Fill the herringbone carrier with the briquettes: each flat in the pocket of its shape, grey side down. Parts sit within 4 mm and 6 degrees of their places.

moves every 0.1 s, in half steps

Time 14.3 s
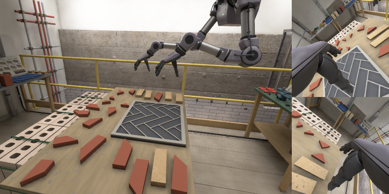C521 R495562579500600500402500519096t515488623i526605624m505606625r484606622l460602603e600508588 L533547480500600500598500481096t515512623i526395624m505394625r484394622l460398603e635518459

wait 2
Lr501511501l500502501
Lr504542494l505524507
Lr505563467l511553495
Lr503550447l512560467
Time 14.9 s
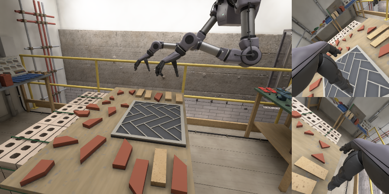C521 R494562579500600500402500519096t515488623i526605624m505606625r484606622l460602603e600508588 L533547480500600500598500481096t515512623i526395624m505394625r488438613l466426609e635518459

Lr501521458l507538454
Lr500503480l501510466
Lr500501493l499498485
Lr500500495l500499494
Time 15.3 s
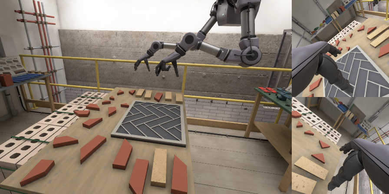C521 R495562579500600500402500519096t515488623i526605624m505606625r484606622l460602603e600508588 L533547480500600500598500481096t515512623i526395624m505394625r489460570l473462563e635518459

hold
Rr501490501l500498501
Rr504458494l505476507 Ll500500499
Rr505437467l511447495
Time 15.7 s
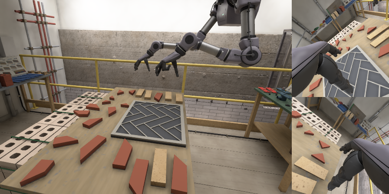C521 R495562579500600500402500519096t515488623i526605624m505606625r485599623l461600604e600508588 L533547480500600500598500481096t515512623i526395624m505394625r489460566l473463560e635518459

Rr503450447l512440467
Rr501479458l507462454
Rr500496480l501490466
Rr500499493l499502485
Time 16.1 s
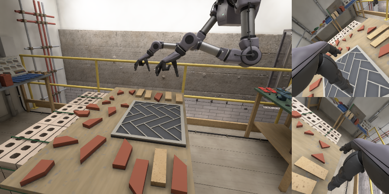C521 R495562579500600500402500519096t515488623i526605624m505606625r489540572l474536570e600508588 L533547480500600500598500481096t515512623i526395624m505394625r489460566l473463560e635518459

Rr500500495l500501494
R500500502r500501496
R499500508502504504500
R496500521505508508500l500500499
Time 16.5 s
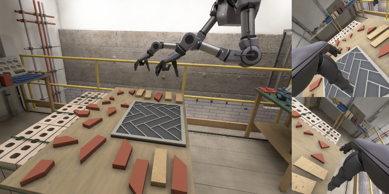C521 R494561579499600501402499520096t515488623i526605624m505606625r489540566l473537560e600508588 L533547480500600500598500481096t515512623i526395624m505394625r489460566l473463560e635518459

R493500531505512513500
R489498545510518519500
R490496557513522525500
R491490567513524531500
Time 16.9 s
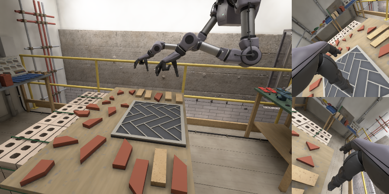C521 R492561589486599508406484532096t515488623i526605624m505606625r489540566l473537560e603511588 L533547480500600500598500481096t515512623i526395624m505394625r489460566l473463560e635518459

R492482573516522537500
R494472575519520544500
R500462574517516548500
R508452572518510552500
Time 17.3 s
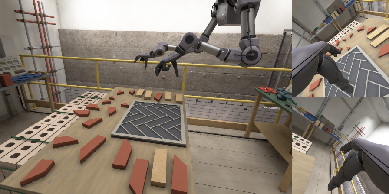C521 R490555605459588523422453541096t515488623i526605624m505606625r489540566l473537560e611515590 L533547480500600500598500481096t515512623i526395624m505394625r489460566l473463560e635518459

R513442561520502554500
R519438546520494554500
R529436529517482550500
R537438508517472544500
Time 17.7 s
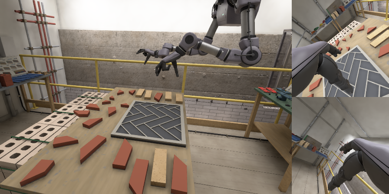C521 R492541616428563529444422530096t515488623i526605624m505606625r489540566l473537560e623520592 L533547480500600500598500481096t515512623i526395624m505394625r489460566l473463560e635518459

R545448491516462537500
R554462474512454523500e565514505
R563476465511452509500e567512503
R572494462510452495500
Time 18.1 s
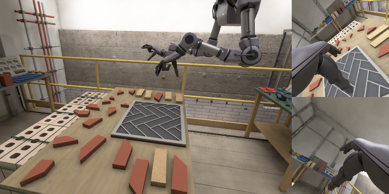C521 R503532611412546509454411506096t515488623i526605624m505606625r489540566l473537560e637523593 L533547480500600500598500481096t515512623i526395624m505394625r489460566l473463560e635517459

R581514465506454481500
R588530473505458469500
R593540484504468459500
R598546498503478451500
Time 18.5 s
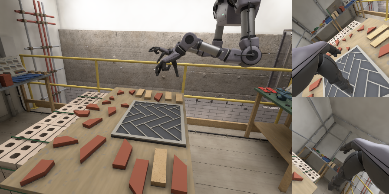C521 R522538604425564486437423486096t515488623i526605624m505606625r489540566l473537560e651523594 L533547480500600500598500481096t515512623i526395624m505394625r489460566l473463560e635517459

R602548511502488445500
R605546525502498441500
R604538535502510443500
R601530542504518447500
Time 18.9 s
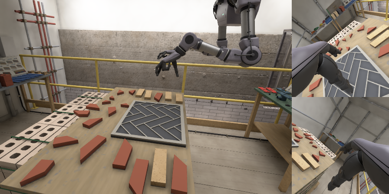C521 R543548608452586484415450483096t515488623i526605624m505606625r489540566l473537559e663522595 L533547480500600500598500481096t515512623i526395624m505394625r489460566l473463560e635517459

R597520546505522451500
R589510547505526457500
R579504544506528465500
R571500541507528469500
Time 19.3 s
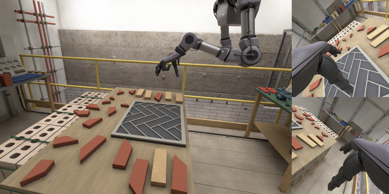C521 R566552619484599494401484500096t515488623i526605624m505606625r489540566l473537559e673520597 L533547480500600500598500481096t515512623i526395624m505394625r489460566l473463560e635517459

R560496534507526475500
R547492527506522481500
R536494518504516485500
R522496514503510492500
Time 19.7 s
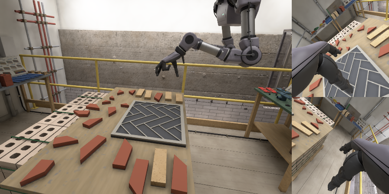C521 R578551625498600499401498517096t515488623i526605624m505606625r489540566l473537559e677518597 L533547480500600500598500481096t515512623i526395624m505394625r489460566l473463560e635518459

R509500505
R502500502500502498500
hold
hold
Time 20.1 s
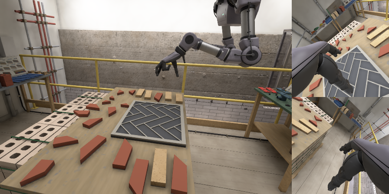C521 R579550626500600500402500519096t515488623i526605624m505606625r489540566l473537559e677518597 L533547480500600500598500481096t515512623i526395624m505394625r489460566l473463560e635518459

L500502502500502500500
L503506508500512500500t500497501i500503501m500504500
L505514513500526500500t500493501i499507501m500507500
L510526523500544500500t500490501i499510501m500510500
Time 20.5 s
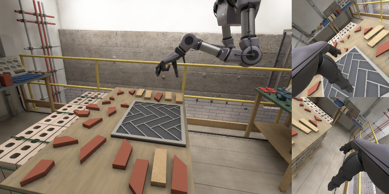C521 R579550626500600500402500519096t515488623i526605624m505606625r489540566l473537559e677518597 L534549482500600500596500472096t515509624i526398626m505398625r489460566l473463560e635517458

L514534533500558500500t500489500i499510500m500511500
L516538537500568500500t500492500m500505500
L516540539502574500500t500489501i500504500m500506500r500500499l500500499
L516542540502574500500t500498500i500500499m500501500l500499500
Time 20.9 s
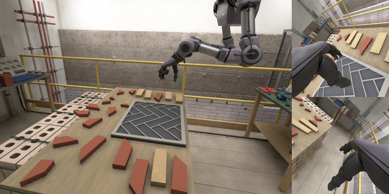C521 R579550626500600500402500519096t515488623i526605624m505606625r489540566l473537559e677518597 L537557489500600499572500431074t515497625i525408626m505407625r489460566l473463559e632516456

L516546540502574500500t500499500i500503500m500504500l500500501
L517546542502574500500t500486499i500507500m500507499r500500499l500500499
L515546543500574498500t500501500i500502500m500501500r500500501l500501500
L515548543500574498500t500503500m500499500r500500501
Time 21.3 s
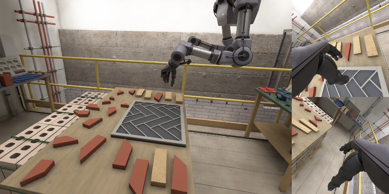C521 R579550626500600500402500519096t515488623i526605624m505606625r489540566l473537559e677518597 L540565497499600500533500405060t515488625i524413625m505413625r489460565l473462559e624519464

L517550542500576500500l500500501
L516550539500574500500
L516550540500572498500
L515552543500574498500
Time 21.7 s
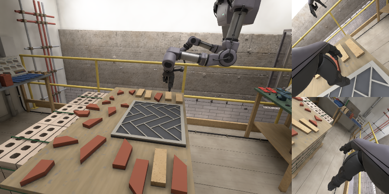C521 R579550626500600500402500519096t515488623i526605624m505606625r489540566l473537559e677518597 L544576505499600500478500403069t515495625i524411625m505411625r489460566l473463560e613522480

L516550540500572500500
L516548539498568500500
L514544535498564500500
L509534527498548500500
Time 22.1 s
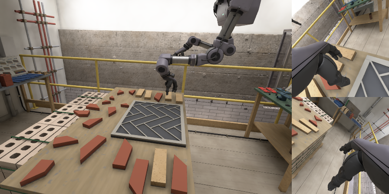C521 R579550626500600500402500519096t515488623i526605624m505606625r489540566l473537559e677518597 L547587514500600501432500427069t515495625i524411625m505411625r489460566l473463560e603520497

L506522517498532500500
L503510508498516500500
L502504504
hold
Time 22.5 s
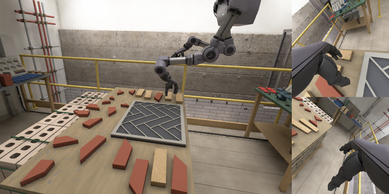C521 R579550626500600500402500519096t515488623i526605624m505606625r489540566l473537559e677518597 L548591517500600500418500443069t515495625i524411625m505411625r489460566l473463560e601519502

hold
hold
B498502494
B494506484
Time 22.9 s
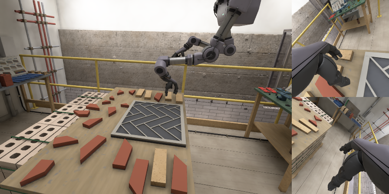C521 R580550626500600500402500520096t515488623i526605624m505606625r489540566l473537560e678518596 L548591518500600500418500443069t515495625i524411625m505411625r489460566l473463560e601519502

B490511472
B487515461
L500500498 B484519452
B481522443
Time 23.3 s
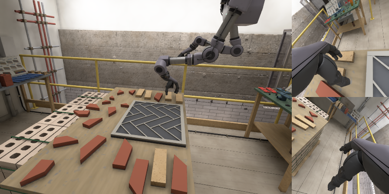C521 R596550626500600500405500532096t515488623i526605624m505606625r489540566l473537559e688518586 L550591522500600500411500454069t515495625i524411625m505411625r489460566l473463560e600519500

B479525436
B477528430
B475530424
B475531422
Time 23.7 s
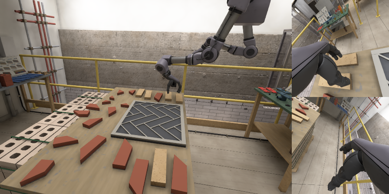C521 R622550621500600499414500552096t515488623i526605624m505606625r489540566l473537559e702518563 L555591529500600500403500474069t515495625i524411625m505411625r489460566l473463560e599519497

B474531420
B474531422
B476530426
B478528430
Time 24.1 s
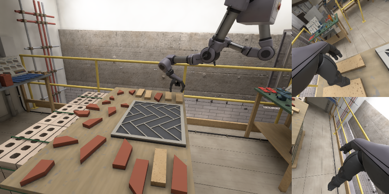C521 R648550609500600500429500570096t515488623i526605624m505606625r489540566l473537559e713518534 L562591535500600500400500497069t515495625i524411625m505411625r489460566l473463560e598519494

B479526434
B480522442
B483519449
B487515461
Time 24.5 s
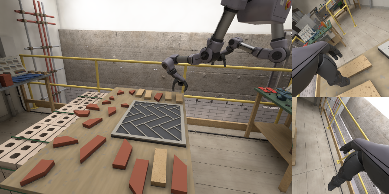C521 R665551597500600500441500581096t515488623i526605624m505606625r489540566l473537559e717518511 L568592539500600500401500514069t515495625i524411625m505411625r489460566l473463560e596519492

B491511471
B494507482
hold
hold
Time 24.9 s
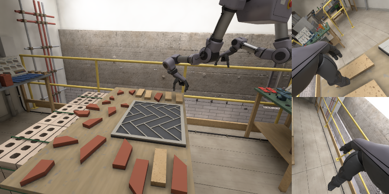C521 R669550593500600500445500584096t515488623i526605624m505606625r489540566l473537559e716518503 L569591539500600500402500518069t515495625i524411625m505411625r489460566l473463560e595519491

hold
hold
hold
hold
L502514498t500499500i500503500m500502500
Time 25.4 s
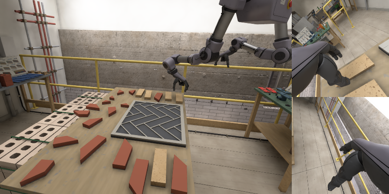C521 R668550594500600500445500583096t515488623i526605624m505606625r489540566l473537559e716518503 L569591540500600500402500518069t515495625i524411625m505411625r489460566l473463560e595519491

L501530494500498500500t500496500i499506500m500505500
L501542492
L501546494500498500500t500496500i499506500m500505500
L502546498t500496500i499505500m500505500
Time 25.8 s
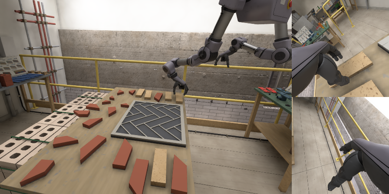C521 R668550594500600500445500583096t515488623i526605624m505606625r489540566l473537559e716518503 L569598538500600500401500517061t515492625i524417625m505415625r489460566l473463560e593518493

L502540498i500505500m500505500
L500528500t500496500i500505500m500505500
L500518500t500496500i500505500m500505500
Lt500496500i500504500m500505500
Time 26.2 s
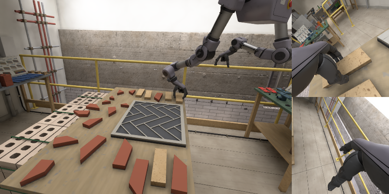C521 R668550594500600500445500583096t515488623i526605624m505606625r489540566l473537559e716518503 L569606538500600499401500517050t515488625i523423625m505421625r489460566l473463560e590516496

Lt500496500i500499500m500505500
Lt500500499i500501500m500501500
Lt500494499i500503499m500502499r500500499l500500499
Lt500489499i499507500m500504499r500500497l500500497
Lt501485498i499508499m500506498
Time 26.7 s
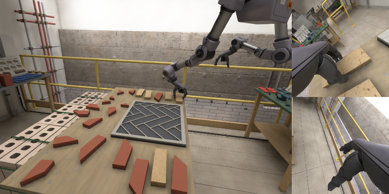C521 R668550594500600500445500583096t515488623i526605624m505606625r489540566l473537559e716518503 L569607538500600500401500517046t515485624i523424625m505424625r489460565l473463559e590516496

Lr500500497l500500497
L500498500t501485498i499509498m500508498r500500497l500500498
L500492500r500500497l500500498
L500484500r500500497l500500498
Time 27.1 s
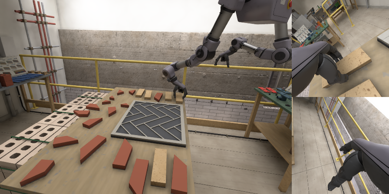C521 R668550594500600500445500583096t515488623i526605624m505606625r489540566l473537559e716518503 L569606538500600500401500517045t515485624i523425625m505425625r489460561l473463555e591517496

L500472502i499508499r500499497l500500498
L498462500
L495458494500494500500r500499497l500499498
L488460485500488500500
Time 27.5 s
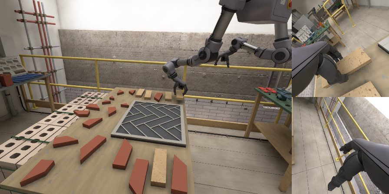C521 R669550594500600500445500583096t515488623i526605624m505606625r489540566l473537559e716518503 L569598537500600500401500514045t515485624i523425625m505425625r488459557l473462553e593519491

L479468472500480500500
L470474463500472502500r500499499l500499499
L460482450500464504500
L453488441500456504500
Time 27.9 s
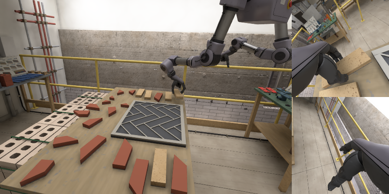C521 R669550594500600500445500583096t515488623i526605624m505606625r489540566l473537560e716518503 L562593528497600500400497491045t515485624i523425625m505425625r488458556l472461552e592522477

L444492430500446504500
L437494422500440504500r500499500l500499499
L435494418500438504500
L437494420500438504500
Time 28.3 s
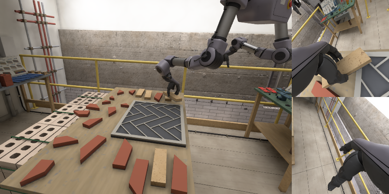C521 R668550594500600499445500583096t515488623i526605624m505606625r489540566l473537560e716518503 L549592512495600498414494449045t515485624i523425625m505425625r488457556l472460551e583520452

L435496420498438504500
L435496418498438504500
L433496417498436504500
L433498417496436504500
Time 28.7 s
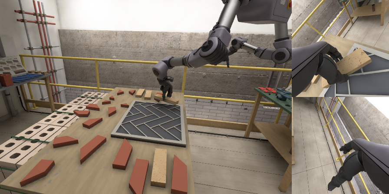C521 R668550594500600499445500583096t515488623i526605624m505606625r489540566l473537559e717518503 L536591494495600493446491416045t515485624i523425625m505425625r488457556l472460551e574509428

L433500419496436504500
L433500419496438504500
L431502417496438504500
L431502419496438502500
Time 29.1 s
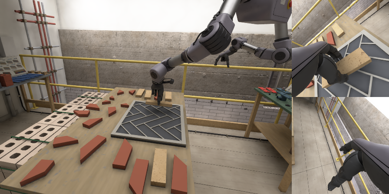C521 R668550594500600500445500583096t515488623i526605624m505606625r489540566l473537559e716518503 L522592477498599488489488401045t515485624i523425625m505425625r488457556l472460551e567496414

L433502417494436503500
L433502417494438503500
L435504422494442503500
L442502430494448501500t502485498
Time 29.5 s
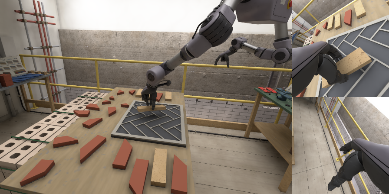C521 R668550594500600500445500583096t515488623i526605624m505606625r489540566l473537559e716518503 L509592460504599484533484407045t515485624i523425625m505425625r488457556l472460551e564489408

L451502441496456500500
L461502452496466502500
L472502467496476502500
L482500478498484500500
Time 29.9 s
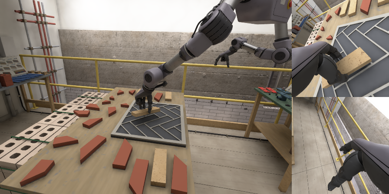C521 R669550594500600500445500583096t515488623i526605624m505606625r489540566l473537559e716518503 L502593451508598484554482417045t515485624i523425625m505425625r488457556l472460551e563487408

L489500489
L496498496498498502500
hold
hold
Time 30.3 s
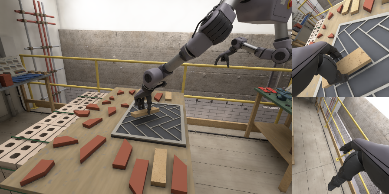C521 R669550594500600500445500583096t515488623i526605624m505606625r489540566l473537559e716518503 L501593450508598483556482419045t515485624i523425625m505425625r488457556l472460551e563487408

L498514500502500498500
L498528500
L498530500502500498500
L498524500
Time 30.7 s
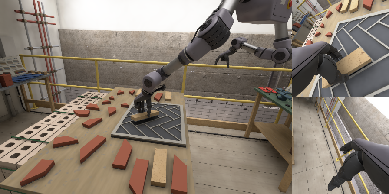C521 R669550594500600500445500583096t515488623i526605624m505606625r489540566l473537559e716518503 L501599450509598485555482419045t515485624i523425625m505425625r488457556l472460551e564492411

L498518500
L500514502
L500508504
L501504508
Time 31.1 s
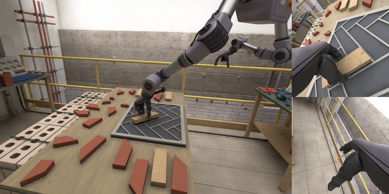C521 R668550594500600500445500583096t515488623i526605624m505606625r489540566l473537559e716518503 L501601450509598485555482419045t515485624i523425625m505425625r488457556l472460551e565495414

L501504506502500498500
L498506502504500496500
hold
hold
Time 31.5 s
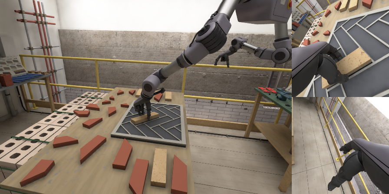C521 R668550594500600500445500583096t515488623i526605624m505606625r489540566l473537559e716518503 L501603451511598486555482418045t515485624i523426625m505426625r488457556l472460551e564496416

hold
L500502500500500498500t501492499i500504499m500503499
Lt501500500i500501500m500501500
L500500500t500501500i500499500m500499500
hold
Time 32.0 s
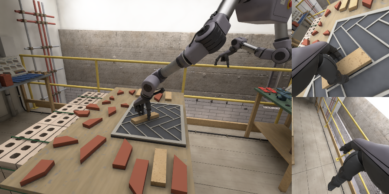C521 R668550594500600500445500583096t515488623i526605624m505606625r489540566l473537559e716518503 L501603451512598486555482418047t515488624i523425625m505425625r488457556l472460551e564496416

Lt500499500i500498500m500498500
L500498500t500501500i500498500m500498500
L500490498t500504500i501495500m500494500
L500480502t500507500i501491500m500491500r500502504l500501504
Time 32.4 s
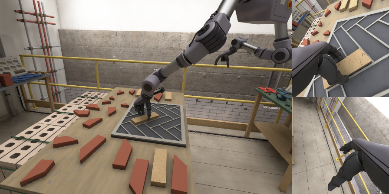C521 R668550594500600500445500583096t515488623i526605624m505606625r489540566l473537559e716518503 L502602451512598486555482418050t515488624i523423625m505423625r488457556l472460551e563495416

L504470516500496502500t500505500i501491500m500492500r500501505l501503505
L510464537502492502500t500502500r500501505l501502506
L521472566504486502500t500499500r500501505l500501505
L528480592504482504500r500501504
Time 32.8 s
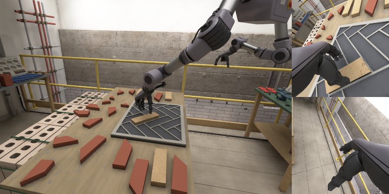C521 R668550594500600500445500583096t515488623i526605624m505606625r489540566l473537559e716518503 L503596456511599487558483420064t515494624i524414625m505414625r488458561l473463556e566493411

L534488609504478504500r500501504l500500502
L535492617505474506500
L535496619505474506500
L535498617505476506500
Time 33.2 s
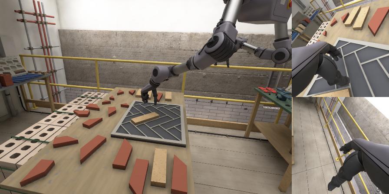C521 R669550594500600500445500583096t515488623i526605624m505606625r489540566l473537559e716518503 L511593483510599493573488433064t515493624i524414625m505414625r489460566l473462559e577506421

L535498617505476506500
L537500621503476506500
L535502619503476506500
L535504617503476508500
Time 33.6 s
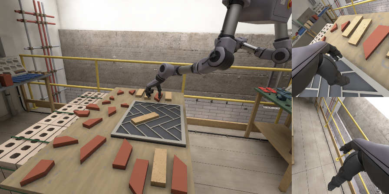C521 R669550594500600500445500583096t515488623i526605624m505606625r489540566l473537559e716518503 L518593509507600497584492447064t515493624i524414625m505414625r489460566l473462559e590519442

L534506615503476508500
L537508617503476506500
L532506611503476506500
L528506598501480506500
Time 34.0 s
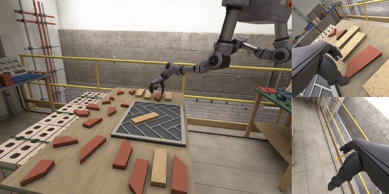C521 R668550594500600500445500583096t515488623i526605624m505606625r489540566l473537559e716518503 L525595534503600500593497463064t515493624i524414625m505414625r489459566l473462559e599523467

L522504574500486504500
L515502551500490504500
L509502523
hold
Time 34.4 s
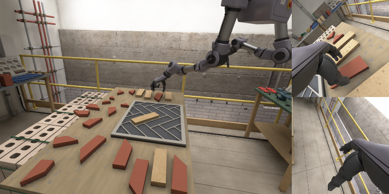C521 R668550594500600500445500583096t515488623i526605624m505606625r489540566l473537559e716518503 L528595545500600500596500471064t515493624i524414625m505414625r489459566l473462559e602522479

hold
hold
hold
hold
L498522496500498500500t500497500i500504500m500503500
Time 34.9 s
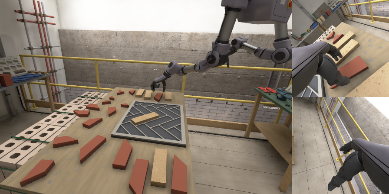C521 R668550594500600500445500583096t515488623i526605624m505606625r489540566l473537559e716518503 L528595546500600500596500471064t515493624i524414625m505414625r489459566l473462559e602522479

L496542496t500495500i500505500m500505500
L496548498i500505500
L498540500t500496500i500505500m500505500
L500530498t500496500i500505500m500505500
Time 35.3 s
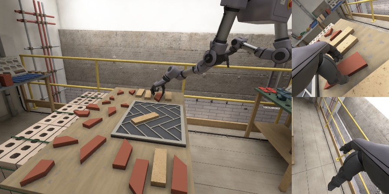C521 R668550594500600500445500583096t515488623i526605624m505606625r489540566l473537559e716518503 L528603545500600500596500472054t515488624i524419625m505419625r489459566l473462559e598522482

L500516500t500496500i500505500
L500506500t500496500i500505500m500504500
L500502500t500501500i500505500m500504500
Li500499500m500501500
Lt500494500i500502500m500501500
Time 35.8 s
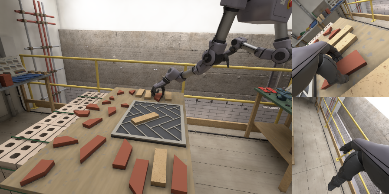C521 R668550594500600500445500583096t515488623i526605624m505606625r489540566l473537559e716518503 L528606545500600500596500472048t515487625i523424625m505424625r489459566l473462559e597521482

Lt501487498i500504499m500503499r500500497l500500498
Lt501483498i499507499m500506499
Lt501485498i499507499r500500497l500500497
L498496500t501485498i499509499m500508499r500500497
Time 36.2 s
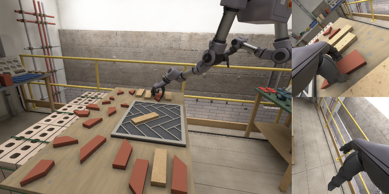C521 R668550594500600500445500583096t515488623i526605624m505606625r489540566l473537559e716518503 L528607545500600500596500472045t515484624i523425625m505424625r489459563l473462556e597521482

L498492500l500500498
L500484500m500507498r500500497l500500498
L500472500
L498462500r500499497l500499498
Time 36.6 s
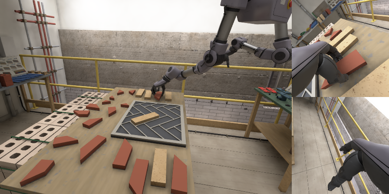C521 R669550594500600500445500583096t515488623i526605624m505606625r489540566l473537559e716518503 L528602545500600500596500472045t515485624i523425626m505425625r489459559l473462554e599522481

L493458495500502500500
L490460485500504498500
L485466469500506498500r500499498l500499498
L477474458500508498500
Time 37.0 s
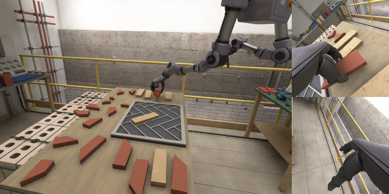C521 R668550594500600500445500583096t515488623i526605624m505606625r489540566l473537559e716518503 L526595542501600500595499469045t515485624i523425626m505425625r488458557l473461553e600523475

L472482445498512498500
L465484433498516496500
L459488420498518496500
L455492414498518496500
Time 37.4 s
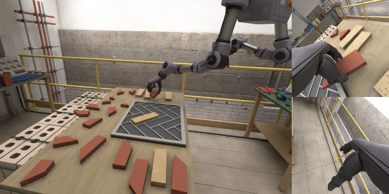C521 R668550594500600500445500583096t515488623i526605624m505606625r489540566l473537559e716518503 L518592525503600498590496457045t515485624i523425626m505425625r488458556l472461551e595523461

L452496409495520494500
L452494411495520494500
L452494409496520496500
L452496409496520496500
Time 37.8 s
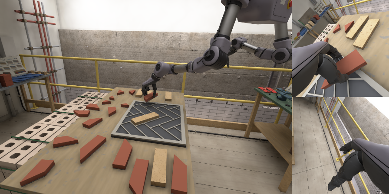C521 R668550594500600500445500583096t515488623i526605624m505606625r489540566l473537559e716518503 L508592505506600494583492444045t515485624i523425626m505425625r488458556l472461551e584518443

L452498409498520496500
L452498409498520496500
L454500408496520496500
L454500410496520496500
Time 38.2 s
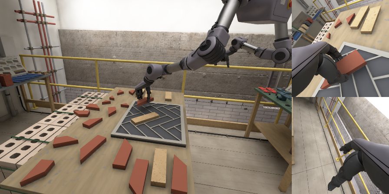C521 R669550594500600500445500583096t515488623i526605624m505606625r489540566l473537559e716518503 L498592485508599491573488433045t515485624i523425626m505425625r488458556l472461551e572509429

L452500409496520496500
L454500410494520497500
L457502416496518496500
L462502426496516496500
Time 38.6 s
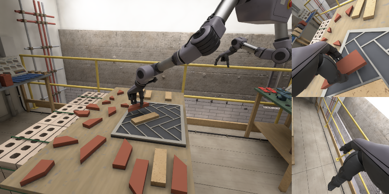C521 R668550594500600500445500583096t515488623i526605624m505606625r489540566l473537560e716518503 L490593468509599487563484424045t515485624i523425626m505425625r488458556l472461551e561499422

L467500437496514498500
L475500450496512498500
L482500466
L488500479500504500500
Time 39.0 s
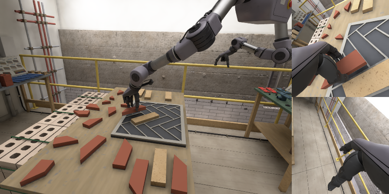C521 R668550594500600500445500583096t515488623i526605624m505606625r489540566l473537560e716518503 L484593457508598484557482420045t515485624i523425626m505425625r488458556l472461551e556495423

hold
L498498496
L500498500
hold
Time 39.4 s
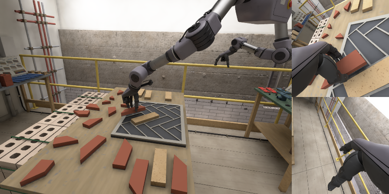C521 R669550594500600500445500583096t515488623i526605624m505606625r489540566l473537559e716518503 L484593456508598484556482419045t515485624i523425626m505425625r488458556l472461551e555494423

L500500500498500500500
L500514500
L502526502
L500528502
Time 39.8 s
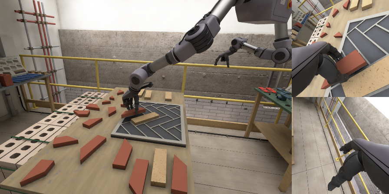C521 R669550594500600500445500583096t515488623i526605624m505606625r489540566l473537559e716518503 L484597456508598484556482419045t515485624i523425626m505425625r488458556l472461551e555497426

L500524500
L498520500
L500514502
L501508506
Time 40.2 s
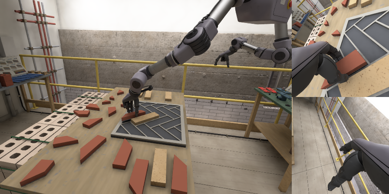C521 R669550594500600500445500583096t515488623i526605624m505606625r489540566l473537559e716518503 L484601456508598483556482419045t515485624i523425626m505425625r488458556l472461551e555500431

L501504508
L498504504502500498500
L498506500504500496500
hold
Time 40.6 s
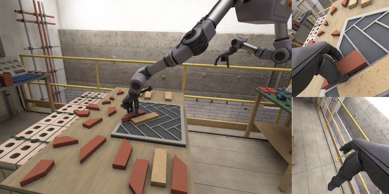C521 R668550594500600500445500583096t515488623i526605624m505606625r489540566l473537559e716518503 L484602457510598485556482419045t515485624i523425626m505425625r488458556l472461551e554500434

L500500502500500498500
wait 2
L500500500t501488499i500506499m500505499l500499500
Lt500496500i500502500m500502500
L500500498t500501500i500499500m500499500l500501500
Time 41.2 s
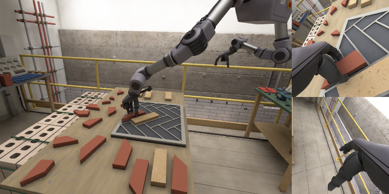C521 R668550594500600500445500583096t515488623i526605624m505606625r489540566l473537559e716518503 L484602457510598485555481419046t515486625i523425626m505425625r488458556l472460551e554500435

Ll500501500
Lt500501500i500499500m500499500
L500498500t500501500i500499500m500499500
L500490500t500503500i500497500m500497500
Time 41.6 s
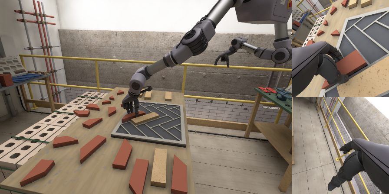C521 R668550594500600500445500583096t515488623i526605624m505606625r489540566l473537559e716518503 L484602457510598485555481419049t515487625i523423626m505423625r488458556l473461551e554500434

L498480502502500502500t500507500i501492500m500493500r500501503l500501502
L492470515509494507500r500501505l500501505
L485466530517486512500t500502500i500496500r500501505
L486476538520484514500t500499500r500501506l500501505
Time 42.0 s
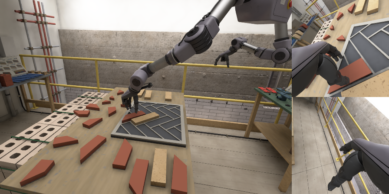C521 R668550594500600500445500583096t515488623i526605624m505606625r489540566l473537559e716518503 L482596461505600493561492421061t515492625i524416626m505416625r488459561l473462556e555498427

L488488536517484512500t500498500r500501505
L492498523511490509500r500501504l500500503
L497500506
hold
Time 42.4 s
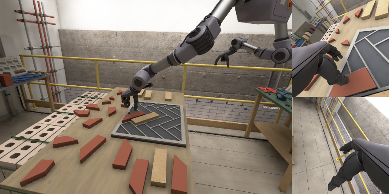C521 R668550594500600500445500583096t515488623i526605624m505606625r489540566l473537559e716518503 L480595465500600500566500425059t515491625i524416626m505416625r489460566l473462559e557498426

hold
hold
B500507494
B501519482
B502533469
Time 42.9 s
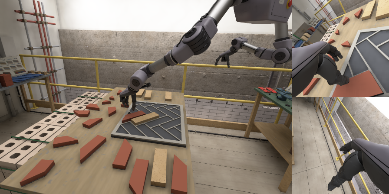C521 R668550591500600500448500585096t515488623i526605624m505606625r489540566l473537559e714518500 L476595469500600500563500423059t515491625i524416626m505416625r489460566l473462560e553498427

B504545459
B505555450
B505559445
B505562442
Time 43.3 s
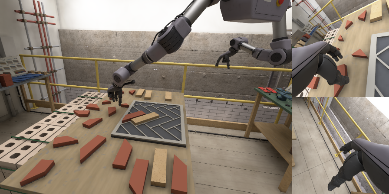C521 R663550579500600500459500591096t515488623i526605624m505606625r489540566l473537559e696518482 L456595483500600500553500415059t515491625i524416626m505416625r489460566l473462560e526498432

B505561443
B505557447
B504551453
B503540462
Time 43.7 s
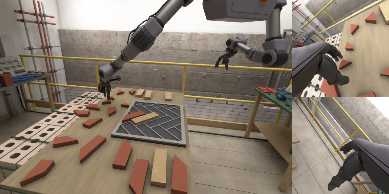C521 R654550564500600500476500597096t515488623i526605624m505606625r489540566l473537559e672518464 L434595506500600500537500407059t515491625i524416626m505416625r489460566l473462560e496498442

B502529472
B501515485
hold
hold
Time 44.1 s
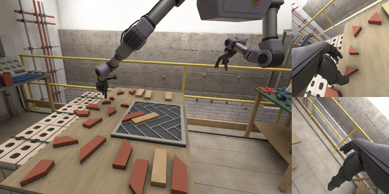C521 R653550561500600500480500598096t515488623i526605624m505606625r489540566l473537559e663518459 L430595512500600500533500406059t515491625i524416626m505416625r489460566l473462560e487498447

hold
hold
hold
hold
L500504500t500497500i500502500m500504500
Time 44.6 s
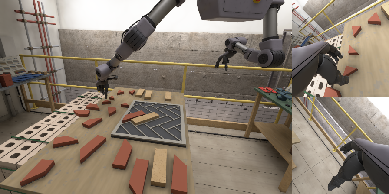C521 R653550561500600500480500598096t515488623i526605624m505606625r489540566l473537559e664518459 L430595511500600500534500406059t515491625i524416626m505416625r489460566l473462560e488498447

L500508502t500496500i500504500m500505500
L502512502m500505500
L502512502t500496500i500504500m500505500
L500514502t500496500i500505500m500505500
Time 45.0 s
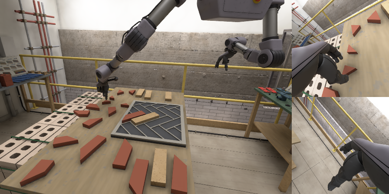C521 R653550561500600500480500598096t515488623i526605624m505606625r489540566l473537559e664518459 L431598512500600500534500406049t515486625i523421626m505423625r489460566l473462560e488500449

L500514502t500496500i500505500m500505500
L500514502500498500500t500496500i499506500m500505500
L500516500t500496500i499506500m500505500
L500524500t500495500i499506500m500505500
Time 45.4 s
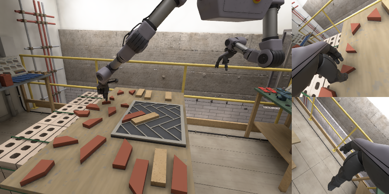C521 R653550561500600500480500598096t515488623i526605624m505606625r489540566l473537559e664518459 L431601512500600500534500406039t515482625i523427626m505429625r489460566l473462560e489501453

L498532500t500495500i499507500m500505500
L500530502t500495500i499507500m500505500
L500518502t500494500i499507500m500505500
Lt500494500i499507500m500505500
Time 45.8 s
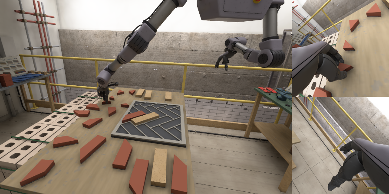C521 R653550561500600500480500598096t515488623i526605624m505606625r489540566l473537560e664518459 L431606512500600500534500406025t515476625i522436626m505435625r489460566l473462560e490503461

L500502498t500494500i499507500m500505500
Lt500499499i500502499m500506499
Lt500495498i500505498m500502499
Lt501490497i499506497m500503498r500500498l500500498
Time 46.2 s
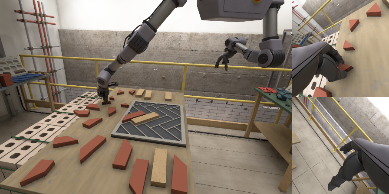C521 R653550561500600500480500598096t515488623i526605624m505606625r489540566l473537559e664518459 L431607512500600500534500406021t515475624i522439626m505438625r489460566l473462560e490503461

Lt501488498r500500497
Ll500500497
Lr500500497
L500498502r500500497l500500498
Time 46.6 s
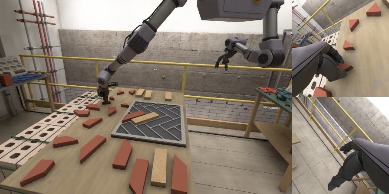C521 R653550561500600500480500598096t515488623i526605624m505606625r489540566l473537559e664518459 L431607512500600500534500406020t515474625i522439625m505438625r489460562l473462556e490503461

L500496502l500500498
L500492500i499507499r500500497l500500498
L498484498
L498474500r500499498l500499498
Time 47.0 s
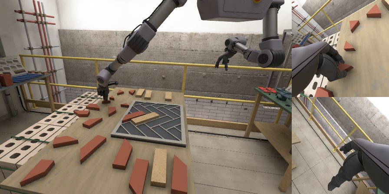C521 R653550561500600500480500598096t515488623i526605624m505606625r489540566l473537559e664518459 L431604512500600500534500406020t515474625i522438626m505438625r489460559l473462554e490503458

L500464500
L504462498502504500500
L507464493502508498500m500504499r500499499l500499498
L511468489502514498500
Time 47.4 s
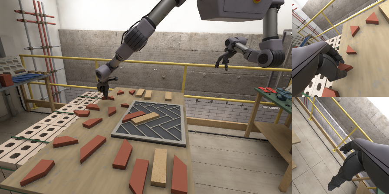C521 R653550561500600500480500598096t515488623i526605624m505606625r489540566l473537559e664518459 L432596511500600500530500405020t515474625i522439626m505438625r488459557l472461552e488499448

L514476484502520498500t502489497m500504498r500499498
L520484478502526498500t502488497i499508497m500505498r500499499l500499499
L527488471502536498500t502486497r500499499
L536492462504548496500
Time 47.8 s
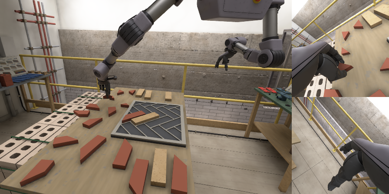C521 R653550561500600500480500598096t515488623i526605624m505606625r489540566l473537559e664518459 L436593507501600501512501401020t515473625i522439626m505438625r488458556l472460551e484493442

L542492455506556495500
L545492451505564493500
L549494449503568494500
L551496448503568492500
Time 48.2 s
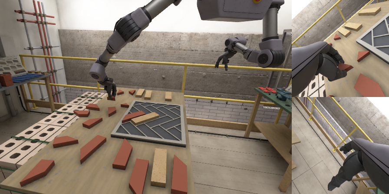C521 R653550561500600500480500598096t515488623i526605624m505606625r489540566l473537559e664518459 L447592495505600503462505407020t515473625i522439626m505438625r488457556l472460551e480489441

L550498444501568492500
L549498447501568492500
L551500448499568492500
L551500448497568492500
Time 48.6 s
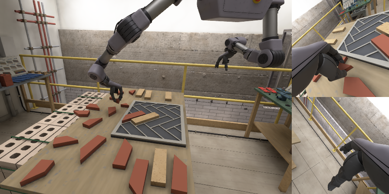C521 R653550561500600500480500598096t515488623i526605624m505606625r489540566l473537559e664518459 L458592484511599499423508437020t515473625i522439626m505438625r488457556l472460551e481490442

L551502448497568492500
L551504448497568492500
L551504450495566492500
L549504453493562495500
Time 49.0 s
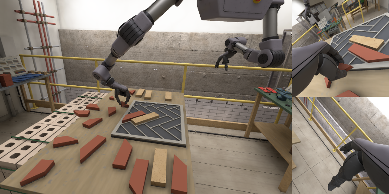C521 R653550561500600500480500598096t515488623i526605624m505606625r489540566l473537559e664518459 L469592473513599491402511481020t515473625i522439626m505438625r488457556l472460551e484493441

L543504455495558494500
L534504464496546496500
L527504473496536496500
L517502486498520498500t501489497
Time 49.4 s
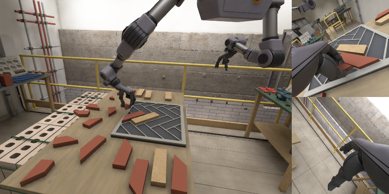C521 R653550561500600500480500598096t515488623i526605624m505606625r489540566l473537559e664518459 L476593466512598485402514512020t515473625i522439626m505438625r488457556l472460551e488496438

Lt500491497i499507498m500504498
hold
L500500500498500500500t501490498m500503499
Li500506498
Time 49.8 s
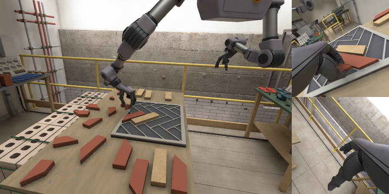C521 R653550561500600500480500598096t515488623i526605624m505606625r489540566l473537559e664518459 L476593465511598484402513513020t514474624i522439626m505438625r488457556l472460551e489496438

hold
hold
hold
L502500500
hold
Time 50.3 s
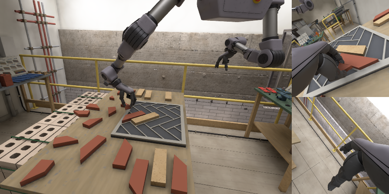C521 R653550561500600500480500598096t515488623i526605624m505606625r489540566l473537559e664518459 L476593465511598484402513513020t514474625i522439626m505438625r488457556l472460551e489496438

hold
hold
L504500496500506500500
L507502491500510498500
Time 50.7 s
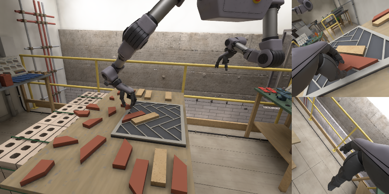C521 R653550561500600500480500598096t515488623i526605624m505606625r489540566l473537559e664518459 L477593465511598484402514515020t514474625i522439626m505438625r488457556l472460551e489496437

L507502493500508498500
hold
hold
hold
hold
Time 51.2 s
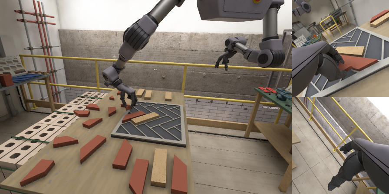C521 R653550561500600500480500598096t515488623i526605624m505606625r489540566l473537559e664518459 L477593464511598483403514518020t514474625i522439626m505438625r488457556l472460551e490497437

L502512500
L502526498500500498500
L502530500
L500526502
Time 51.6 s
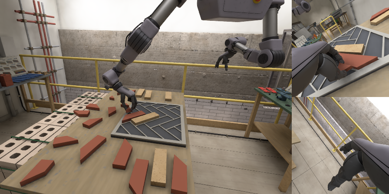C521 R653550561500600500480500598096t515488623i526605624m505606625r489540566l473537559e664518459 L478597464513598483403516518020t515474625i522439626m505438625r488457556l472460551e492501441

L500520500t502490498
L502516500
L499510506
L499506512
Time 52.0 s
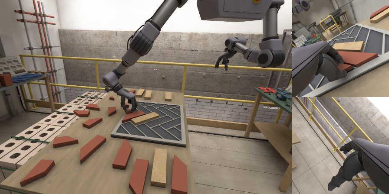C521 R653550561500600500480500598096t515488623i526605624m505606625r489540566l473537559e664518459 L478601465512598483403515518020t515474625i522438626m505438625r488457556l472460551e494504445

L499504510
L498504504
hold
Lt501489497i499508498m500505498
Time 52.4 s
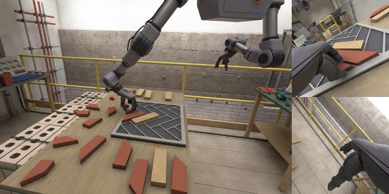C521 R653550561500600500480500598096t515488623i526605624m505606625r489540566l473537559e664518459 L478602465512598483403515518020t515473625i522438626m505438625r488457556l472460551e495505447

Lt501488497
Lt501487497i499509498m500506498
L500500502t501491498i499507498m500504498
Lt500497499i500502499m500501499
L500500500t500501500i500499500m500499500
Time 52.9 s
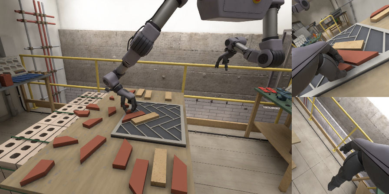C521 R653550561500600500480500598096t515488623i526605624m505606625r489540566l473537559e664518459 L478602465512598483403515518020t515473624i522438626m505437625r488457556l472460551e495505446

hold
Lt500501500i500499500m500499500
Lt500501500m500499500
Lt500503500i500497500m500497500
L500492500t500506500i501492499m500493500r500501503l500501502
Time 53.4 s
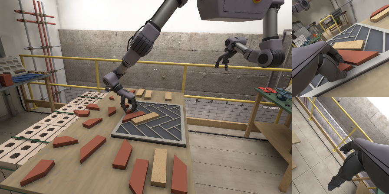C521 R653550561500600500480500598096t515488623i526605624m505606625r489540566l473537559e664518459 L478602465512598483403515518025t515475624i522435626m505435625r488457556l472460551e495504446

L500480500t500508500i501486499m500490500r500502506l501502505
L493470495504508504500t500510500i502483498m500489500r500503507l501502506
L489468489511518507500t500510500i501489500m500489500r500501505l500502505
L482476482517528510500t500511500i501492500m500489500r500500504l500501504
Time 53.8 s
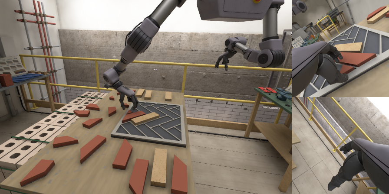C521 R653550561500600500480500598096t515488623i526605624m505606625r489540566l473537559e664518459 L477597465509598485403513522048t515485625i524420625m505424626r489460562l473462556e492499438

L478490480521536510500t500508500i500495501m500491500
L480500484521532508500t500504500i500497500m500495500r500500502
L485502488515522506500
L491502493508510503500t500499500
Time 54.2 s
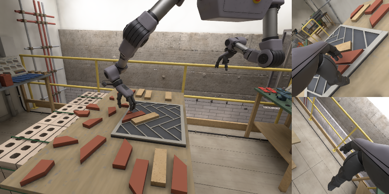C521 R653550561500600500480500598096t515488623i526605624m505606625r489540566l473537559e664518459 L472595462501600498411501545064t515493625i524414625m505414626r489460566l473463559e490494431

hold
L500500500500500500500
hold
hold
B498507500
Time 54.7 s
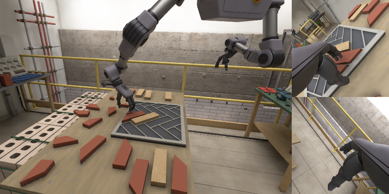C521 R653550561500600500480500598096t515488623i526605624m505606625r489540566l473537559e664518459 L471595461500600500412500547064t515492625i524414625m505414626r489460566l473463559e489493431

B495520500
B491534500
B488545500
B486554500
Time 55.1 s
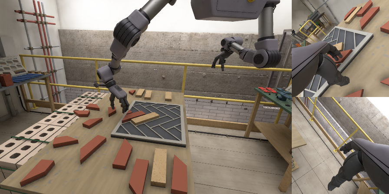C521 R641550556500600500480500598096t515488623i526605624m505606625r489540566l473537559e652518453 L460595456500600500412500547064t515492625i524414625m505414626r489460566l473463559e477493425

B486557500
B485558500
B486554500
B488546501
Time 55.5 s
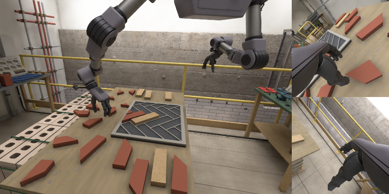C521 R618551544500600500480500598096t515488623i526605624m505606625r489540566l473537559e629518442 L437595444500600500412500547064t515492625i524414625m505414626r489460566l473463559e455493414

B491535501
B494522500
hold
hold
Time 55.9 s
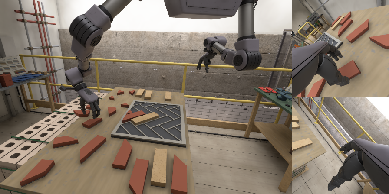C521 R608551539500600500480500598096t515488623i526605624m505606625r489540566l473537559e619518437 L426595439500600500412500547064t515492625i524414625m505414626r489460566l473463559e445493409

hold
hold
hold
hold
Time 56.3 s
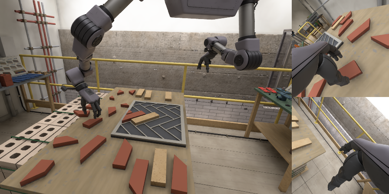C521 R609550540500600500480500598096t515488623i526605624m505606625r489540566l473537559e620518438 L427595439500600500412500547064t515492625i524414625m505414626r489460566l473463559e445493409

L498522500t500499500i500502500m500502500
L496542502t500496500i500505500m500505500
L500548504m500505500
L500540502t500496500i500505500m500505500
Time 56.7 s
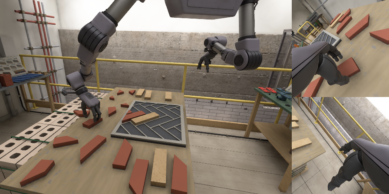C521 R609550540500600500480500598096t515488623i526605624m505606625r489540566l473537559e619518437 L427601440500600500412500547058t515490625i524417625m505417626r489460566l473463559e450500414

L500530500t500496500i500505500m500505500
L502518500500502500500t500496500i500505500m500505500
Lt500496500i500505500m500506500
Lt500501500i500505500m500506500
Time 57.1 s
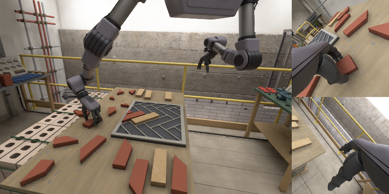C521 R609550540500600500480500598096t515488623i526605624m505606625r489540566l473537559e619518437 L427606440501600500412500547048t515486625i523423625m505424626r489460566l473463559e452503418

Li500501500m500501500
Lt500494500i500501500m500502499
Lt501487498i500503499m500504498r500500497l500499498
Lt501483498i500506499m500507498l500500497
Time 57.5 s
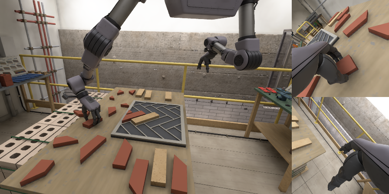C521 R609550540500600500480500598096t515488623i526605624m505606625r489540566l473537560e620518437 L427606440500600500412500547046t515486625i523424625m505424625r489460565l473462559e452503418

Lt501485498r500500497
L500498500t501485498i499508499m500509498r500500497l500500498
L500492500l500500498
L500484500r500500497l500500498
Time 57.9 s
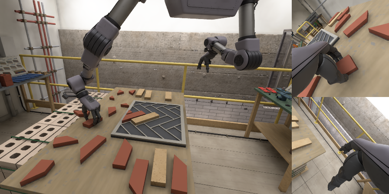C521 R609550540500600500480500598096t515488623i526605624m505606625r489540566l473537559e620518437 L427606440500600500412500547045t515485624i523425625m505425625r489460561l473462555e452503417

L498472500
L500464500r500499497l500499498
L506460503500496502500
L515462510500490502500
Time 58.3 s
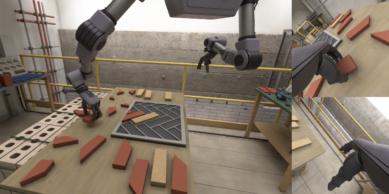C521 R609550540500600500480500598096t515488623i526605624m505606625r489540566l473537559e620518437 L428598440499600500411499546045t515485624i523425625m505425625r488459558l473462553e448497411

L528466517502484500500r500499498l500499498
L539474526502478502500
L556480532502470504500
L569486541504464504500
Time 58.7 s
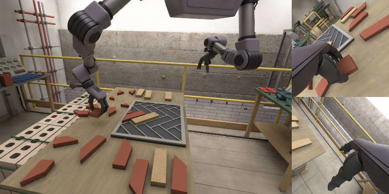C521 R609550540500600500480500598096t515488623i526605624m505606625r489540566l473537560e620518437 L438593446496600501404496529045t515485624i523425625m505425625r488458556l472461551e445490405

L578490548504458504500
L588494555505454506500
L593496557503452508500
L593498557503450508500
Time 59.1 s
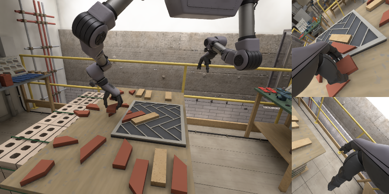C521 R609550540500600500480500598096t515488623i526605624m505606625r489540566l473537560e619518437 L456592458490600501401490495045t515485624i523425625m505425625r488458556l472461551e451492399

L591500557503450508500
L591502557503452508500
L586504555501454508500
L576504550499460508500
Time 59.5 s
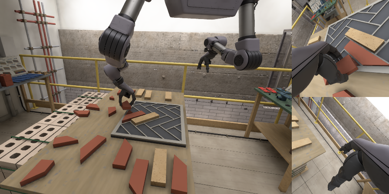C521 R609550540500600500480500598096t515488623i526605624m505606625r489540566l473537559e619518437 L472592469485599498408486464045t515485624i523425625m505425625r488458556l472461551e472503395

L563504542499466506500
L550502533500474504500
L532502521500482504500
L522502514500488502500
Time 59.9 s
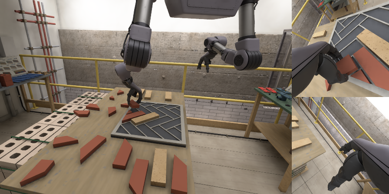C521 R609550540500600500480500598096t515488623i526605624m505606625r489540566l473537559e619518437 L483593476483598494418482446045t515485624i523425625m505425625r488458556l472461551e492510398

L511500507
hold
hold
hold
L502514500
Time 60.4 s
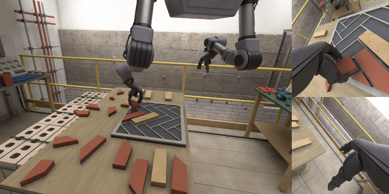C521 R609550540500600500480500598096t515488623i526605624m505606625r489540566l473537559e619518437 L484593477483598494419482444045t515485624i523425625m505425625r488458556l472461551e494511398

L502528500
L502532500
L500526500
L500520500
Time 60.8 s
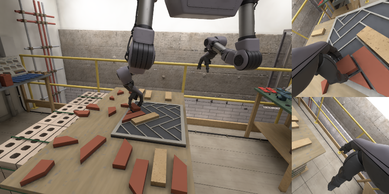C521 R609550540500600500480500598096t515488623i526605624m505606625r489540566l473537559e619518437 L485599477483598494419482444045t515485624i523425625m505425625r488458556l472461551e496512401

L500514500
L504508500
L508504497
L506504499496500498500
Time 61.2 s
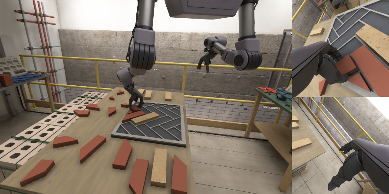C521 R609550540500600500480500598096t515488623i526605624m505606625r489540566l473537559e619518437 L485602477483598494419482444045t515485624i523425625m505425625r488458556l472461551e497513402

L500506500494500497500
L500504500494500497500
hold
hold
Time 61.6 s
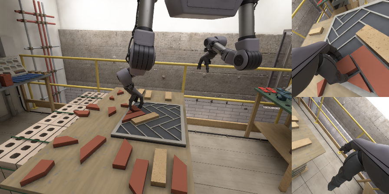C521 R608550540500600500480500598096t515488623i526605624m505606625r489540566l473537559e619518437 L485602477484598490419482445045t515485624i523425625m505425625r488458556l472461551e496514404

L500502498t501488498i500505499m500506498r500499500l500499500
Lt500496500i500502500m500502500
Lt500501500i500499500m500499500r500501500l500501500
L500500498r500501500l500501500
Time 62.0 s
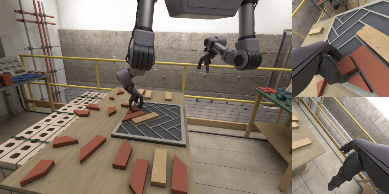C521 R609550540500600500480500598096t515488623i526605624m505606625r489540566l473537559e620518437 L485603477485598490419482445046t514486625i523425625m505425626r488457556l472460551e496514404

Li500499500m500499500
L500498500t500501500i500499500m500499500
L500490500t500503500i500497500m500497500
L500480504t501507500i501493500m500492500r500501503l500501502
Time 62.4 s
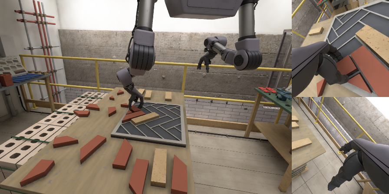C521 R609550540500600500480500598096t515488623i526605624m505606625r489540566l473537560e620518437 L485602476485598490418482445050t514488625i523422625m505422626r488458556l473461551e496514403

L506468517502508498500t501508500i501491500m500491500r500501505l500501505
L516462537503520494500t501504500r500501507
L529466565503534492500r500501506l500501505
L540478588503546490500t500499500r500501505l500500504
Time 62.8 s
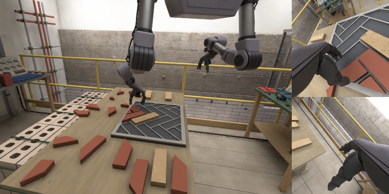C521 R608551539500600500480500598096t515488623i526605624m505606625r489540566l473537559e619518437 L489595484487599494411485457065t515494625i524414625m505414626r489460563l473462556e497516408

L545490604503554488500r500500503l500500503
L545498604502554486500
L543502602501552486500
L540508594499548488500
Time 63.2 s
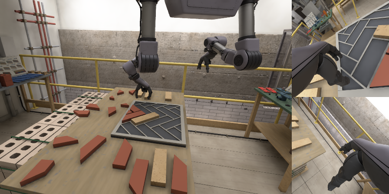C521 R609550540500600500480500598096t515488623i526605624m505606625r489540566l473537560e619518437 L498594506495600500400495494064t515493625i524414625m505414626r489460566l473462559e503523437

L530508571499538490500
L521506544499524494500
L510504519500512498500
hold
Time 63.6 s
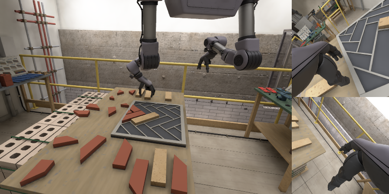C521 R609550540500600500480500598096t515488623i526605624m505606625r489540566l473537560e619518437 L503595517500600500401500515064t515493625i524414625m505414626r489460566l473462559e505523453

L500500502
hold
B500499500
B503493500
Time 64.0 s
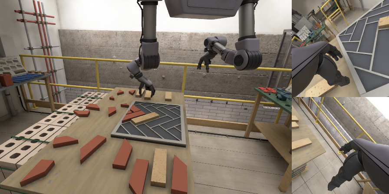C521 R609550540500600500480500598096t515488623i526605624m505606625r489540566l473537559e620518437 L503595517500600500401500515064t515493625i524414625m505414626r489460566l473462559e505523454

B508482500
B513469500
B517457499
B520450499
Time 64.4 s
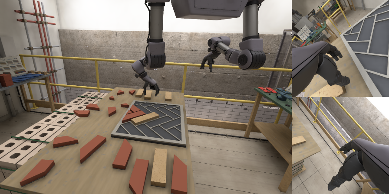C521 R617551545500600500480500598096t515488623i526605624m505606625r489540566l473537559e630518445 L512595523500600500401500515064t515493625i524414625m505414626r489460566l473462559e516523461

B523445499
B524442500
B523443500
B521448499
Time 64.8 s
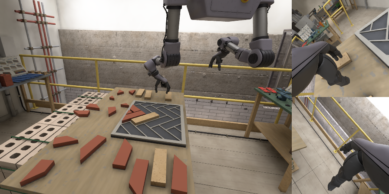C521 R642550562500600500480500598096t515488623i526605624m505606625r489540566l473537559e652518459 L536595540500600500401500515064t515493625i524414625m505414626r489460566l473462559e538523476

L498500498 B518456499
B515465500
B510476500
B504490500
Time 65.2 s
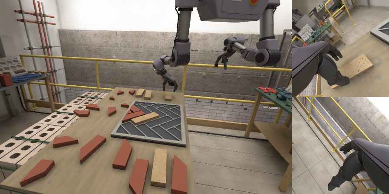C521 R656550572500600500480500598096t515488623i526605624m505606625r489540566l473537559e667518469 L551595550500600500401500515064t515493625i524414625m505414626r489460566l473462559e552523486

hold
hold
hold
hold
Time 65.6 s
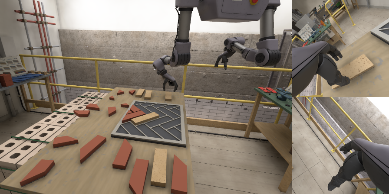C521 R656550571500600500480500598096t515488623i526605624m505606625r489540566l473537559e667518469 L551595549500600500401500515064t515493625i524414625m505414626r489460566l473462559e552523486

hold
L496520500i500501500m500501500
L494542501t500496500i500505500m500505500
L494546499
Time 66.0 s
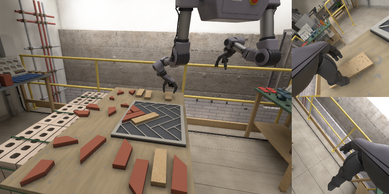C521 R656550571500600500480500598096t515488623i526605624m505606625r489540566l473537559e667518469 L550598549500600500401500515064t515493625i524414625m505414626r489460566l473462559e551523487

L498540498t500496500i500505500m500505500
L500528500t500496500i500505500m500506500
L500516500t500496500i500505500
L498508500t500496500i500505500m500506500
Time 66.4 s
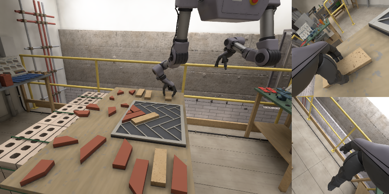C521 R656550571500600500480500598096t515488623i526605624m505606625r489540566l473537559e667518469 L550606549500600500401500515050t515487625i523422625m505422626r489460566l473462559e550522490

Lt500496500i500505500m500506500
Lt500501500i500505500m500501500
Lt500496500i500502500m500503499
Lt500489499i500503499m500505498r500500497l500500498
Lt501484498i500506499m500507498
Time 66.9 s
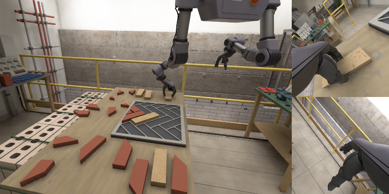C521 R656550571500600500480500598096t515488623i526605624m505606625r489540566l473537559e667518469 L550607549500600500401500515046t515486625i523424625m505425626r489460565l473462559e550522490

L500498500m500507498r500500497l500500497
L500496500t501485498i499508499m500509498r500500497
L500492500l500500498
L500484502r500500497l500500498
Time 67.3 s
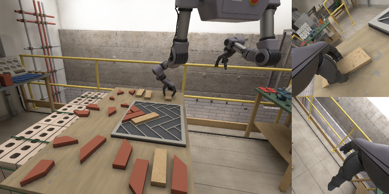C521 R656550571500600500480500598096t515488623i526605624m505606625r489540566l473537559e667518469 L550606549500600500401500515045t515485625i523425625m505425626r489460562l473462556e550522490

L500472500r500499497l500500498
L500464498
L495458492500498500500r500499497l500499498
L491458487500494500500
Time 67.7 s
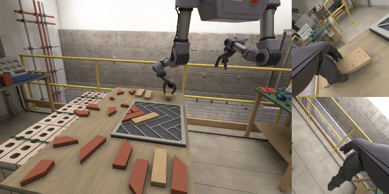C521 R656550571500600500480500598096t515488623i526605624m505606625r489540566l473537559e667518469 L550599549500600500401500514045t515485625i523425625m505425626r488459558l473462554e551523486

L481466476500492502500
L472474467500490502500r500499499l500499498
L463480454500486504500
L456486442500482504500
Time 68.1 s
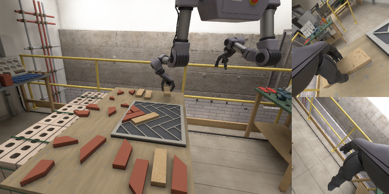C521 R656550571500600500480500598096t515488623i526605624m505606625r489540566l473537559e667518469 L544593542498600500400498506045t515485625i523425625m505425626r488458556l472461551e547524475

L448492431500478504500
L442494426501476506500
L439494422501476506500
L442494424501476506500
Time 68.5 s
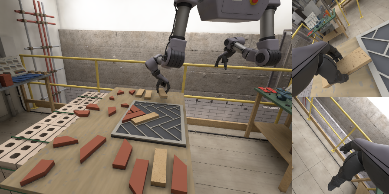C521 R656550571500600500480500598096t515488623i526605624m505606625r489540566l473537559e667518469 L532592526494600500401494489045t515485625i523425625m505425626r488458556l472461551e535520454

L439496422501474506500
L441498422501474506500
L442500424501476506500
L439500422499476506500
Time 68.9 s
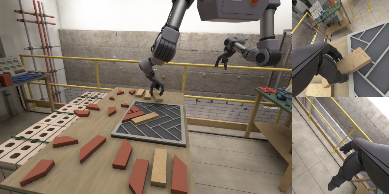C521 R656550571500600500480500598096t515488623i526605624m505606625r489540566l473537559e667518469 L519592509489599498405489471045t515485625i523425625m505425626r488458556l472461551e519508435

L440500424499476506500
L439502422499476506500
L446504429499478506500
L451502435499478506500
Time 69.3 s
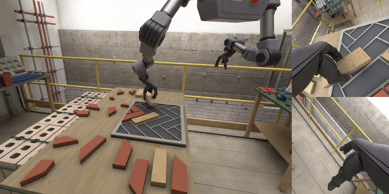C521 R656550571500600500480500598096t515488623i526605624m505606625r489540566l473537559e667518469 L507592493485599495412485455045t515485625i523425625m505425626r488458556l472461551e505492425

L458502446498482504500
L467502457498488502500
L477500472500492502500
L486500481500494502500
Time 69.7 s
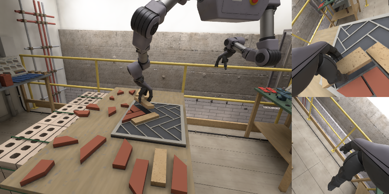C521 R656550571500600500480500598096t515488623i526605624m505606625r489540566l473537559e667518469 L500593484484598492418483446045t515485625i523425625m505425626r488458556l472461551e498482422

L493500491
hold
hold
hold
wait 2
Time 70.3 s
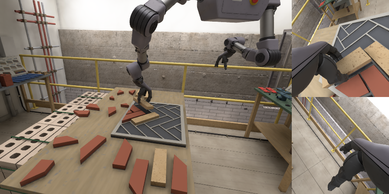C521 R656550571500600500480500598096t515488623i526605624m505606625r489540566l473537559e667518469 L499593482484598492419482444045t515485625i523425625m505425626r488458556l472461551e498481421

L498496500
hold
L498498500
hold
hold
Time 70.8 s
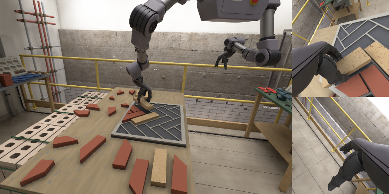C521 R656550571500600500480500598096t515488623i526605624m505606625r489540566l473537559e667518469 L498593482484598492419482445045t515485625i523425625m505425626r488458556l472461551e497481422

L500512500498500500500
L500528502
L502530502
L500526500
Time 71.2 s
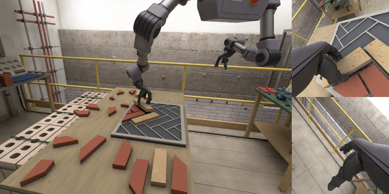C521 R656550571500600500480500598096t515488623i526605624m505606625r489540566l473537559e667518469 L499598482484598491419482445045t515485625i523425625m505425626r488458556l472461551e502487423

L498518500
L500514500
L504508500
L510504497
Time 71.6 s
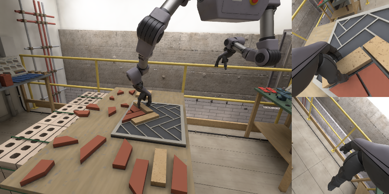C521 R656550571500600500480500598096t515488623i526605624m505606625r489540566l473537559e667518469 L499601482484598491419482445045t515485625i523425625m505425626r488458556l472461551e505490423

L506504499496500500500
L502506502494500499500
hold
L500500500500500498500
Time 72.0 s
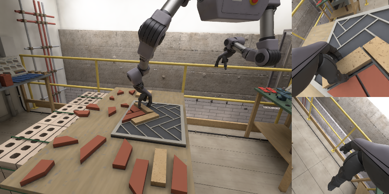C521 R656550571500600500480500598096t515488623i526605624m505606625r489540566l473537559e667518469 L499602482484598489419481445045t515485625i523425625m505425626r488458556l472461551e506492424

hold
hold
L500500500t501488498i500505499m500506498l500499500
L498500500t500496500i500502500m500502500
Lt500501500i500499500m500499500l500501500
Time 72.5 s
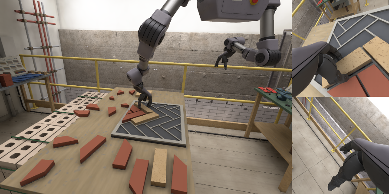C521 R656550571500600500480500598096t515488623i526605624m505606625r489540566l473537560e667518469 L499603482485598489419481445045t515485625i523425625m505425626r488458556l472460551e506492425

Ll500501500
Li500499500m500499500
Lt500501500i500499500m500499500
L500490500t500503500i500497500m500497500
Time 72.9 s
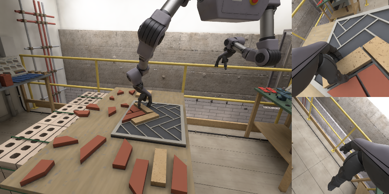C521 R656550571500600500480500598096t515488623i526605624m505606625r489540566l473537559e667518469 L499603482485598489418481445048t515486625i523424625m505424626r488458556l472461551e506492425

L500480502t500507500i501493500m500492500r500501503l500501502
L502468520500506500500t500509500i501491500m500491500r500501505l500501504
L505462544502512498500t500504500r500501505l500500506
L510468573503520494500r500501506l500501505
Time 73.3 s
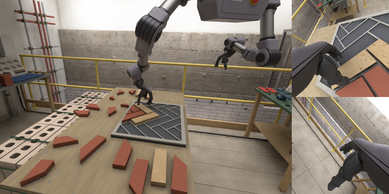C521 R656550571500600500480500598096t515488623i526605624m505606625r489540566l473537559e667518469 L500596487485598490416482449065t515494625i524415625m505415626r488459560l473462555e502489425

L513480599503528494500t500498500r500501505l500501504
L516488617503532492500r500501504
L517492623503534492500l500500502
L515496623503534492500
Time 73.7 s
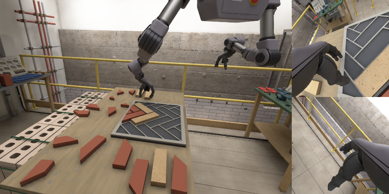C521 R656550571500600500480500598096t515488623i526605624m505606625r489540566l473537559e666518469 L503593510489599496406488469064t515493625i524414625m505414626r489460566l473463559e506504440

L517500625501534492500
L517504625501534490500
L515506625501534490500
L514506615501532492500
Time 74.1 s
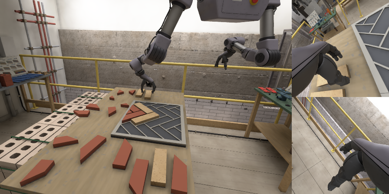C521 R656550571500600500480500598096t515488623i526605624m505606625r489540566l473537559e666518469 L506594537496600500400496494064t515493625i524414625m505414626r489460566l473462560e515517471

L515506605499528494500
L513506581500522496500
L508504551500514498500
L502502520
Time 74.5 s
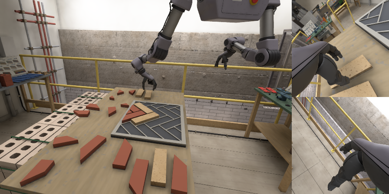C521 R656550571500600500480500598096t515488623i526605624m505606625r489540566l473537559e667518469 L509595554500600500401500510064t515493625i524414625m505414626r489460566l473462560e521516496

L501500506500502500500
hold
hold
hold
hold
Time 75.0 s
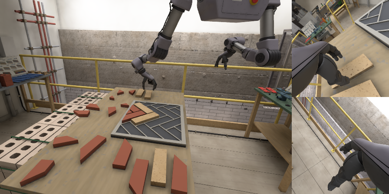C521 R656550571500600500480500598096t515488623i526605624m505606625r489540566l473537559e667518469 L509595555500600500401500511064t515493625i524414625m505414626r489460566l473462560e521516498

L498522500500498500500t500498500i500503500m500504500
L496542502t500497500i500505500m500505500
L498548502t500497500m500505500
L500540502t500497500i500505500m500506500
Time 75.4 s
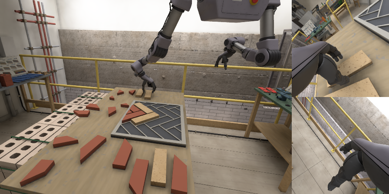C521 R656550571500600500480500598096t515488623i526605624m505606625r489540566l473537559e667518469 L508601555500600500401501510058t515491625i524418625m505418626r489460566l473462560e521514504

L502528500t500497500i500505500m500506500
L500516500t500497500i500505500m500506500
Lt500496500i500505500m500506500
Lt500496500i500505500m500501500
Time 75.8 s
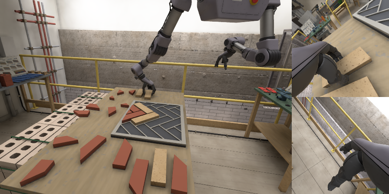C521 R656550571500600500480500598096t515488623i526605624m505606625r489540566l473537559e667518469 L509607555501600500401501510049t515487625i523423625m505424626r489460566l473462560e521512509

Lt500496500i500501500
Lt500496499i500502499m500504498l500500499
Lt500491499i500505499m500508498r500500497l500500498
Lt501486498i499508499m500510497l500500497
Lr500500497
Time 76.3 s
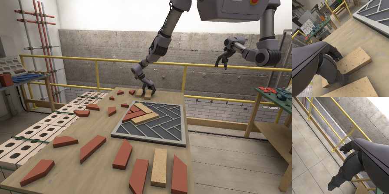C521 R656550571500600500480500598096t515488623i526605624m505606625r489540566l473537559e667518469 L509607555500600500401500510046t515485624i523425625m505425625r489460564l473462558e521512508

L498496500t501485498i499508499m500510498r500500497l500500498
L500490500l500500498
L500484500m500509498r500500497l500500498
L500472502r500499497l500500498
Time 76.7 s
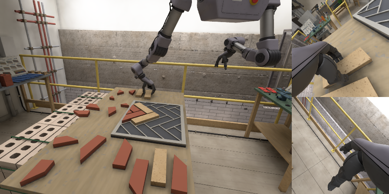C521 R656550571500600500480500598096t515488623i526605624m505606625r489540566l473537559e667518469 L509606555500600500401500510045t515486625i523426625m505426626r489460561l473462555e521513506

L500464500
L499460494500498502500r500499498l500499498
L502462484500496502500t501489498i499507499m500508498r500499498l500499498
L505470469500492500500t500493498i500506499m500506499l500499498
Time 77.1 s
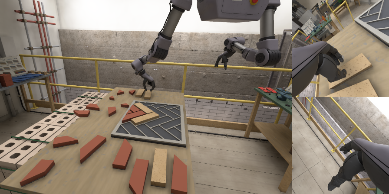C521 R656550571500600500480500598096t515488623i526605624m505606625r489540566l473537559e667518469 L508598554499600500400499509023t516471623i522433624m505434623r488459558l473462553e521516496

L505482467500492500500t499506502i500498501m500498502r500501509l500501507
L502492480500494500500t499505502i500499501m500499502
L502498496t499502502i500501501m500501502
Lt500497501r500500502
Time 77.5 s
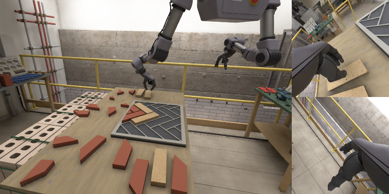C521 R656550571500600500480500598096t515488623i526605624m505606625r489540566l473537559e667518469 L509594549498600500400498505022t515473624i522435625m505436625r489460566l473463559e520518488

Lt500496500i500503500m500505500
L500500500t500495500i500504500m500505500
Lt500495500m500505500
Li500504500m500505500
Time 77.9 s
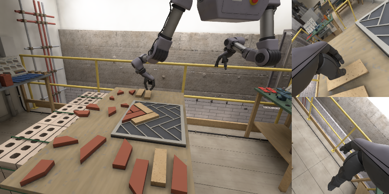C521 R656550571500600500480500598096t515488623i526605624m505606625r489540566l473537559e667518469 L509594549499600500400499505011t515467624i522439625m505442625r489460566l473463560e520518488

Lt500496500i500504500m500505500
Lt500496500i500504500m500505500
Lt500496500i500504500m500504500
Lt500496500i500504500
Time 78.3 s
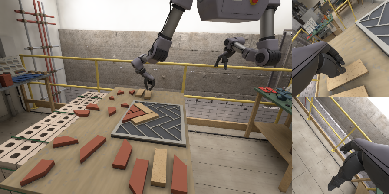C521 R656550571500600500480500598096t515488623i526605624m505606625r489540566l473537559e667518469 L509594549499600500400499505001t515462624i521444625m505448626r489460566l473463560e520518488

L500500504t500502500i500498500m500493500
L498500516500504500500t500507500i501493500m500489500
L495502527500508498500t500511500i501489500m500487500
L495504529500508498500t500512500i501488500m500488500
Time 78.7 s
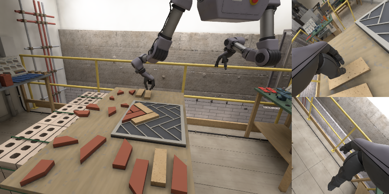C521 R656550571500600500480500598096t515488623i526605624m505606625r489540566l473537559e667518469 L508595552499600500400499508013t515467624i522439625m505439625r489460566l473463560e520517493

L496506523t500511500i501489500m500489500
L499504512500502500500t500511500i501489500m500489500
Lt500511500i501489500m500489500
Lt500512500i501489500m500489500
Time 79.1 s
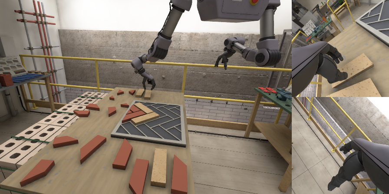C521 R656550571500600500480500598096t515488623i526605624m505606625r489540566l473537559e667518469 L508595556500600500400500510041t515481624i523424625m505425625r489460566l473463560e520515498

Lt500512500i501489500m500489500
hold
hold
L498522500500500498500t500497500i500502500m500501500
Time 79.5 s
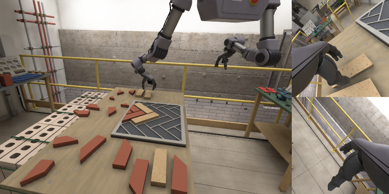C521 R656550571500600500480500598096t515488623i526605624m505606625r489540566l473537559e667518469 L508595555500600500400500510063t515492624i524414625m505414625r489460566l473463560e520515498

L498542498t500494500i499506500m500505500
L500546500
L500540500t500495500i499505500m500505500
L500528502t500496500i500505500m500505500
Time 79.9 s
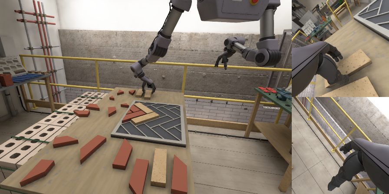C521 R656550571500600500480500598096t515488623i526605624m505606625r489540566l473537559e667518469 L508604555501600500400501510052t515487625i524420625m505419625r489460566l473463560e521513506

L500516502t500496500i500505500m500505500
Lt500501500i500505500m500505500
Li500499500m500505500
L500502498t500496499i500501500m500501499
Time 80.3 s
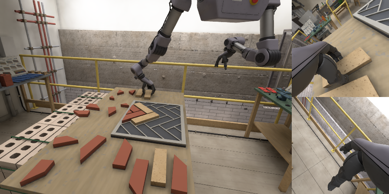C521 R656550571500600500480500598096t515488623i526605624m505606625r489540566l473537560e667518469 L508606555501600500400501510048t515486625i523424625m505424626r489460566l473463560e521512509

Lt500489499i500503500m500502499r500500498l500500498
Lt501483498i499507499m500505498r500500497
Lt501485498m500506499r500500497l500500497
L500498500t501485498i499508499m500508499r500500497
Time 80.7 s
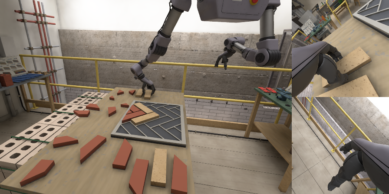C521 R656550571500600500480500598096t515488623i526605624m505606625r489540566l473537559e667518469 L508607555500600500400500510045t515484624i523424625m505424625r489460563l473462557e521512509

L500496500r500500497l500500498
L500492500m500508498r500500497l500500498
L500484500r500500497l500500498
L500472500
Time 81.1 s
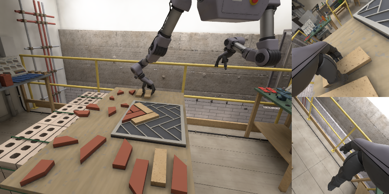C521 R656550571500600500480500598096t515488623i526605624m505606625r489540566l473537559e667518469 L508605555500600500400500510045t515484624i523424625m505424625r489460560l473462555e521513507

L500464500t502485498m500507498r500499497l500499498
L499458494500498500500
L501458486500496500500
L503466472500492502500r500499499l500499498
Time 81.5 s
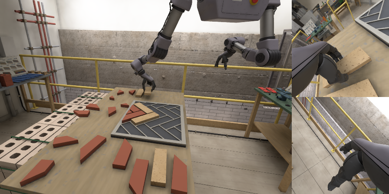C521 R656550571500600500480500598096t515488623i526605624m505606625r489540566l473537559e667518469 L508597554500600500400500508045t515484624i523424625m505424625r488459557l473462553e520516497

L505476457500488502500
L510482439500484504500
L510484425500482504500
L512490408500478504500
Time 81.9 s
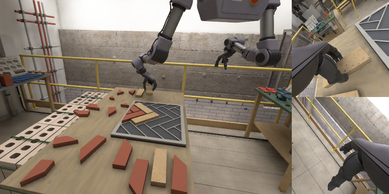C521 R656550571500600500480500598096t515488623i526605624m505606625r489540566l473537559e667518469 L510592541497600500400497497045t515484625i523424625m505424625r488458556l472461551e518518476

L512492402501474506500
L515494398501474506500
L515496396501474506500
L515498396499474506500
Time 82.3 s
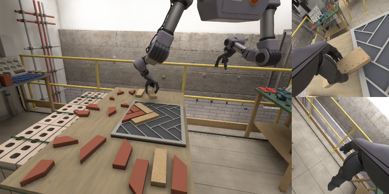C521 R656550571500600500480500598096t515488623i526605624m505606625r489540566l473537559e667518469 L513591520492600499403492478045t516484625i523424625m505424625r488458556l472461551e515512447

L513500396499472506500
L513502398501472506500
L513502400499474506500
L514502404499476506500
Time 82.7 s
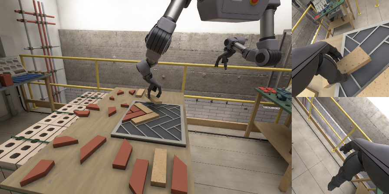C521 R656550571500600500480500598096t515488623i526605624m505606625r489540566l473537559e667518469 L516592497487599496410487459045t516484625i523424625m505424625r488458556l472461551e514498425

L513502414499478506500
L508502427498482504500
L508502443498486504500
L504500463498492504500
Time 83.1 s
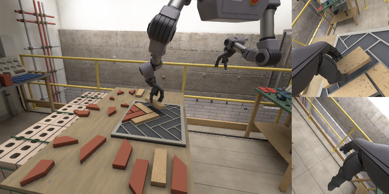C521 R656550571500600500480500598096t515488623i526605624m505606625r489540566l473537559e667518469 L518593481484599493417483447045t516484625i523424625m505424625r488458556l472461551e516488414

L503500475498494502500
L501500488
hold
Lt500485498r500499500l500499499
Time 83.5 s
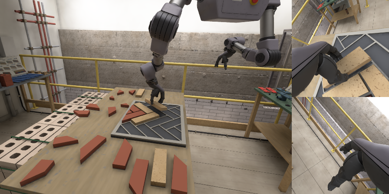C521 R656550571500600500480500598096t515488623i526605624m505606625r489540566l473537559e667518469 L519593478484598492419482445045t516484625i523424625m505424625r488458556l472461551e517487412

hold
L500500500
L500512502502500500500
L500524502504502500500
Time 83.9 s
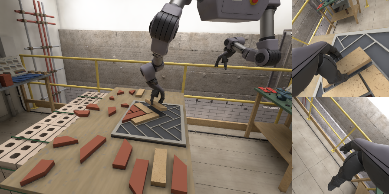C521 R656550571500600500480500598096t515488623i526605624m505606625r489540566l473537559e667518469 L519594478484598492419482445045t515484625i523424625m505424625r488457556l472460550e517488412

L500528502
L498526502
L500520500
L502514500
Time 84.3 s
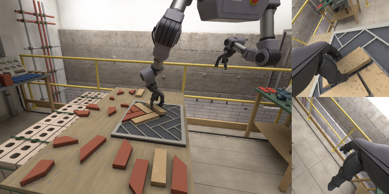C521 R656550571500600500480500598096t515488623i526605624m505606625r489540566l473537559e667518469 L519600478484598494418483445045t515484625i523424625m505424625r488457556l472460550e521492415

L504508498
L508504497
L506504499498500500500
L500504502496500498500
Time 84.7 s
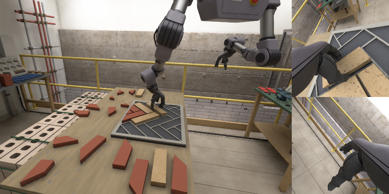C521 R656550571500600500480500598096t515488623i526605624m505606625r489540566l473537559e667518469 L520602478484598494418483445045t515484625i523424625m505424625r488457556l472460550e523494415

L500504502
L502500500498500498500
L502500500
hold
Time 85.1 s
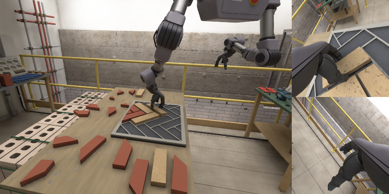C521 R656550571500600500480500598096t515488623i526605624m505606625r489540566l473537559e667518469 L519602478485598491418482445045t515484625i523425625m505425625r488457556l472460550e523495416

Lt501488498i500505499m500505499
L500502500t500496500i500502500m500502500
Lt500501500i500499500m500499500
L498500500
Li500499500m500499500
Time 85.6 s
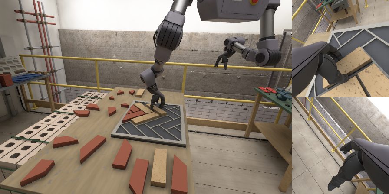C521 R656550571500600500480500598096t515488623i526605624m505606625r489540566l473537559e667518469 L519602478485598491418483445048t515486625i523423625m505423625r488457556l472460550e522495416

Lt500501500i500499500m500499500
L500498500t500503500i500497500m500497500
L500490500t500507500i501493500m500493500r500501503l500501503
L498480502500498500500t500510499i501491500m500491500r500501505l500501504
L494470517500488500500r500501505l500501505
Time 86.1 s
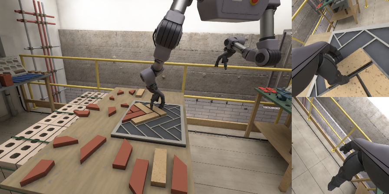C521 R656550571500600500480500598096t515488623i526605624m505606625r489540566l473537559e667518469 L519601478485598491418483445057t515490625i524418626m505418625r488458558l472461552e521493415

L490464535502474498500t500502500i500497500m500497500r500501505l500501505
L482470558504456498500t500498500r500501504l500501504
L474480577504440498500r500501504l500501503
L472488592504430496500l500501502
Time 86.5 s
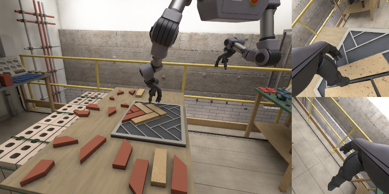C521 R656550571500600500480500598096t515488623i526605624m505606625r489540566l473537559e667518469 L516594489490599489438485423064t515493624i524414626m505414625r489459565l473462558e518492416

L470492596506426497500
L470496596506426499500
L470498598506424499500
L470498598506426499500
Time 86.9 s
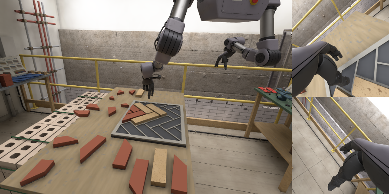C521 R656550571500600500480500598096t515488623i526605624m505606625r489540566l473537559e667518469 L510593507498599488481488403064t515493624i524414626m505414625r489459566l473463559e525503424

L470500598506424501500
L470502596506426503500
L470504598506424503500
L472504596505426506500
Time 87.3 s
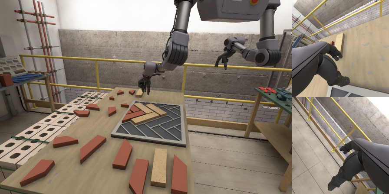C521 R656550571500600500480500598096t515488623i526605624m505606625r489540566l473537559e667518469 L502593531504600494542493410064t515493624i524414626m505414625r489459566l473463559e537515440

L472504596505426506500
L472506597505424506500
L472506599503424506500
L476506593503430506500
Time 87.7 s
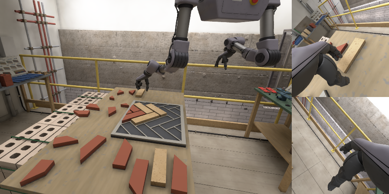C521 R656550571500600500480500598096t515488623i526605624m505606625r489540566l473537559e667518469 L496594551503600499584497445064t515493624i524414626m505414625r489459566l473463559e543523465

L477506583501436508500
L483504564501450506500
L491502543500468504500
L496502519500484502500
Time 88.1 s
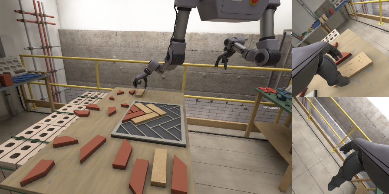C521 R656550571500600500480500598096t515488623i526605624m505606625r489540566l473537560e667518469 L492595565500600501598500480064t515493624i524414626m505414625r489459566l473463559e544523487

L499502506
hold
L500500500498500500500
hold
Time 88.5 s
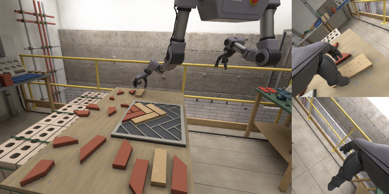C521 R656550571500600500480500598096t515488623i526605624m505606625r489540566l473537559e667518469 L491595566500600500598500482064t515493624i524414626m505414625r489459566l473463559e544522488

hold
L498522498t500497500i500501500m500502500
L496542498t500494500i500504500m500505500
L498546498t500494500m500505500
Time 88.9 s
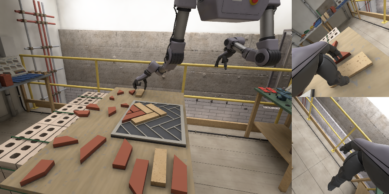C521 R656550571500600500480500598096t515488623i526605624m505606625r489540566l473537559e667518469 L491598566500600500598500482062t515491624i524414626m505415625r489459566l473463559e543522490

L500542500t500495500i500505500m500505500
L500530500t500496500i500505500m500505500
L500516500t500496500i500505500m500505500
Lt500501500i500505500m500505500
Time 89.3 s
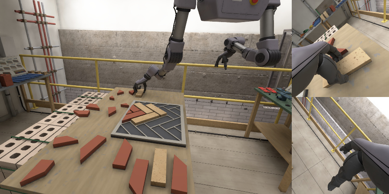C521 R656550571500600500480500598096t515488623i526605624m505606625r489540566l473537559e667518469 L491606566500600500598500482049t515486624i523421626m505422625r489459566l473463559e543521493

Li500505500m500505500
L500502500i500505500m500500499
Lt500497500i500501500m500501499
Lt500490499i500502499m500503499r500500499l500500499
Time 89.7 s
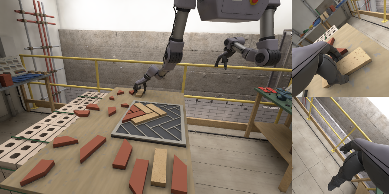C521 R656550571500600500480500598096t515488623i526605624m505606625r489540566l473537559e667518469 L491607566500600500598500482048t515487624i523425626m505424625r489459566l473463559e542521494

Lt501485499i500505499m500507499r500500497l500500497
L500498500t501485498i499507499
L500496500i499508499m500508498r500500497l500500497
L500492500t501486498m500509498r500500497l500500498
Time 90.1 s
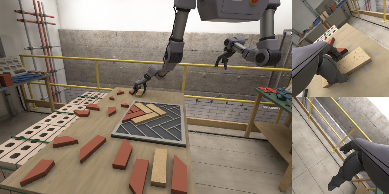C521 R656550571500600500480500598096t515488623i526605624m505606625r489540566l473537559e667518469 L491606566500600500598500482045t515484624i523424625m505424625r489459563l473463556e543521493

L500484500l500500498
L498472502m500508498r500500497l500500498
L498462502
L502456498500504500500t501485498r500499497l500499498
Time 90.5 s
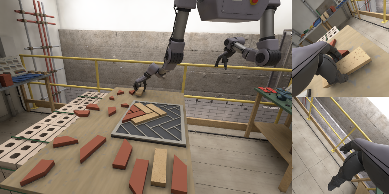C521 R656550571500600500480500598096t515488623i526605624m505606625r489540566l473537559e667518469 L491601566500600500598500482045t515485624i523425625m505425625r488459559l473463554e543522491

L507458491500512502500
L512466485500520504500
L518472480500530504500r500499498l500499499
L523478473501540506500
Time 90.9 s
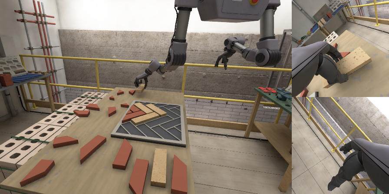C521 R656550571500600500480500598096t515488623i526605624m505606625r489540566l473537559e667518469 L494594563498600500595502468045t515485624i523425625m505425625r488458557l473461552e546523481

L528484465503550508500
L534490458505558508500
L537494454505564508500r500499500l500499499
L539498452507566507500
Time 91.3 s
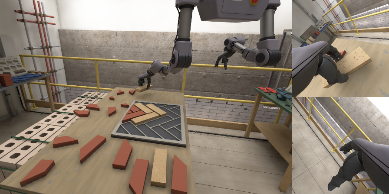C521 R656550571500600500480500598096t515488623i526605624m505606625r489540566l473537559e667518469 L501592554493600504573508433045t515485624i523425625m505425625r488457556l472461551e549523462

L539500454509568507500
L534502456509562505500
L528504463508554503500
L521504472506540501500
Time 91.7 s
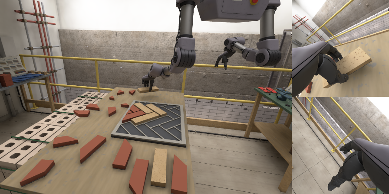C521 R656550571500600500480500598096t515488623i526605624m505606625r489540566l473537559e667518469 L508592546492599513536516408045t515485624i523425625m505425625r488457556l472460551e547519447

L516502480504530502500
L511500489504520500500
L507500493502512500500
L502500496
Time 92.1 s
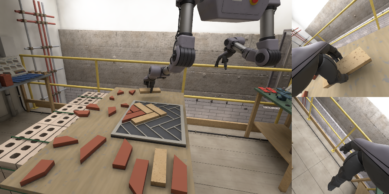C521 R656550571500600500480500598096t515488623i526605624m505606625r489540566l473537560e667518469 L511593543493598517520518404045t515485624i523425625m505425625r488457556l472460551e545517442

hold
hold
hold
B497500503
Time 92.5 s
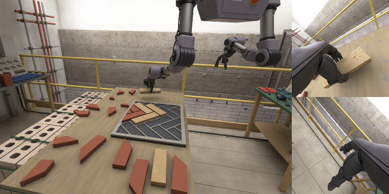C521 R656550571500600500480500598096t515488623i526605624m505606625r489540566l473537559e667518469 L511593542493598517520518404045t515485624i523425625m505425625r488457556l472460551e545517442

B488499510
B475498522
B463496533
B452494542
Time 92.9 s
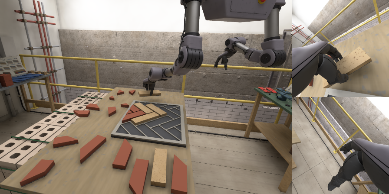C521 R652550563500600500473500596096t515488623i526605624m505606625r489540566l473537560e670518464 L510593524492598517527518405045t515485624i523425625m505425625r488457556l472460551e550517430

B444493549
B439492554
B436492557
B437492557
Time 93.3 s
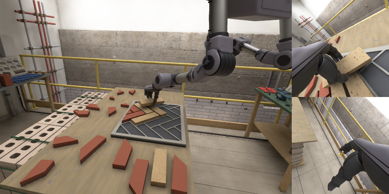C521 R648550547500600500459500591096t515488623i526605624m505606625r489540566l473537559e680518450 L512593488490598515540518410045t515485624i523425625m505425625r488457556l472460551e567517397

B442493552
B446493548
L502498500500500500500 B455495540
B466496531
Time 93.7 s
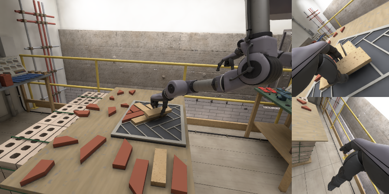C521 R646551529500600500446501584096t515488623i526605624m505606625r489540566l473537559e691518439 L521593449488598514554518418045t515485624i523425625m505425625r488457556l472460551e587517371

B478498520
hold
hold
hold
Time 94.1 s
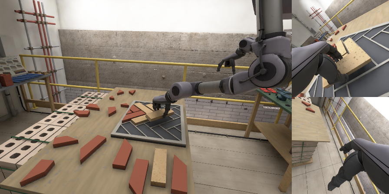C521 R645550527500600500444500583096t515488623i526605624m505606625r489540566l473537559e694518437 L522593445487598514555519419045t515485624i523425625m505425625r488457556l472460551e592517365

hold
hold
hold
hold
L500512502
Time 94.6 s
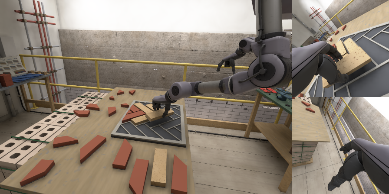C521 R645550527500600500444500583096t515488623i526605624m505606625r489540566l473537559e694518437 L522593445488598514555518419045t515485624i523425625m505425625r488457556l472460551e592517365

L498526502500502502500
L498528502
L498524502
L500518500
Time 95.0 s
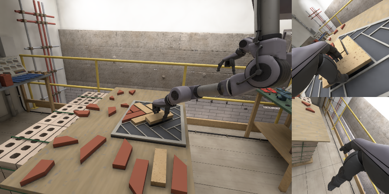C521 R645550527500600500444500583096t515488623i526605624m505606625r489540566l473537559e694518437 L522599445487598514555519418045t515485624i523425625m505425625r488457556l472460551e591518368

L502514500
L504508500
L508504499
L506504499502500498500
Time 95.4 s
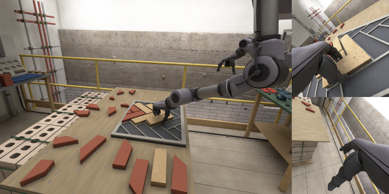C521 R645550527500600500444500583096t515488623i526605624m505606625r489540566l473537559e694518437 L523601445487598514554519418045t515485624i523425625m505425625r488457556l472460551e592519369

L502504498504500496500
hold
L502502500
hold
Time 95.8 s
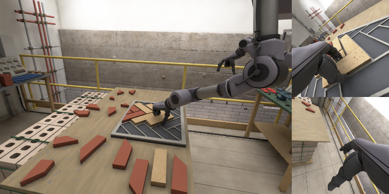C521 R645550527500600500444500583096t515488623i526605624m505606625r489540566l473537559e694518437 L523602445488598516555519419045t515485624i523425625m505425625r488457556l472460551e591519369

L502500500
L502500500t501489498i500505499m500505499
Lt500496500i500502500m500502500
L500500500t500501500i500499500m500499500
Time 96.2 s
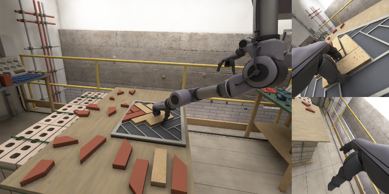C521 R645550527500600500444500583096t515488623i526605624m505606625r489540566l473537559e694518437 L523602445488598516555519419046t515485624i523424625m505424626r488457556l472460551e591519369

hold
Lt500501500i500499500
Li500499500m500499500
L500500498t500503500i500497500m500496500
L500492498t500506500i501493500m500493500r500502504l500501503
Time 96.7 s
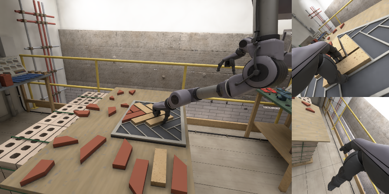C521 R645550527500600500444500583096t515488623i526605624m505606625r489540566l473537559e694518437 L523602445489598515555519419049t514487624i523422625m505423626r488457556l472460551e591519369

L498480496t500507500i501492500m500492500r500503506l501502505
L488468483498494498500t500504500r500503507l501502507
L474462463498486496500r500501506l500501505
L457468434496476496500r500500504l500500503
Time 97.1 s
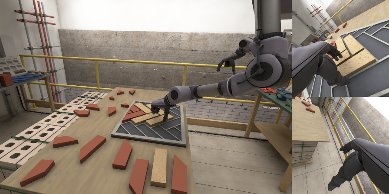C521 R645550527500600500444500583096t515488623i526605624m505606625r489540566l473537559e694518437 L520596441489598514559518421063t514493624i524414625m505414626r489460563l473462558e590517364

L440480410493468495500l500500502
L431488397493464495500r500500501
L426492393493462495500r500500501
L426498389495460492500
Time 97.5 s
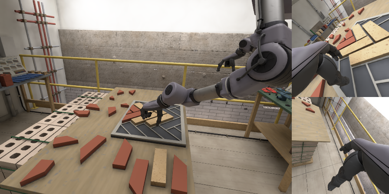C521 R645550527500600500444500583096t515488623i526605624m505606625r489540566l473537559e694518437 L509593423491599508575512435064t514493624i524414625m505414625r489460565l473462559e579510350

L424502389495460492500
L424504389495460492500
L426506393495460492500
L431510399495462492500
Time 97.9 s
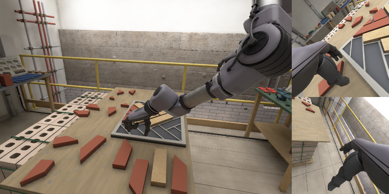C521 R645550527500600500444500583096t515488623i526605624m505606625r489540566l473537559e694518437 L491594396496600502593504463064t514493624i524414625m505414625r489460566l473462559e566501341

L436510406497466492500
L452508431497474494500
L469504455498484498500
L486504477498492500500
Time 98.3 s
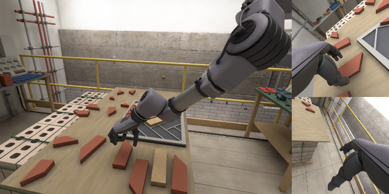C521 R645550527500600500444500583096t515488623i526605624m505606625r489540566l473537559e694518437 L481595380500600500598500481064t514493624i524414625m505414625r489460566l473462559e558497340

L497502492
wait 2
L500500500
hold
L500500502
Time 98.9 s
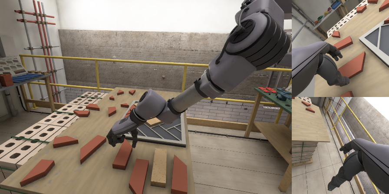C521 R645550527500600500444500583096t515488623i526605624m505606625r489540566l473537559e694518437 L480595379500600500598500482064t514493624i524414625m505414625r489460566l473462559e558497340

hold
L500500502
hold
hold
L498522500t501497500i500503500m500504500
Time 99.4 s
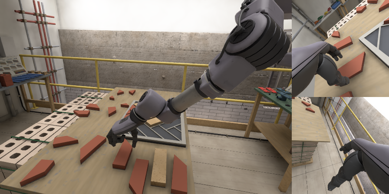C521 R645550527500600500444500583096t515488623i526605624m505606625r489540566l473537559e694518437 L480595380500600500598500482064t514493624i524414625m505414625r489460566l473462559e558497340

L496542500502498500500t501495500i500505500m500505500
L498548502m500505500
L498540500t500495500i500505500m500505500
L500528498t500496500i500505500m500505500
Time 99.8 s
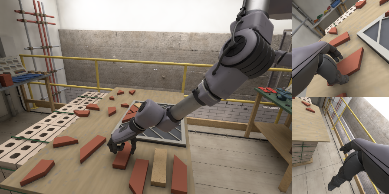C521 R645550527500600500444500583096t515488623i526605624m505606625r489540566l473537559e694518437 L480605380500600501599500483051t515487624i523420625m505421626r489460566l473462559e559504348

L500516500t500496500i500505500m500505500
L500508500t500496500i500505500m500506500
Lt500501500i500505500m500501500
Lt500498500i500501500m500501500
Lt500492499i500503499m500504498r500500499l500500499
Lt501486498i500505499m500507498r500500497l500500497
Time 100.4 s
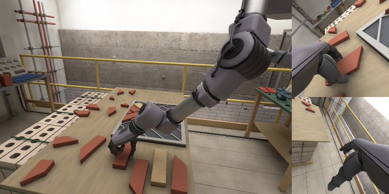C521 R645550527500600500444500583096t515488623i526605624m505606625r489540566l473537559e694518437 L479607380500600501599500483047t515486624i523424625m505424626r489460566l473462559e560506350

Lt501485498i499507499m500507498
L500498500t501485498i499508499m500508498r500500497l500500497
L500496500r500500497l500500498
L500492500l500500498
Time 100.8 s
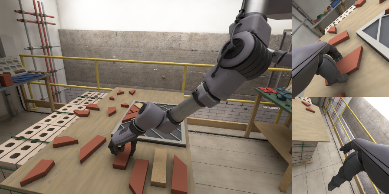C521 R645550527500600500444500583096t515488623i526605624m505606625r489540566l473537559e694518437 L480606380500600501599500483045t515485624i523425625m505425625r489460562l473462556e560506350

L498484500r500500497l500500498
L498472498
L500462500r500499497l500499498
L505456506500502500500
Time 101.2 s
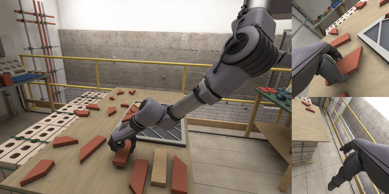C521 R645550527500600500444500583096t515488623i526605624m505606625r489540566l473537559e694518437 L480601380500600501599500483045t515485624i523425625m505425625r488459559l473462553e559502345

L511460513500506500500
L522468522500510502500r500499498l500499498
L533474531500512504500
L543480542502516504500
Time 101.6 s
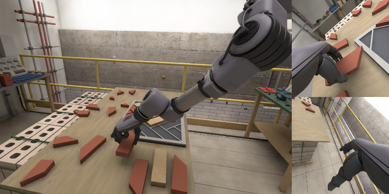C521 R645550527500600500444500583096t515488623i526605624m505606625r489540566l473537559e694518437 L484594384499600500597501477045t515485624i523425625m505425625r488458556l472461551e560497339

L550486551502520504500
L561490560502522504500
L569492565504526504500
L572494569504528504500
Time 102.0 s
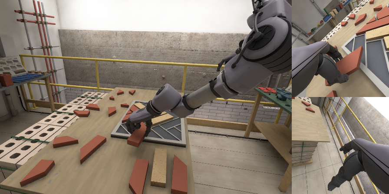C521 R645550527500600500444500583096t515488623i526605624m505606625r489540566l473537559e694518437 L495592395496600502593504464045t515485624i523425625m505425625r488458556l472461551e569499338

L569496567504528504500
L572498571505528506500
L572498569505526506500
L569498567504526504500
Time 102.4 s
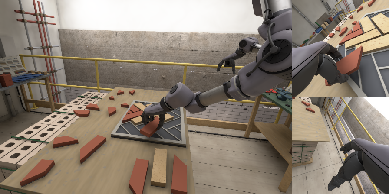C521 R645550527500600500444500583096t515488623i526605624m505606625r489540566l473537559e694518437 L510592410493600506584509446045t515485624i523425625m505425625r488458556l472461551e582505343

L568500567506526503500
L570500569506528503500
L569502567506528501500
L565502563506526501500
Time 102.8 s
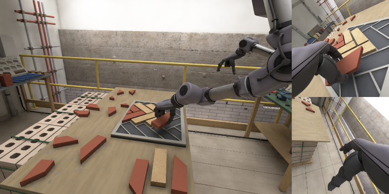C521 R645550527500600500444500583096t515488623i526605624m505606625r489540566l473537559e694518437 L527592426492599512569514429045t515485624i523425625m505425625r488458556l472461551e595510351

L558502556504522502500
L549502547504518502500
L538502538504516502500
L525502524502512500500
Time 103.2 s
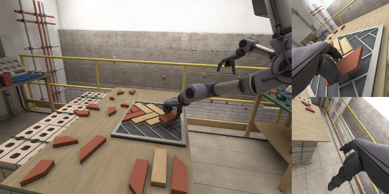C521 R645550527500600500444500583096t515488623i526605624m505606625r489540566l473537559e694518437 L537593437492598516558518421045t515485624i523425625m505425625r488458556l472461551e605512359

L516500516
L507498507500502500500
L502498502
hold
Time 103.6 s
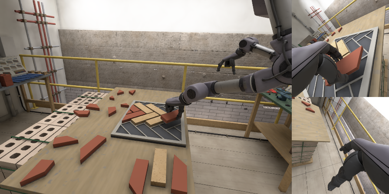C521 R645550527500600500444500583096t515488623i526605624m505606625r489540566l473537559e694518437 L540593439492598516556518419045t515485624i523425625m505425625r488458556l472461551e606512361

hold
L500514500502502498500
L500528500504502498500
L498530500
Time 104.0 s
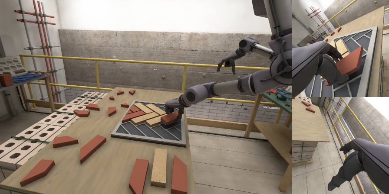C521 R645550527500600500444500583096t515488623i526605624m505606625r489540566l473537559e694518437 L540596440493598518555518419045t515485624i523425625m505425625r488458556l472461551e605513361

L500526500
L500520500
L500514498
L499506494
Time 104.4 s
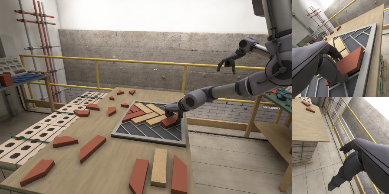C521 R645550527500600500444500583096t515488623i526605624m505606625r489540566l473537559e694518437 L540601440493598518555519419045t515485624i523425625m505425625r488458556l472461551e603514363

L499504490
L499504494498500502500
L500504500496500504500
hold
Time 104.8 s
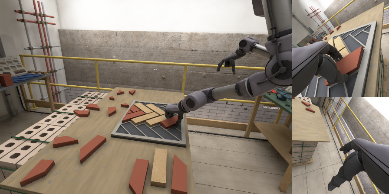C521 R645550527500600500444500583096t515488623i526605624m505606625r489540566l473537560e694518437 L540602439492598517555519419045t515485624i523425625m505425625r488458556l472461551e604514363

L500500498
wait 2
L500502500t501492499i500504499m500504499
Lt500501500i500501500m500501500
Li500499500m500499500
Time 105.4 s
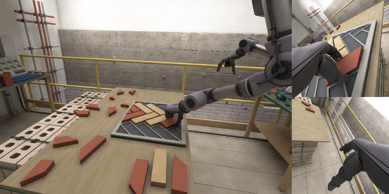C521 R645550527500600500444500583096t515488623i526605624m505606625r489540566l473537559e694518437 L540602439491598516555518419045t515485624i523425625m505425625r488458556l472461551e604514364

hold
Lt500501500i500499500m500499500
L500498500i500499500m500498500
L500490500t500505500i501495500m500494500r500500501
L498480502i501492500m500491500r500501505l500501504
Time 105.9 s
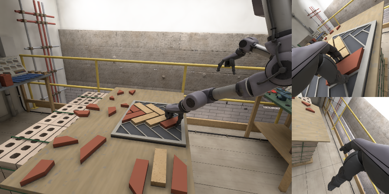C521 R645550527500600500444500583096t515488623i526605624m505606625r489540566l473537559e694518437 L540601439491598516555518419051t515488624i523422625m505421625r488458556l472461551e604514364

L485468514498508500500t500503500i501494500m500494500r500501505l500502506
L465462530496520498500m500498500r500501505l500501507
L437466555492536497500t500499500r500501505
L419478575490552497500i500501500m500501500r500501505
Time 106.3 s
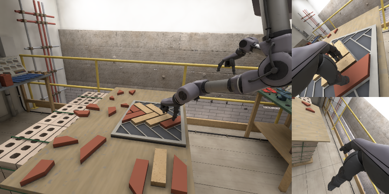C521 R645551527500600500444500583096t515488623i526605624m505606625r489540566l473537559e694518437 L533595445495599514543515411060t515491624i524416625m505416625r489460563l473462558e595516364

L407488590488560497500l500500501
L401496593486564498500
L401502591486562499500
L410506580488554501500
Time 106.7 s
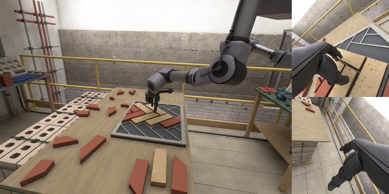C521 R645550527500600500444500583096t515488623i526605624m505606625r489540566l473537560e694518437 L513594463500600505500505400059t515490624i524417625m505416625r489460566l473462559e565520383

L436508559490540501500l500500501
L460504538494526501500
L486502518498512500500
hold
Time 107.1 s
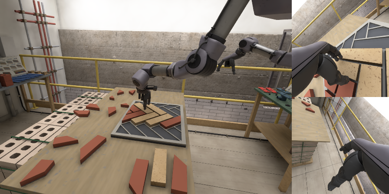C521 R645550527500600500444500583096t515488623i526605624m505606625r489540566l473537559e694518437 L503595472500600501478501402059t515490624i524417625m505416625r489460566l473462560e552518400

L500502500
hold
hold
B501500500
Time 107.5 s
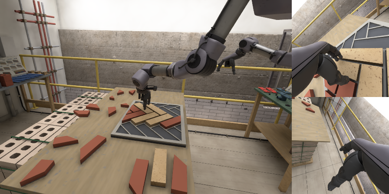C521 R645550527500600500444500583096t515488623i526605624m505606625r489540566l473537559e694518437 L503595472500600501478501402059t515490624i524417625m505416625r489460566l473462560e552518401

B508503500
B521507499
B535511499
B546515499
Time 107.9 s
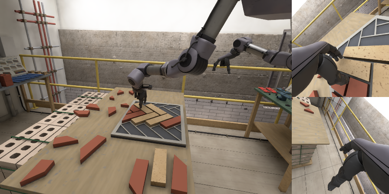C521 R637550534500600500444500583096t515488623i526605624m505606625r489540566l473537559e688518442 L495596479500600501478501402059t515490624i524417625m505416625r489460566l473462560e545518406

L498498502 B554518499
B556519499
B553518499
B548516499
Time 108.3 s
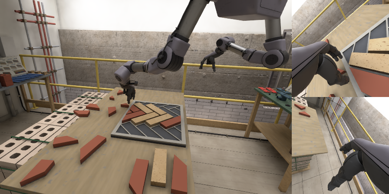C521 R617550549500600500444500583096t515488623i526605624m505606625r489540566l473537559e668518457 L474595495500600501478501402059t515490624i524417625m505416625r489460566l473462560e526518421

B537512499
B524508499
B510503500
hold
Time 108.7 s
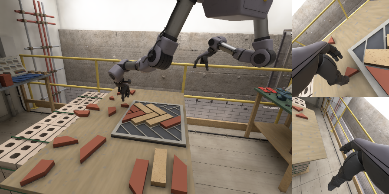C521 R609550555500600500444500583096t515488623i526605624m505606625r489540566l473537559e658518464 L467595501500600501478501403059t515490624i524417625m505416625r489460566l473462560e516518429

hold
hold
hold
hold
hold
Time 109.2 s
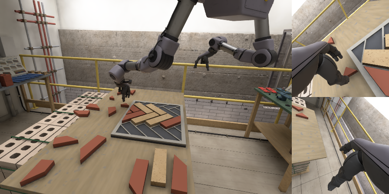C521 R610550554500600500444500583096t515488623i526605624m505606625r489540566l473537559e659518464 L468595500500600501478501403059t515490624i524417625m505416625r489460566l473462560e516518428

L500504500t500496500i500503500m500504500
L500508500t500495500i500505500m500505500
L500512498t500495500m500505500
L500512498t500496500i500505500m500505500
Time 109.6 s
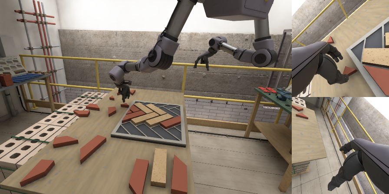C521 R610550554500600500444500583096t515488623i526605624m505606625r489540566l473537559e659518464 L467597500500600501478501403050t515486624i523421625m505421625r489460566l473462560e516518429

L500512498t500496500i500505500m500505500
L500514498498500500500t500496500i500505500m500505500
L498514500t500496500i500505500m500505500
L498516500t500496500i500505500m500505500
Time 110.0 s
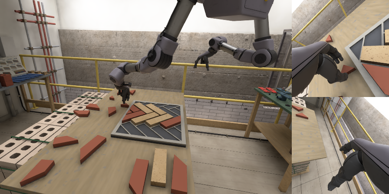C521 R610550554500600500444500583096t515488623i526605624m505606625r489540566l473537559e658518464 L467600500500600500478500403038t515481624i523427625m505428625r489460566l473462560e516517431

L500524500t500496500i500505500m500505500
L502534498t500496500i499505500m500505500
L500528500t500496500i499505500m500505500
L498516502t500496500i499505500m500505500
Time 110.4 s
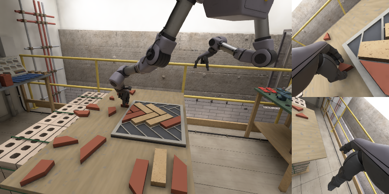C521 R610550554500600500444500583096t515488623i526605624m505606625r489540566l473537559e658518464 L467606500500600500478500403028t515477624i522433626m505433625r489460566l473462560e514516435

Lt500495500i499506500m500505500
Lt500495500i499506500m500505500
Lt499500500i500501500m500505500
Lt500497499i500503499m500501499
Lt500492498i500505498m500502498r500500499l500500499
Lt501489497m500503498r500500497l500500497
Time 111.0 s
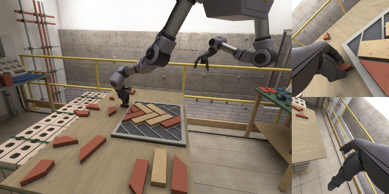C521 R610550554500600500444500583096t515488623i526605624m505606625r489540566l473537560e659518464 L467606500500600500478500403022t515474625i522438626m505438625r489460566l473462560e514516436

Lt501490498
L500500500i500505499r500500497l500500498
Lr500500497l500500498
L500496500l500500498
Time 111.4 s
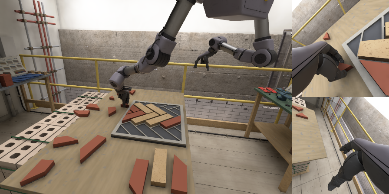C521 R610550554500600500444500583096t515488623i526605624m505606625r489540566l473537559e659518464 L467607500500600500478500403021t515473624i522437626m505438625r489460562l473462556e514516436

L500492500r500500497l500500498
L500484500
L500474500r500499497l500499498
L502466498
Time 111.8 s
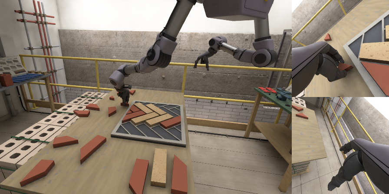C521 R610550554500600500444500583096t515488623i526605624m505606625r489540566l473537559e659518464 L467603500500600500478500403021t515473624i522437626m505438625r489460559l473462554e515517433

L506462495500496498500
L511462491502492496500r500499499l500499498
L520468482504484496500
L531474473504476496500
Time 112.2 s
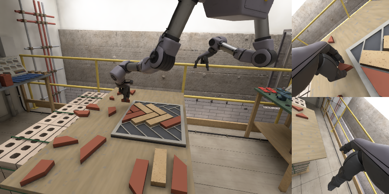C521 R610550554500600500444500583096t515488623i526605624m505606625r489540566l473537559e659518464 L470595498501600501484501401021t515473624i522437626m505438625r488458557l472460552e519519424

L546480463505466493500
L558486456507460493500t502490498i499506498m500505498r500499499
L569494446509452491500t502488497i499507498
L572498444511448491500l500499499
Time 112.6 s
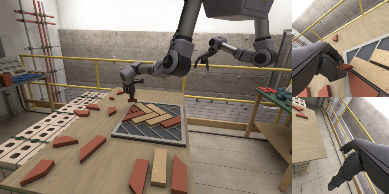C521 R610550554500600500444500583096t515488623i526605624m505606625r489540566l473537559e659518464 L482592489505600507513506401020t516473624i522438626m505438625r488457556l472460551e533520406

L570502444511448493500
L565506449510454495500m500505498
L554508458510462497500t501488497
L543508467508470499500
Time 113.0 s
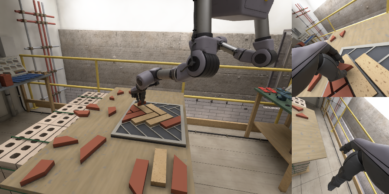C521 R610550554500600500444500583096t515488623i526605624m505606625r489540566l473537559e659518464 L494592480506599515544511411020t516473624i522437626m505438625r488457556l472459551e553518394

L530506477504478500500
L521502486502486500500t501490498m500504499
L509500493502494500500t500492498i500506498m500503499
hold
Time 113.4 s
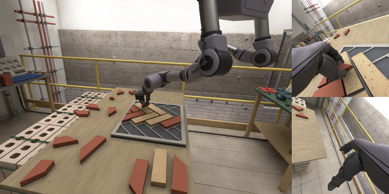C521 R610550554500600500444500583096t515488623i526605624m505606625r489540566l473537559e659518464 L500593475504598520556514418020t515473624i522438626m505438625r488457556l472459551e561516392

hold
Lt501491498i500505499
hold
hold
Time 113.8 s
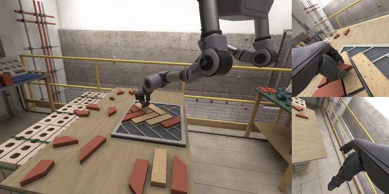C521 R610550554500600500444500583096t515488623i526605624m505606625r489540566l473537559e659518464 L500593475504598520556514418020t515473624i522438626m505438625r488457556l472459551e561516392

L500500500
L502502498
hold
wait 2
B499499501
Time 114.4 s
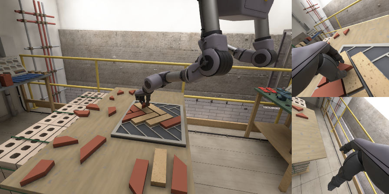C521 R610550554500600500444500583096t515488623i526605624m505606625r489540566l473537559e659518464 L500593475504598520556514418020t515473624i522438626m505438625r488457556l472459551e561516392

B499497506
B498493515
B497488527
B496483539
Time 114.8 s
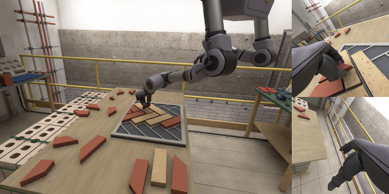C521 R609550555500600500442500581096t515488623i526605624m505606625r489540566l473537559e660518467 L501593473503598520558514420020t515473624i522438626m505438625r488457556l472459551e567516391

B496478549
B495475557
B494471565
L500500500 B494468572
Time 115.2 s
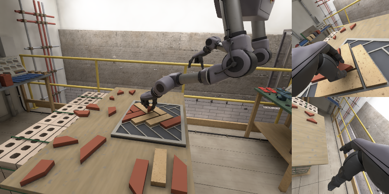C521 R600551560500600500428500569096t515488623i526605624m505606625r489540566l473537559e666518482 L509593459500598520572514432020t515473624i522438626m505438625r488457556l472459551e586516391

B494467575
B493465578
B493464581
B494465580
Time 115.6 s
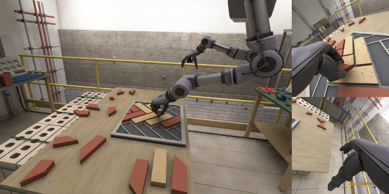C521 R588551564501600500414501551096t515488623i526605624m505606625r489540566l473537559e670518503 L523593445496598520586514450021t515473624i522438626m505438625r488457556l472459551e613516396

B494466576
B494469570
B494472564
B495475557
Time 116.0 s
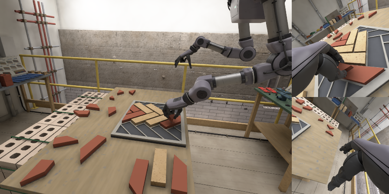C521 R577550565501600500406501534096t515488623i526605624m505606625r489540566l473537559e669518522 L536593436492598519594514468021t515473624i522438626m505438625r488457556l472459551e637516406

B496478549
B496483539
B497488527
B498493517
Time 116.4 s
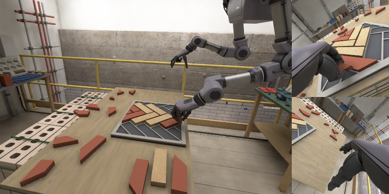C521 R569550564500600500402500520096t515488623i526605624m505606625r489540566l473537559e667518534 L547593430489598517597514482020t515473624i522438626m505438625r488457556l472459551e649516414

hold
hold
hold
Lt502491498l500501501
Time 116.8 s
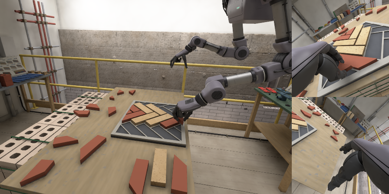C521 R568550564500600500402500519096t515488623i526605624m505606625r489540566l473537560e666518535 L548593430489598517597514483021t515473624i522438626m505438625r488457556l472459551e650516415

hold
hold
L496514500502502502500
L492526501504504504500
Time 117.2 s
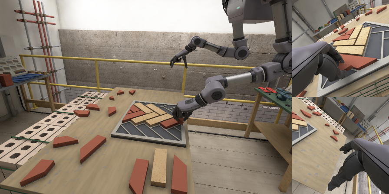C521 R568550564500600500402500519096t515488623i526605624m505606625r489540566l473537559e666518535 L547594430489598517597515482020t516473624i522437626m505438625r488457556l472460551e649516415

L494530501
L498526500
L500520502
L500516500
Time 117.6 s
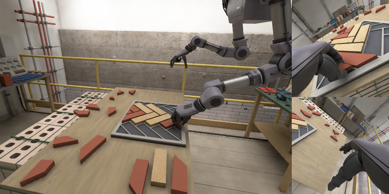C521 R568550564500600500402500519096t515488623i526605624m505606625r489540566l473537559e666518535 L546600430488597519597516481020t516473624i522437626m505438625r488457556l472460551e646517415

L501510494
L503506488
L503506488
hold
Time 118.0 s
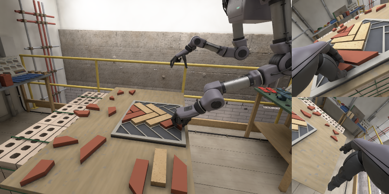C521 R568550564500600500402500519096t515488623i526605624m505606625r489540566l473537559e666518535 L546602429487597519597516481020t516473624i522437626m505438625r488457556l472460551e645517413

Lt500490498i499508498m500504499l500499499
Lt500489497i499508497m500505498
hold
hold
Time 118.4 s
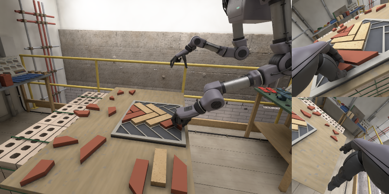C521 R568550564500600500402500519096t515488623i526605624m505606625r489540566l473537559e666518535 L547602429488597519597516481020t516472624i522437626m505438625r488457556l472459551e645517413

L500502500t500495499i500504499m500502499
Lt500500501i500500501m500500501
Lt500501500i500499500m500499500
Lm500499500
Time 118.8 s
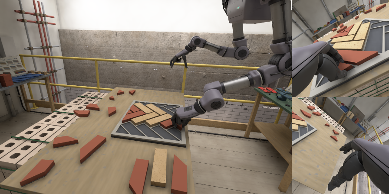C521 R568550564500600500402500519096t515488623i526605624m505606625r489540566l473537559e666518535 L546602429488597519597516481022t516474625i522436626m505437626r488457556l472459551e645517414

Lt500501499i500499499m500499499
L500498500t500501500i500499500m500499500
L500490500t500505500i500495500m500494500l500500501
L498480498t500508500i501489500m500490500r500502505l500501504
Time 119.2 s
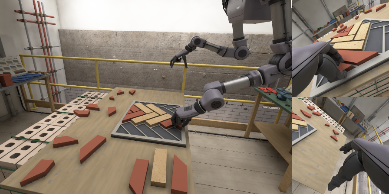C521 R568550564500600500402500519096t515488623i526605624m505606625r489540566l473537559e666518535 L546602429488597519597516481025t516475624i522434626m505436625r488457556l472459551e645517414

L483470488498500500500t500510500i501488499m500488499r500501505l501503505
L463464474496498498500t500511500i501489500m500489500r500501505l501502506
L435466455494496497500t500511500i501491500m500489500r500501505
L415478439491494493500t500510500i501492500m500490500r500501505l500500503
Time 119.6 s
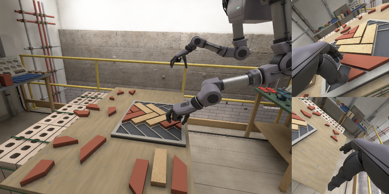C521 R568550564500600500402500519096t515488623i526605624m505606625r489540566l473537559e666518535 L539595423489598516597514482054t516489624i524419626m505420625r489459562l473462557e641518409

L402488428489492493500t499505500
L396494427489492493500m500497500
L396500427489492491500t500499500l500500501
L396504427489492491500
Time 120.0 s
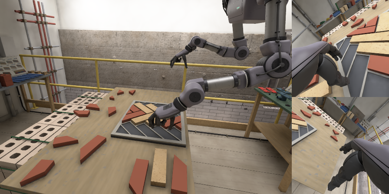C521 R568550564500600500402500519096t515488623i526605624m505606625r489540566l473537559e666518535 L518593407494599508599507487065t515493624i524414625m505414625r489460566l473462559e620519401

L402508428487492493500
L413510437489494495500
L437508454491496495500
L454506469494496497500
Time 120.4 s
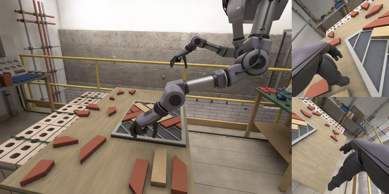C521 R568550564500600500402500519096t515488623i526605624m505606625r489540566l473537559e666518535 L501595394498600502600502491064t515493624i524414625m505414625r489460566l473462559e598517401

L478504484
hold
hold
hold
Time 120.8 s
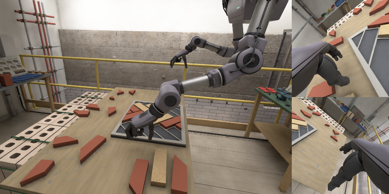C521 R568550564500600500402500519096t515488623i526605624m505606625r489540566l473537559e666518535 L497595391500600500600500492064t515493624i524414625m505414625r489460566l473462559e594516401

hold
hold
B502501500
B508505500
B517511500
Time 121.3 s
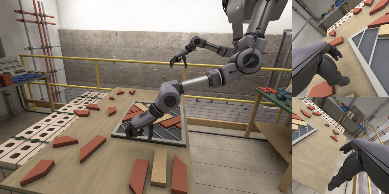C521 R568550564500600500402500519096t515488623i526605624m505606625r489540566l473537559e665518534 L496596391500600500600500492064t515493624i524414625m505414625r489460566l473462559e593517401

B526516500
B534521500
B541525500
B546529500
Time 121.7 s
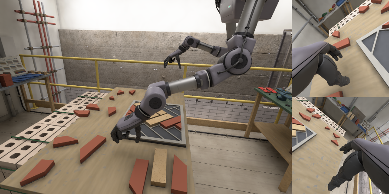C521 R552550557500600500402500519096t515488623i526605624m505606625r489540566l473537559e650518528 L480596385499600500600501492064t515493624i524414625m505414625r489460566l473462559e578517395

B552532500
B555534500
B558536501
B559537501
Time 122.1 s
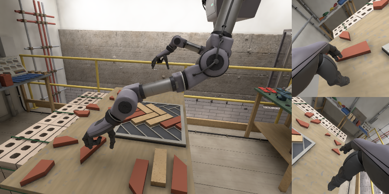C521 R530550549500600500402500519096t515488623i526605624m505606625r489540566l473537559e625518519 L458596376499600500600501492064t515493624i524414625m505414625r489460566l473462559e553517385

B559536500
B555534500
B551532500
B547529500
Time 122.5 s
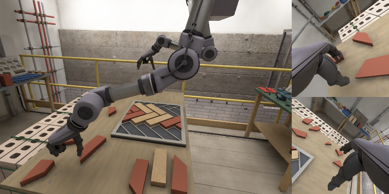C521 R499550537500600500402500518096t515488623i526605624m505606625r489540566l473537560e598518508 L428595364499600500600501492064t515493624i524414625m505414625r489460566l473462559e526517375

B542525500
B535522501
B527517501
B518512500
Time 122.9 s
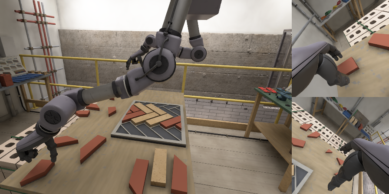C521 R482550530500600500402500518096t515488623i526605624m505606625r489540566l473537559e581518502 L411595357499600500600501492064t515493624i524414625m505414625r489460566l473462559e509516368

B510506500
hold
hold
hold
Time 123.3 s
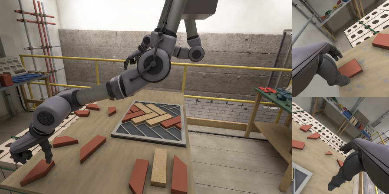C521 R479550529500600500402500518096t515488623i526605624m505606625r489540566l473537559e578518500 L408595356500600500600500492064t515493624i524414625m505414625r489460566l473462559e506517367

hold
hold
hold
L497520506t500496500i500504500m500503500
L493540511t500494500i500505500m500505500
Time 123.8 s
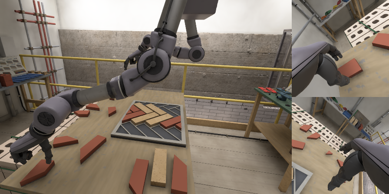C521 R479550529500600500402500518096t515488623i526605624m505606625r489540566l473537559e578518501 L408596356499600500600501492064t515493624i524414625m505414625r489460566l473462559e505517368

L495548511i500505500m500505500
L498540502t500495500i500505500m500505500
L502528498t500496500i500505500m500505500
L500516500t500496500i500505500m500505500
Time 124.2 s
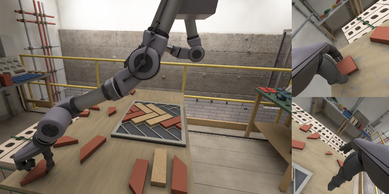C521 R479550529500600500402500518096t515488623i526605624m505606625r489540566l473537560e578518500 L408606358500600500600500492050t515486624i523421625m505421625r489460566l473462559e499516372

L500506500t500501500i500505500m500505500
Li500505500m500505500
L500502500500500498500t500497500i500501500m500501500
Lt500490499i500502499m500501499r500500499l500500499
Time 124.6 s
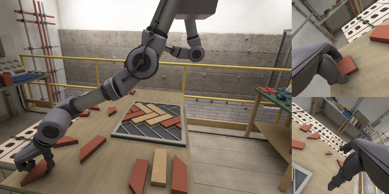C521 R479550529500600500402500518096t515488623i526605624m505606625r489540566l473537559e578518500 L408606358499600500600501492047t515488624i523425625m505425625r489460566l473462559e498515373

Lt501484498i500504499m500503498r500500497l500500497
Lt501483498i500505499m500505499
L498498500i499507499m500507499r500500497
L498496500r500500497l500500498
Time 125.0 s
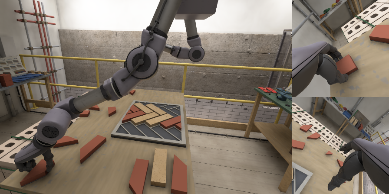C521 R479550529500600500402500518096t515488623i526605624m505606625r489540566l473537559e578518501 L408606358500600500600500492045t515484624i523424625m505424625r489460563l473462557e498515373

L500492500l500500498
L500484500r500500497l500500498
L500474498l500499498
L500464500r500499497l500499498
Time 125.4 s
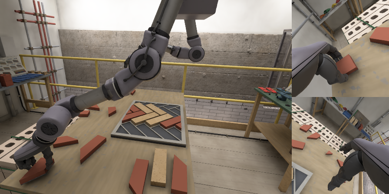C521 R479550529500600500402500518096t515488623i526605624m505606625r489540566l473537559e578518501 L408603358500600500600500492045t515484624i523424625m505424625r489460559l473462554e500516371

L508458501500498500500
L517460504500496500500r500499498l500499498
L531468507500492498500
L543474511500488496500
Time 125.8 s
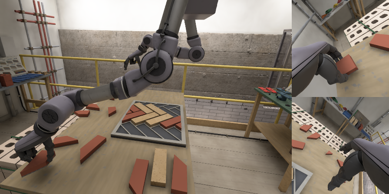C521 R479550529500600500402500518096t515488623i526605624m505606625r489540566l473537559e578518501 L411595358501600500600499496045t515484624i523424625m505424625r488458557l472460552e510518368

L558482518500484496500r500499499l500499499
L571486521500482496500
L585492521499478494500
L593494524499476492500
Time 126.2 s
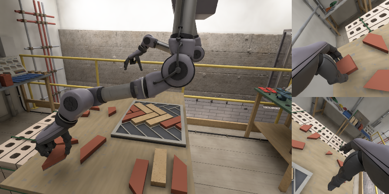C521 R479550529500600500402500518096t515488623i526605624m505606625r489540566l473537560e578518501 L427592363504600499599496510045t515484624i523424625m505424625r488457556l472459551e527520368

L595498526499474492500
L595498526499474492500
L595500524501476492500
L597502524501474492500
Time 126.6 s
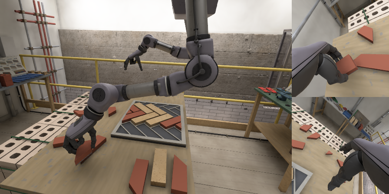C521 R479550529500600500402500518096t515488623i526605624m505606625r489540566l473537559e578518501 L447591368510600500595491528045t515484624i523424625m505424625r488457556l472459551e545519373

L597504524501474492500
L595504526501474492500
L591504524501476492500
L581504522501478494500
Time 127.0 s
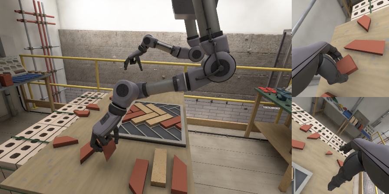C521 R479550529500600500402500518096t515488623i526605624m505606625r489540566l473537559e578518501 L468592374515599504588485546045t515484624i523424625m505424625r488457556l472459551e560516381

L566504517501482494500
L552504513502486496500
L535502508502490498500
L525502505502494498500
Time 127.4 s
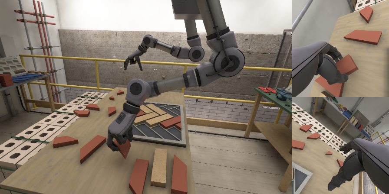C521 R479550529500600500402500518096t515488623i526605624m505606625r489540566l473537559e578518501 L480593377517598506581483555045t515484624i523424625m505424625r488457556l472459551e569513386

L510500503
L504500502
hold
hold
B499499500
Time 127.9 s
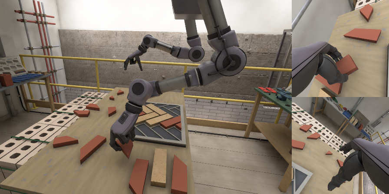C521 R479550529500600500402500518096t515488623i526605624m505606625r489540566l473537559e578518501 L481593377517598507581482556045t515484624i523424625m505424625r488457556l472459551e570513387

B495495500
B488488500
B479479499
B471471499
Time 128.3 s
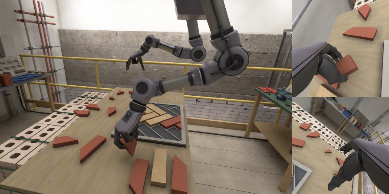C521 R485550533500600500402500518096t515488623i526605624m505606625r489540566l473537560e583518504 L486593381517598507581482556045t515484624i523424625m505424625r488457556l472459551e575513390

B464464499
B459459499
B456455499
B455454499
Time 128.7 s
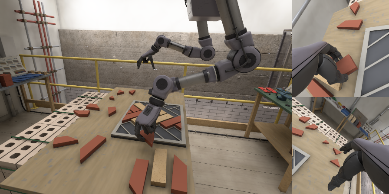C521 R505550547500600500402500519096t515488623i526605624m505606625r489540566l473537559e603518518 L507593395518598507581482556045t515484624i523424625m505424625r488457556l472459551e595513404

B455454499
B456456499
B460460500
B465465500
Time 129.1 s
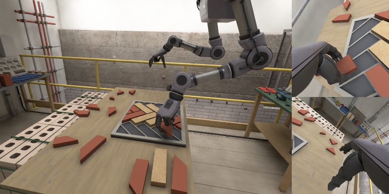C521 R527550562500600500402500519096t515488623i526605624m505606625r489540566l473537559e626518533 L529593411517598507581482556045t515484624i523424625m505424625r488457556l472459551e617513419

B472472499
B480480499
B489488500
hold
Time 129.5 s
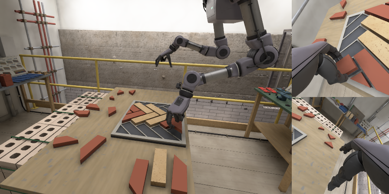C521 R539550570500600500402500519096t515488623i526605624m505606625r489540566l473537559e637518541 L540593419517598507581482556045t515484624i523424625m505424625r488457556l472459551e628513427

hold
hold
hold
hold
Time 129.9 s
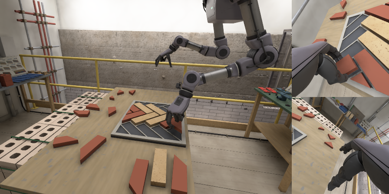C521 R538550570500600500402500519096t515488623i526605624m505606625r489540566l473537559e636518541 L539593418517598507581482556045t515484624i523424625m505424625r488457556l472459551e627513427

L502514498498500498500
L502528496498500496500
L502530498
L500524498
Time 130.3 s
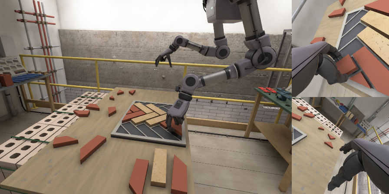C521 R538550570500600500402500519096t515488623i526605624m505606625r489540566l473537559e637518541 L540598418519598506581481556045t515484624i523424625m505424625r488457556l472459551e626514427

L500520500
L498516500
L496510502
L494504503
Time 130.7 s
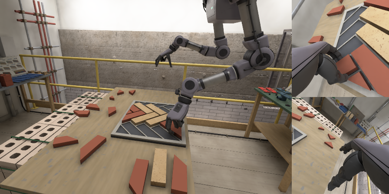C521 R538550570500600500402500519096t515488623i526605624m505606625r489540566l473537559e637518541 L539601418519598506581481556045t515484624i523424625m505424625r488457556l472459551e624515427

L494504501502500504500t502486498m500508498
L498506498507500505500
hold
hold
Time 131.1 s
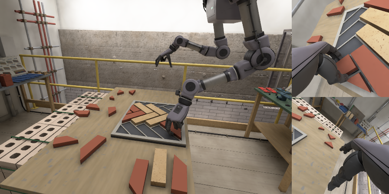C521 R538551570500600500402500519096t515488623i526605624m505606625r489540566l473537559e637518541 L539602418517598509581481555045t515484624i523425625m505424625r488457556l472459551e624514426

hold
L500500502t501492499i500504500m500504499
Lt501500500i500501500m500501500
L502500500t500501500i500499500m500499500
hold
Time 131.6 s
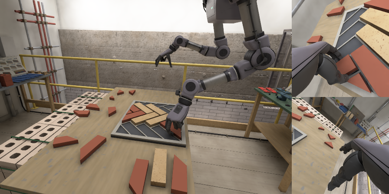C521 R538550570500600500402500519096t515488623i526605624m505606625r489540566l473537559e637518541 L539602418517598509581481555047t515486624i523424625m505424625r488457556l472459551e624514426

Lt500501500i500499500m500499500
L500500502i500499500m500499500
L500492502t500505500i500495500m500494500
L500480498t500509500i501492500m500491500r500502505l500502504
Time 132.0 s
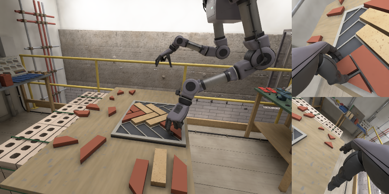C521 R538550570500600500402500519096t515488623i526605624m505606625r489540566l473537559e637518541 L539602418517598509581481555051t515487624i523421625m505421625r488457556l472459551e624514426

L490468481500506502500t500507500i501493500r500501505l500501504
L474464463500512504500t500503500r500501505l500501504
L457468438498522504500i500498500r500501506l500501504
L443478418497530506500t500499500l500501504
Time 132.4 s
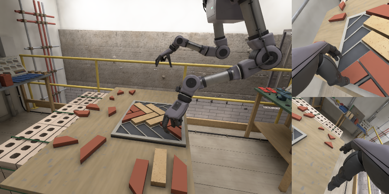C521 R538550570500600500402500519096t515488623i526605624m505606625r489540566l473537559e637518541 L534595410515599507586483547064t515494624i524415625m505414625r489459562l473461556e624513415

L434486405497532508500l500501503
L431490399499534508500l500501502
L431496397499536508500r500500501
L431500397499536510500
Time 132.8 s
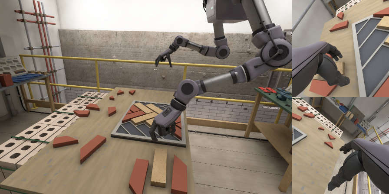C521 R538550570500600500402500519096t515488623i526605624m505606625r489540566l473537559e637518541 L519593389511599502596489524064t515493624i524414625m505414625r489460565l473463559e612508391

L431502399499536510500
L433504399499534510500
L442504412501530508500
L449506421501526506500
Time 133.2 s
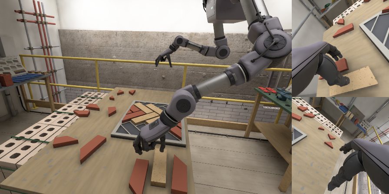C521 R538550570500600500402500519096t515488623i526605624m505606625r489540566l473537559e637518541 L505594367504600500600496499064t515493624i524414625m505414625r489460566l473463559e596502378

L455506432501522506500
L462506446501520506500
L474504463500514504500
L483502476500510502500
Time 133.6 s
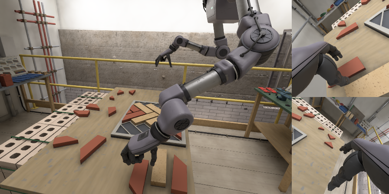C521 R538550570500600500402500519096t515488623i526605624m505606625r489540566l473537559e637518541 L497595356501600500599500486064t515493624i524414625m505414625r489460566l473463559e582500375

L493502489
hold
hold
hold
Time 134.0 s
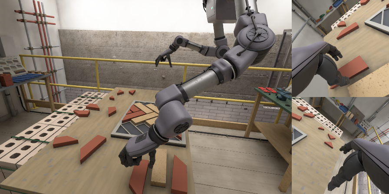C521 R538550570500600500402500519096t515488623i526605624m505606625r489540566l473537560e637518541 L496595354500600501598500482064t515493624i524414625m505414625r489460566l473463559e579500375

L498520498t500498500i500502500m500502500
L498542498t500495500i499505500m500505500
L498546502t500495500m500505500
L500540500498500500500t500495500i500505500m500505500
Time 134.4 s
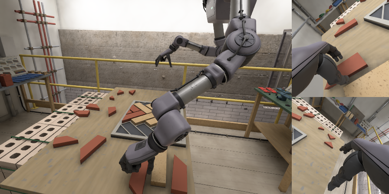C521 R538550570500600500402500519096t515488623i526605624m505606625r489540566l473537559e637518541 L496603354500600501598500483055t515489624i524418625m505418625r489460566l473463559e573503379

L502530500t500496500i500505500m500505500
L500516502t500496500i500505500m500505500
L500508500t500496500i500505500m500505500
Lt500501500i500505500m500505500
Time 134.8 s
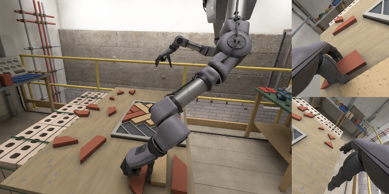C521 R538550570500600500402500519096t515488623i526605624m505606625r489540566l473537559e637518541 L496606354500600500598500483047t515486624i523423625m505423626r489460566l473463559e568504382

Lt500499500i500501500m500501500
Lt500492499i500501500m500502499r500500499l500500499
Lt501486498i500504499m500504498r500500497l500500497
Lt501484498i500506499m500506498
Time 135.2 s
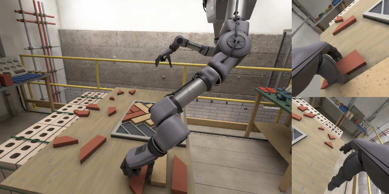C521 R538550570500600500402500519096t515488623i526605624m505606625r489540566l473537559e637518541 L496607354500600500598500482045t515485624i523424625m505424625r489460564l473463557e568504382

L500498500t501486498r500500497l500500497
L500496498t501485498i499508499m500508498r500500497l500500498
L500492498l500500498
L498482498r500500497l500500498
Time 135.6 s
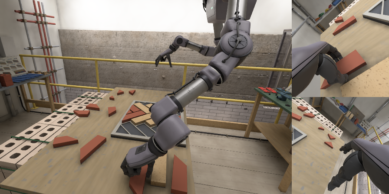C521 R538550570500600500402500519096t515488623i526605624m505606625r489540566l473537559e637518541 L496606354500600500598500483045t515485624i523425625m505425625r489460561l473463555e569504382

L498472498
L500464500r500499497l500499498
L502458504500498500500
L505458508500496500500
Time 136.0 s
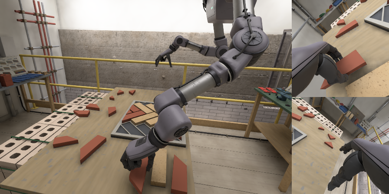C521 R538550570500600500402500519096t515488623i526605624m505606625r489540566l473537559e637518541 L496599354500600500599500483045t515485624i523425625m505425625r488459558l473462553e577502377

L506468517500494498500r500499498l500499499
L509476525500492498500
L514482535500488498500
L518488540500486496500r500499500l500499499
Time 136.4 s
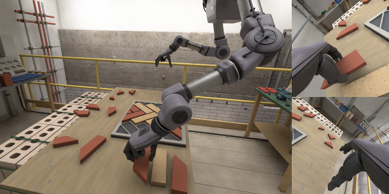C521 R538550570500600500402500519096t515488623i526605624m505606625r489540566l473537559e637518541 L499593360502600499600498491045t515485624i523425625m505425625r488458556l472461552e586500375

L524492552500482496500
L527494564500478496500
L535494579499472494500
L537494587499468492500
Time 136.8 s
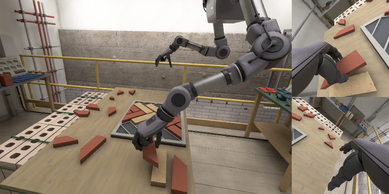C521 R538550570500600500402500519096t515488623i526605624m505606625r489540566l473537559e637518541 L505592375507600499599493509045t515485624i523425625m505425625r488457556l472460551e597504381

L540496592501466492500
L540498592501466494500
L540500594501466492500
L540502592501466492500
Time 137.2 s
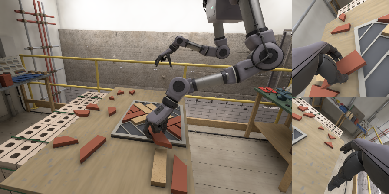C521 R538550570500600500402500519096t515488623i526605624m505606625r489540566l473537559e636518541 L514592395512599503593488534045t515484624i523425625m505425625r488457556l472460551e607512396

L538502589501468492500
L535504579501472492500
L527504565501478494500
L522502552502482496500
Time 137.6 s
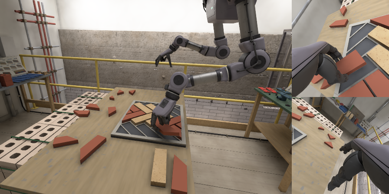C521 R538550570500600500402500519096t515488623i526605624m505606625r489540566l473537559e637518541 L522593411516599506584483551045t515484624i523425625m505425625r488457556l472460551e613517416

L516500535502488498500
L510502523502492498500
hold
hold
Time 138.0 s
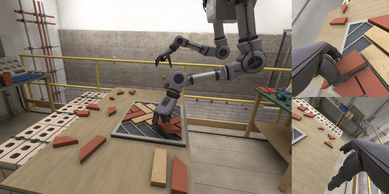C521 R538550570500600500402500519096t515488623i526605624m505606625r489540566l473537559e637518541 L523593416516598508581482556045t515484624i523425625m505425625r488457556l472460551e614518423

L500498500
hold
L500500500
L500512500502500500500
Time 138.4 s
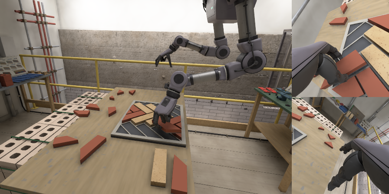C521 R538550570500600500402500519096t515488623i526605624m505606625r489540566l473537559e637518541 L523593416517598508581482555045t515484624i523425625m505425625r488457556l472460551e614518423

L498526500
L500530500
L500526500
L500520500
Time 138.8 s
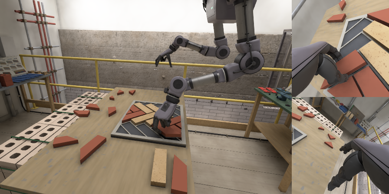C521 R538550570500600500402500519096t515488623i526605624m505606625r489540566l473537559e637518541 L524600416517598509581481555045t515484624i523425625m505425625r488457556l472460551e612519424

L498514500
L494508501
L490504501
L494504501502498502500
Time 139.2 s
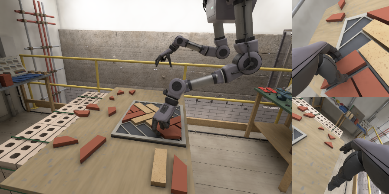C521 R538550570500600500402500519096t515488623i526605624m505606625r489540566l473537559e637518541 L522602416517598509581481555045t514485624i523425625m505425625r488457556l472460551e611519424

L498504500506498503500
L500502500
L498500500
hold
hold
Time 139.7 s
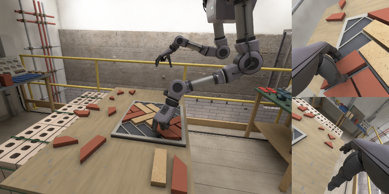C521 R538550570500600500402500519096t515488623i526605624m505606625r489540566l473537559e637518541 L523602416515598511581481556045t514485624i523425625m505425625r488457556l472460551e611519423

L500500502t502489499i500505499m500505499
Lt501496500i500502500m500502500
Lt500501500i500499500m500499500
hold
Lt500501500i500499500m500499500
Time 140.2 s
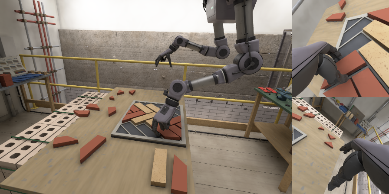C521 R538550570500600500402500519096t515488623i526605624m505606625r489540566l473537559e637518541 L523603416515598511581481555048t514486624i523424625m505423625r488457556l472460551e611519423

Li500499500m500499500
L500490500t500503500i500497500m500497500
L500480496500502500500t501507500i501493500m500493500r500501503l500501502
L498468478498510502500t501508500i501491500m500492500r500502506l500502505
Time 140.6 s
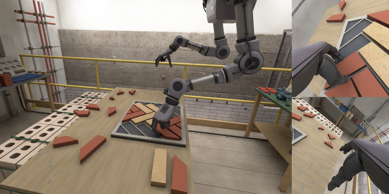C521 R538550570500600500402500519096t515488623i526605624m505606625r489540566l473537559e637518541 L522601416515598512581481555051t514488624i523422625m505421625r488457556l472460551e612519423

L495462456496518504500t501504500m500494500r500503507l501502505
L490466427497530506500r500501505l500501505
L486478403495542509500t500499500r500500504l500500504
L482486385495550513500l500500503
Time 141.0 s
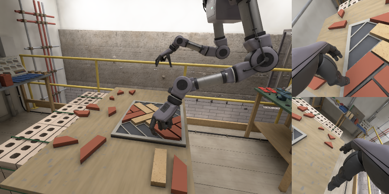C521 R538550570500600500402500519096t515488623i526605624m505606625r489540566l473537559e637518541 L520594401512599505592487537064t515493624i524414625m505414625r489460564l473462558e614514405

L483494381497552512500
L484502387497550512500
L484508391499546512500
L488508411499536510500
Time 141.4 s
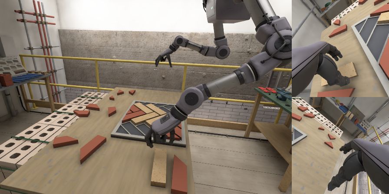C521 R538550570500600500402500519096t515488623i526605624m505606625r489540566l473537559e637518541 L517594377504600501600496500064t515493624i524414625m505414625r489460566l473462559e607501380

L491506433499528508500
L496506458501518506500
L495504474500510504500
L499502490
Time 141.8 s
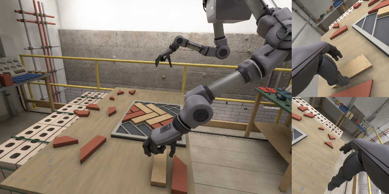C521 R538550570500600500402500519096t515488623i526605624m505606625r489540566l473537559e637518541 L515595366499600500599501485064t515493624i524414625m505414625r489460566l473462559e602496373

hold
hold
L500500500
L500504500t500498500i500502500m500502500
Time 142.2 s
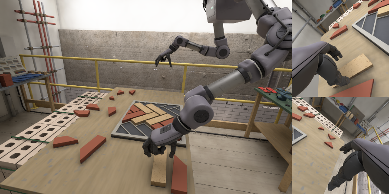C521 R538550570500600500402500519096t515488623i526605624m505606625r489540566l473537560e637518541 L515595366499600500599501485064t515493624i524414625m505414625r489460566l473462559e601496373

L500522498500500498500t500495500i500505500m500505500
L500540498
L498546500t500495500i500505500m500505500
L500542500t500496500i500505500m500505500
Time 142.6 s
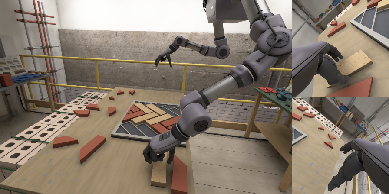C521 R538550570500600500402500519096t515488623i526605624m505606625r489540566l473537559e637518541 L515603366500600500599500485052t515487624i524419625m505420625r489460566l473462559e598501377

L500528500t500496500i500505500m500505500
L500516500t500496500i500505500m500505500
L500506500t500501500i500505500m500505500
Li500505500m500499500
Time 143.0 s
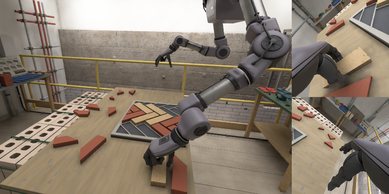C521 R538550570500600500402500519096t515488623i526605624m505606625r489540566l473537559e637518541 L515606366500600500599500485047t515487624i523424625m505424626r489460566l473462559e596503380

Lt500495500i500501500m500502500
L502502500t501488499i500503500m500504499r500500498l500500498
Lt501483498i500506499m500507498r500500497
Lt501485498m500507498l500500497
L500500500t501484498i499509499m500509498r500500497
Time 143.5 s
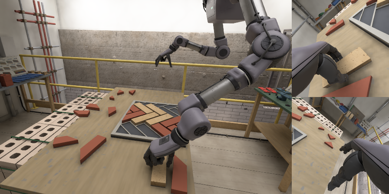C521 R538550570500600500402500519096t515488623i526605624m505606625r489540566l473537559e637518541 L515606366500600500599500485045t515484624i523424626m505424625r489459563l473462557e596504380

L500498500r500500497l500500498
L500492500l500500498
L500484500r500499497l500500498
L498472498
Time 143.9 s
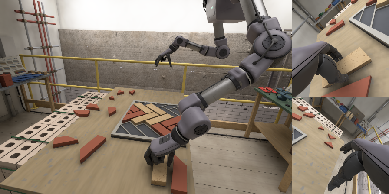C521 R538550570500600500402500519096t515488623i526605624m505606625r489540566l473537559e637518541 L515605366500600500599500485045t515485625i523425626m505425625r488459560l473462555e597503379

L498462498m500508498r500499497l500499498
L502458502500498500500
L505460506500496500500
L507468513500494502500r500499499l500499498
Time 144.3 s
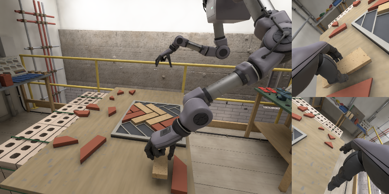C521 R538550570500600500402500519096t515488623i526605624m505606625r489540566l473537559e637518541 L516597366501600500599499487045t515485625i523425626m505425626r488458557l473461553e601498375

L510474519500492502500
L517482524500490504500
L519486528500488504500
L524490534500484504500
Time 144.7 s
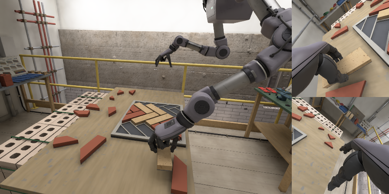C521 R538550570500600500402500519096t515488623i526605624m505606625r489540566l473537559e637518541 L519593371498600500600501494045t515485625i523425626m505425626r488457556l472461551e609497376

L526492537500482504500
L531496543501480506500
L531496543499480506500
L534496551499476506500
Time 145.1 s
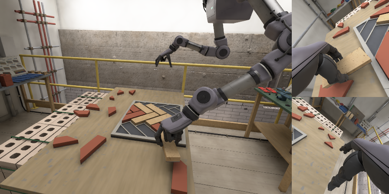C521 R538550570500600500402500519096t515488623i526605624m505606625r489540566l473537559e637518541 L524592379496600499600505506045t515485625i523425626m505425626r488457556l472461551e618499382

L541496560499472506500
L550498575499466508500
L557500584497462510500
L555502583495464511500
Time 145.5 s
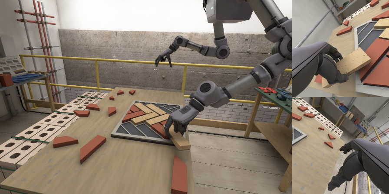C521 R538550570500600500402500519096t515488623i526605624m505606625r489540566l473537559e637518541 L534592393491600496595510529045t515485625i523425626m505425626r488457556l472461551e630502398

L550502575495466509500
L541502562497472506500
L531504549498478504500
L524502534498484502500
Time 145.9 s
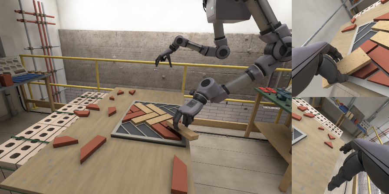C521 R538550570500600500402500519096t515488623i526605624m505606625r489540566l473537559e637518541 L544592409487599489584517552045t515485625i523425626m505425626r488457556l472461551e638504418

L514500523498492502500
L507500509500496500500
hold
hold
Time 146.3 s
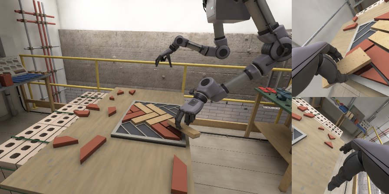C521 R538550570500600500402500519096t515488623i526605624m505606625r489540566l473537559e637518541 L546593412487598488582518555045t515485625i523425626m505425626r488457556l472461551e639504422

hold
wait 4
L498498498
hold
hold
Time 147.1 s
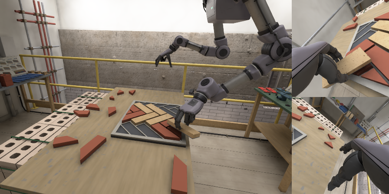C521 R538550570500600500402500519096t515488623i526605624m505606625r489540566l473537559e637518541 L546593411487598488582517555045t515485625i523425626m505425626r488457556l472461551e639504422

hold
B501497500
B504489500
B508477500
B512464500
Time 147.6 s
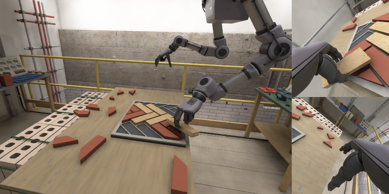C521 R538551573500600500402500519096t515488623i526605624m505606625r489540566l473537559e636518545 L546593414487598488582517555045t515485625i523425626m505425626r488457556l472461551e638504426

B515454500
B517447500
L500498502 B519442500
B519440501
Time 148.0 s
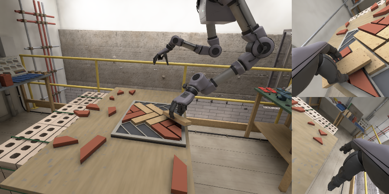C521 R535551594500600500402500519096t515488623i526605624m505606625r489540566l473537559e633518568 L543593436487598488582517555045t515485625i523425626m505425626r488457556l472461551e635504449

B519440501
B518443500
B517449500
B514457500
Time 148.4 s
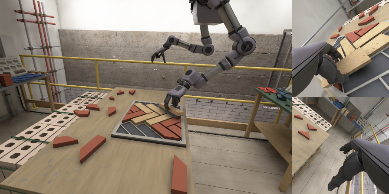C521 R532550621500600500402500519096t515488623i526605624m505606625r489540566l473537559e630518594 L540593462487598488582517555045t515485625i523425626m505425626r488457556l472461551e632504475

B511467500
B507479500
hold
hold
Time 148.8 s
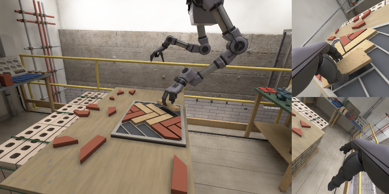C521 R530550634500600500402500519096t515488623i526605624m505606625r489540566l473537560e628518605 L538593476487598488582517555045t515485625i523425626m505425626r488457556l472461551e631504486

hold
hold
hold
hold
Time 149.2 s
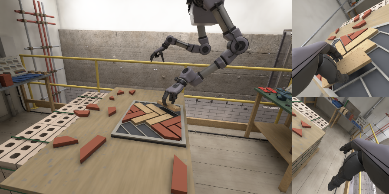C521 R530550633500600500402500519096t515488623i526605624m505606625r489540566l473537559e628518604 L538593475487598488582517555045t515485625i523425626m505425626r488457556l472461551e631504485

L502512496500500502500
L501524494
L499528494500500502500
L500524498
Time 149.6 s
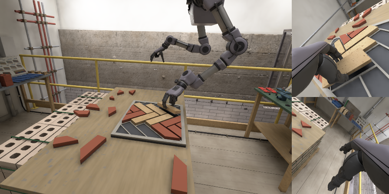C521 R530550633500600500402500519096t515488623i526605624m505606625r489540566l473537559e628518604 L538597474486598488581519555045t515485625i523425626m505425626r488457556l472461551e629506484

L502520500
L500514502
L499508506
L501504508
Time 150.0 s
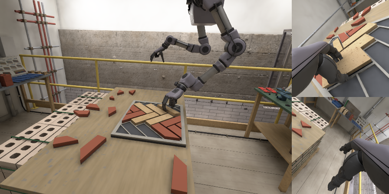C521 R530550633500600500402500519096t515488623i526605624m505606625r489540566l473537559e628518604 L538601474485598488581519555045t515485625i523425626m505425626r488457556l472461551e627507484

L502506504502500502500
L502506502504500504500
hold
L500500502
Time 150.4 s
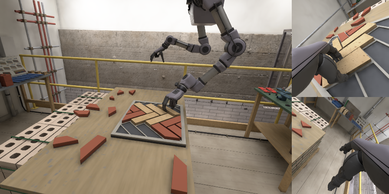C521 R530551633500600500402500519096t515488623i526605624m505606625r489540566l473537559e628518604 L538602475484598490581519555045t514485625i523425626m505425626r488457556l472461551e627507483

Lt503484497i499508498m500507498l500499500
hold
L500500502t502488499i500506499m500506499
Lt500496500i500502500m500502500
L498500500t500501500i500500501m500501500l500501500
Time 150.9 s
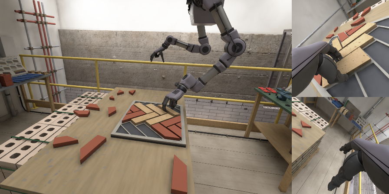C521 R530550633500600500402500519096t515488623i526605624m505606625r489540566l473537559e628518604 L538602475484598490581519555046t515485625i523424626m505424626r488457556l472460551e626507483

Lm500499500
Lt500501500i500499500
Lm500499500
Lt500503500i500497499m500497499
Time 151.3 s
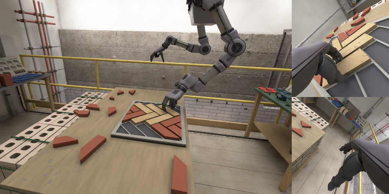C521 R530550633500600500402500519096t515488623i526605624m505606625r489540566l473537559e628518604 L538602475484598490581519555049t514487625i523423626m505423626r488457556l472461551e626507483

L502490500t500505500i501492499m500493499r500501503l500501502
L498480500500502500500t500508500i501490500m500490500r500502506l500501504
L480470500500504498500t501504500i501493500m500493500r500502507l500501506
L454464501502506498500m500497500r500501505l500501505
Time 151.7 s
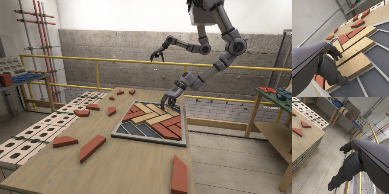C521 R530551633500600500402500519096t515488623i526605624m505606625r489540566l473537559e628518604 L537598475484598490582518554064t515493625i524414626m505414626r489459562l473462555e628506483

L420468505504508496500r500501504l500501504
L394478503501510494500
L378486505501512494500
L374492505503514494500i500501500l500500501
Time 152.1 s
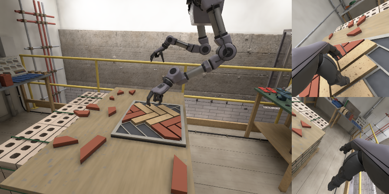C521 R530550633500600500402500519096t515488623i526605624m505606625r489540566l473537559e628518604 L512593475488599494587513547065t515493625i524413626m505413625r489460566l473463559e616514484

L370494506503516494500
L372498506501516492500
L370500506501514492500
L372502506501514494500
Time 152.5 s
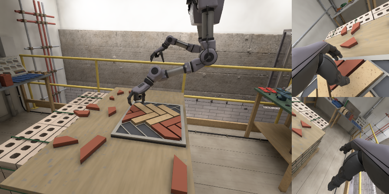C521 R530550633500600500402500519096t515488623i526605624m505606625r489540566l473537559e628518604 L485593477493600498592507538064t515493625i524414626m505413625r489460566l473463559e591522485

L374502505501514494500
L370504506501514492500
L376504505501514494500
L394506503501512494500
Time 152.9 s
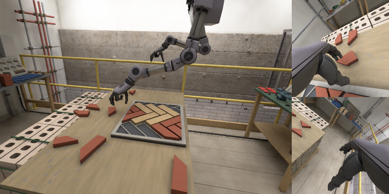C521 R530550633500600500402500519096t515488623i526605624m505606625r489540566l473537559e628518604 L458595478498600500596502527064t515493625i524414626m505413625r489460566l473463560e563522488

L418506503502508496500
L446502502502506498500
L476502501
hold
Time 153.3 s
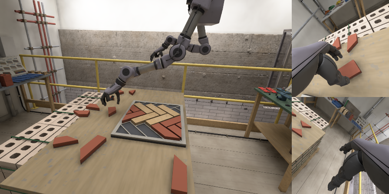C521 R530550633500600500402500519096t515488623i526605624m505606625r489540566l473537559e628518604 L448595478500600501597500524064t515493625i524414626m505413625r489460566l473463560e547517490

hold
hold
hold
hold
L500522498498500500500t500497500i500503500m500504500
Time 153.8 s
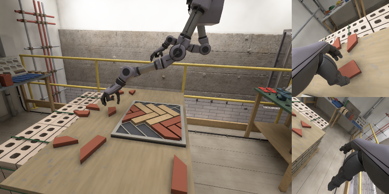C521 R530550633500600500402500519096t515488623i526605624m505606625r489540566l473537559e628518604 L448596478500600500597500524064t515493625i524414626m505413625r489460566l473463559e547517490

L500544498t500496500i500504500m500505500
L500548500t500496500i500504500m500505500
L500540498t500496500i500505500m500505500
L500528498t500496500i500505500m500505500
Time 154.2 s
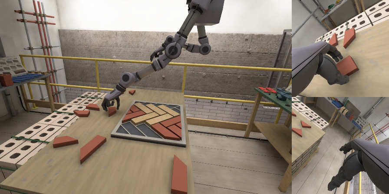C521 R530550633500600500402500519096t515488623i526605624m505606625r489540566l473537559e628518604 L448605478500600500597500524053t515488625i523420626m505420625r489460566l473463560e540515492

L500516500t500496500i500505500m500505500
Lt500496500i500505500m500505500
L500502500t500496500i499505500m500502500
Lt500498500i500501500
Lt500492499i500503499m500503499r500499499l500500499
Lt501487498i500506499m500506498r500500497l500500497
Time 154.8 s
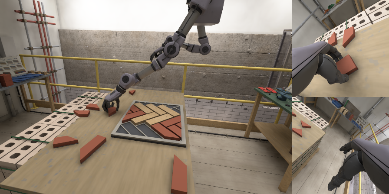C521 R530550633500600500402500519096t515488623i526605624m505606625r489540566l473537559e628518604 L448606478500600500597500524047t515485625i523424626m505424626r489460565l473463559e538514493

Lt501486498i499507499m500507498
Lt501485498i499509499m500509498r500500497l500500497
L500498500r500500497l500500498
L500492500l500500498
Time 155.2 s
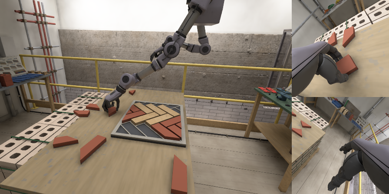C521 R530550633500600500402500519096t515488623i526605624m505606625r489540566l473537559e628518604 L448606478500600500597500524045t515484625i523424625m505424625r489460561l473463556e538514493

L500484500r500500497l500500498
L498472498
L500464500r500499497l500499498
L508458499500498500500
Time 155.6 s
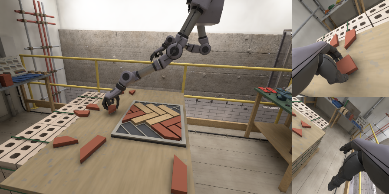C521 R530550633500600500402500519096t515488623i526605624m505606625r489540566l473537559e628518604 L448601478500600500597500524045t515484625i523425626m505425625r489460558l473462553e543516491

L518462500
L534468500498496502500r500499499l500499499
L548476501498496502500
L566484501498494502500
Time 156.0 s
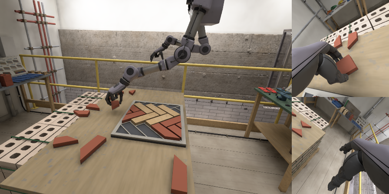C521 R530550633500600500402500519096t515488623i526605624m505606625r489540566l473537559e628518604 L453595478499600499596501526045t515484625i523425626m505425625r488459557l473461552e556520489

L578488500498492504500r500499499l500499499
L595492502498490504500
L603496501498490504500
L607496501496490504500
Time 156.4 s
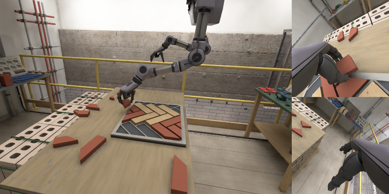C521 R530550633500600500402500519096t515488623i526605624m505606625r489540566l473537559e628518604 L471592478496600497595504532045t515484625i523425626m505425625r488457556l472460551e578523487

L609498500496490504500
L607498501496490504500
L607500501498490504500
L609500500498490504500
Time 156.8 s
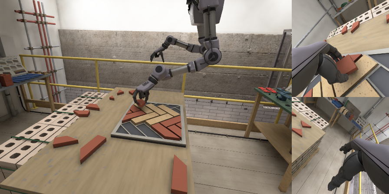C521 R530550633500600500402500519096t515488623i526605624m505606625r489540566l473537559e628518604 L497591478493600494591509540045t515484625i523425626m505425625r488457556l472460551e600520487

L611502500496490504500
L611502502496490502500
L605504503496490504500
L605504501496490504500
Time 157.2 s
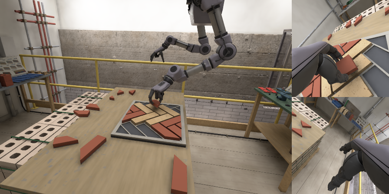C521 R530550633500600500402500519096t515488623i526605624m505606625r489540566l473537560e628518604 L520591479490599491587513547045t515485625i523425626m505425625r488457556l472460551e620512488

L609506500496490502500
L603504501498490504500
L589504501498492504500
L572504498498494502500
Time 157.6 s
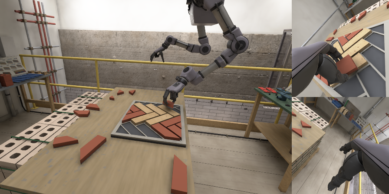C521 R530550633500600500402500519096t515488623i526605624m505606625r489540566l473537560e628518604 L542592479488598487584517552045t515485625i523425626m505425625r488457556l472460551e634502488

L558504500498494502500
L542502502
L526502501500498500500
L512500499500498500500
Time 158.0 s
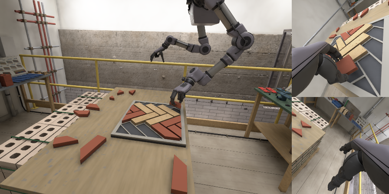C521 R530550633500600500402500519096t515488623i526605624m505606625r489540566l473537560e628518604 L552593479487598486582518555045t515485625i523425626m505425625r488457556l472460551e639498488

hold
hold
hold
L498512500
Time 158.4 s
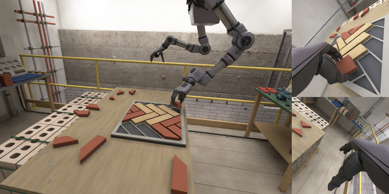C521 R530550633500600500402500519096t515488623i526605624m505606625r489540566l473537559e628518604 L552593479487598486581518555045t515485625i523425626m505425625r488457556l472460551e639498488

L498526500500502502500
L498530500
L500526500
L498520500
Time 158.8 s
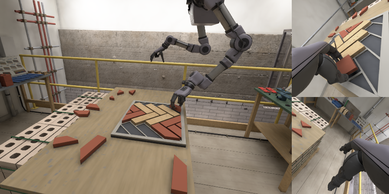C521 R530550633500600500402500519096t515488623i526605624m505606625r489540566l473537559e628518604 L552599479486598486582519554045t515485625i523425626m505425625r488457556l472460551e636501487

L500516500
L500510504
L501504510
L503504506504500502500
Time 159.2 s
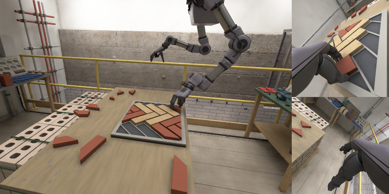C521 R530550633500600500402500519096t515488623i526605624m505606625r489540566l473537560e628518604 L552601480486598486582519554045t514484625i523425626m505425625r488457556l472460551e634502488

L502504500509502505500
L502504498
hold
L500500502
hold
Lt501488498i500506499m500505499
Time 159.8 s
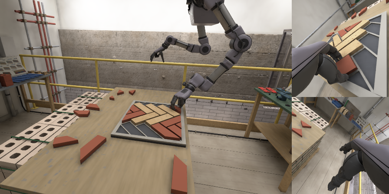C521 R530550633500600500402500519096t515488623i526605624m505606625r489540566l473537559e628518604 L552602480484598490582519554045t515484625i523425626m505425625r488457556l472460551e634502485

Lt500496500i500502500m500502500
L498500500t500501500i500499500m500499500
hold
Lt500501500i500499500
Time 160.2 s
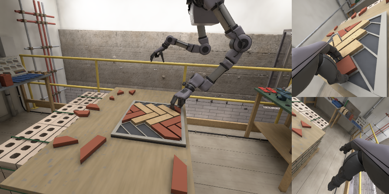C521 R530550633500600500402500519096t515488623i526605624m505606625r489540566l473537559e628518604 L552602480484598490582519554048t515486625i523423626m505423626r488457556l472460551e634502485

Li500499500m500499500
L500498500t500503500i500497500m500497500
L500490500t501507500i501492500m500492500r500501503l500501502
L500480496500498500500t500507500i501488500m500489500r500502506l500501504
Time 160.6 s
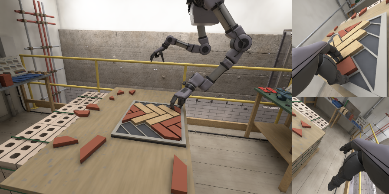C521 R530550633500600500402500519096t515488623i526605624m505606625r489540566l473537559e628518604 L552601480484598490582519554058t515491625i524418626m505418626r488458557l472461552e635501485

L494470483500486500500t500504500m500493500r500502508l500501504
L488464465502472498500i500497500m500498500l500501505
L480468440504452498500i500501500r500500504l500501504
L475478418504436496500i500502500l500501503
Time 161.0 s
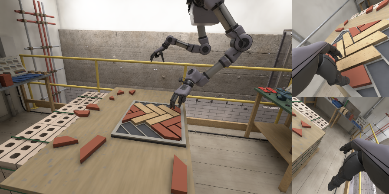C521 R530550633500600500402500519096t515488623i526605624m505606625r489540566l473537559e628518604 L549594470488599489565516574065t515493625i524413626m505413626r489460565l473462558e636501486

L470488407504426496500r500500502l500500502
L470492403506420495500l500500501
L467496399506418495500
L469498401506420495500
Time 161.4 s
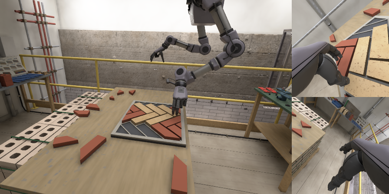C521 R530550633500600500402500519096t515488623i526605624m505606625r489540566l473537559e628518604 L543593449497600491515510598065t515493625i524413626m505413626r489460566l473462559e623508478

L469500401506420495500
L469502397506418497500
L467504397506418499500
L469504397506418501500
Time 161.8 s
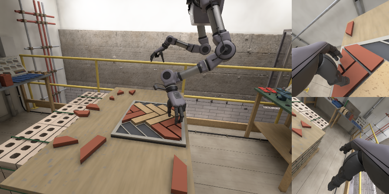C521 R530550633500600500402500519096t515488623i526605624m505606625r489540566l473537559e628518604 L537594428501600496457504590065t515493625i524413626m505413626r489460566l473462559e602512461

L469504401504424502500
L474504408504430502500
L481504434502446502500
L487502453502464500500
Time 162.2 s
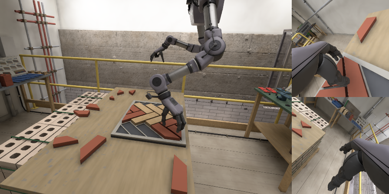C521 R530550633500600500402500519096t515488623i526605624m505606625r489540566l473537559e628518604 L532595411500600500421500562065t515493625i524413626m505413626r489460566l473462559e583509449

L496500478500482500500
L499498492
L500500500500500500500
hold
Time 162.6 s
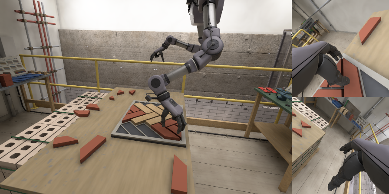C521 R530550633500600500402500519096t515488623i526605624m505606625r489540566l473537559e628518604 L532595410500600500419500558065t515493625i524413626m505413626r489460566l473462559e580508448

B500501501
B505504505
B514510513
B524517522
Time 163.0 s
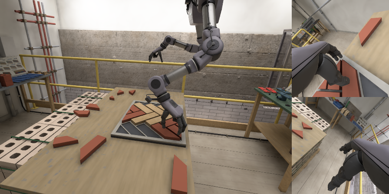C521 R526551631500600500401500517096t515488623i526605624m505606625r489540566l473537559e625518603 L532595407500600500418500557065t515493625i524413626m505413626r489460566l473462559e579508446

B533524530
B540529538
B545534544
B550537548
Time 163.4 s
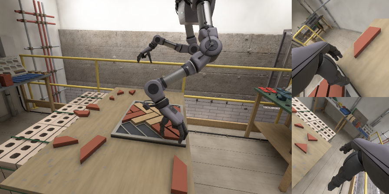C521 R499550613500600500400500506096t515488623i526605624m505606625r489540566l473537559e601518596 L530595392500600500412500547065t515493625i524413626m505413626r489460566l473462559e572508436

B552539549
L500500500 B553540551
B550539549
B545535544
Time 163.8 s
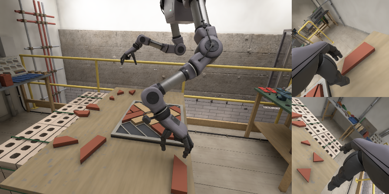C521 R463550581500600500401500490096t515488623i526605624m505606625r489540566l473537560e569518583 L529595367500600500405500532065t515493625i524413626m505413626r489460566l473462559e565508420

B541530539
B534524532
B525518524
B516512516
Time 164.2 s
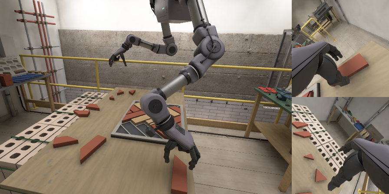C521 R446550561500600500402500481096t515488623i526605624m505606625r489540566l473537559e549518572 L531595354500600500403500524065t515493625i524413626m505413626r489460566l473462559e561508409

B507505507
hold
hold
hold
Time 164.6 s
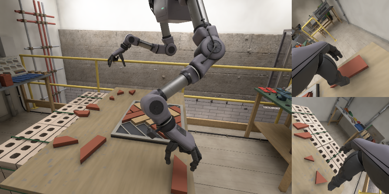C521 R445550560500600500402500480096t515488623i526605624m505606625r489540566l473537559e547518570 L531595354500600500403500523065t515493625i524413626m505413626r489460566l473462559e561508408

hold
hold
L504522500m500502500
L508544499t500496500i500504500m500505500
L506550503m500505500
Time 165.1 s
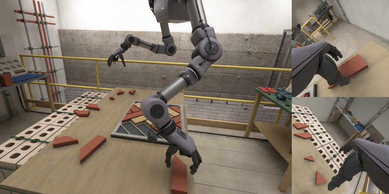C521 R445550560500600500402500480096t515488623i526605624m505606625r489540566l473537559e547518570 L532600354500600500403500523063t515493625i524414626m505416626r489460566l473462559e558510409

L502542502i500504500m500505500
L500528500t500496500i500504500m500505500
L500516500i500504500m500505500
L500506500t500496500i500505500m500506500
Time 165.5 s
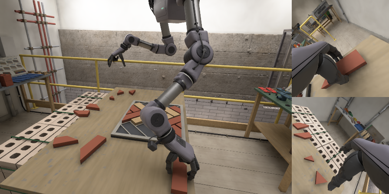C521 R445550560500600500402500480096t515488623i526605624m505606625r489540566l473537559e547518570 L532606354500600500403500523052t515488625i524420626m505422626r489460566l473462559e552512412

Lt500496500i500505500m500506500
Lt500496500i500505500m500501500
Lt500501500i499506500
Lt500497500i500502500m500503499
Lt501492499i500504499m500507498r500500498l500500499
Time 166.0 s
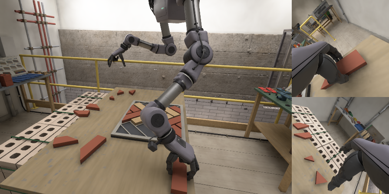C521 R445550560500600500402500480096t515488623i526605624m505606625r489540566l473537559e547518570 L533607354500600500403500523047t515487625i523425626m505424626r489460566l473462559e552513412

Lt501485498i500506499m500508498r500500497l500500497
L500496500t501484498i499507499m500509498
L500490500i499508499m500510498r500500497l500500498
L500484498r500500497l500500498
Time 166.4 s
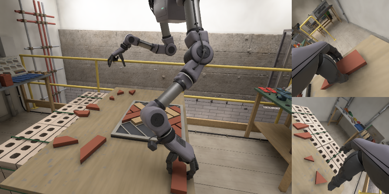C521 R445550560500600500402500480096t515488623i526605624m505606625r489540566l473537559e547518570 L532606354500600500403500523045t515485625i523425626m505425626r489460563l473462556e553512412

L500472498m500509498l500500498
L500464500t501484497r500500497l500500498
L500458504500504500500
L497460510500510500500r500499497l500499498
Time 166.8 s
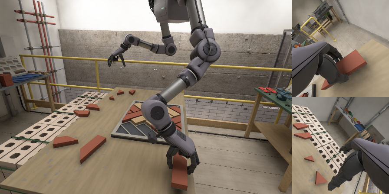C521 R445550560500600500402500480096t515488623i526605624m505606625r489540566l473537559e547518570 L532600354500600500403500523045t515485625i523425626m505426626r489460560l473462554e559510410

L492466517502520502500
L487476526502528502500
L484482536502536502500r500499498l500499498
L483488544502544504500
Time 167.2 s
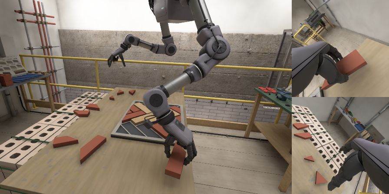C521 R445550560500600500402500480096t515488623i526605624m505606625r489540566l473537559e547518570 L530594359499600500408499540045t515485624i523425626m505426626r488459557l473461552e568508412

L479492552504554504500
L476494557504560504500
L472496559504560504500
L472496559504560504500
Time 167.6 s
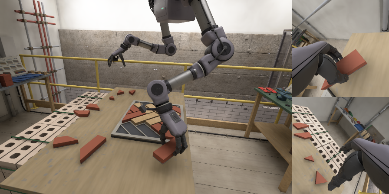C521 R445550560500600500402500480096t515488623i526605624m505606625r489540566l473537559e547518570 L524592372498600505436495576045t515485624i523425626m505426626r488458556l472460551e577509422

L474496559504562504500
L474496559504562504500
L474498561504562502500
L472500559506560501500
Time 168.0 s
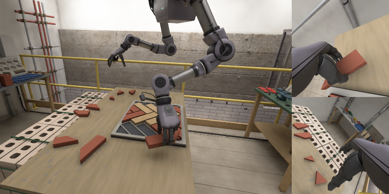C521 R445550560500600500402500480096t515488623i526605624m505606625r489540566l473537559e547518570 L519591385500600508477492597045t515485624i523425626m505425626r488458556l472460551e584509433

L472500559506560501500
L472500559506562501500
L472502561506562499500
L472502561506562499500
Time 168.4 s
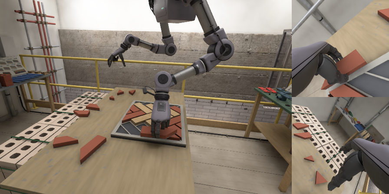C521 R445550560500600500402500480096t515488623i526605624m505606625r489540566l473537559e547518570 L513592398505599511522488597045t515485624i523425626m505425626r488458556l472460551e587509442

L472502561506562499500
L472502559506560497500
L474502557504558498500
L475502553504552498500
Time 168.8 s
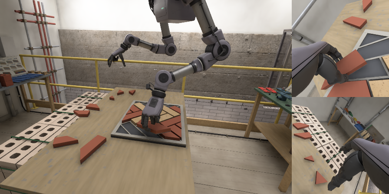C521 R445550560500600500402500480096t515488623i526605624m505606625r489540566l473537559e547518570 L508592410512599511558485580045t515485624i523425626m505425626r488458556l472460551e588510450

L482502542504542498500
L484502534504534500500
L488502523502524500500
L492500515502514500500
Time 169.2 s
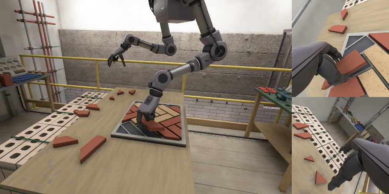C521 R445550560500600500402500480096t515488623i526605624m505606625r489540566l473537559e547518570 L504593418516598508579483559045t515485624i523425626m505425626r488458556l472460551e586510455

L497498506502506500500
hold
hold
hold
hold
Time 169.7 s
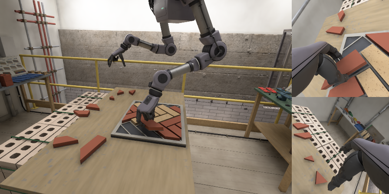C521 R445550560500600500402500480096t515488623i526605624m505606625r489540566l473537559e547518570 L503593420516598508581482556045t515485624i523425626m505425626r488458556l472460551e586510455

hold
hold
L500498502
hold
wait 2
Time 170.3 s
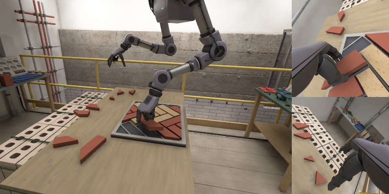C521 R445550560500600500402500480096t515488623i526605624m505606625r489540566l473537559e547518570 L504593420516598508581482556045t515485624i523425626m505425626r488458556l472460551e586510455

L498514496498502498500
L497528494498504498500
L498530496
L500526498
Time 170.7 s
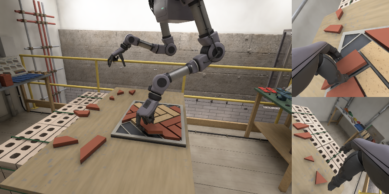C521 R445550560500600500402500480096t515488623i526605624m505606625r489540566l473537559e547518570 L503598419517598507582482554045t515485624i523425626m505425626r488458556l472460551e584512455

L500520500
L498514500
L496508502
L492504503
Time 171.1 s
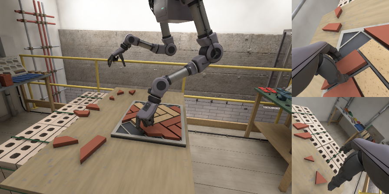C521 R445550560500600500402500480096t515488623i526605624m505606625r489540566l473537560e547518570 L503602419517598507582482554045t515485624i523425626m505425626r488458556l472460551e582513455

L494504501502500502500
L498504498504500504500
hold
hold
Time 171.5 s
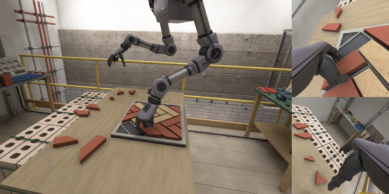C521 R445550560500600500402500480096t515488623i526605624m505606625r489540566l473537559e547518570 L502602419516598509582482554045t515485624i523425626m505426626r488458556l472460551e582513454

hold
L500502500t500492499i500504499m500504499
Lt501500500i500501500m500501500
L500500500t500501500i500499500m500499500
hold
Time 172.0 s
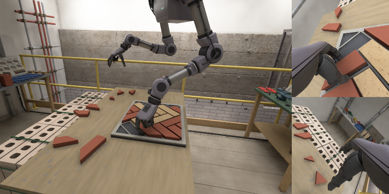C521 R445550560500600500402500480096t515488623i526605624m505606625r489540566l473537559e547518570 L502603419516598509582482554047t515487624i523425626m505425626r488458556l472460551e582513454

Lt499500500i500498500m500499500
L502498500t500501500m500498500
L502490500t500504500i500495500m500495500r500500501
L498480498t500508500i501491500m500490500r500501505l500501504
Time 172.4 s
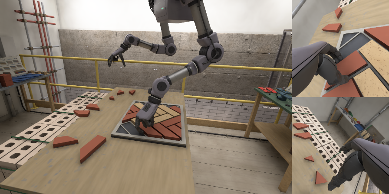C521 R445550560500600500402500480096t515488623i526605624m505606625r489540566l473537559e547518570 L502601419516598509582482554053t515490624i523421626m505421626r488458556l472461551e582513454

L479468490500510502500t500508500i501491500r500502506
L455462479498522504500t500503500m500494499r500502506l500501505
L424466464497536506500t500499500r500501505l500501505
L401478454497548508500r500500504
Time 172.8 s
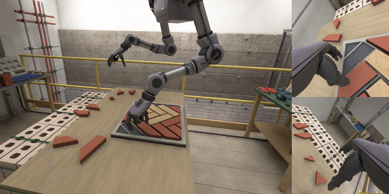C521 R445550560500600500402500480096t515488623i526605624m505606625r489540566l473537559e547518570 L494595415514599505590485541066t515494624i524414626m505414625r489460563l473462557e580514448

L384486446499556510500
L381492444499558510500t500499500l500500501
L379500442501560510500
L379504442501560510500
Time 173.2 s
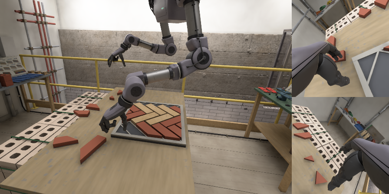C521 R445550560500600500402500480096t515488623i526605624m505606625r489540566l473537559e547518570 L464594401507600499600493493064t515493624i524414626m505413625r489460566l473462559e559518430

L385506444503556512500
L398508451503550510500
L422506462503538508500
L452502479503522506500
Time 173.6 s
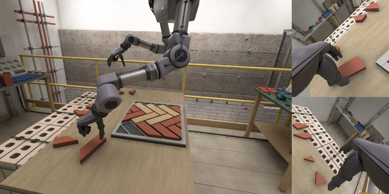C521 R445550560500600500402500480096t515488623i526605624m505606625r489540566l473537559e547518570 L445595392500600500592500462064t515493624i524414626m505413625r489460566l473462559e532516418

L481504490500510502500
L496502496500504500500
hold
L500500500
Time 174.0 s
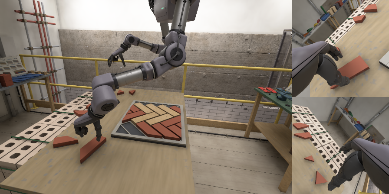C521 R445550560500600500402500480096t515488623i526605624m505606625r489540566l473537559e547518570 L443595391500600501591501459064t515493624i524414626m505413625r489460566l473462559e527515417

L500504500t500498500m500502500
L500520500498500500500t500495500i500504500m500505500
L500538500
L500546502t500495500m500505500
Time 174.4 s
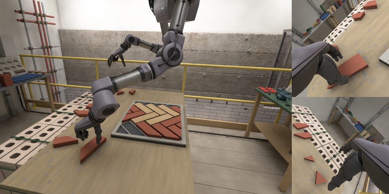C521 R445550560500600500402500480096t515488623i526605624m505606625r489540566l473537559e547518570 L443601391500600500591500459056t515489624i524417626m505418625r489460566l473462559e524514417

L500540500t500496500i500504500m500505500
L500528500t500496500i500504500m500505500
L500516500t500496500i500504500m500505500
L500508500t500501500i500505500m500505500
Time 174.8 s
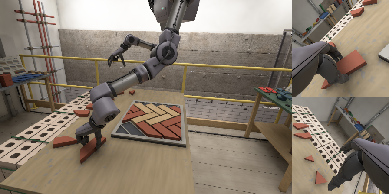C521 R445550560500600500402500480096t515488623i526605624m505606625r489540566l473537559e547518570 L443606391500600500591500459049t515486624i523421626m505423625r489460566l473462559e518513418

Li500505500m500500501
Li499506500m500499500
Lt500499500i500502500m500501500
Lt500493500i500504499m500504499
Lt501487498i500506498m500507498r500500497l500500497
Lt501485498i499508498m500508498
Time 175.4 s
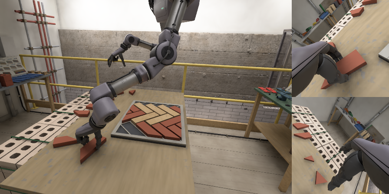C521 R445550560500600500402500480096t515488623i526605624m505606625r489540566l473537559e547518570 L443607391500600500591500459045t515485624i523424625m505424625r489460564l473462558e518513418

L500496500r500500497
L500490500t501486498i499509499m500508498r500500497l500500498
L500484500l500500498
L498472498r500500497l500500498
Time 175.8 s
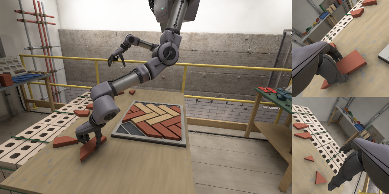C521 R445550560500600500402500480096t515488623i526605624m505606625r489540566l473537559e547518570 L443604391500600500591500459045t515485624i523425625m505425625r489460560l473462555e520514418

L500464500500498500500t501485498r500499497l500499498
L504458502500496500500
L511460507500492498500r500499498l500499498
L520466516498486498500
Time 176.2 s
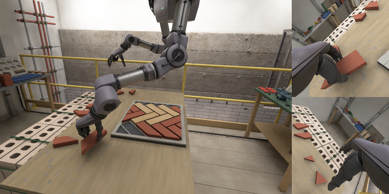C521 R445550560500600500402500480096t515488623i526605624m505606625r489540566l473537559e547518570 L445596392501600499593499463045t515485624i523425625m505425625r488459557l473461553e529516418

L529474525498478496500
L542482536497470494500r500499499l500499499
L551486543497462494500
L564490554499452492500
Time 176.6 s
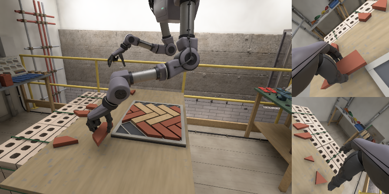C521 R445550560500600500402500480096t515488623i526605624m505606625r489540566l473537559e547518570 L455592400505600498599495487045t515485624i523425625m505425625r488458556l472460551e544519425

L571494559499446490500
L573496561499444490500
L575498562499444490500
L573504559499448490500
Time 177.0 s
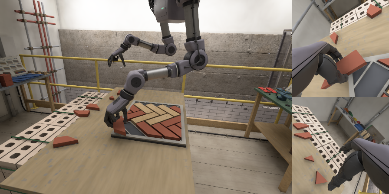C521 R445550560500600500402500480096t515488623i526605624m505606625r489540566l473537559e547518570 L469591412512599501597489523045t515485624i523425625m505425625r488458556l472460551e560521443

L564506552501452492500
L553506541501460492500
L542506534501468494500
L527504523502480496500
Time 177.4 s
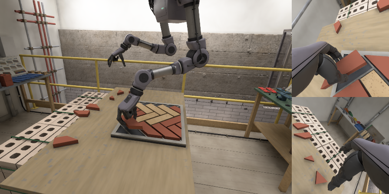C521 R445550560500600500402500480096t515488623i526605624m505606625r489540566l473537559e547518570 L482593422516599506584483552045t515485624i523425625m505425625r488458556l472460551e567519458

L518502516502486496500
L509500505
hold
hold
hold
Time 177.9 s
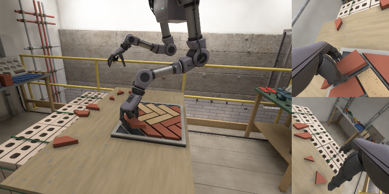C521 R445550560500600500402500480096t515488623i526605624m505606625r489540566l473537559e547518570 L483593423517598507581482556045t515485624i523425625m505425625r488458556l472460551e568519461

L498514500502500500500
L498528500504500500500
L498530500
L498524498
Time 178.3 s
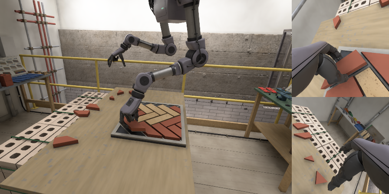C521 R445550560500600500402500480096t515488623i526605624m505606625r489540566l473537559e547518570 L483598423517598509581481555045t515485624i523425625m505425625r488458556l472460551e566519460

L500520500
L500514500
L494508501
L490504501
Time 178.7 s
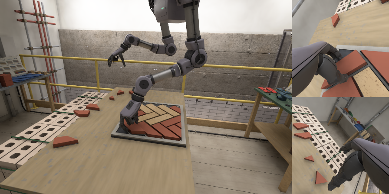C521 R445550560500600500402500480096t515488623i526605624m505606625r489540566l473537559e547518570 L483601423517598509581481555045t515485624i523425625m505425625r488458556l472460551e565520459

L494504501502500502500
L498506500504500504500
L498504500504500504500
hold
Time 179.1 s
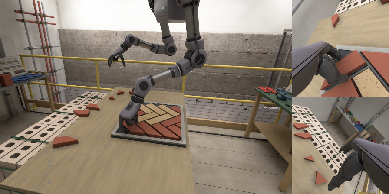C521 R445550560500600500402500480096t515488623i526605624m505606625r489540566l473537559e547518570 L482603423516598511581481555045t514485624i523426625m505425625r488458556l472460551e565520458

hold
R498520496500496500500t500502501i500499501m500498500 L500502502t502488499i500506499m500505499
R495542490500492500500t500505501i500495501m500495500 Lt501496500i500502500m500502500
R490570485500488500500t500508501i499492501m500492500 Lt500501500i500499500m500499500
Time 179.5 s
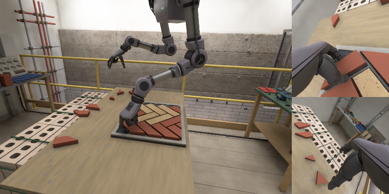C521 R445553559500600500402500478096t515489623i526604625m505605625r489540566l473537559e547518570 L482603423515598511581481555045t514486624i523426625m505425625r488458556l472460551e565520458

R488594479500482500500t500509501i499491500m500490500
R488612477500480500500t500510500i500495499m500489500 Li500499500m500499500
R488614477500482502500t500510500i500497498m500489500 L500498500t500501500i500499500m500499500
R490612479500484502500t500511500i500496499m500489500 L500490500t500503500i500497500m500497500
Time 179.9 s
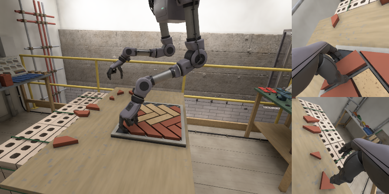C521 R442577555501600500406501465074t515503624i525592626m505591625r489540566l473537559e543520567 L482603423515598511581481555048t514487624i523424626m505424625r488458556l472460551e565520458

R492602481500484502500t500511500i499493500m500489500 L500476500t501507500i501492500m500493500r500501503l500501502
R493574487500488502500t500511500i499490500m500489500 L496450500498504502500t501505500m500493500r500501505l500501504
R495550490500492502500t500510500i499489500m500494500 L492426501496510504500t501501500r500501505l501502505
R500524496t500503500i499490500m500495500 L488406503497516506500r500501505l500501505
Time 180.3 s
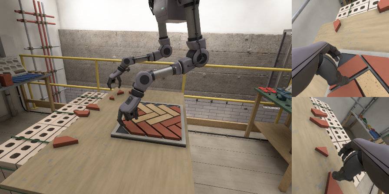C521 R440594551500600500410500456049t515516624i524581626m505578625r489540566l473537559e538521566 L481593423514599509583484553061t515492625i524416626m505417625r488459561l473462555e568519459

R500508498500500500500t500502500i500496500m500496500 L483390506495522509500t500498500r500501505l500501504
Rt500502500i500496500 L479384506495526511500
Rt500509499i500495499m500496499r500500499l500500499 L475380507495530511500
Rt499500500i500498500m500499500r500500501l500501500 L475390507495530511500
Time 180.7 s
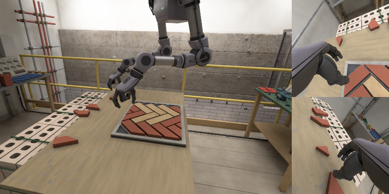C521 R440595551500600500410500456039t515520624i523574625m505574625r489540566l473537559e537521566 L477568424507600503593492537059t515490625i524416625m505416625r489460566l473463559e571518460

Rt499500500r500500501l500500501 L475400507495528513500
Rt500498500i500501500l500500501 L482426504497522510500
Rm500501500 L488450503499516506500
L492476503
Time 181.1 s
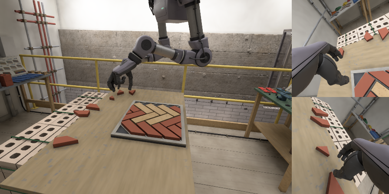C521 R440595551500600500410500456039t515520624i523574625m505574625r489540567l473538560e538521566 L473552425500600499598500521059t515490625i524416625m505416625r489460566l473463559e570518457

Rr500500499 L496492500502502502500
hold
L502502500500500500500
hold
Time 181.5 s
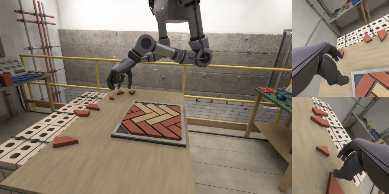C521 R440595551500600500410500456039t515520624i523574625m505574625r489540566l473538560e538521566 L472550425500600500598500520059t515490625i524416625m505416625r489460566l473463559e570518456

L500500500
hold
B503509500
B509523500
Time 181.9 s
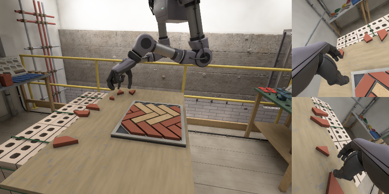C521 R440595551500600501410500456039t515520624i523574625m505574625r489540566l473538560e537521564 L472551425500600500598500520059t515490625i524416625m505416625r489460566l473463559e570518455

B514536501
B515541501
B513535501
B508521501
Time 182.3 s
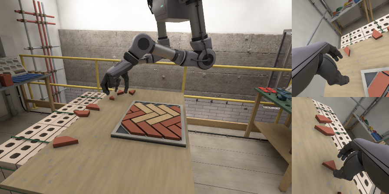C521 R437595533500600500410500456039t515520624i523574625m505574625r489540566l473538560e535521548 L470550407500600500598500520059t515490625i524416625m505416625r489460566l473463559e568518439

hold
hold
hold
hold
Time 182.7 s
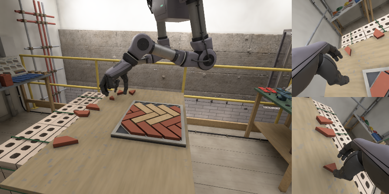C521 R437595532500600500410500456039t515520624i523574625m505574625r489540566l473538560e534521546 L469550406500600500598500520059t515490625i524416625m505416625r489460566l473463559e567518437

hold
hold
R498522500t500503500i500497500m500497500
R498542498t500504500i500495500m500495500
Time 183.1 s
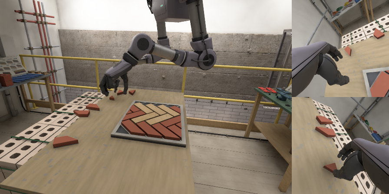C521 R437595532500600500410500456039t515520624i523574625m505574625r489540566l473538560e534521546 L469550406500600500598500520059t515490625i524416625m505416625r489460566l473463559e567518437

R498548498t500504500
R500540498t500504500i500495500m500495500
R500530500t500503500i500495500m500495500
R500518500t500503500i500495500m500495500
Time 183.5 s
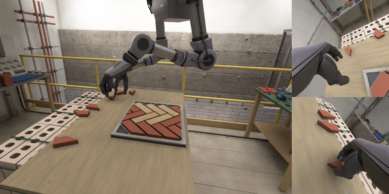C521 R437606531500600500410500456027t515525624i522567625m505567625r489540566l473538560e530522545 L469550406500600500598500520059t515490625i524416625m505416625r489460566l473463559e567518437

Rt500504500i500495500m500495500
Ri500495500m500495500
Rt500501500i500499500m500499500
Rt500506499i500498499m500498499r500500499l500500499
Rt501510497i500497498m500497498r500500497l500500497
Rt501512497i500495499m500495498
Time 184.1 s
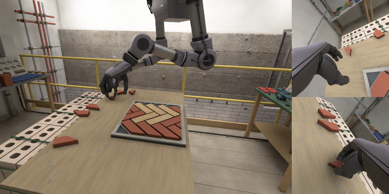C521 R437606531500600500410500456022t515527624i522564625m505564626r489540565l473538559e530522545 L469550406500600500598500520059t515490625i524416625m505416625r489460566l473463559e567518437

Rt501512497i499494499m500494498r500500497l500500497
R500498500t501510498r500500497l500500498
R500492500i499493498l500500498
R500484500r500500497l500500498
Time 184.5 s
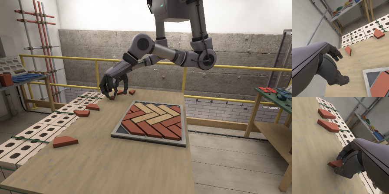C521 R437606531500600500410500456020t515528624i522563626m505563625r489540561l473538556e530522545 L469550406500600500598500520059t515490625i524416625m505416625r489460566l473463559e567518437

R500474500
R502466500t501512497i500495498r500501497l500501498
R510460501498500500500
R520462502496498500500
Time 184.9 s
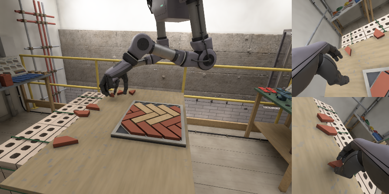C521 R437599531500600500410500456020t515528624i522563625m505563625r488541557l473538553e534522546 L469550406500600500598500520059t515490625i524416625m505416625r489460566l473463559e567518437

R534466502496496500500r500501499l500501498
R549474503494496501500
R569482503492494503500
R583486505490492503500r500501499l500501499
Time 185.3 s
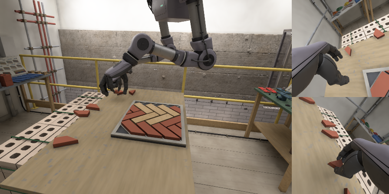C521 R445593532499600496411497454020t515528624i522563625m505563625r488542557l472539551e545518550 L469550406500600500598500520059t515490625i524416625m505416625r489460566l473463559e567518437

R597492506488492503500
R603498505486492503500
R605502505486492501500
R593504506488492501500
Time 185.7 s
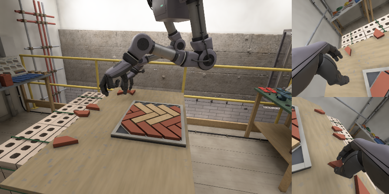C521 R470592533497599487415491448020t515528624i522563625m505563625r488543556l472540551e562508557 L469550406500600500598500520059t515490625i524416625m505416625r489460566l473463559e567518437

R573506504490492503500
R561506504492494501500
R542506502494496501500
R526504501
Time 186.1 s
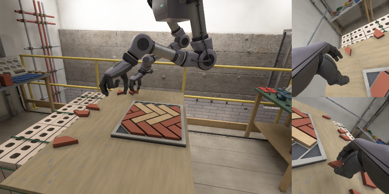C521 R483593533496598481417486445020t515528624i522563625m505563625r488543556l472540551e569502563 L469550406500600500598500520059t515490625i524416625m505416625r489460566l473463559e567518437

R512502501
hold
hold
hold
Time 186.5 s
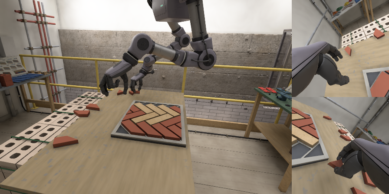C521 R484593533496598481417486445020t515528624i522563625m505563625r488543556l472540551e569501564 L469550406500600500598500520059t515490625i524416625m505416625r489460566l473463559e567518437

B499501497
B496505490
B493512479
B489519467
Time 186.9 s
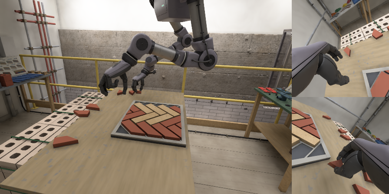C521 R489593533495598481415486449020t515528624i522563625m505563625r488543556l472540551e574501561 L468551406500600500599500516059t515490625i524416625m505416625r489460566l473463559e568518435

B485524456
B482529447
R502500500 B480534439
B478539432
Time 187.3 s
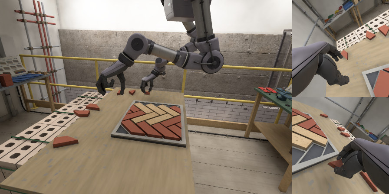C521 R507593528492598482408486463020t515528624i522563625m505563625r488543556l472540551e593501544 L466550407500600500600500500059t515490625i524416625m505416625r489460566l473463559e568518420

B477542427
B475544422
B475544421
B475544420
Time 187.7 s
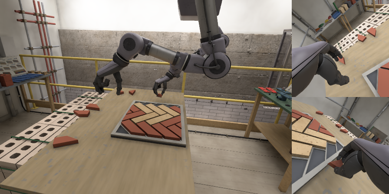C521 R530593517488598484402486486020t515528624i522563625m505563625r488543556l472540551e617501513 L462551409500600500597500477059t515490625i524416625m505416625r489460566l473463559e564518398

B476544421
B477542427
B478540431
B480534438
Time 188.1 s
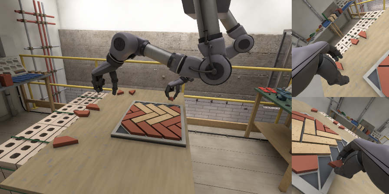C521 R548593501485598487401486507020t515528624i522563625m505563625r488543556l472540551e633501478 L458551410500600499590500456059t515490625i524416625m505416625r489460566l473463559e556518378

B482529446
B485525455
B488520465
B492514475
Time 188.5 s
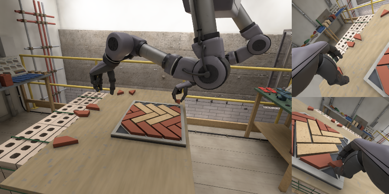C521 R557593491484598489403486520020t515528624i522563625m505563625r488543556l472540551e639501454 L457550412500600500584500445059t515490625i524416625m505416625r489460566l473463559e549518366

B496507486
hold
hold
hold
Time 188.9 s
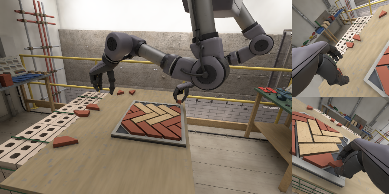C521 R558593491484598489403486521020t515528624i522563625m505563625r488543556l472540551e639501451 L456550413500600500583500444059t515490625i524416625m505416625r489460566l473463559e547518364

hold
R500514500502498502500
R500528498502496502500
R500530498502496502500
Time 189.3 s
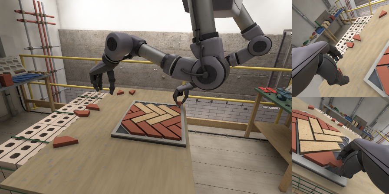C521 R558597490483598490403485519020t515528624i522563625m505563625r488543556l472540551e638502452 L456550413500600500583500444059t515490625i524416625m505416625r489460566l473463559e547518364

R500526500
R500520502
R500516502
R505510506
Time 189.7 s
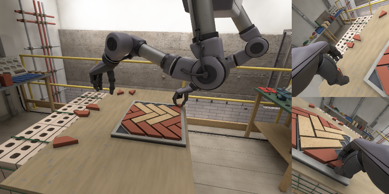C521 R558601491482598490403484519020t515528624i522563625m505563625r488543556l472540551e637504453 L456550413500600500583500444059t515490625i524416625m505416625r489460566l473463559e547518364

R507506509
R505502508
R500502504
hold
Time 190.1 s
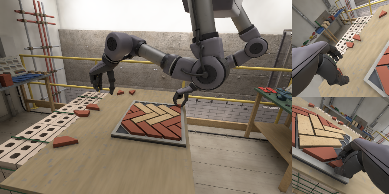C521 R559602492482598490403484519020t515528624i522563625m505563625r488543556l472540551e637504455 L456550413500600500583500444059t515490625i524416625m505416625r489460566l473463559e547518364

hold
hold
R500500500t500506499i500497500m500497499 L486512498500506500500t500502500i500498500m500497500
Rt500499500i500499500m500499500 L467526491500512500500
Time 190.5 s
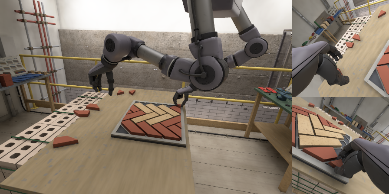C521 R559602492483598490403485519021t515528624i522564626m505564626r488543556l472540551e637504455 L454552412500600500581500441061t515491625i524415626m505415625r489460566l473463559e545518362

R500502498i500500499m500501500 L444544484500520500500m500498500
Rt500499500i500501500 L427560480500526500500i500499500
Ri500501500m500501500 L415570477500530500500
R500498500t500499500i500501500m500501500 L413574475502532500500
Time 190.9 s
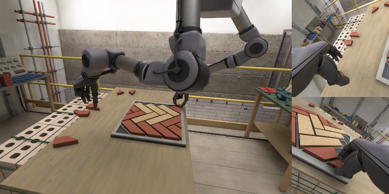C521 R559602491483598490403485519024t515527624i522566625m505565626r488543556l472540551e637504455 L441564408500600499570499428063t515492625i524414626m505414625r489460566l473463559e525516348

R500490500t500495500i500505500m500505500 L411576475502532500500
R498478502i501507500m500508499r500498505l500499504 L411578475500530502500
R491454513500504498500i500505500m500506499r500497506l501497505 L413580477500530502500
R482432524502508496500t500499500m500502500r500497507l501498506 L419580478500530502500
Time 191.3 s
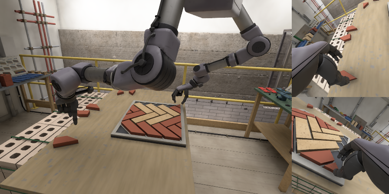C521 R558594493483598491403486520035t515522624i523572625m505572625r489540561l473538555e639503454 L420583402500600500549499413063t515492625i524414626m505414625r489460566l473463559e505514349

R470416539503514494500r500499505l500499505 L425572480500526502500
R459412553503518492500r500500504 L442558484500520500500
R452406563503522490500l500500502 L461544488500514500500
R447404570505524489500 L475526495500510502500
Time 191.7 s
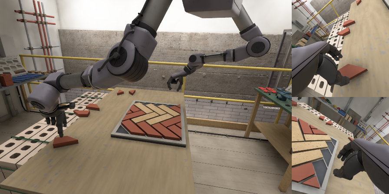C521 R549575505489599495406491533035t515522624i523572625m505571625r489540565l473538559e637503451 L408594399500600501537500407063t515492625i524414626m505414625r489460566l473463559e487512360

R447408572505526489500 L490512497
R446412574505526487500
R449420570503524488500 L500500500
R452428563503522490500
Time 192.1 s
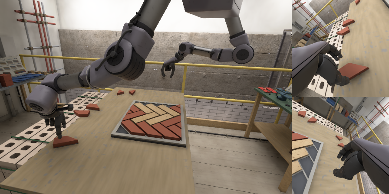C521 R538557520497600499414498550035t515522624i523572625m505571625r489540566l473538559e624513455 L408595399500600500535500406063t515492625i524414626m505414625r489460566l473463559e485512362

R463446548501516492500
R473466533501510494500
R488484517
R496496504500502498500
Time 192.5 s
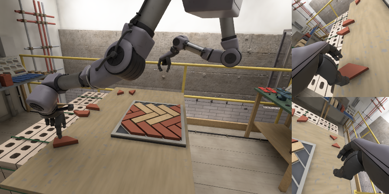C521 R534550526500600500417500556035t515522624i523572625m505571625r489540566l473538559e613518461 L408595399500600500535500406063t515492625i524414626m505414625r489460566l473463559e485512362

hold
hold
L498522498t500499500i500501500m500502500
L498544498500500498500t500495500i500504500m500505500
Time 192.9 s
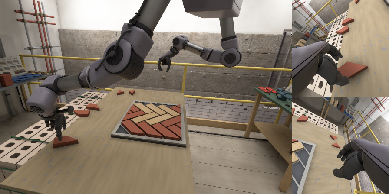C521 R534550526500600500417501556035t515522624i523572625m505571625r489540566l473538559e613518461 L408599399500600500535500406062t515492625i524414626m505415625r489460566l473463559e484512363

L498548502
L498538502t500496500i500505500m500505500
L500528500t500496500i500505500m500505500
L500516500t500496500i500505500m500505500
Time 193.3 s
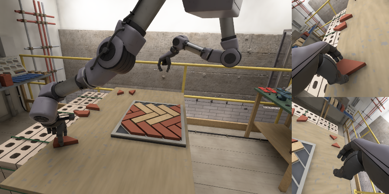C521 R534550527500600500417500556035t515522624i523572625m505571625r489540566l473538559e613518461 L407606399501600500535500406052t515487625i523420626m505420625r489460566l473463559e478510371

Lt500496500i500505500m500505500
Lt500501500i500505500m500505500
Li500505500m500499500
Lt500496500i500501500m500501500
Lt501489499i500502499m500503499r500500498l500500499
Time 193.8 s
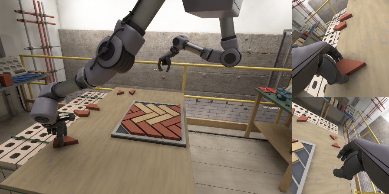C521 R534550527500600500417500556035t515522624i523572625m505571625r489540566l473538559e613518461 L407606399500600500535500406048t515487625i523425626m505424625r489460566l473463559e477509372

Lt501483498i500505499m500507498r500500497l500500497
Li500507499m500507498
L498498500t501485498i499508499m500508498r500500497
L498492500r500500497l500500498
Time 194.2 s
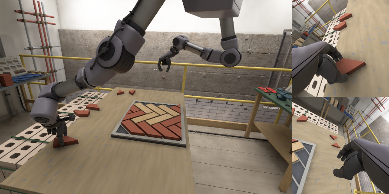C521 R534550526500600500417501556035t515522624i523572625m505571625r489540566l473538559e613518461 L408606399501600500535500406045t515484625i523424625m505424625r489460563l473463556e477509372

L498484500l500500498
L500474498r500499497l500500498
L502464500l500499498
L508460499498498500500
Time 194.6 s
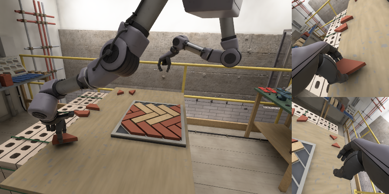C521 R534550526500600500417501556035t515522624i523572625m505571625r489540566l473538559e613518461 L407601399500600500535500406045t515485625i523425625m505425625r488459559l473462554e482511367

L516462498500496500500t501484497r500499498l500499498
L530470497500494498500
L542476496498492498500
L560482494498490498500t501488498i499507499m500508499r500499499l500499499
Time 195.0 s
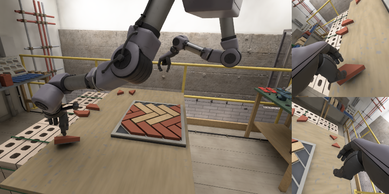C521 R534550526500600500417501556035t515522624i523572625m505571625r489540566l473538559e613518461 L413594398501600499539498408025t515471622i522431624m505431624r488458557l473461552e492514358

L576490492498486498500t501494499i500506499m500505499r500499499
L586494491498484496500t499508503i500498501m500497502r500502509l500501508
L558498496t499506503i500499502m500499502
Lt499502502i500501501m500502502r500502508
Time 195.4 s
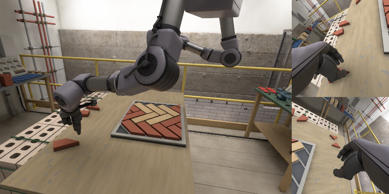C521 R534550526500600500417501556035t515522624i523572625m505571625r489540566l473538559e613518461 L428592397503600497548496412023t515471623i522433625m505432624r489459561l473462556e507515348

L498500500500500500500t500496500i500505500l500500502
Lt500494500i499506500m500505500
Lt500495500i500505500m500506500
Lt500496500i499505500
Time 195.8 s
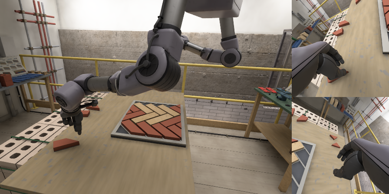C521 R534550526500600500417501556035t515522624i523572625m505571625r489540566l473538559e613518461 L429592397503600497548496412016t515469624i522438626m505437626r489460566l473462560e507515348

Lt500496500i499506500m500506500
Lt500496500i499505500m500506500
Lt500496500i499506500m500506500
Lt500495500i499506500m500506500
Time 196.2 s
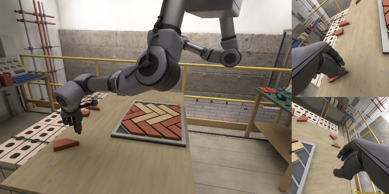C521 R534550526500600500417501556035t515522624i523572625m505571625r489540566l473538559e613518461 L429592397503600497548496412004t515464624i521444626m505445626r489460566l473462560e507515348

L494500499t500502500i500496500m500496500
L477500496500500502500t500507500i501489500m500491499
L457500495502500502500t500511500i501489499m500487500
L433506491504500504500t500511500i501488500m500488500
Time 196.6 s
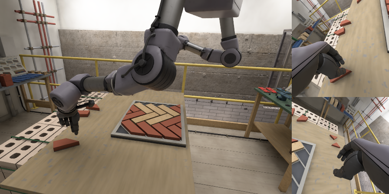C521 R534550526500600500417501556035t515522624i523572625m505571625r489540566l473538559e613518461 L426593396502600497548497412010t515466624i522440626m505441625r489460566l473462560e503514350

L422512488t500511500i501489500m500488500
L435512491502500504500t500511500i501488500m500489500
L459508494t500511500i501489500m500489500
L483506496t500512500i501489500m500489500
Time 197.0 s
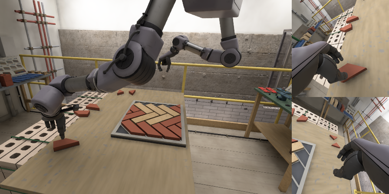C521 R534550526500600500417500556035t515522624i523572625m505571625r489540566l473538559e613518461 L411595394500600500548500412042t515481625i523424626m505424625r489460566l473462560e492513356

Lt500511500i501489500m500489500
Lm500493500
hold
Li500499500
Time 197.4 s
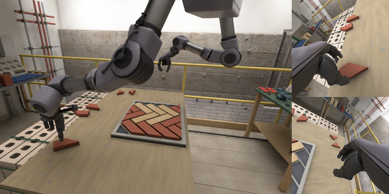C521 R534550526500600500417501556035t515522624i523572625m505571625r489540566l473538559e613518461 L410595394500600500548500412063t515492625i524414626m505414625r489460566l473462560e491513356

L500508500t500495500i500502500m500503500
L498526500i500504500m500505500
L496542502m500505500
L498546502t500496500i500504500m500505500
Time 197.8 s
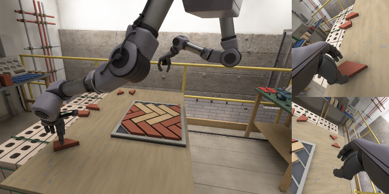C521 R534550526500600500417500556035t515522624i523572625m505571625r489540566l473538559e613518461 L410601394500600500548500412054t515487625i524417626m505419625r489460566l473462560e489513360

L500540500i500505500m500505500
L500526498500502500500t500496500m500505500
L500512500t500501500i500505500m500505500
L500506502i500505500m500505500
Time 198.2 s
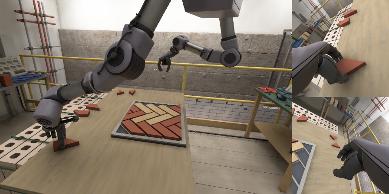C521 R534550526500600500417500556035t515522624i523572625m505571625r489540566l473538559e613518461 L410606394500600500547500412048t515486625i523423626m505424626r489460566l473462560e485512365

Li499506500m500500499
Li499506500m500499500
Lt500497500i500501500m500502500
Lt501491499i500503499m500505499r500500499l500500499
Lt501485498i500506498m500508498r500500497l500500497
L500500498t501485498i499508498m500508498
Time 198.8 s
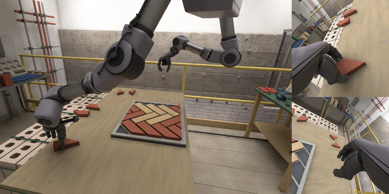C521 R534550526500600500417501556035t515522624i523572625m505571625r489540566l473538559e613518461 L410606394500600500547500412045t515486624i523425625m505425625r489460565l473462558e485512365

L500496498t501485498i499509499m500509498r500500497l500500498
L500490500r500500497l500500498
L500482500m500508498l500500498
L498470500r500500497l500500498
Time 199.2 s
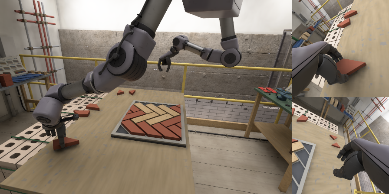C521 R534550527500600500417501556035t515522624i523572625m505571625r489540566l473538559e613518461 L410604394500600500547500412045t515486624i523426626m505426625r489460561l473462555e486513363

L502462500500498500500
L510460499r500499497l500499498
L522462498500496498500
L536470498500494498500
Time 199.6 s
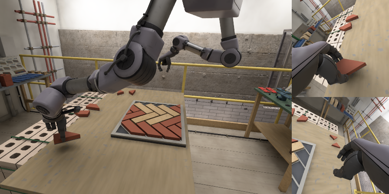C521 R534550526500600500417501556035t515522624i523572625m505571625r489540566l473538559e613518461 L412596394501600499549499413045t515486624i523426626m505426625r488459558l473461553e493513356

L552478498498492498500r500499499l500499498
L570484497498490498500
L584488495498488496500
L598492494497486494500r500499499l500499499
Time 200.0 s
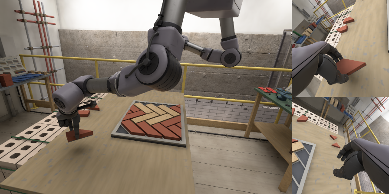C521 R534550526500600500417501556035t515522624i523572625m505571625r489540566l473538559e613518461 L429592393503600497556496417045t515486624i523426626m505426625r488458557l472460551e507514346

L606496493497484494500
L612498492495484494500
L610498494495484494500
L610498494497484494500
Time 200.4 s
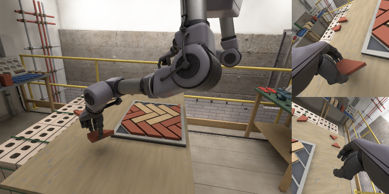C521 R534550526500600500417501556035t515522624i523572625m505571625r489540566l473538559e613518461 L453592392507600495565492425045t515486624i523426626m505426625r488457556l472460551e529512340

L610500492497484494500
L610502492497484494500
L610502494497484494500
L610502494497484494500
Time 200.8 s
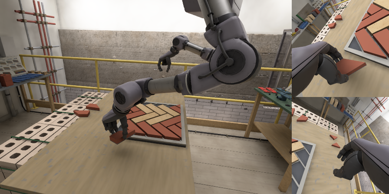C521 R534550526500600500417501556035t515522624i523572625m505571625r489540566l473538559e613518461 L477592390511599494574488434045t515486624i523426626m505426625r488457556l472460551e551508342

L608504493497484494500
L602506493497486494500
L588504495497488494500
L572504494497488494500
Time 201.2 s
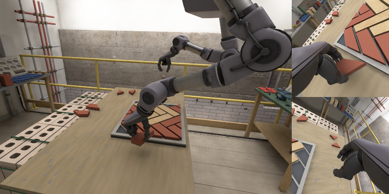C521 R534550526500600500417501556035t515522624i523572625m505571625r489540566l473538559e613518461 L498593389516599494580484442045t515486624i523426626m505426625r488457556l472460551e571501348

L556504496498490496500
L540502498
L524500499500498498500
hold
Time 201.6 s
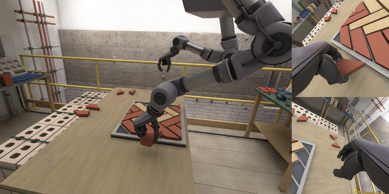C521 R534550526500600500417501556035t515522624i523572625m505571625r489540566l473538559e613518461 L505593389517598494582482445045t515486624i523426626m505426625r488457556l472460551e578497353

hold
hold
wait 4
B500499499
B502494496
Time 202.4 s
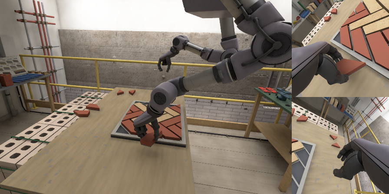C521 R534551527500600500417501556035t515522624i523572625m505571625r489540566l473538559e613518461 L505593389518598494582482445045t515486624i523426626m505426625r488457556l472460551e578497353

L500500500 B505484491
B507474485
B509465479
B511456473
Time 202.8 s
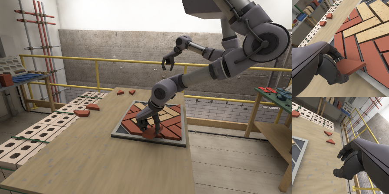C521 R542551537500600500420501560035t515522624i523572625m505571625r489540566l473538559e618518468 L507593400517598493579482442045t515486624i523426626m505426625r488457556l472460551e579497362

B514448469
B515442466
B516438463
B516435461
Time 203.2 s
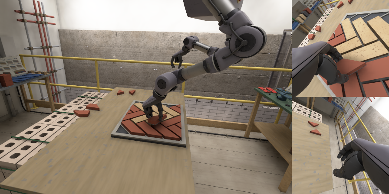C521 R566551566500600500427500569035t515522624i523572625m505571625r489540566l473538559e631518486 L515593434516598491572482433045t515486624i523426626m505426625r488457556l472460551e581497384

B516434460
B516435460
B516435461
B516438463
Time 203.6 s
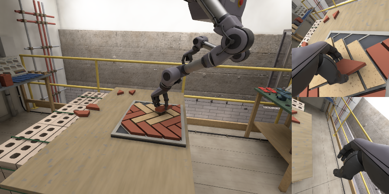C521 R590550589500600500435500576035t515522624i523572625m505571625r489540566l473538559e649518505 L526593463515598489565482426045t515486624i523426626m505426625r488457556l472460551e587497409

B514444466
B513450469
B511457474
B510465479
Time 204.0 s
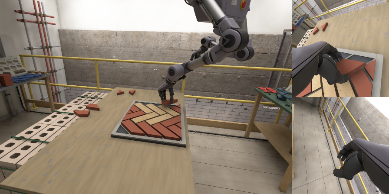C521 R614550607500600500442500582035t515522624i523572625m505571625r489540566l473538559e664518518 L538593488514598488557482420045t515486624i523426626m505426625r488457556l472460551e594497429

B507474485
B505483490
hold
hold
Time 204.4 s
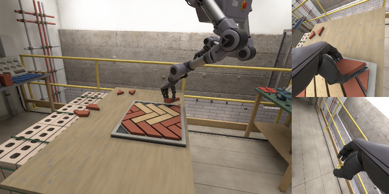C521 R622550613500600500445500583035t515522624i523572625m505571625r489540566l473538559e670518522 L543593497514598487555482418045t515486624i523426626m505426625r488457556l472460551e597497435

hold
hold
hold
hold
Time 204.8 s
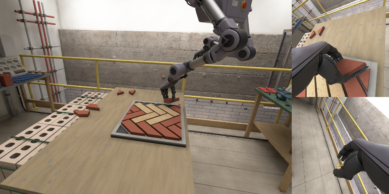C521 R622550613500600500445501583035t515522624i523572625m505571625r489540566l473538559e670518522 L543593496514598487555482418045t515486624i523426626m505426625r488457556l472460551e597497435

L502514502502500498500
L504528502504500498500
L504530502504500498500
L502524500
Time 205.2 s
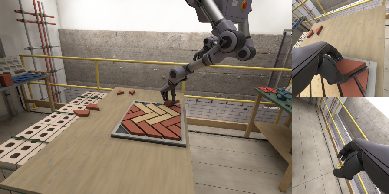C521 R622550613500600500445501583035t515522624i523572625m505571625r489540566l473538559e670518522 L543598497515598489555483418045t515486624i523426626m505426625r488457556l472460551e595499436

L500520500
L498514500
L494510501
L490506501
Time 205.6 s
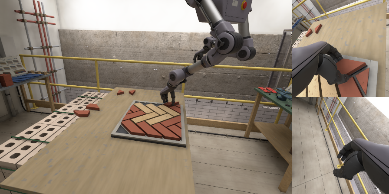C521 R622550613500600500445501583035t515522624i523572625m505571625r489540566l473538559e670518522 L543602497515598490554483418045t515486624i523426626m505426625r488457556l472460551e593500437

L494504501496502504500
L500504502495502507500
L500504502497500506500
hold
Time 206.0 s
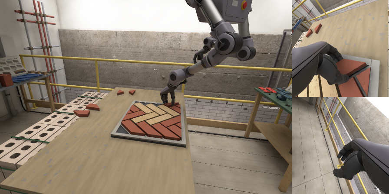C521 R622550613500600500445501583035t515522624i523572625m505571625r489540566l473538559e670518522 L543602497512598487555483418045t515486624i523427626m505427625r488457556l472460551e595501439

hold
hold
L500500500t500492499i500504499m500503499
Lt499500500i500500501m500501500
Lt500501500i500499500m500499500
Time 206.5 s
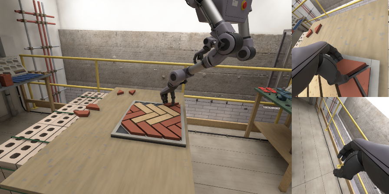C521 R622550613500600500445501583035t515522624i523572625m505571625r489540566l473538559e670518522 L543602497512598487555483418047t515488624i523426626m505426625r488457556l472460551e595501439

hold
Lt500501500i500499500m500499500
Li500498500m500499500
L502490500t500505500i500495500m500495500
L498480502t500507500i501489499m500491500r500502505l500501504
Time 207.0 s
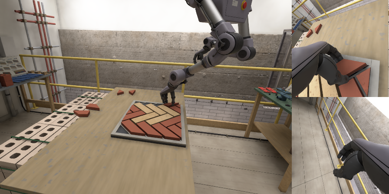C521 R622550613500600500445500583035t515522624i523572625m505571625r489540566l473538559e670518522 L543602497512598487555483418051t515489624i523423626m505424625r488457556l472460551e595501439

L485468514500496500500i501492500r500501505
L469464529502490502500t500501500i500496500r500500506l500501504
L447470554502482502500t500497500r500501505l500501504
L431480572502478504500t500496500r500501504l500501504
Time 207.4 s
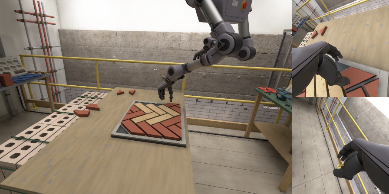C521 R622551613500600500445501583035t515522624i523572625m505571625r489540566l473538559e670518522 L536595503512599489561484422063t515494624i524416626m505416625r489459563l473461556e594503441

L418486583505474506500r500501503l500501504
L415490588505472506500t500498500l500501502
L413494590503472506500
L413498592503472506500
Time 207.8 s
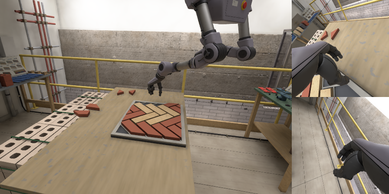C521 R622550613500600500445500583035t515522624i523572625m505571625r489540566l473538559e670518522 L518593522510599494576488435060t515491624i524416626m505416625r489460566l473462559e584514454

L415498588503472506500
L415500590503472508500
L415502590503472508500
L415504590503472506500
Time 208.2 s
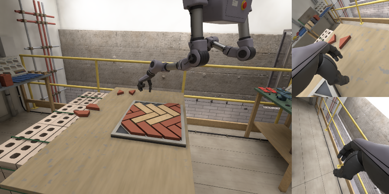C521 R622550613500600500445500583035t515522624i523572625m505571625r489540566l473538559e670518522 L500593541507600498588493453059t515490624i524416626m505416625r489460566l473462559e570522472

L415504588501472506500
L415504588501474508500
L420504583501476508500
L428506576501476506500
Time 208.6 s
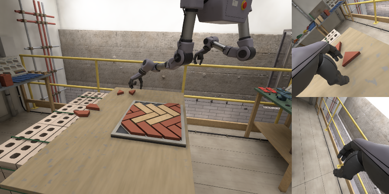C521 R622550613500600500445500583035t515522624i523572625m505571625r489540566l473538559e670518522 L483594557503600499595497469059t515490624i524416626m505416625r489460566l473462559e555523493

L448504556501482506500
L466502536500488504500
L484502518
hold
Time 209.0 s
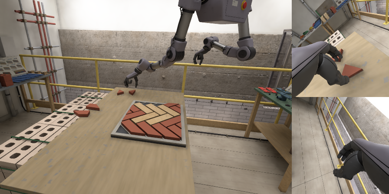C521 R622550613500600500445500583035t515522624i523572625m505571625r489540566l473538559e670518522 L472595568500600500598500481059t515490624i524416626m505416625r489460566l473462559e547520505

hold
L502502498
L500504500t500499500m500502500
L500524498t500495500i500504500m500505500
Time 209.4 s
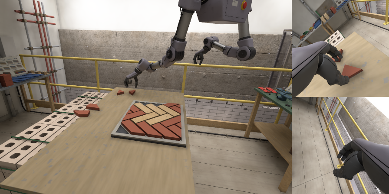C521 R622550613500600500445501583035t515522624i523572625m505571625r489540566l473538559e670518522 L472595568500600500598500480059t515490624i524416626m505416625r489460566l473462559e547520505

L500542498500500502500m500505500
L502548498t500496500i500504500m500505500
L502540500t500496500i500505500m500505500
L500528498t500496500i500505500m500505500
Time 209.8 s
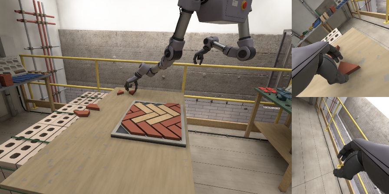C521 R622550613500600500445500583035t515522624i523572625m505571625r489540566l473538559e670518522 L473605568500600500598500480048t515485624i523421626m505423625r489460566l473462559e544519508

L500516498t500496500i499505500m500505500
L500508500t500496500i499506500m500505500
Lt500496500i499506500m500505500
Lt500499500i499507500m500499500
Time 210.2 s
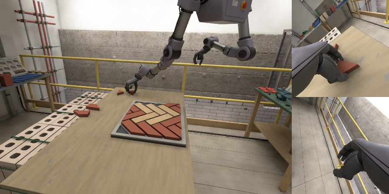C521 R622550613500600500445500583035t515522624i523572625m505571625r489540566l473538559e670518522 L472607568499600500598501480039t515482625i523427626m505428626r489460566l473462559e543518509

Lt500496499i500502499m500501499
Lt501491499i500503499m500504499r500500498l500500498
Lr500500497
Lt501491499i500505499m500505499l500500497
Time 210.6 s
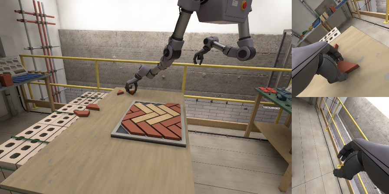C521 R622550613500600500445501583035t515522624i523572625m505571625r489540566l473538559e670518522 L473607568499600500598500480037t515481625i523427626m505429625r489460563l473462558e543518509

Lr500500497
Lr500500497l500500498
L500498500l500500498
L500492500r500500497l500500498
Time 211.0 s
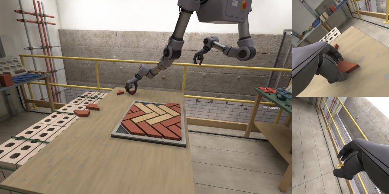C521 R622550613500600500445501583035t515522624i523572625m505571625r489540566l473538559e670518522 L473606568500600500598500480037t515481625i523428625m505429625r489460560l473462555e543518509

L500484500
L498472500r500499497l500499498
L498464498
L499460492
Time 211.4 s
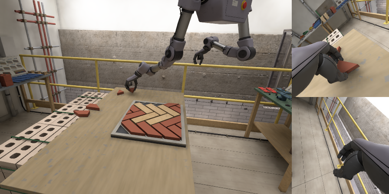C521 R622550613500600500445501583035t515522624i523572625m505571625r489540566l473538559e670518522 L472601568499600500598501480037t515481625i523428625m505429625r488459557l473462553e545520506

L500464482500498498500t500489498i500505499m500505499r500499499l500499499
L501470468500494498500t500488498i500506499l500499499
L497476452500492498500r500499499l500499499
L497484436500490498500t501488498m500506498l500499499
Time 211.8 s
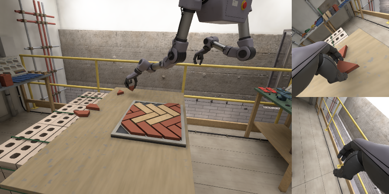C521 R622550613500600499445501583035t515522624i523572625m505571625r489540566l473538559e670518522 L472594559501600500599499485037t514480624i523428625m505429626r488458556l472460552e548522499

L496488422498488498500
L498494408498486496500
L495496398500484496500
L497496392500484496500
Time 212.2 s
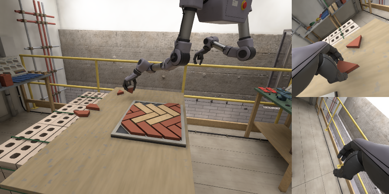C521 R622550613500600499445501583035t515522624i523572625m505571625r489540566l473538559e670518522 L472593539503600500600497496037t515480624i523428625m505429625r488457556l472460551e550523483

L497496394500484496500
L497498394499484494500
L495498396499484494500
L495498392500482496500
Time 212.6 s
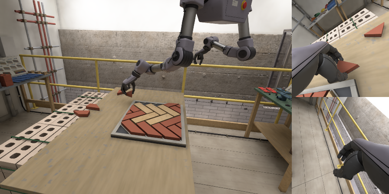C521 R622550613500600499445501583035t515522624i523572625m505571625r489540566l473538559e670518522 L472592519507600501600493506037t515480624i523428625m505429625r488457556l472460551e549521463

L497498392500482496500
L497498392500484496500
L497498394500484496500
L497500392500484496500
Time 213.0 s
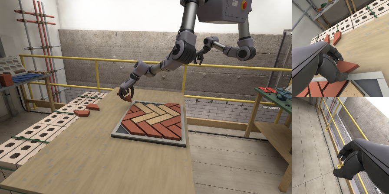C521 R622550613500600499445501583035t515522624i523572625m505571625r489540566l473538559e670518522 L471592493509600502597490520037t515480624i523428625m505429625r488457556l472460551e545513444

L497500396500484496500
L497500396500484496500
L497500394502484496500
L496500390502484496500
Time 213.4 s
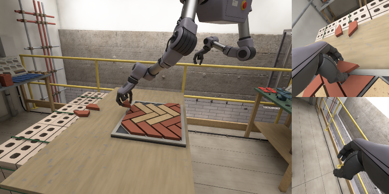C521 R622550613500600499445501583035t515522624i523572625m505571625r489540566l473538559e670518522 L471592473512599504595488530037t515480624i523428625m505429625r488457556l472460551e540500428

L495500394502484496500
L497502394500484496500
L497502392500484496500
L497504392502484496500
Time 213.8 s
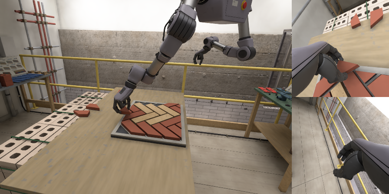C521 R622550613500600499445501583035t515522624i523572625m505571625r489540566l473538559e670518522 L471593450514599506590485541037t515480624i523428625m505429625r488457556l472460551e534487417

L497502394502484496500t502488498
L497502400502484496500
L497502414502486498500
L499500450
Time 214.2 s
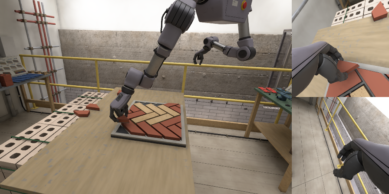C521 R622550613500600499445501583035t515522624i523572625m505571625r489540566l473538559e670518522 L470593427516598510584481551037t515480625i523428625m505429625r488457556l472460551e530478413

hold
hold
hold
L500502478500496498500
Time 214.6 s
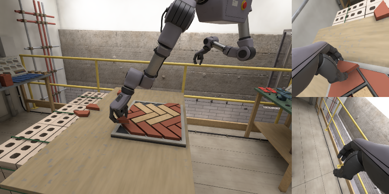C521 R622550613500600500445501583035t515522624i523572625m505571625r489540566l473538559e670518522 L470593427516598510584481552037t516480625i523428625m505429625r488457556l472460551e530477413

L499502456500492498500
L497500456500494500500
L499500474500496500500
L499500488
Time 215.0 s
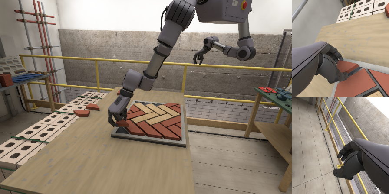C521 R622550613500600500445501583035t515522624i523572625m505571625r489540566l473538559e670518522 L470594419516598511581481555037t516480625i523428625m505429625r488457556l472460551e530476412

hold
hold
hold
L500514502500502498500
L502528502498502496500
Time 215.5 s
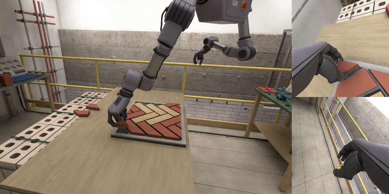C521 R622550613500600500445501583035t515522624i523572625m505571625r489540566l473538559e670518522 L470594419516598510581481555037t516480625i523428625m505429625r488457556l472460551e530478413

L502532504
L500526502
L500520500
L500514500
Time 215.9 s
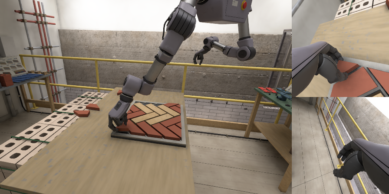C521 R622550613500600500445500583035t515522624i523572625m505571625r489540566l473538559e670518522 L470601419518598510581480555037t516480625i523428625m505429625r488457556l472460551e533485416

L496508496
L493504495
L496502496
hold
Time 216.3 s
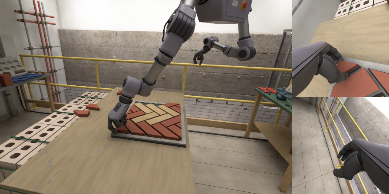C521 R622550613500600500445500583035t515522624i523572625m505571625r489540566l473538559e670518522 L469602418518598510581480555037t516481625i523428625m505429625r488457556l472460551e533487418

L500502500t500487497
hold
hold
hold
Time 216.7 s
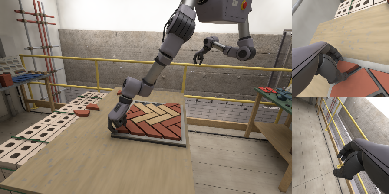C521 R622550613500600500445501583035t515522624i523572625m505571625r489540566l473538559e670518522 L469602418518598510581480555036t515480624i523428625m505429625r488457556l472460551e533487418

hold
hold
L498498498
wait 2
L500500498t501491499i500504500m500504499
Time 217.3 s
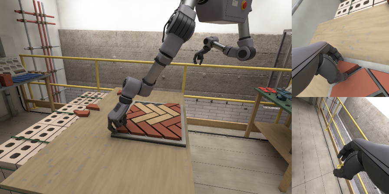C521 R622550613500600500445501583035t515522624i523572625m505571625r489540566l473538559e670518522 L469602418518598510581480555037t515481624i523428625m505429625r488457556l472460551e533487418

L500500500t500497500i500501500m500501500
Lt500501500i500499500m500499500
hold
Lt500501500i500499500m500499500
L502498500t500501500i500499500m500499500
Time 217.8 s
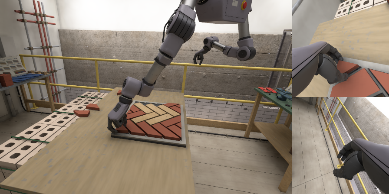C521 R622550613500600500445501583035t515522624i523572625m505571625r489540566l473538559e670518522 L469602418518598509581480555040t515482624i523427626m505428625r488457556l472460551e533487418

L500490500t500503500i500497500m500497500
L498480502t500507500i501492500m500491500r500501503l500501502
L491468513500488502500t500510500i501490500m500489500r500502506l500501504
L485462526498472504500t500509500i501490500m500489500r500503507l500501504
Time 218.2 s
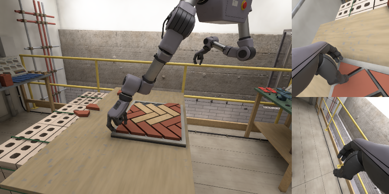C521 R622550613500600500445501583035t515522624i523572625m505571625r489540566l473538559e670518522 L469598419517598510580481557054t515488624i524419626m505420626r488459559l472461553e531483415

L475468545495452507500t500505500m500494500r500501506l500501505
L466480562491436509500t500501500r500500504l500501504
L459492573489428509500l500501504
L456500575487422507500r500500502
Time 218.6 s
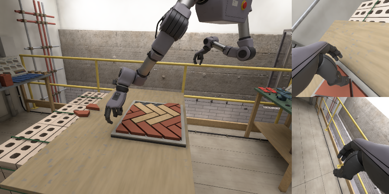C521 R622551613500600500445501583035t515522624i523572625m505571625r489540566l473538559e670518522 L461593431506599509548489587064t515493624i524413626m505414625r489460565l473462558e526487421

L457506571487426505500r500500501
L461510569486432503500
L473510551488452501500
L484506534492468501500
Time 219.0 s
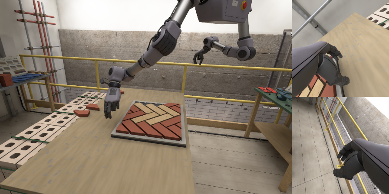C521 R622550613500600500445500583035t515522624i523572625m505571625r489540566l473538559e669518522 L453595444500600502504498600064t515493624i524413626m505414625r489460566l473462560e520503443

L494504517
hold
L502502500500500498500
hold
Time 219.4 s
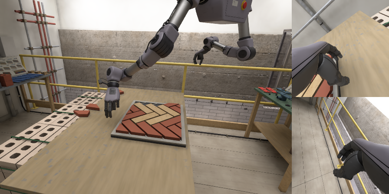C521 R622550613500600500445501583035t515522624i523572625m505571625r489540566l473538559e670518522 L452595446500600500496500600064t515493624i524413626m505414625r489460566l473462560e519505448

L498500500500500500500
B501501500
B506505500
B516512500
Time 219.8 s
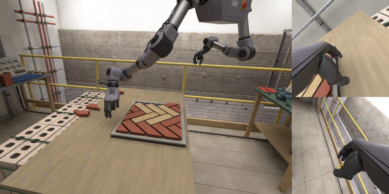C521 R622551613500600500445501583035t515522624i523572625m505571625r489540566l473538559e669518523 L452595446500600500496500600064t515493624i524413626m505414625r489460566l473462560e517505448

B528519500
B539526499
B546531499
B550534499
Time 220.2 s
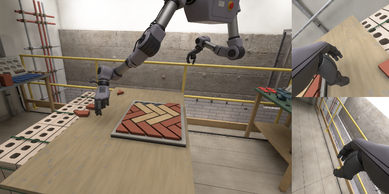C521 R607550619500600500445501583035t515522624i523572625m505571625r489540566l473538559e651518529 L437595452500600500497500600064t515493624i524413626m505414625r489460566l473462560e500505455

B549533499
B547532499
B541528499
B532522499
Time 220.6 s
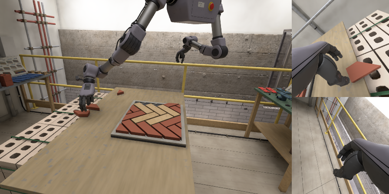C521 R581550630500600500445500584035t515522624i523572625m505571625r489540566l473538559e629518539 L411595463500600500497500600064t515493624i524413626m505414625r489460566l473462560e478505465

B521514500
B509506500
hold
hold
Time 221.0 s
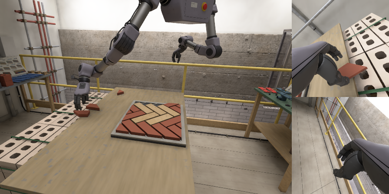C521 R575550632500600499445501584035t515522624i523572625m505571625r489540566l473538559e623518541 L405595466500600500497500600064t515493624i524413626m505414625r489460566l473462560e471505468

hold
hold
hold
L500522500500498500500t500499500m500502500
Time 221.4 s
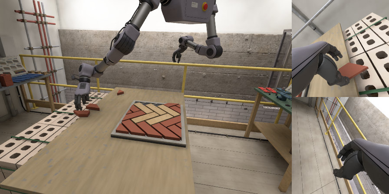C521 R576550632500600500445501584035t515522624i523572625m505571625r489540566l473538559e623518541 L405596466500600500497500600064t515493624i524413626m505414625r489460566l473462560e472505468

L500542498t500495500i500504500m500505500
L502548502500498500500m500505500
L502542500t500495500m500505500
L502528500t500496500i500504500m500505500
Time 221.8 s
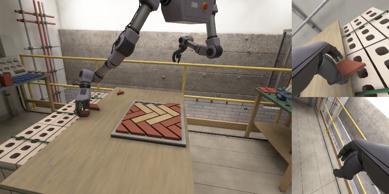C521 R576550632500600500445500584035t515522624i523572625m505571625r489540566l473538559e623518541 L405605466500600500495500600054t515487624i524417626m505420626r489460566l473462560e471510478

L502516500t500496500i500504500m500505500
L500508500t500496500i500504500m500505500
Lt500501500i500505500m500505500
Li500505500m500500499
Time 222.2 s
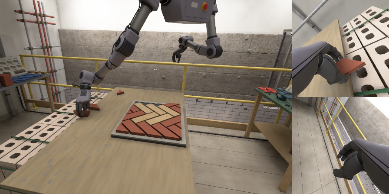C521 R576550632500600500445501584035t515522624i523572625m505571625r489540566l473538559e623518541 L405606466500600500496500600048t515486624i523423626m505424626r489460566l473462560e470510481

Li499506500
Lt500499500i500501500m500501500
Lt501493499i500503499m500505499r500500499l500500499
L500498500t501487499i500506499m500507499r500500497l500500497
L500496500t501485498i499508498m500508498
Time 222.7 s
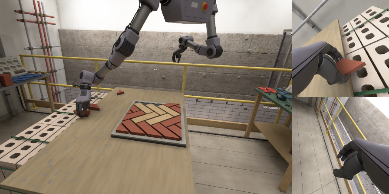C521 R576550632500600500445501584035t515522624i523572625m505571625r489540566l473538559e623518541 L405607466500600500496500600046t515486624i523424626m505424625r489460565l473462559e470510481

L500490500r500500497
L500484500t501485498i499509499m500508499r500500497l500500498
L498474498i499508499m500508498l500500498
L500464498r500500497l500500498
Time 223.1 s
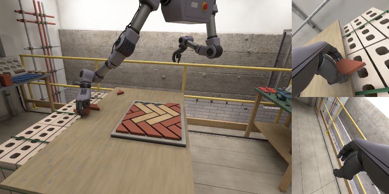C521 R576550632500600500445501584035t515522624i523572625m505571625r489540566l473538559e623518541 L405603466500600500495500600045t515485624i523426625m505426625r489460561l473462556e471509477

L504460502500504500500t501484498l500500498
L513462505500510500500m500507498r500499497l500499498
L525470507502518500500
L536476512504528500500r500499498l500499498
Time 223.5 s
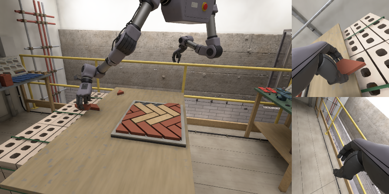C521 R575550632500600499445501584035t515522624i523572625m505571625r489540566l473538559e623518541 L408595467500600500503500600045t515485624i523426625m505426625r488459558l473461553e475505464

L548484517504538500500
L559488524504546500500
L573492526504554500500r500499499l500499499
L582496530506560499500
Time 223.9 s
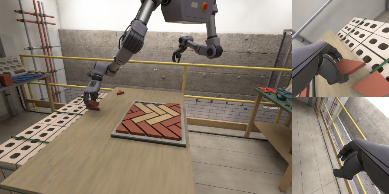C521 R576550632500600499445501584035t515522624i523572625m505571625r489540566l473538559e623518541 L418592471500600502531498595045t515485624i523426625m505426625r488459557l472461552e486502451

L584498529506562497500
L582496532506562497500
L582498532506562497500
L582498530504564498500
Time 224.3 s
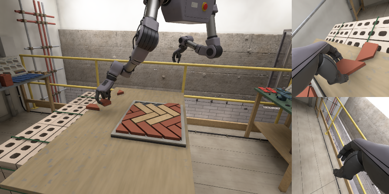C521 R576550632500600499445501584035t515522624i523572625m505571625r489540566l473538559e623518541 L439592479504600505574494567045t515485624i523426625m505426625r488458556l472460551e503498443

L582500530504564498500
L584500531504564496500
L582500532504562496500
L582500533506564495500
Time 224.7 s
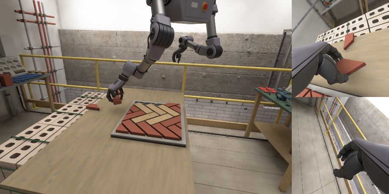C521 R576550632500600500445501584035t515522624i523572625m505571625r489540566l473538559e623518541 L454591485508600504594492532045t515485624i523426625m505426625r488458556l472460551e519494439

L584502531503564494500
L584504533503564494500
L582504533503564494500
L582504532501562494500
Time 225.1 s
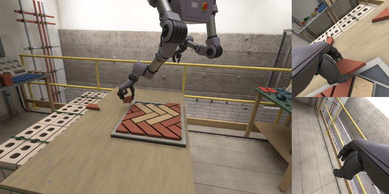C521 R576550632500600500445501584035t515522624i523572625m505571625r489540566l473538559e623518541 L472592492512599501598488485045t515485624i523426625m505426625r488458556l472460551e533490439

L578504530502558496500
L569504529502552496500
L563504525500550496500
L559504524500546496500
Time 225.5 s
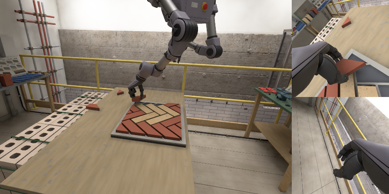C521 R576550632500600500445501584035t515522624i523572625m505571625r489540566l473538559e623518541 L488592498514599495584485447045t515485624i523426625m505426625r488458556l472460551e544489442

L552504521499540494500
L546504519499536494500
L540504516500530496500
L536502514500524498500
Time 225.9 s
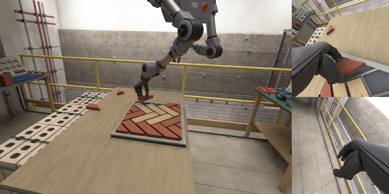C521 R576550632500600500445500584035t515522624i523572625m505571625r489540566l473538559e623518541 L500593502514598489563483424045t515485624i523426625m505426625r488458556l472460551e551488446

L525502509500518498500
L515502506500512498500
L506500503
hold
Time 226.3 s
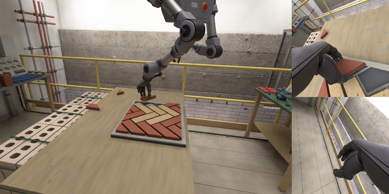C521 R576550632500600500445501584035t515522624i523572625m505571625r489540566l473538559e623518541 L503593504513598487555482418045t515485624i523426625m505426625r488458556l472460551e554488448

L500500500500500498500
L500500500
hold
hold
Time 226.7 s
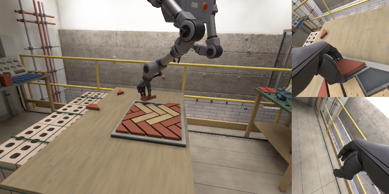C521 R576550632500600500445501584035t515522624i523572625m505571625r489540566l473538559e623518541 L504593504514598487555482418045t515485624i523426625m505426625r488458556l472460551e553488448

hold
hold
L502500500
hold
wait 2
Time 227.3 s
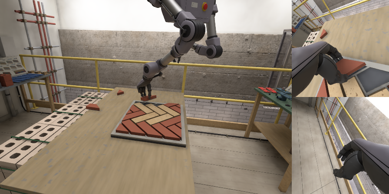C521 R576550632500600500445501584035t515522624i523572625m505571625r489540566l473538559e623518541 L504593504514598487555482418045t515485624i523426625m505426625r488458556l472460551e554488448

B496496500
B488488500
Lt500484498m500508498r500499500 B477477500
B471469501
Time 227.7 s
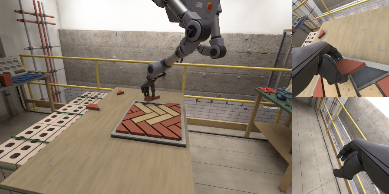C521 R582550631500600500445500584035t515522624i523572625m505571625r489540566l473538559e629518540 L510593502514598487555482418045t515485624i523426625m505426625r488457556l472460551e560488447

B470469501
B477476501
B488488500
hold
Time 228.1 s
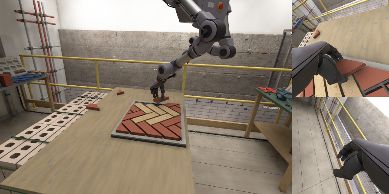C521 R597550628500600500445501584035t515522624i523572625m505571625r489540566l473538559e644518537 L525593499514598488555482419045t514485624i523426625m505426625r488457556l472460551e575488444

hold
hold
hold
hold
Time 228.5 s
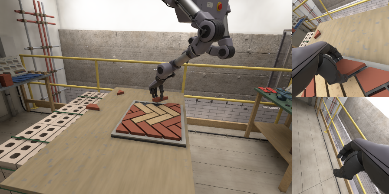C521 R595550628500600500445500584035t515522624i523572625m505571625r489540566l473538559e643518537 L524593500514598488555482419045t514485624i523426625m505426625r488457556l472460551e574488444

L498514502500498500500
L496526504
L497528506
L498526502
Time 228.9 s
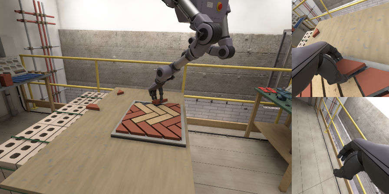C521 R596550628500600500445500584035t515522624i523572625m505571625r489540566l473538559e643518537 L523598501514598488556482419045t514485624i523426625m505426625r488457556l472460551e572491446

L500520500t502484498i500507499
L500514500
L496508500
L492506501498500502500
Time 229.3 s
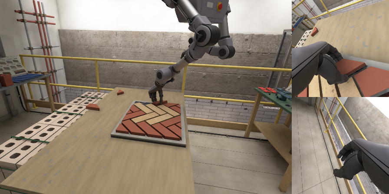C521 R596550628500600500445501584035t515522624i523572625m505571625r489540566l473538559e643518537 L523601500514598488556482419045t514485624i523426626m505426625r488457556l472460551e571493447

L492506501496500504500
L500506502495500507500
L500504502
hold
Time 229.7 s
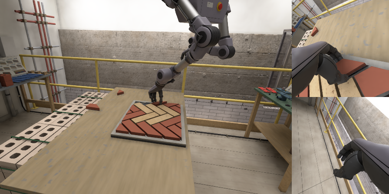C521 R596550628500600500445501584035t515522624i523572625m505571625r489540566l473538559e643518537 L523602501511598485556481419045t515486625i523426625m505426625r488457556l472460551e572494449

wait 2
L500500500t501492499i500503499m500504499
Lt500499500i500500501m500501500
Lt500501500i500499500m500499500
hold
Lt500501500i500498500m500499500
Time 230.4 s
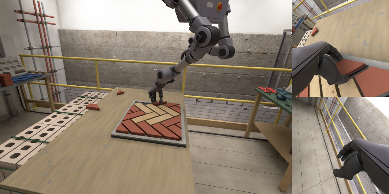C521 R596550628500600500445501584035t515522624i523572625m505571625r489540566l473538559e643518537 L523602501511598485556482419047t515487625i523425626m505424625r488457556l472460551e572494449

Li500498500m500499500
L502492500t500505500i501494500m500495500
L498480498t500509500i501487500m500491500r500502504l500501504
L479468496500506502500t501509500i501490500m500491500r500501505
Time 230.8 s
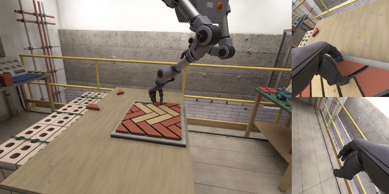C521 R596550628500600500445501584035t515522624i523572625m505571625r489540566l473538559e643518537 L523600501511598485556481419058t514492625i524418626m505419625r488457557l472460552e573493448

L453462493502514502500t501503500i500495500r500501505l500501505
L420470488504522504500t500498500r500501505l500501504
L396480485506528503500r500501504l500501504
L378486485506532503500r500501504
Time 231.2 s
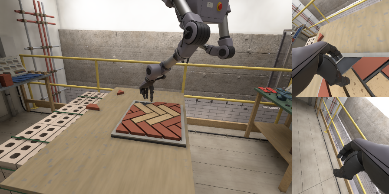C521 R596550628500600499445501584035t515522624i523572625m505571625r489540566l473538559e643518537 L504594498506599487541486410065t515494625i524413626m505414625r489459564l473462559e555492437

L372490484506534503500
L369496482506536501500
L376498483508534501500
L388500484506530501500
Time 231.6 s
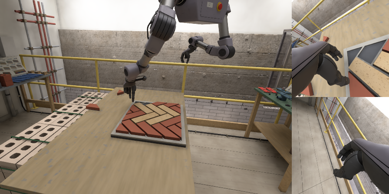C521 R595550628500600499445501584035t515522624i523572625m505571625r489540566l473538559e643518537 L476593494501600491517491402064t515493625i524413626m505414625r489460566l473462559e517486429

L406502486504526502500
L418504487504522500500
L418502487506522499500
L410504485506524499500
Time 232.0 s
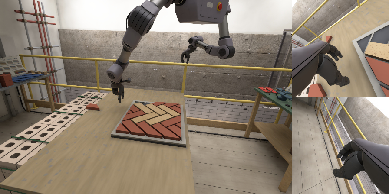C521 R596550628500600500445501584035t515522624i523572625m505571625r489540566l473538559e643518537 L460594491500600494502494400064t515493625i524413626m505414625r489460566l473462559e494480434

L396504487506528499500
L394504489506530499500
L404504488506526499500
L431506491504520498500
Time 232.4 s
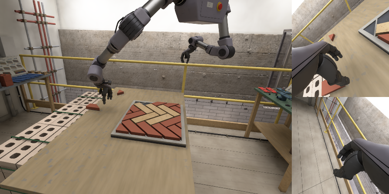C521 R596550628500600500445500584035t515522624i523572625m505571625r489540566l473538559e643518537 L438595489499600499481499402064t515493625i524413626m505414625r489460566l473462559e483487447

L457506495502512498500
L481504496500506500500
L494502497
hold
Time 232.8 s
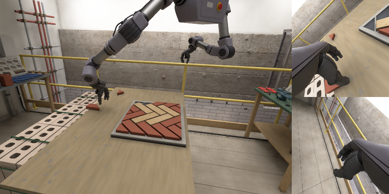C521 R596550628500600500445500584035t515522624i523572625m505571625r489540566l473538559e643518537 L433595488499600501475500403064t515493625i524413626m505414625r489460566l473462559e480491454

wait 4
L498500500
hold
hold
hold
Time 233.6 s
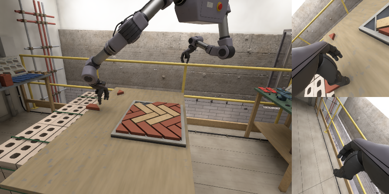C521 R596550628500600500445501584035t515522624i523572625m505571625r489540566l473538559e643518537 L432595488499600500476500403064t515493625i524413626m505414625r489460566l473462559e480491455

B503503500
B511511500
B521523500
B529531500
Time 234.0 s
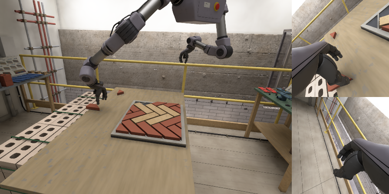C521 R590550629500600500445501584035t515522624i523572625m505571625r489540566l473538559e637518538 L427596489499600500476500403064t515493625i524413626m505414625r489460566l473462559e474491456

B530531500
B524525500
B512512500
hold
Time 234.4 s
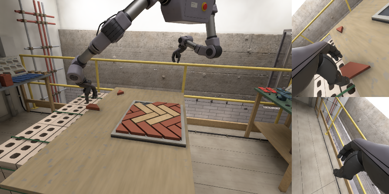C521 R574550632500600500445500584035t515522624i523572625m505571625r489540566l473538559e622518541 L411595492499600500476500403064t515493625i524413626m505414625r489460566l473462559e459491458

hold
hold
hold
hold
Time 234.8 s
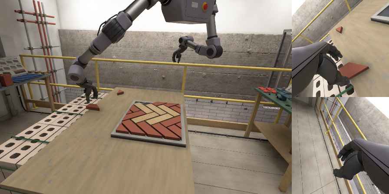C521 R576550632500600500445501584035t515522624i523572625m505571625r489540566l473538559e623518541 L413595492499600500476500403064t515493625i524413626m505414625r489460566l473462559e460491458

L500522500m500501500
L500542500500500498500t500497500i500503500m500505500
L502546504t500496500i500504500
L500540502t500496500m500505500
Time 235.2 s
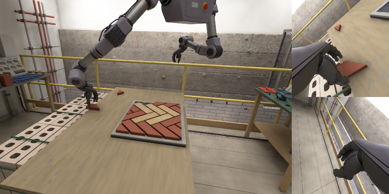C521 R576550632500600500445500584035t515522624i523572625m505571625r489540566l473538559e623518541 L413602492500600501476501403059t515491625i524416626m505418625r489460566l473462559e460497468

L500530500t500496500i500504500m500505500
L500518502t500496500i500505500m500505500
Lt500496500m500505500
L500502498t500496500i500505500m500505500
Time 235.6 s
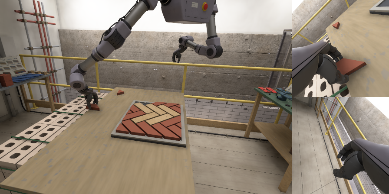C521 R576550632500600500445500584035t515522624i523572625m505571625r489540566l473538559e623518541 L413606492500600500476500403050t515487625i523421626m505423626r489460566l473462559e457499477

Lt500501500i500505500m500505500
Li499506500m500501500
Li500503500
Lt500492499m500503499
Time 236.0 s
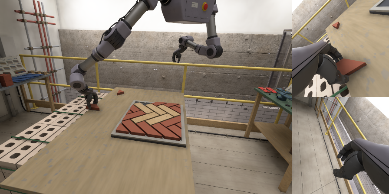C521 R576550632500600500445500584035t515522624i523572625m505571625r489540566l473538559e623518541 L413607492500600500476500403048t515488625i523425626m505425626r489460566l473462559e457499477

L500498500t501487499i500505499m500506498r500500497l500500498
L500496500t501483498i499507499m500508498
L498492500t501485498i499508498m500508498r500500497l500500497
L498484500t501484498i499509498m500509498r500500497
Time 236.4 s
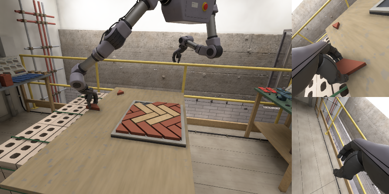C521 R576550632500600500445501584035t515522624i523572625m505571625r489540566l473538559e623518541 L413606492500600500476500403045t515485624i523426626m505426625r489459563l473462557e458499474

L498474498l500500498
L502464498r500500497l500500498
L506458501500498500500
L514462502500496500500r500499497l500499498
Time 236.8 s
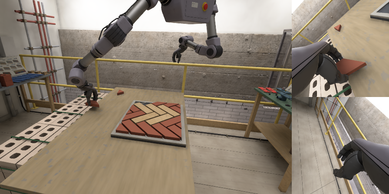C521 R576550632500600499445501584035t515522624i523572625m505571625r489540566l473538559e623518541 L413600492500600500476500403045t515486625i523426625m505426625r489459560l473462555e461494462

L526470503500492500500
L539476506498490500500r500499498l500499498
L557482508496486500500
L574486510496480498500r500499498l500499498
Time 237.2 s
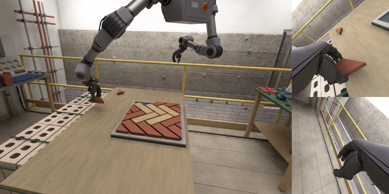C521 R576550632500600499445501584035t515522624i523572625m505571625r489540566l473538559e623518541 L420594493500600498482498402045t515486625i523426625m505426625r488458557l473461553e463484448

L590492511496476498500
L594494512496476498500
L588496513498478498500
L576496512498480498500
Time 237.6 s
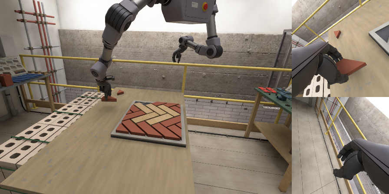C521 R576550632500600499445501584035t515522624i523572625m505571625r489540566l473538559e623518541 L440592495502600494501494400045t515486625i523426625m505426625r488457556l472460551e472478438

L568496511498482498500
L568498511496482498500
L578498512496478498500
L588498513496476498500
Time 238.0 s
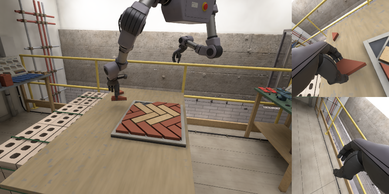C521 R576550632500600500445501584035t515522624i523572625m505571625r489540566l473538559e623518541 L453592497504600492513491401045t515486625i523426625m505426625r488457556l472460551e489482433

L598500512496474498500
L602502513494472499500
L606502515494472499500
L606504515496472496500
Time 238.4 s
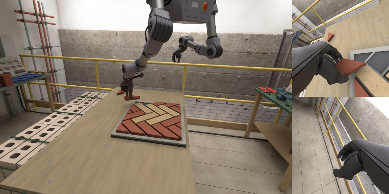C521 R576550632500600500445500584035t515522624i523572625m505571625r489540566l473538559e623518541 L478592501508599489535487407045t515486625i523426625m505426625r488457556l472460551e519489434

L598504512496474496500
L588504513496476496500
L574504510496480496500
L559502508498484498500
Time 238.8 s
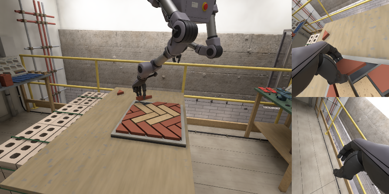C521 R576550632500600500445500584035t515522624i523572625m505571625r489540566l473538559e623518541 L497593503512598487550483415045t515486625i523426625m505426625r488457556l472460551e546490444

L539502504498490498500
L525502503500494498500
L510500501
hold
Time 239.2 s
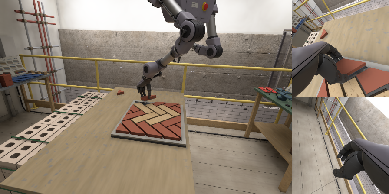C521 R576550632500600500445500584035t515522624i523572625m505571625r489540566l473538559e623518541 L503593504514598488555482418045t515486625i523426625m505426625r488457556l472460551e554489448

L500498500
hold
L500502500
L498516500
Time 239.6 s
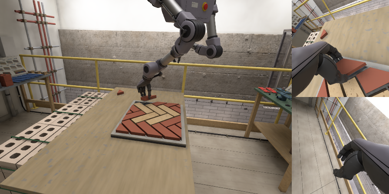C521 R576550632500600500445501584035t515522624i523572625m505571625r489540566l473538559e623518541 L504593504514598488555482418045t515486625i523426625m505426625r488457556l472460551e554489448

L498528502500498498500
L498530504
L498526502
L500520500
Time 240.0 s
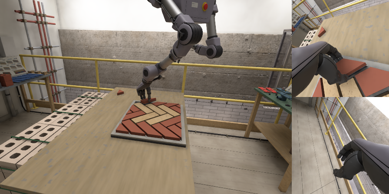C521 R576550632500600500445501584035t515522624i523572625m505571625r489540566l473538559e623518541 L503599504515598488555482419045t515486625i523426625m505426625r488457556l472460551e551492450

L500514498
L494508501
L490506501498500502500
L494506503496502504500
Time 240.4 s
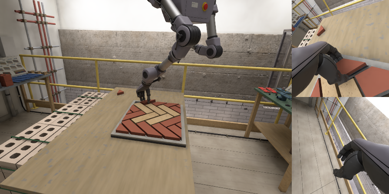C521 R576550632500600500445500584035t515522624i523572625m505571625r489540566l473538559e623518541 L502602504514598487556482419045t515486625i523426625m505426625r488457556l472460551e550494451

L500506502495502507500
L500502502497500506500
hold
L498500500
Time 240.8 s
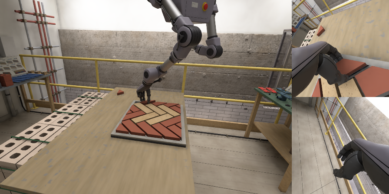C521 R576551632500600500445501584035t515522624i523572625m505571625r489540566l473538559e623518541 L502603505511598485556482419044t515486625i523427625m505427625r488457556l472460551e552494453

hold
Lt501487498i500505499m500506498
L500500500t500496500i500502500m500502500
Lt500501500i500499500m500499500
hold
Li500498500m500499500
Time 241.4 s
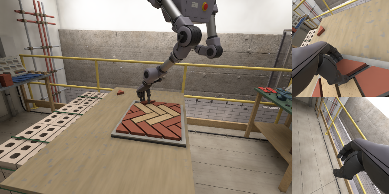C521 R576550632500600500445501584035t515522624i523572625m505571625r489540566l473538559e623518541 L502603505510598485556482419047t514488625i523427625m505426626r488457556l472460551e552494453

Lt500501500i500498500m500499500
L502498500t500503500i500495500m500497500
L502490500t500506500i501489500m500492500r500501503l500501502
L498482502500502500500t500507500m500492500r500502506l500501504
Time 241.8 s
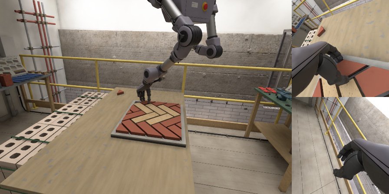C521 R576550632500600500445501584035t515522624i523572625m505571625r489540566l473538559e623518541 L503601505510598485556482419057t514492625i524419625m505420626r488458557l472461552e552494452

L489470511500514500500t501504499i500495500r500502508l500501504
L477464527502528500500t501499500l500501505
L461468546504548502500t500496500r500500504l500501504
L448480562504566502500l500501504
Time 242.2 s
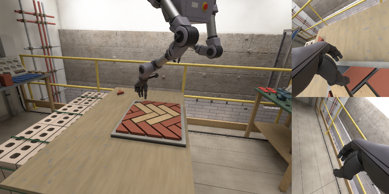C521 R576551632500600500445501584035t515522624i523572625m505571625r489540566l473538559e623518541 L498595510507599485538483409061t515492624i524416625m505417626r489460564l473462557e548495450

L437486573506576501500t500498500r500500502
L436490575508578499500
L434494575508580497500
L434498575506580497500
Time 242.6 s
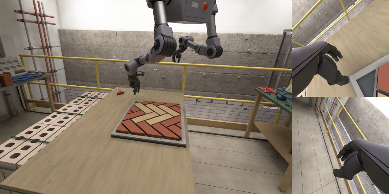C521 R576550632500600500445500584035t515522624i523572625m505571625r489540566l473538559e623518541 L482593528497599489475489404059t515491624i524416625m505416626r489460566l473463560e524506453

L432500578506582497500
L432500578506582495500
L430502578505582493500
L432504576503580494500
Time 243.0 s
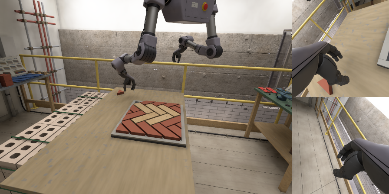C521 R576550632500600500445500584035t515522624i523572625m505571625r489540566l473538559e623518541 L468594544495600496424494435059t515491624i524416625m505416626r489460566l473463560e501517472

L430506578503580494500
L430506578503580494500
L435506573501576494500
L448504562499564494500
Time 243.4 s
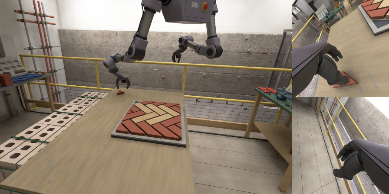C521 R576550632500600500445500584035t515522624i523572625m505571625r489540566l473538559e623518541 L454595560499600501401499486059t515491624i524416625m505416626r489460566l473463560e486520505

L465502546498546496500
L477502529498530498500
L489502513498516500500
hold
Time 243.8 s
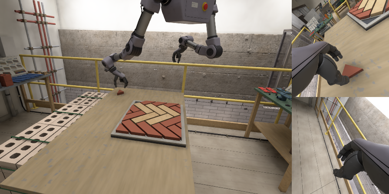C521 R576550632500600500445500584035t515522624i523572625m505571625r489540566l473538559e623518541 L449595565500600500400500506059t515491624i524416625m505416626r489460566l473463560e480515523

L500500500
hold
L500504500t500499500i500502500m500502500
L500522498500498500500t500495500i499505500m500505500
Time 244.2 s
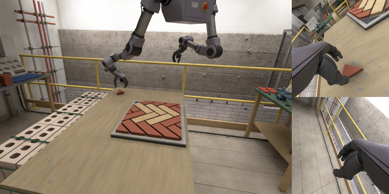C521 R576550632500600500445501584035t515522624i523572625m505571625r489540566l473538559e623518541 L449595565500600500400500506059t515490624i524416625m505417626r489460566l473463560e480515523

L500542498500496500500i499505500m500505500
L502548498t500495500i500505500m500505500
L500542500t500496500i500505500m500505500
L500528500t500496500i500505500m500506500
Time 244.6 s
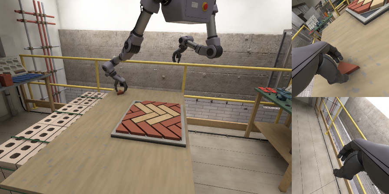C521 R576550632500600500445500584035t515522624i523572625m505571625r489540566l473538559e623518541 L450605564500600500400500504045t515484625i523424625m505424626r489460566l473463560e477512530

L500514500t500496500i500504500m500506500
L500506500t500496500i500504500m500506500
L500502500t500496500i500504500m500501500
Lt500501499i500504500
Lt500497499i500501500m500503499
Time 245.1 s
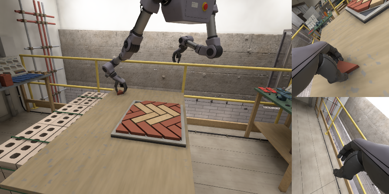C521 R576550632500600500445501584035t515522624i523572625m505571625r489540566l473538559e623518541 L450607565500600500400500504039t515483624i523428625m505427626r489460566l473463560e476511532

Lt500492499i500502500m500506499r500500498l500500498
Lt500490499m500506498r500500497
Li500503499l500500497
Lt501491499i500504499r500500497
Lm500506499r500500497l500500498
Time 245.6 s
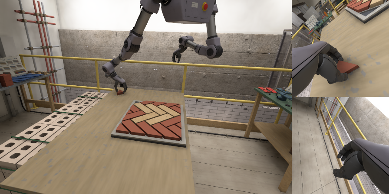C521 R576550632500600500445501584035t515522624i523572625m505571625r489540566l473538559e623518541 L450607565500600500400500504037t515481624i523429625m505429625r489460563l473462557e476511532

L500498500t501490499l500500498
L500492500r500500497l500500498
L500484500m500506498l500500498
L498474500r500499497l500499498
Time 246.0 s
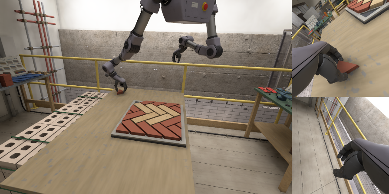C521 R576550632500600500445501584035t515522624i523572625m505571625r489540566l473538559e623518541 L450605565500600500400500504037t515481625i523429625m505429626r489460559l473462554e477512530

L500466500l500499498
L502462496500496500500t501489498r500499498l500499498
L507464491500490502500t501488498i500505499m500507498r500499499
L512470483498480502500r500499499l500499499
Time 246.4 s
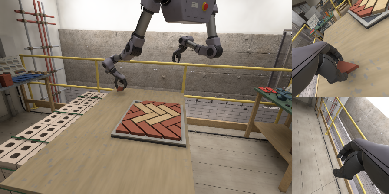C521 R576550632500600499445501584035t515522624i523572625m505571625r489540566l473538559e623518541 L450597564499600500400499501037t515481625i523429625m505429626r488458557l473461552e481516521

L517476474498472502500r500499499
L522484465500462502500r500499499l500499499
L528488457500452504500
L535492448498442504500
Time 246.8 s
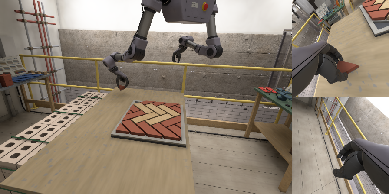C521 R576550632500600499445501584035t515522624i523572625m505571625r489540566l473538559e623518541 L455593557497600498403496474037t515481625i523429625m505429626r488457556l472460551e486520502

L538494446498436504500
L540496443498434504500
L540498441498432504500
L540500443498432504500
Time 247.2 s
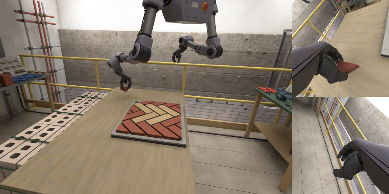C521 R576550632500600499445501583035t515522624i523572625m505571625r489540566l473538559e623518541 L462592546495600495423492437037t515481625i523429625m505429626r488457556l472460551e495518475

L538500444496434504500
L538500442496432504500
L538500442496432502500
L540502441494434503500
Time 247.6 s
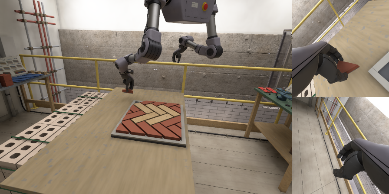C521 R576550632500600499445501583035t515522624i523572625m505571625r489540566l473538559e623518541 L472592532497599489468488406037t515481625i523429625m505429626r488457556l472460551e508510457

L538504444494434503500
L538506444494434503500
L536506444494434501500
L535506448494440501500
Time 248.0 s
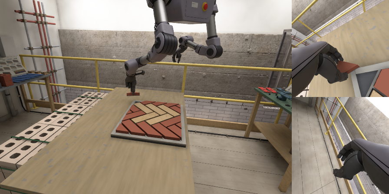C521 R576550632500600499445501584035t515522624i523572625m505571625r489540566l473538559e623518541 L480592520503599484517484403037t515481625i523429625m505429626r488457556l472460551e526503449

L533506450494444501500
L528506459496454498500
L521504468496462498500
L514502476496474500500
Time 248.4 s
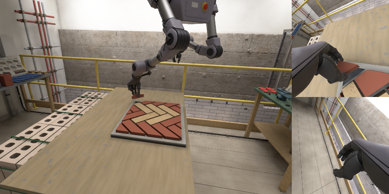C521 R576550632500600499445501584035t515522624i523572625m505571625r489540566l473538559e623518541 L486593512510598484546481413037t515481625i523429625m505429626r488457556l472460551e538498448

L510502485498484500500
L505502491498492500500
hold
hold
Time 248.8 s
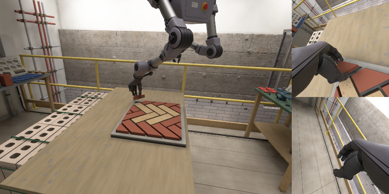C521 R576550632500600500445501584035t515522624i523572625m505571625r489540566l473538559e623518541 L488593509512598483556480419037t515481625i523429625m505429626r488457556l472460551e541497448

hold
L498514502498502502500
L498528504
L500532504498500502500
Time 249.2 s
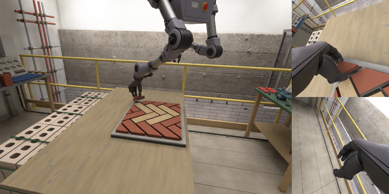C521 R576550632500600500445500584035t515522624i523572625m505571625r489540566l473538559e623518541 L488596510511598483555480419037t515481625i523429625m505429626r488457556l472460551e541499450

L500526502
L500520500
L498514500
L498510502
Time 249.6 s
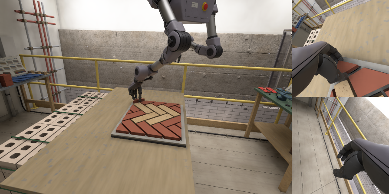C521 R576550632500600500445500584035t515522624i523572625m505571625r489540566l473538559e623518541 L487601510510598482556479419037t515481625i523429625m505429626r488457556l472460551e540501452

L495504507
L497502506
L498502502
hold
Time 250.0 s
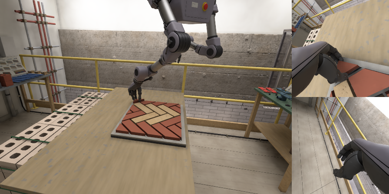C521 R576551632500600500445501584035t515522624i523572625m505571625r489540566l473538559e623518541 L487602510510598482556479419037t515481625i523429625m505430626r488457556l472460551e540502453

hold
Lt500490499i500503500m500504499
L500500500t500497500i500501500m500501500
Lt500501500i500499500m500499500
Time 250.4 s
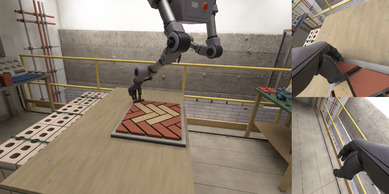C521 R576551632500600500445501584035t515522624i523572625m505571625r489540566l473538559e623518541 L487602510510598482556480419038t515482625i523429625m505430626r488457556l472460551e540502453

hold
Li500499500m500499500
Lt500501500i500499500m500499500
L500490500t500503500i500496500m500497500
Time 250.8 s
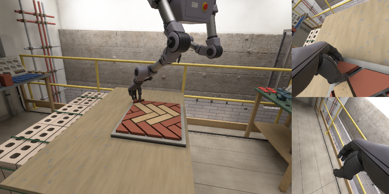C521 R576550632500600500445501584035t515522624i523572625m505571625r489540566l473538559e623518541 L487602510510598482556480419040t515483625i523428625m505428626r488457556l472460551e540502453

L498478502t500506499i501493500m500491499r500501503l500501502
L493456511r500502506l501502505
L485438526502502502500t500501500i500496500m500495500r500503507l501502507
L475426545506502503500r500502506l500501505
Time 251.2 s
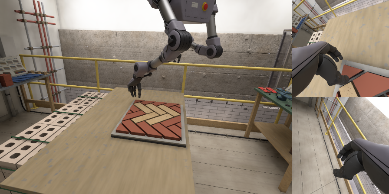C521 R576550632500600500445501584035t515522624i523572625m505571625r489540566l473538559e623518541 L485593513509598483555481419053t515489624i523421625m505420625r489459561l473462555e541500451

L466422560508500503500t500498500r500501504l500500504
L459420571508500503500i500499500r500500503
L459422573506502503500t500499500
L456422577509502505500
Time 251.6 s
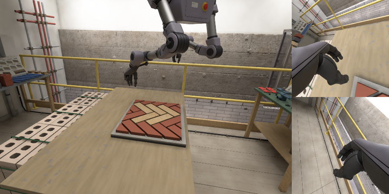C521 R576551632500600500445501584035t515522624i523572625m505571625r489540566l473538559e623518541 L477576527506599488555487418052t515487624i523420625m505420626r489460566l473462559e538503454

L456426575509500505500
L456428577509500505500
L456428579509502505500
L458434577509502505500
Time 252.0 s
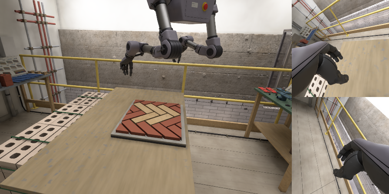C521 R576550632500600500445500584035t515522624i523572625m505571625r489540566l473538559e623518541 L469563542503600494555493417052t515486624i523420625m505420626r489460566l473462559e532512465

L459442571508500503500
L470456554506500503500
L480470534504500502500
L492486517
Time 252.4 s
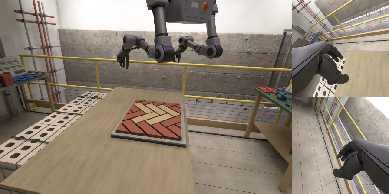C521 R576550632500600500445500584035t515522624i523572625m505571625r489540566l473538559e623518541 L461551555500600499555499416052t515486624i523420625m505420626r489460566l473462559e526518476

hold
hold
hold
hold
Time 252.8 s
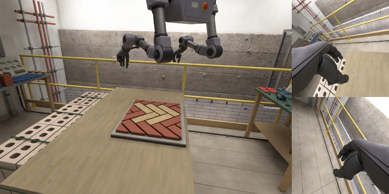C521 R576550632500600500445501584035t515522624i523572625m505571625r489540566l473538559e623518541 L460550557500600500555500416052t515486624i523420625m505420626r489460566l473462559e525518477

hold
hold
hold
hold
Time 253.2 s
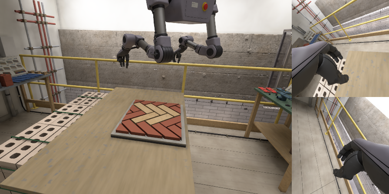C521 R576550632500600500445501584035t515522624i523572625m505571625r489540566l473538559e623518541 L460550557500600500555500416052t515486624i523420625m505420626r489460566l473462559e525518477

hold
hold
hold
hold
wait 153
done
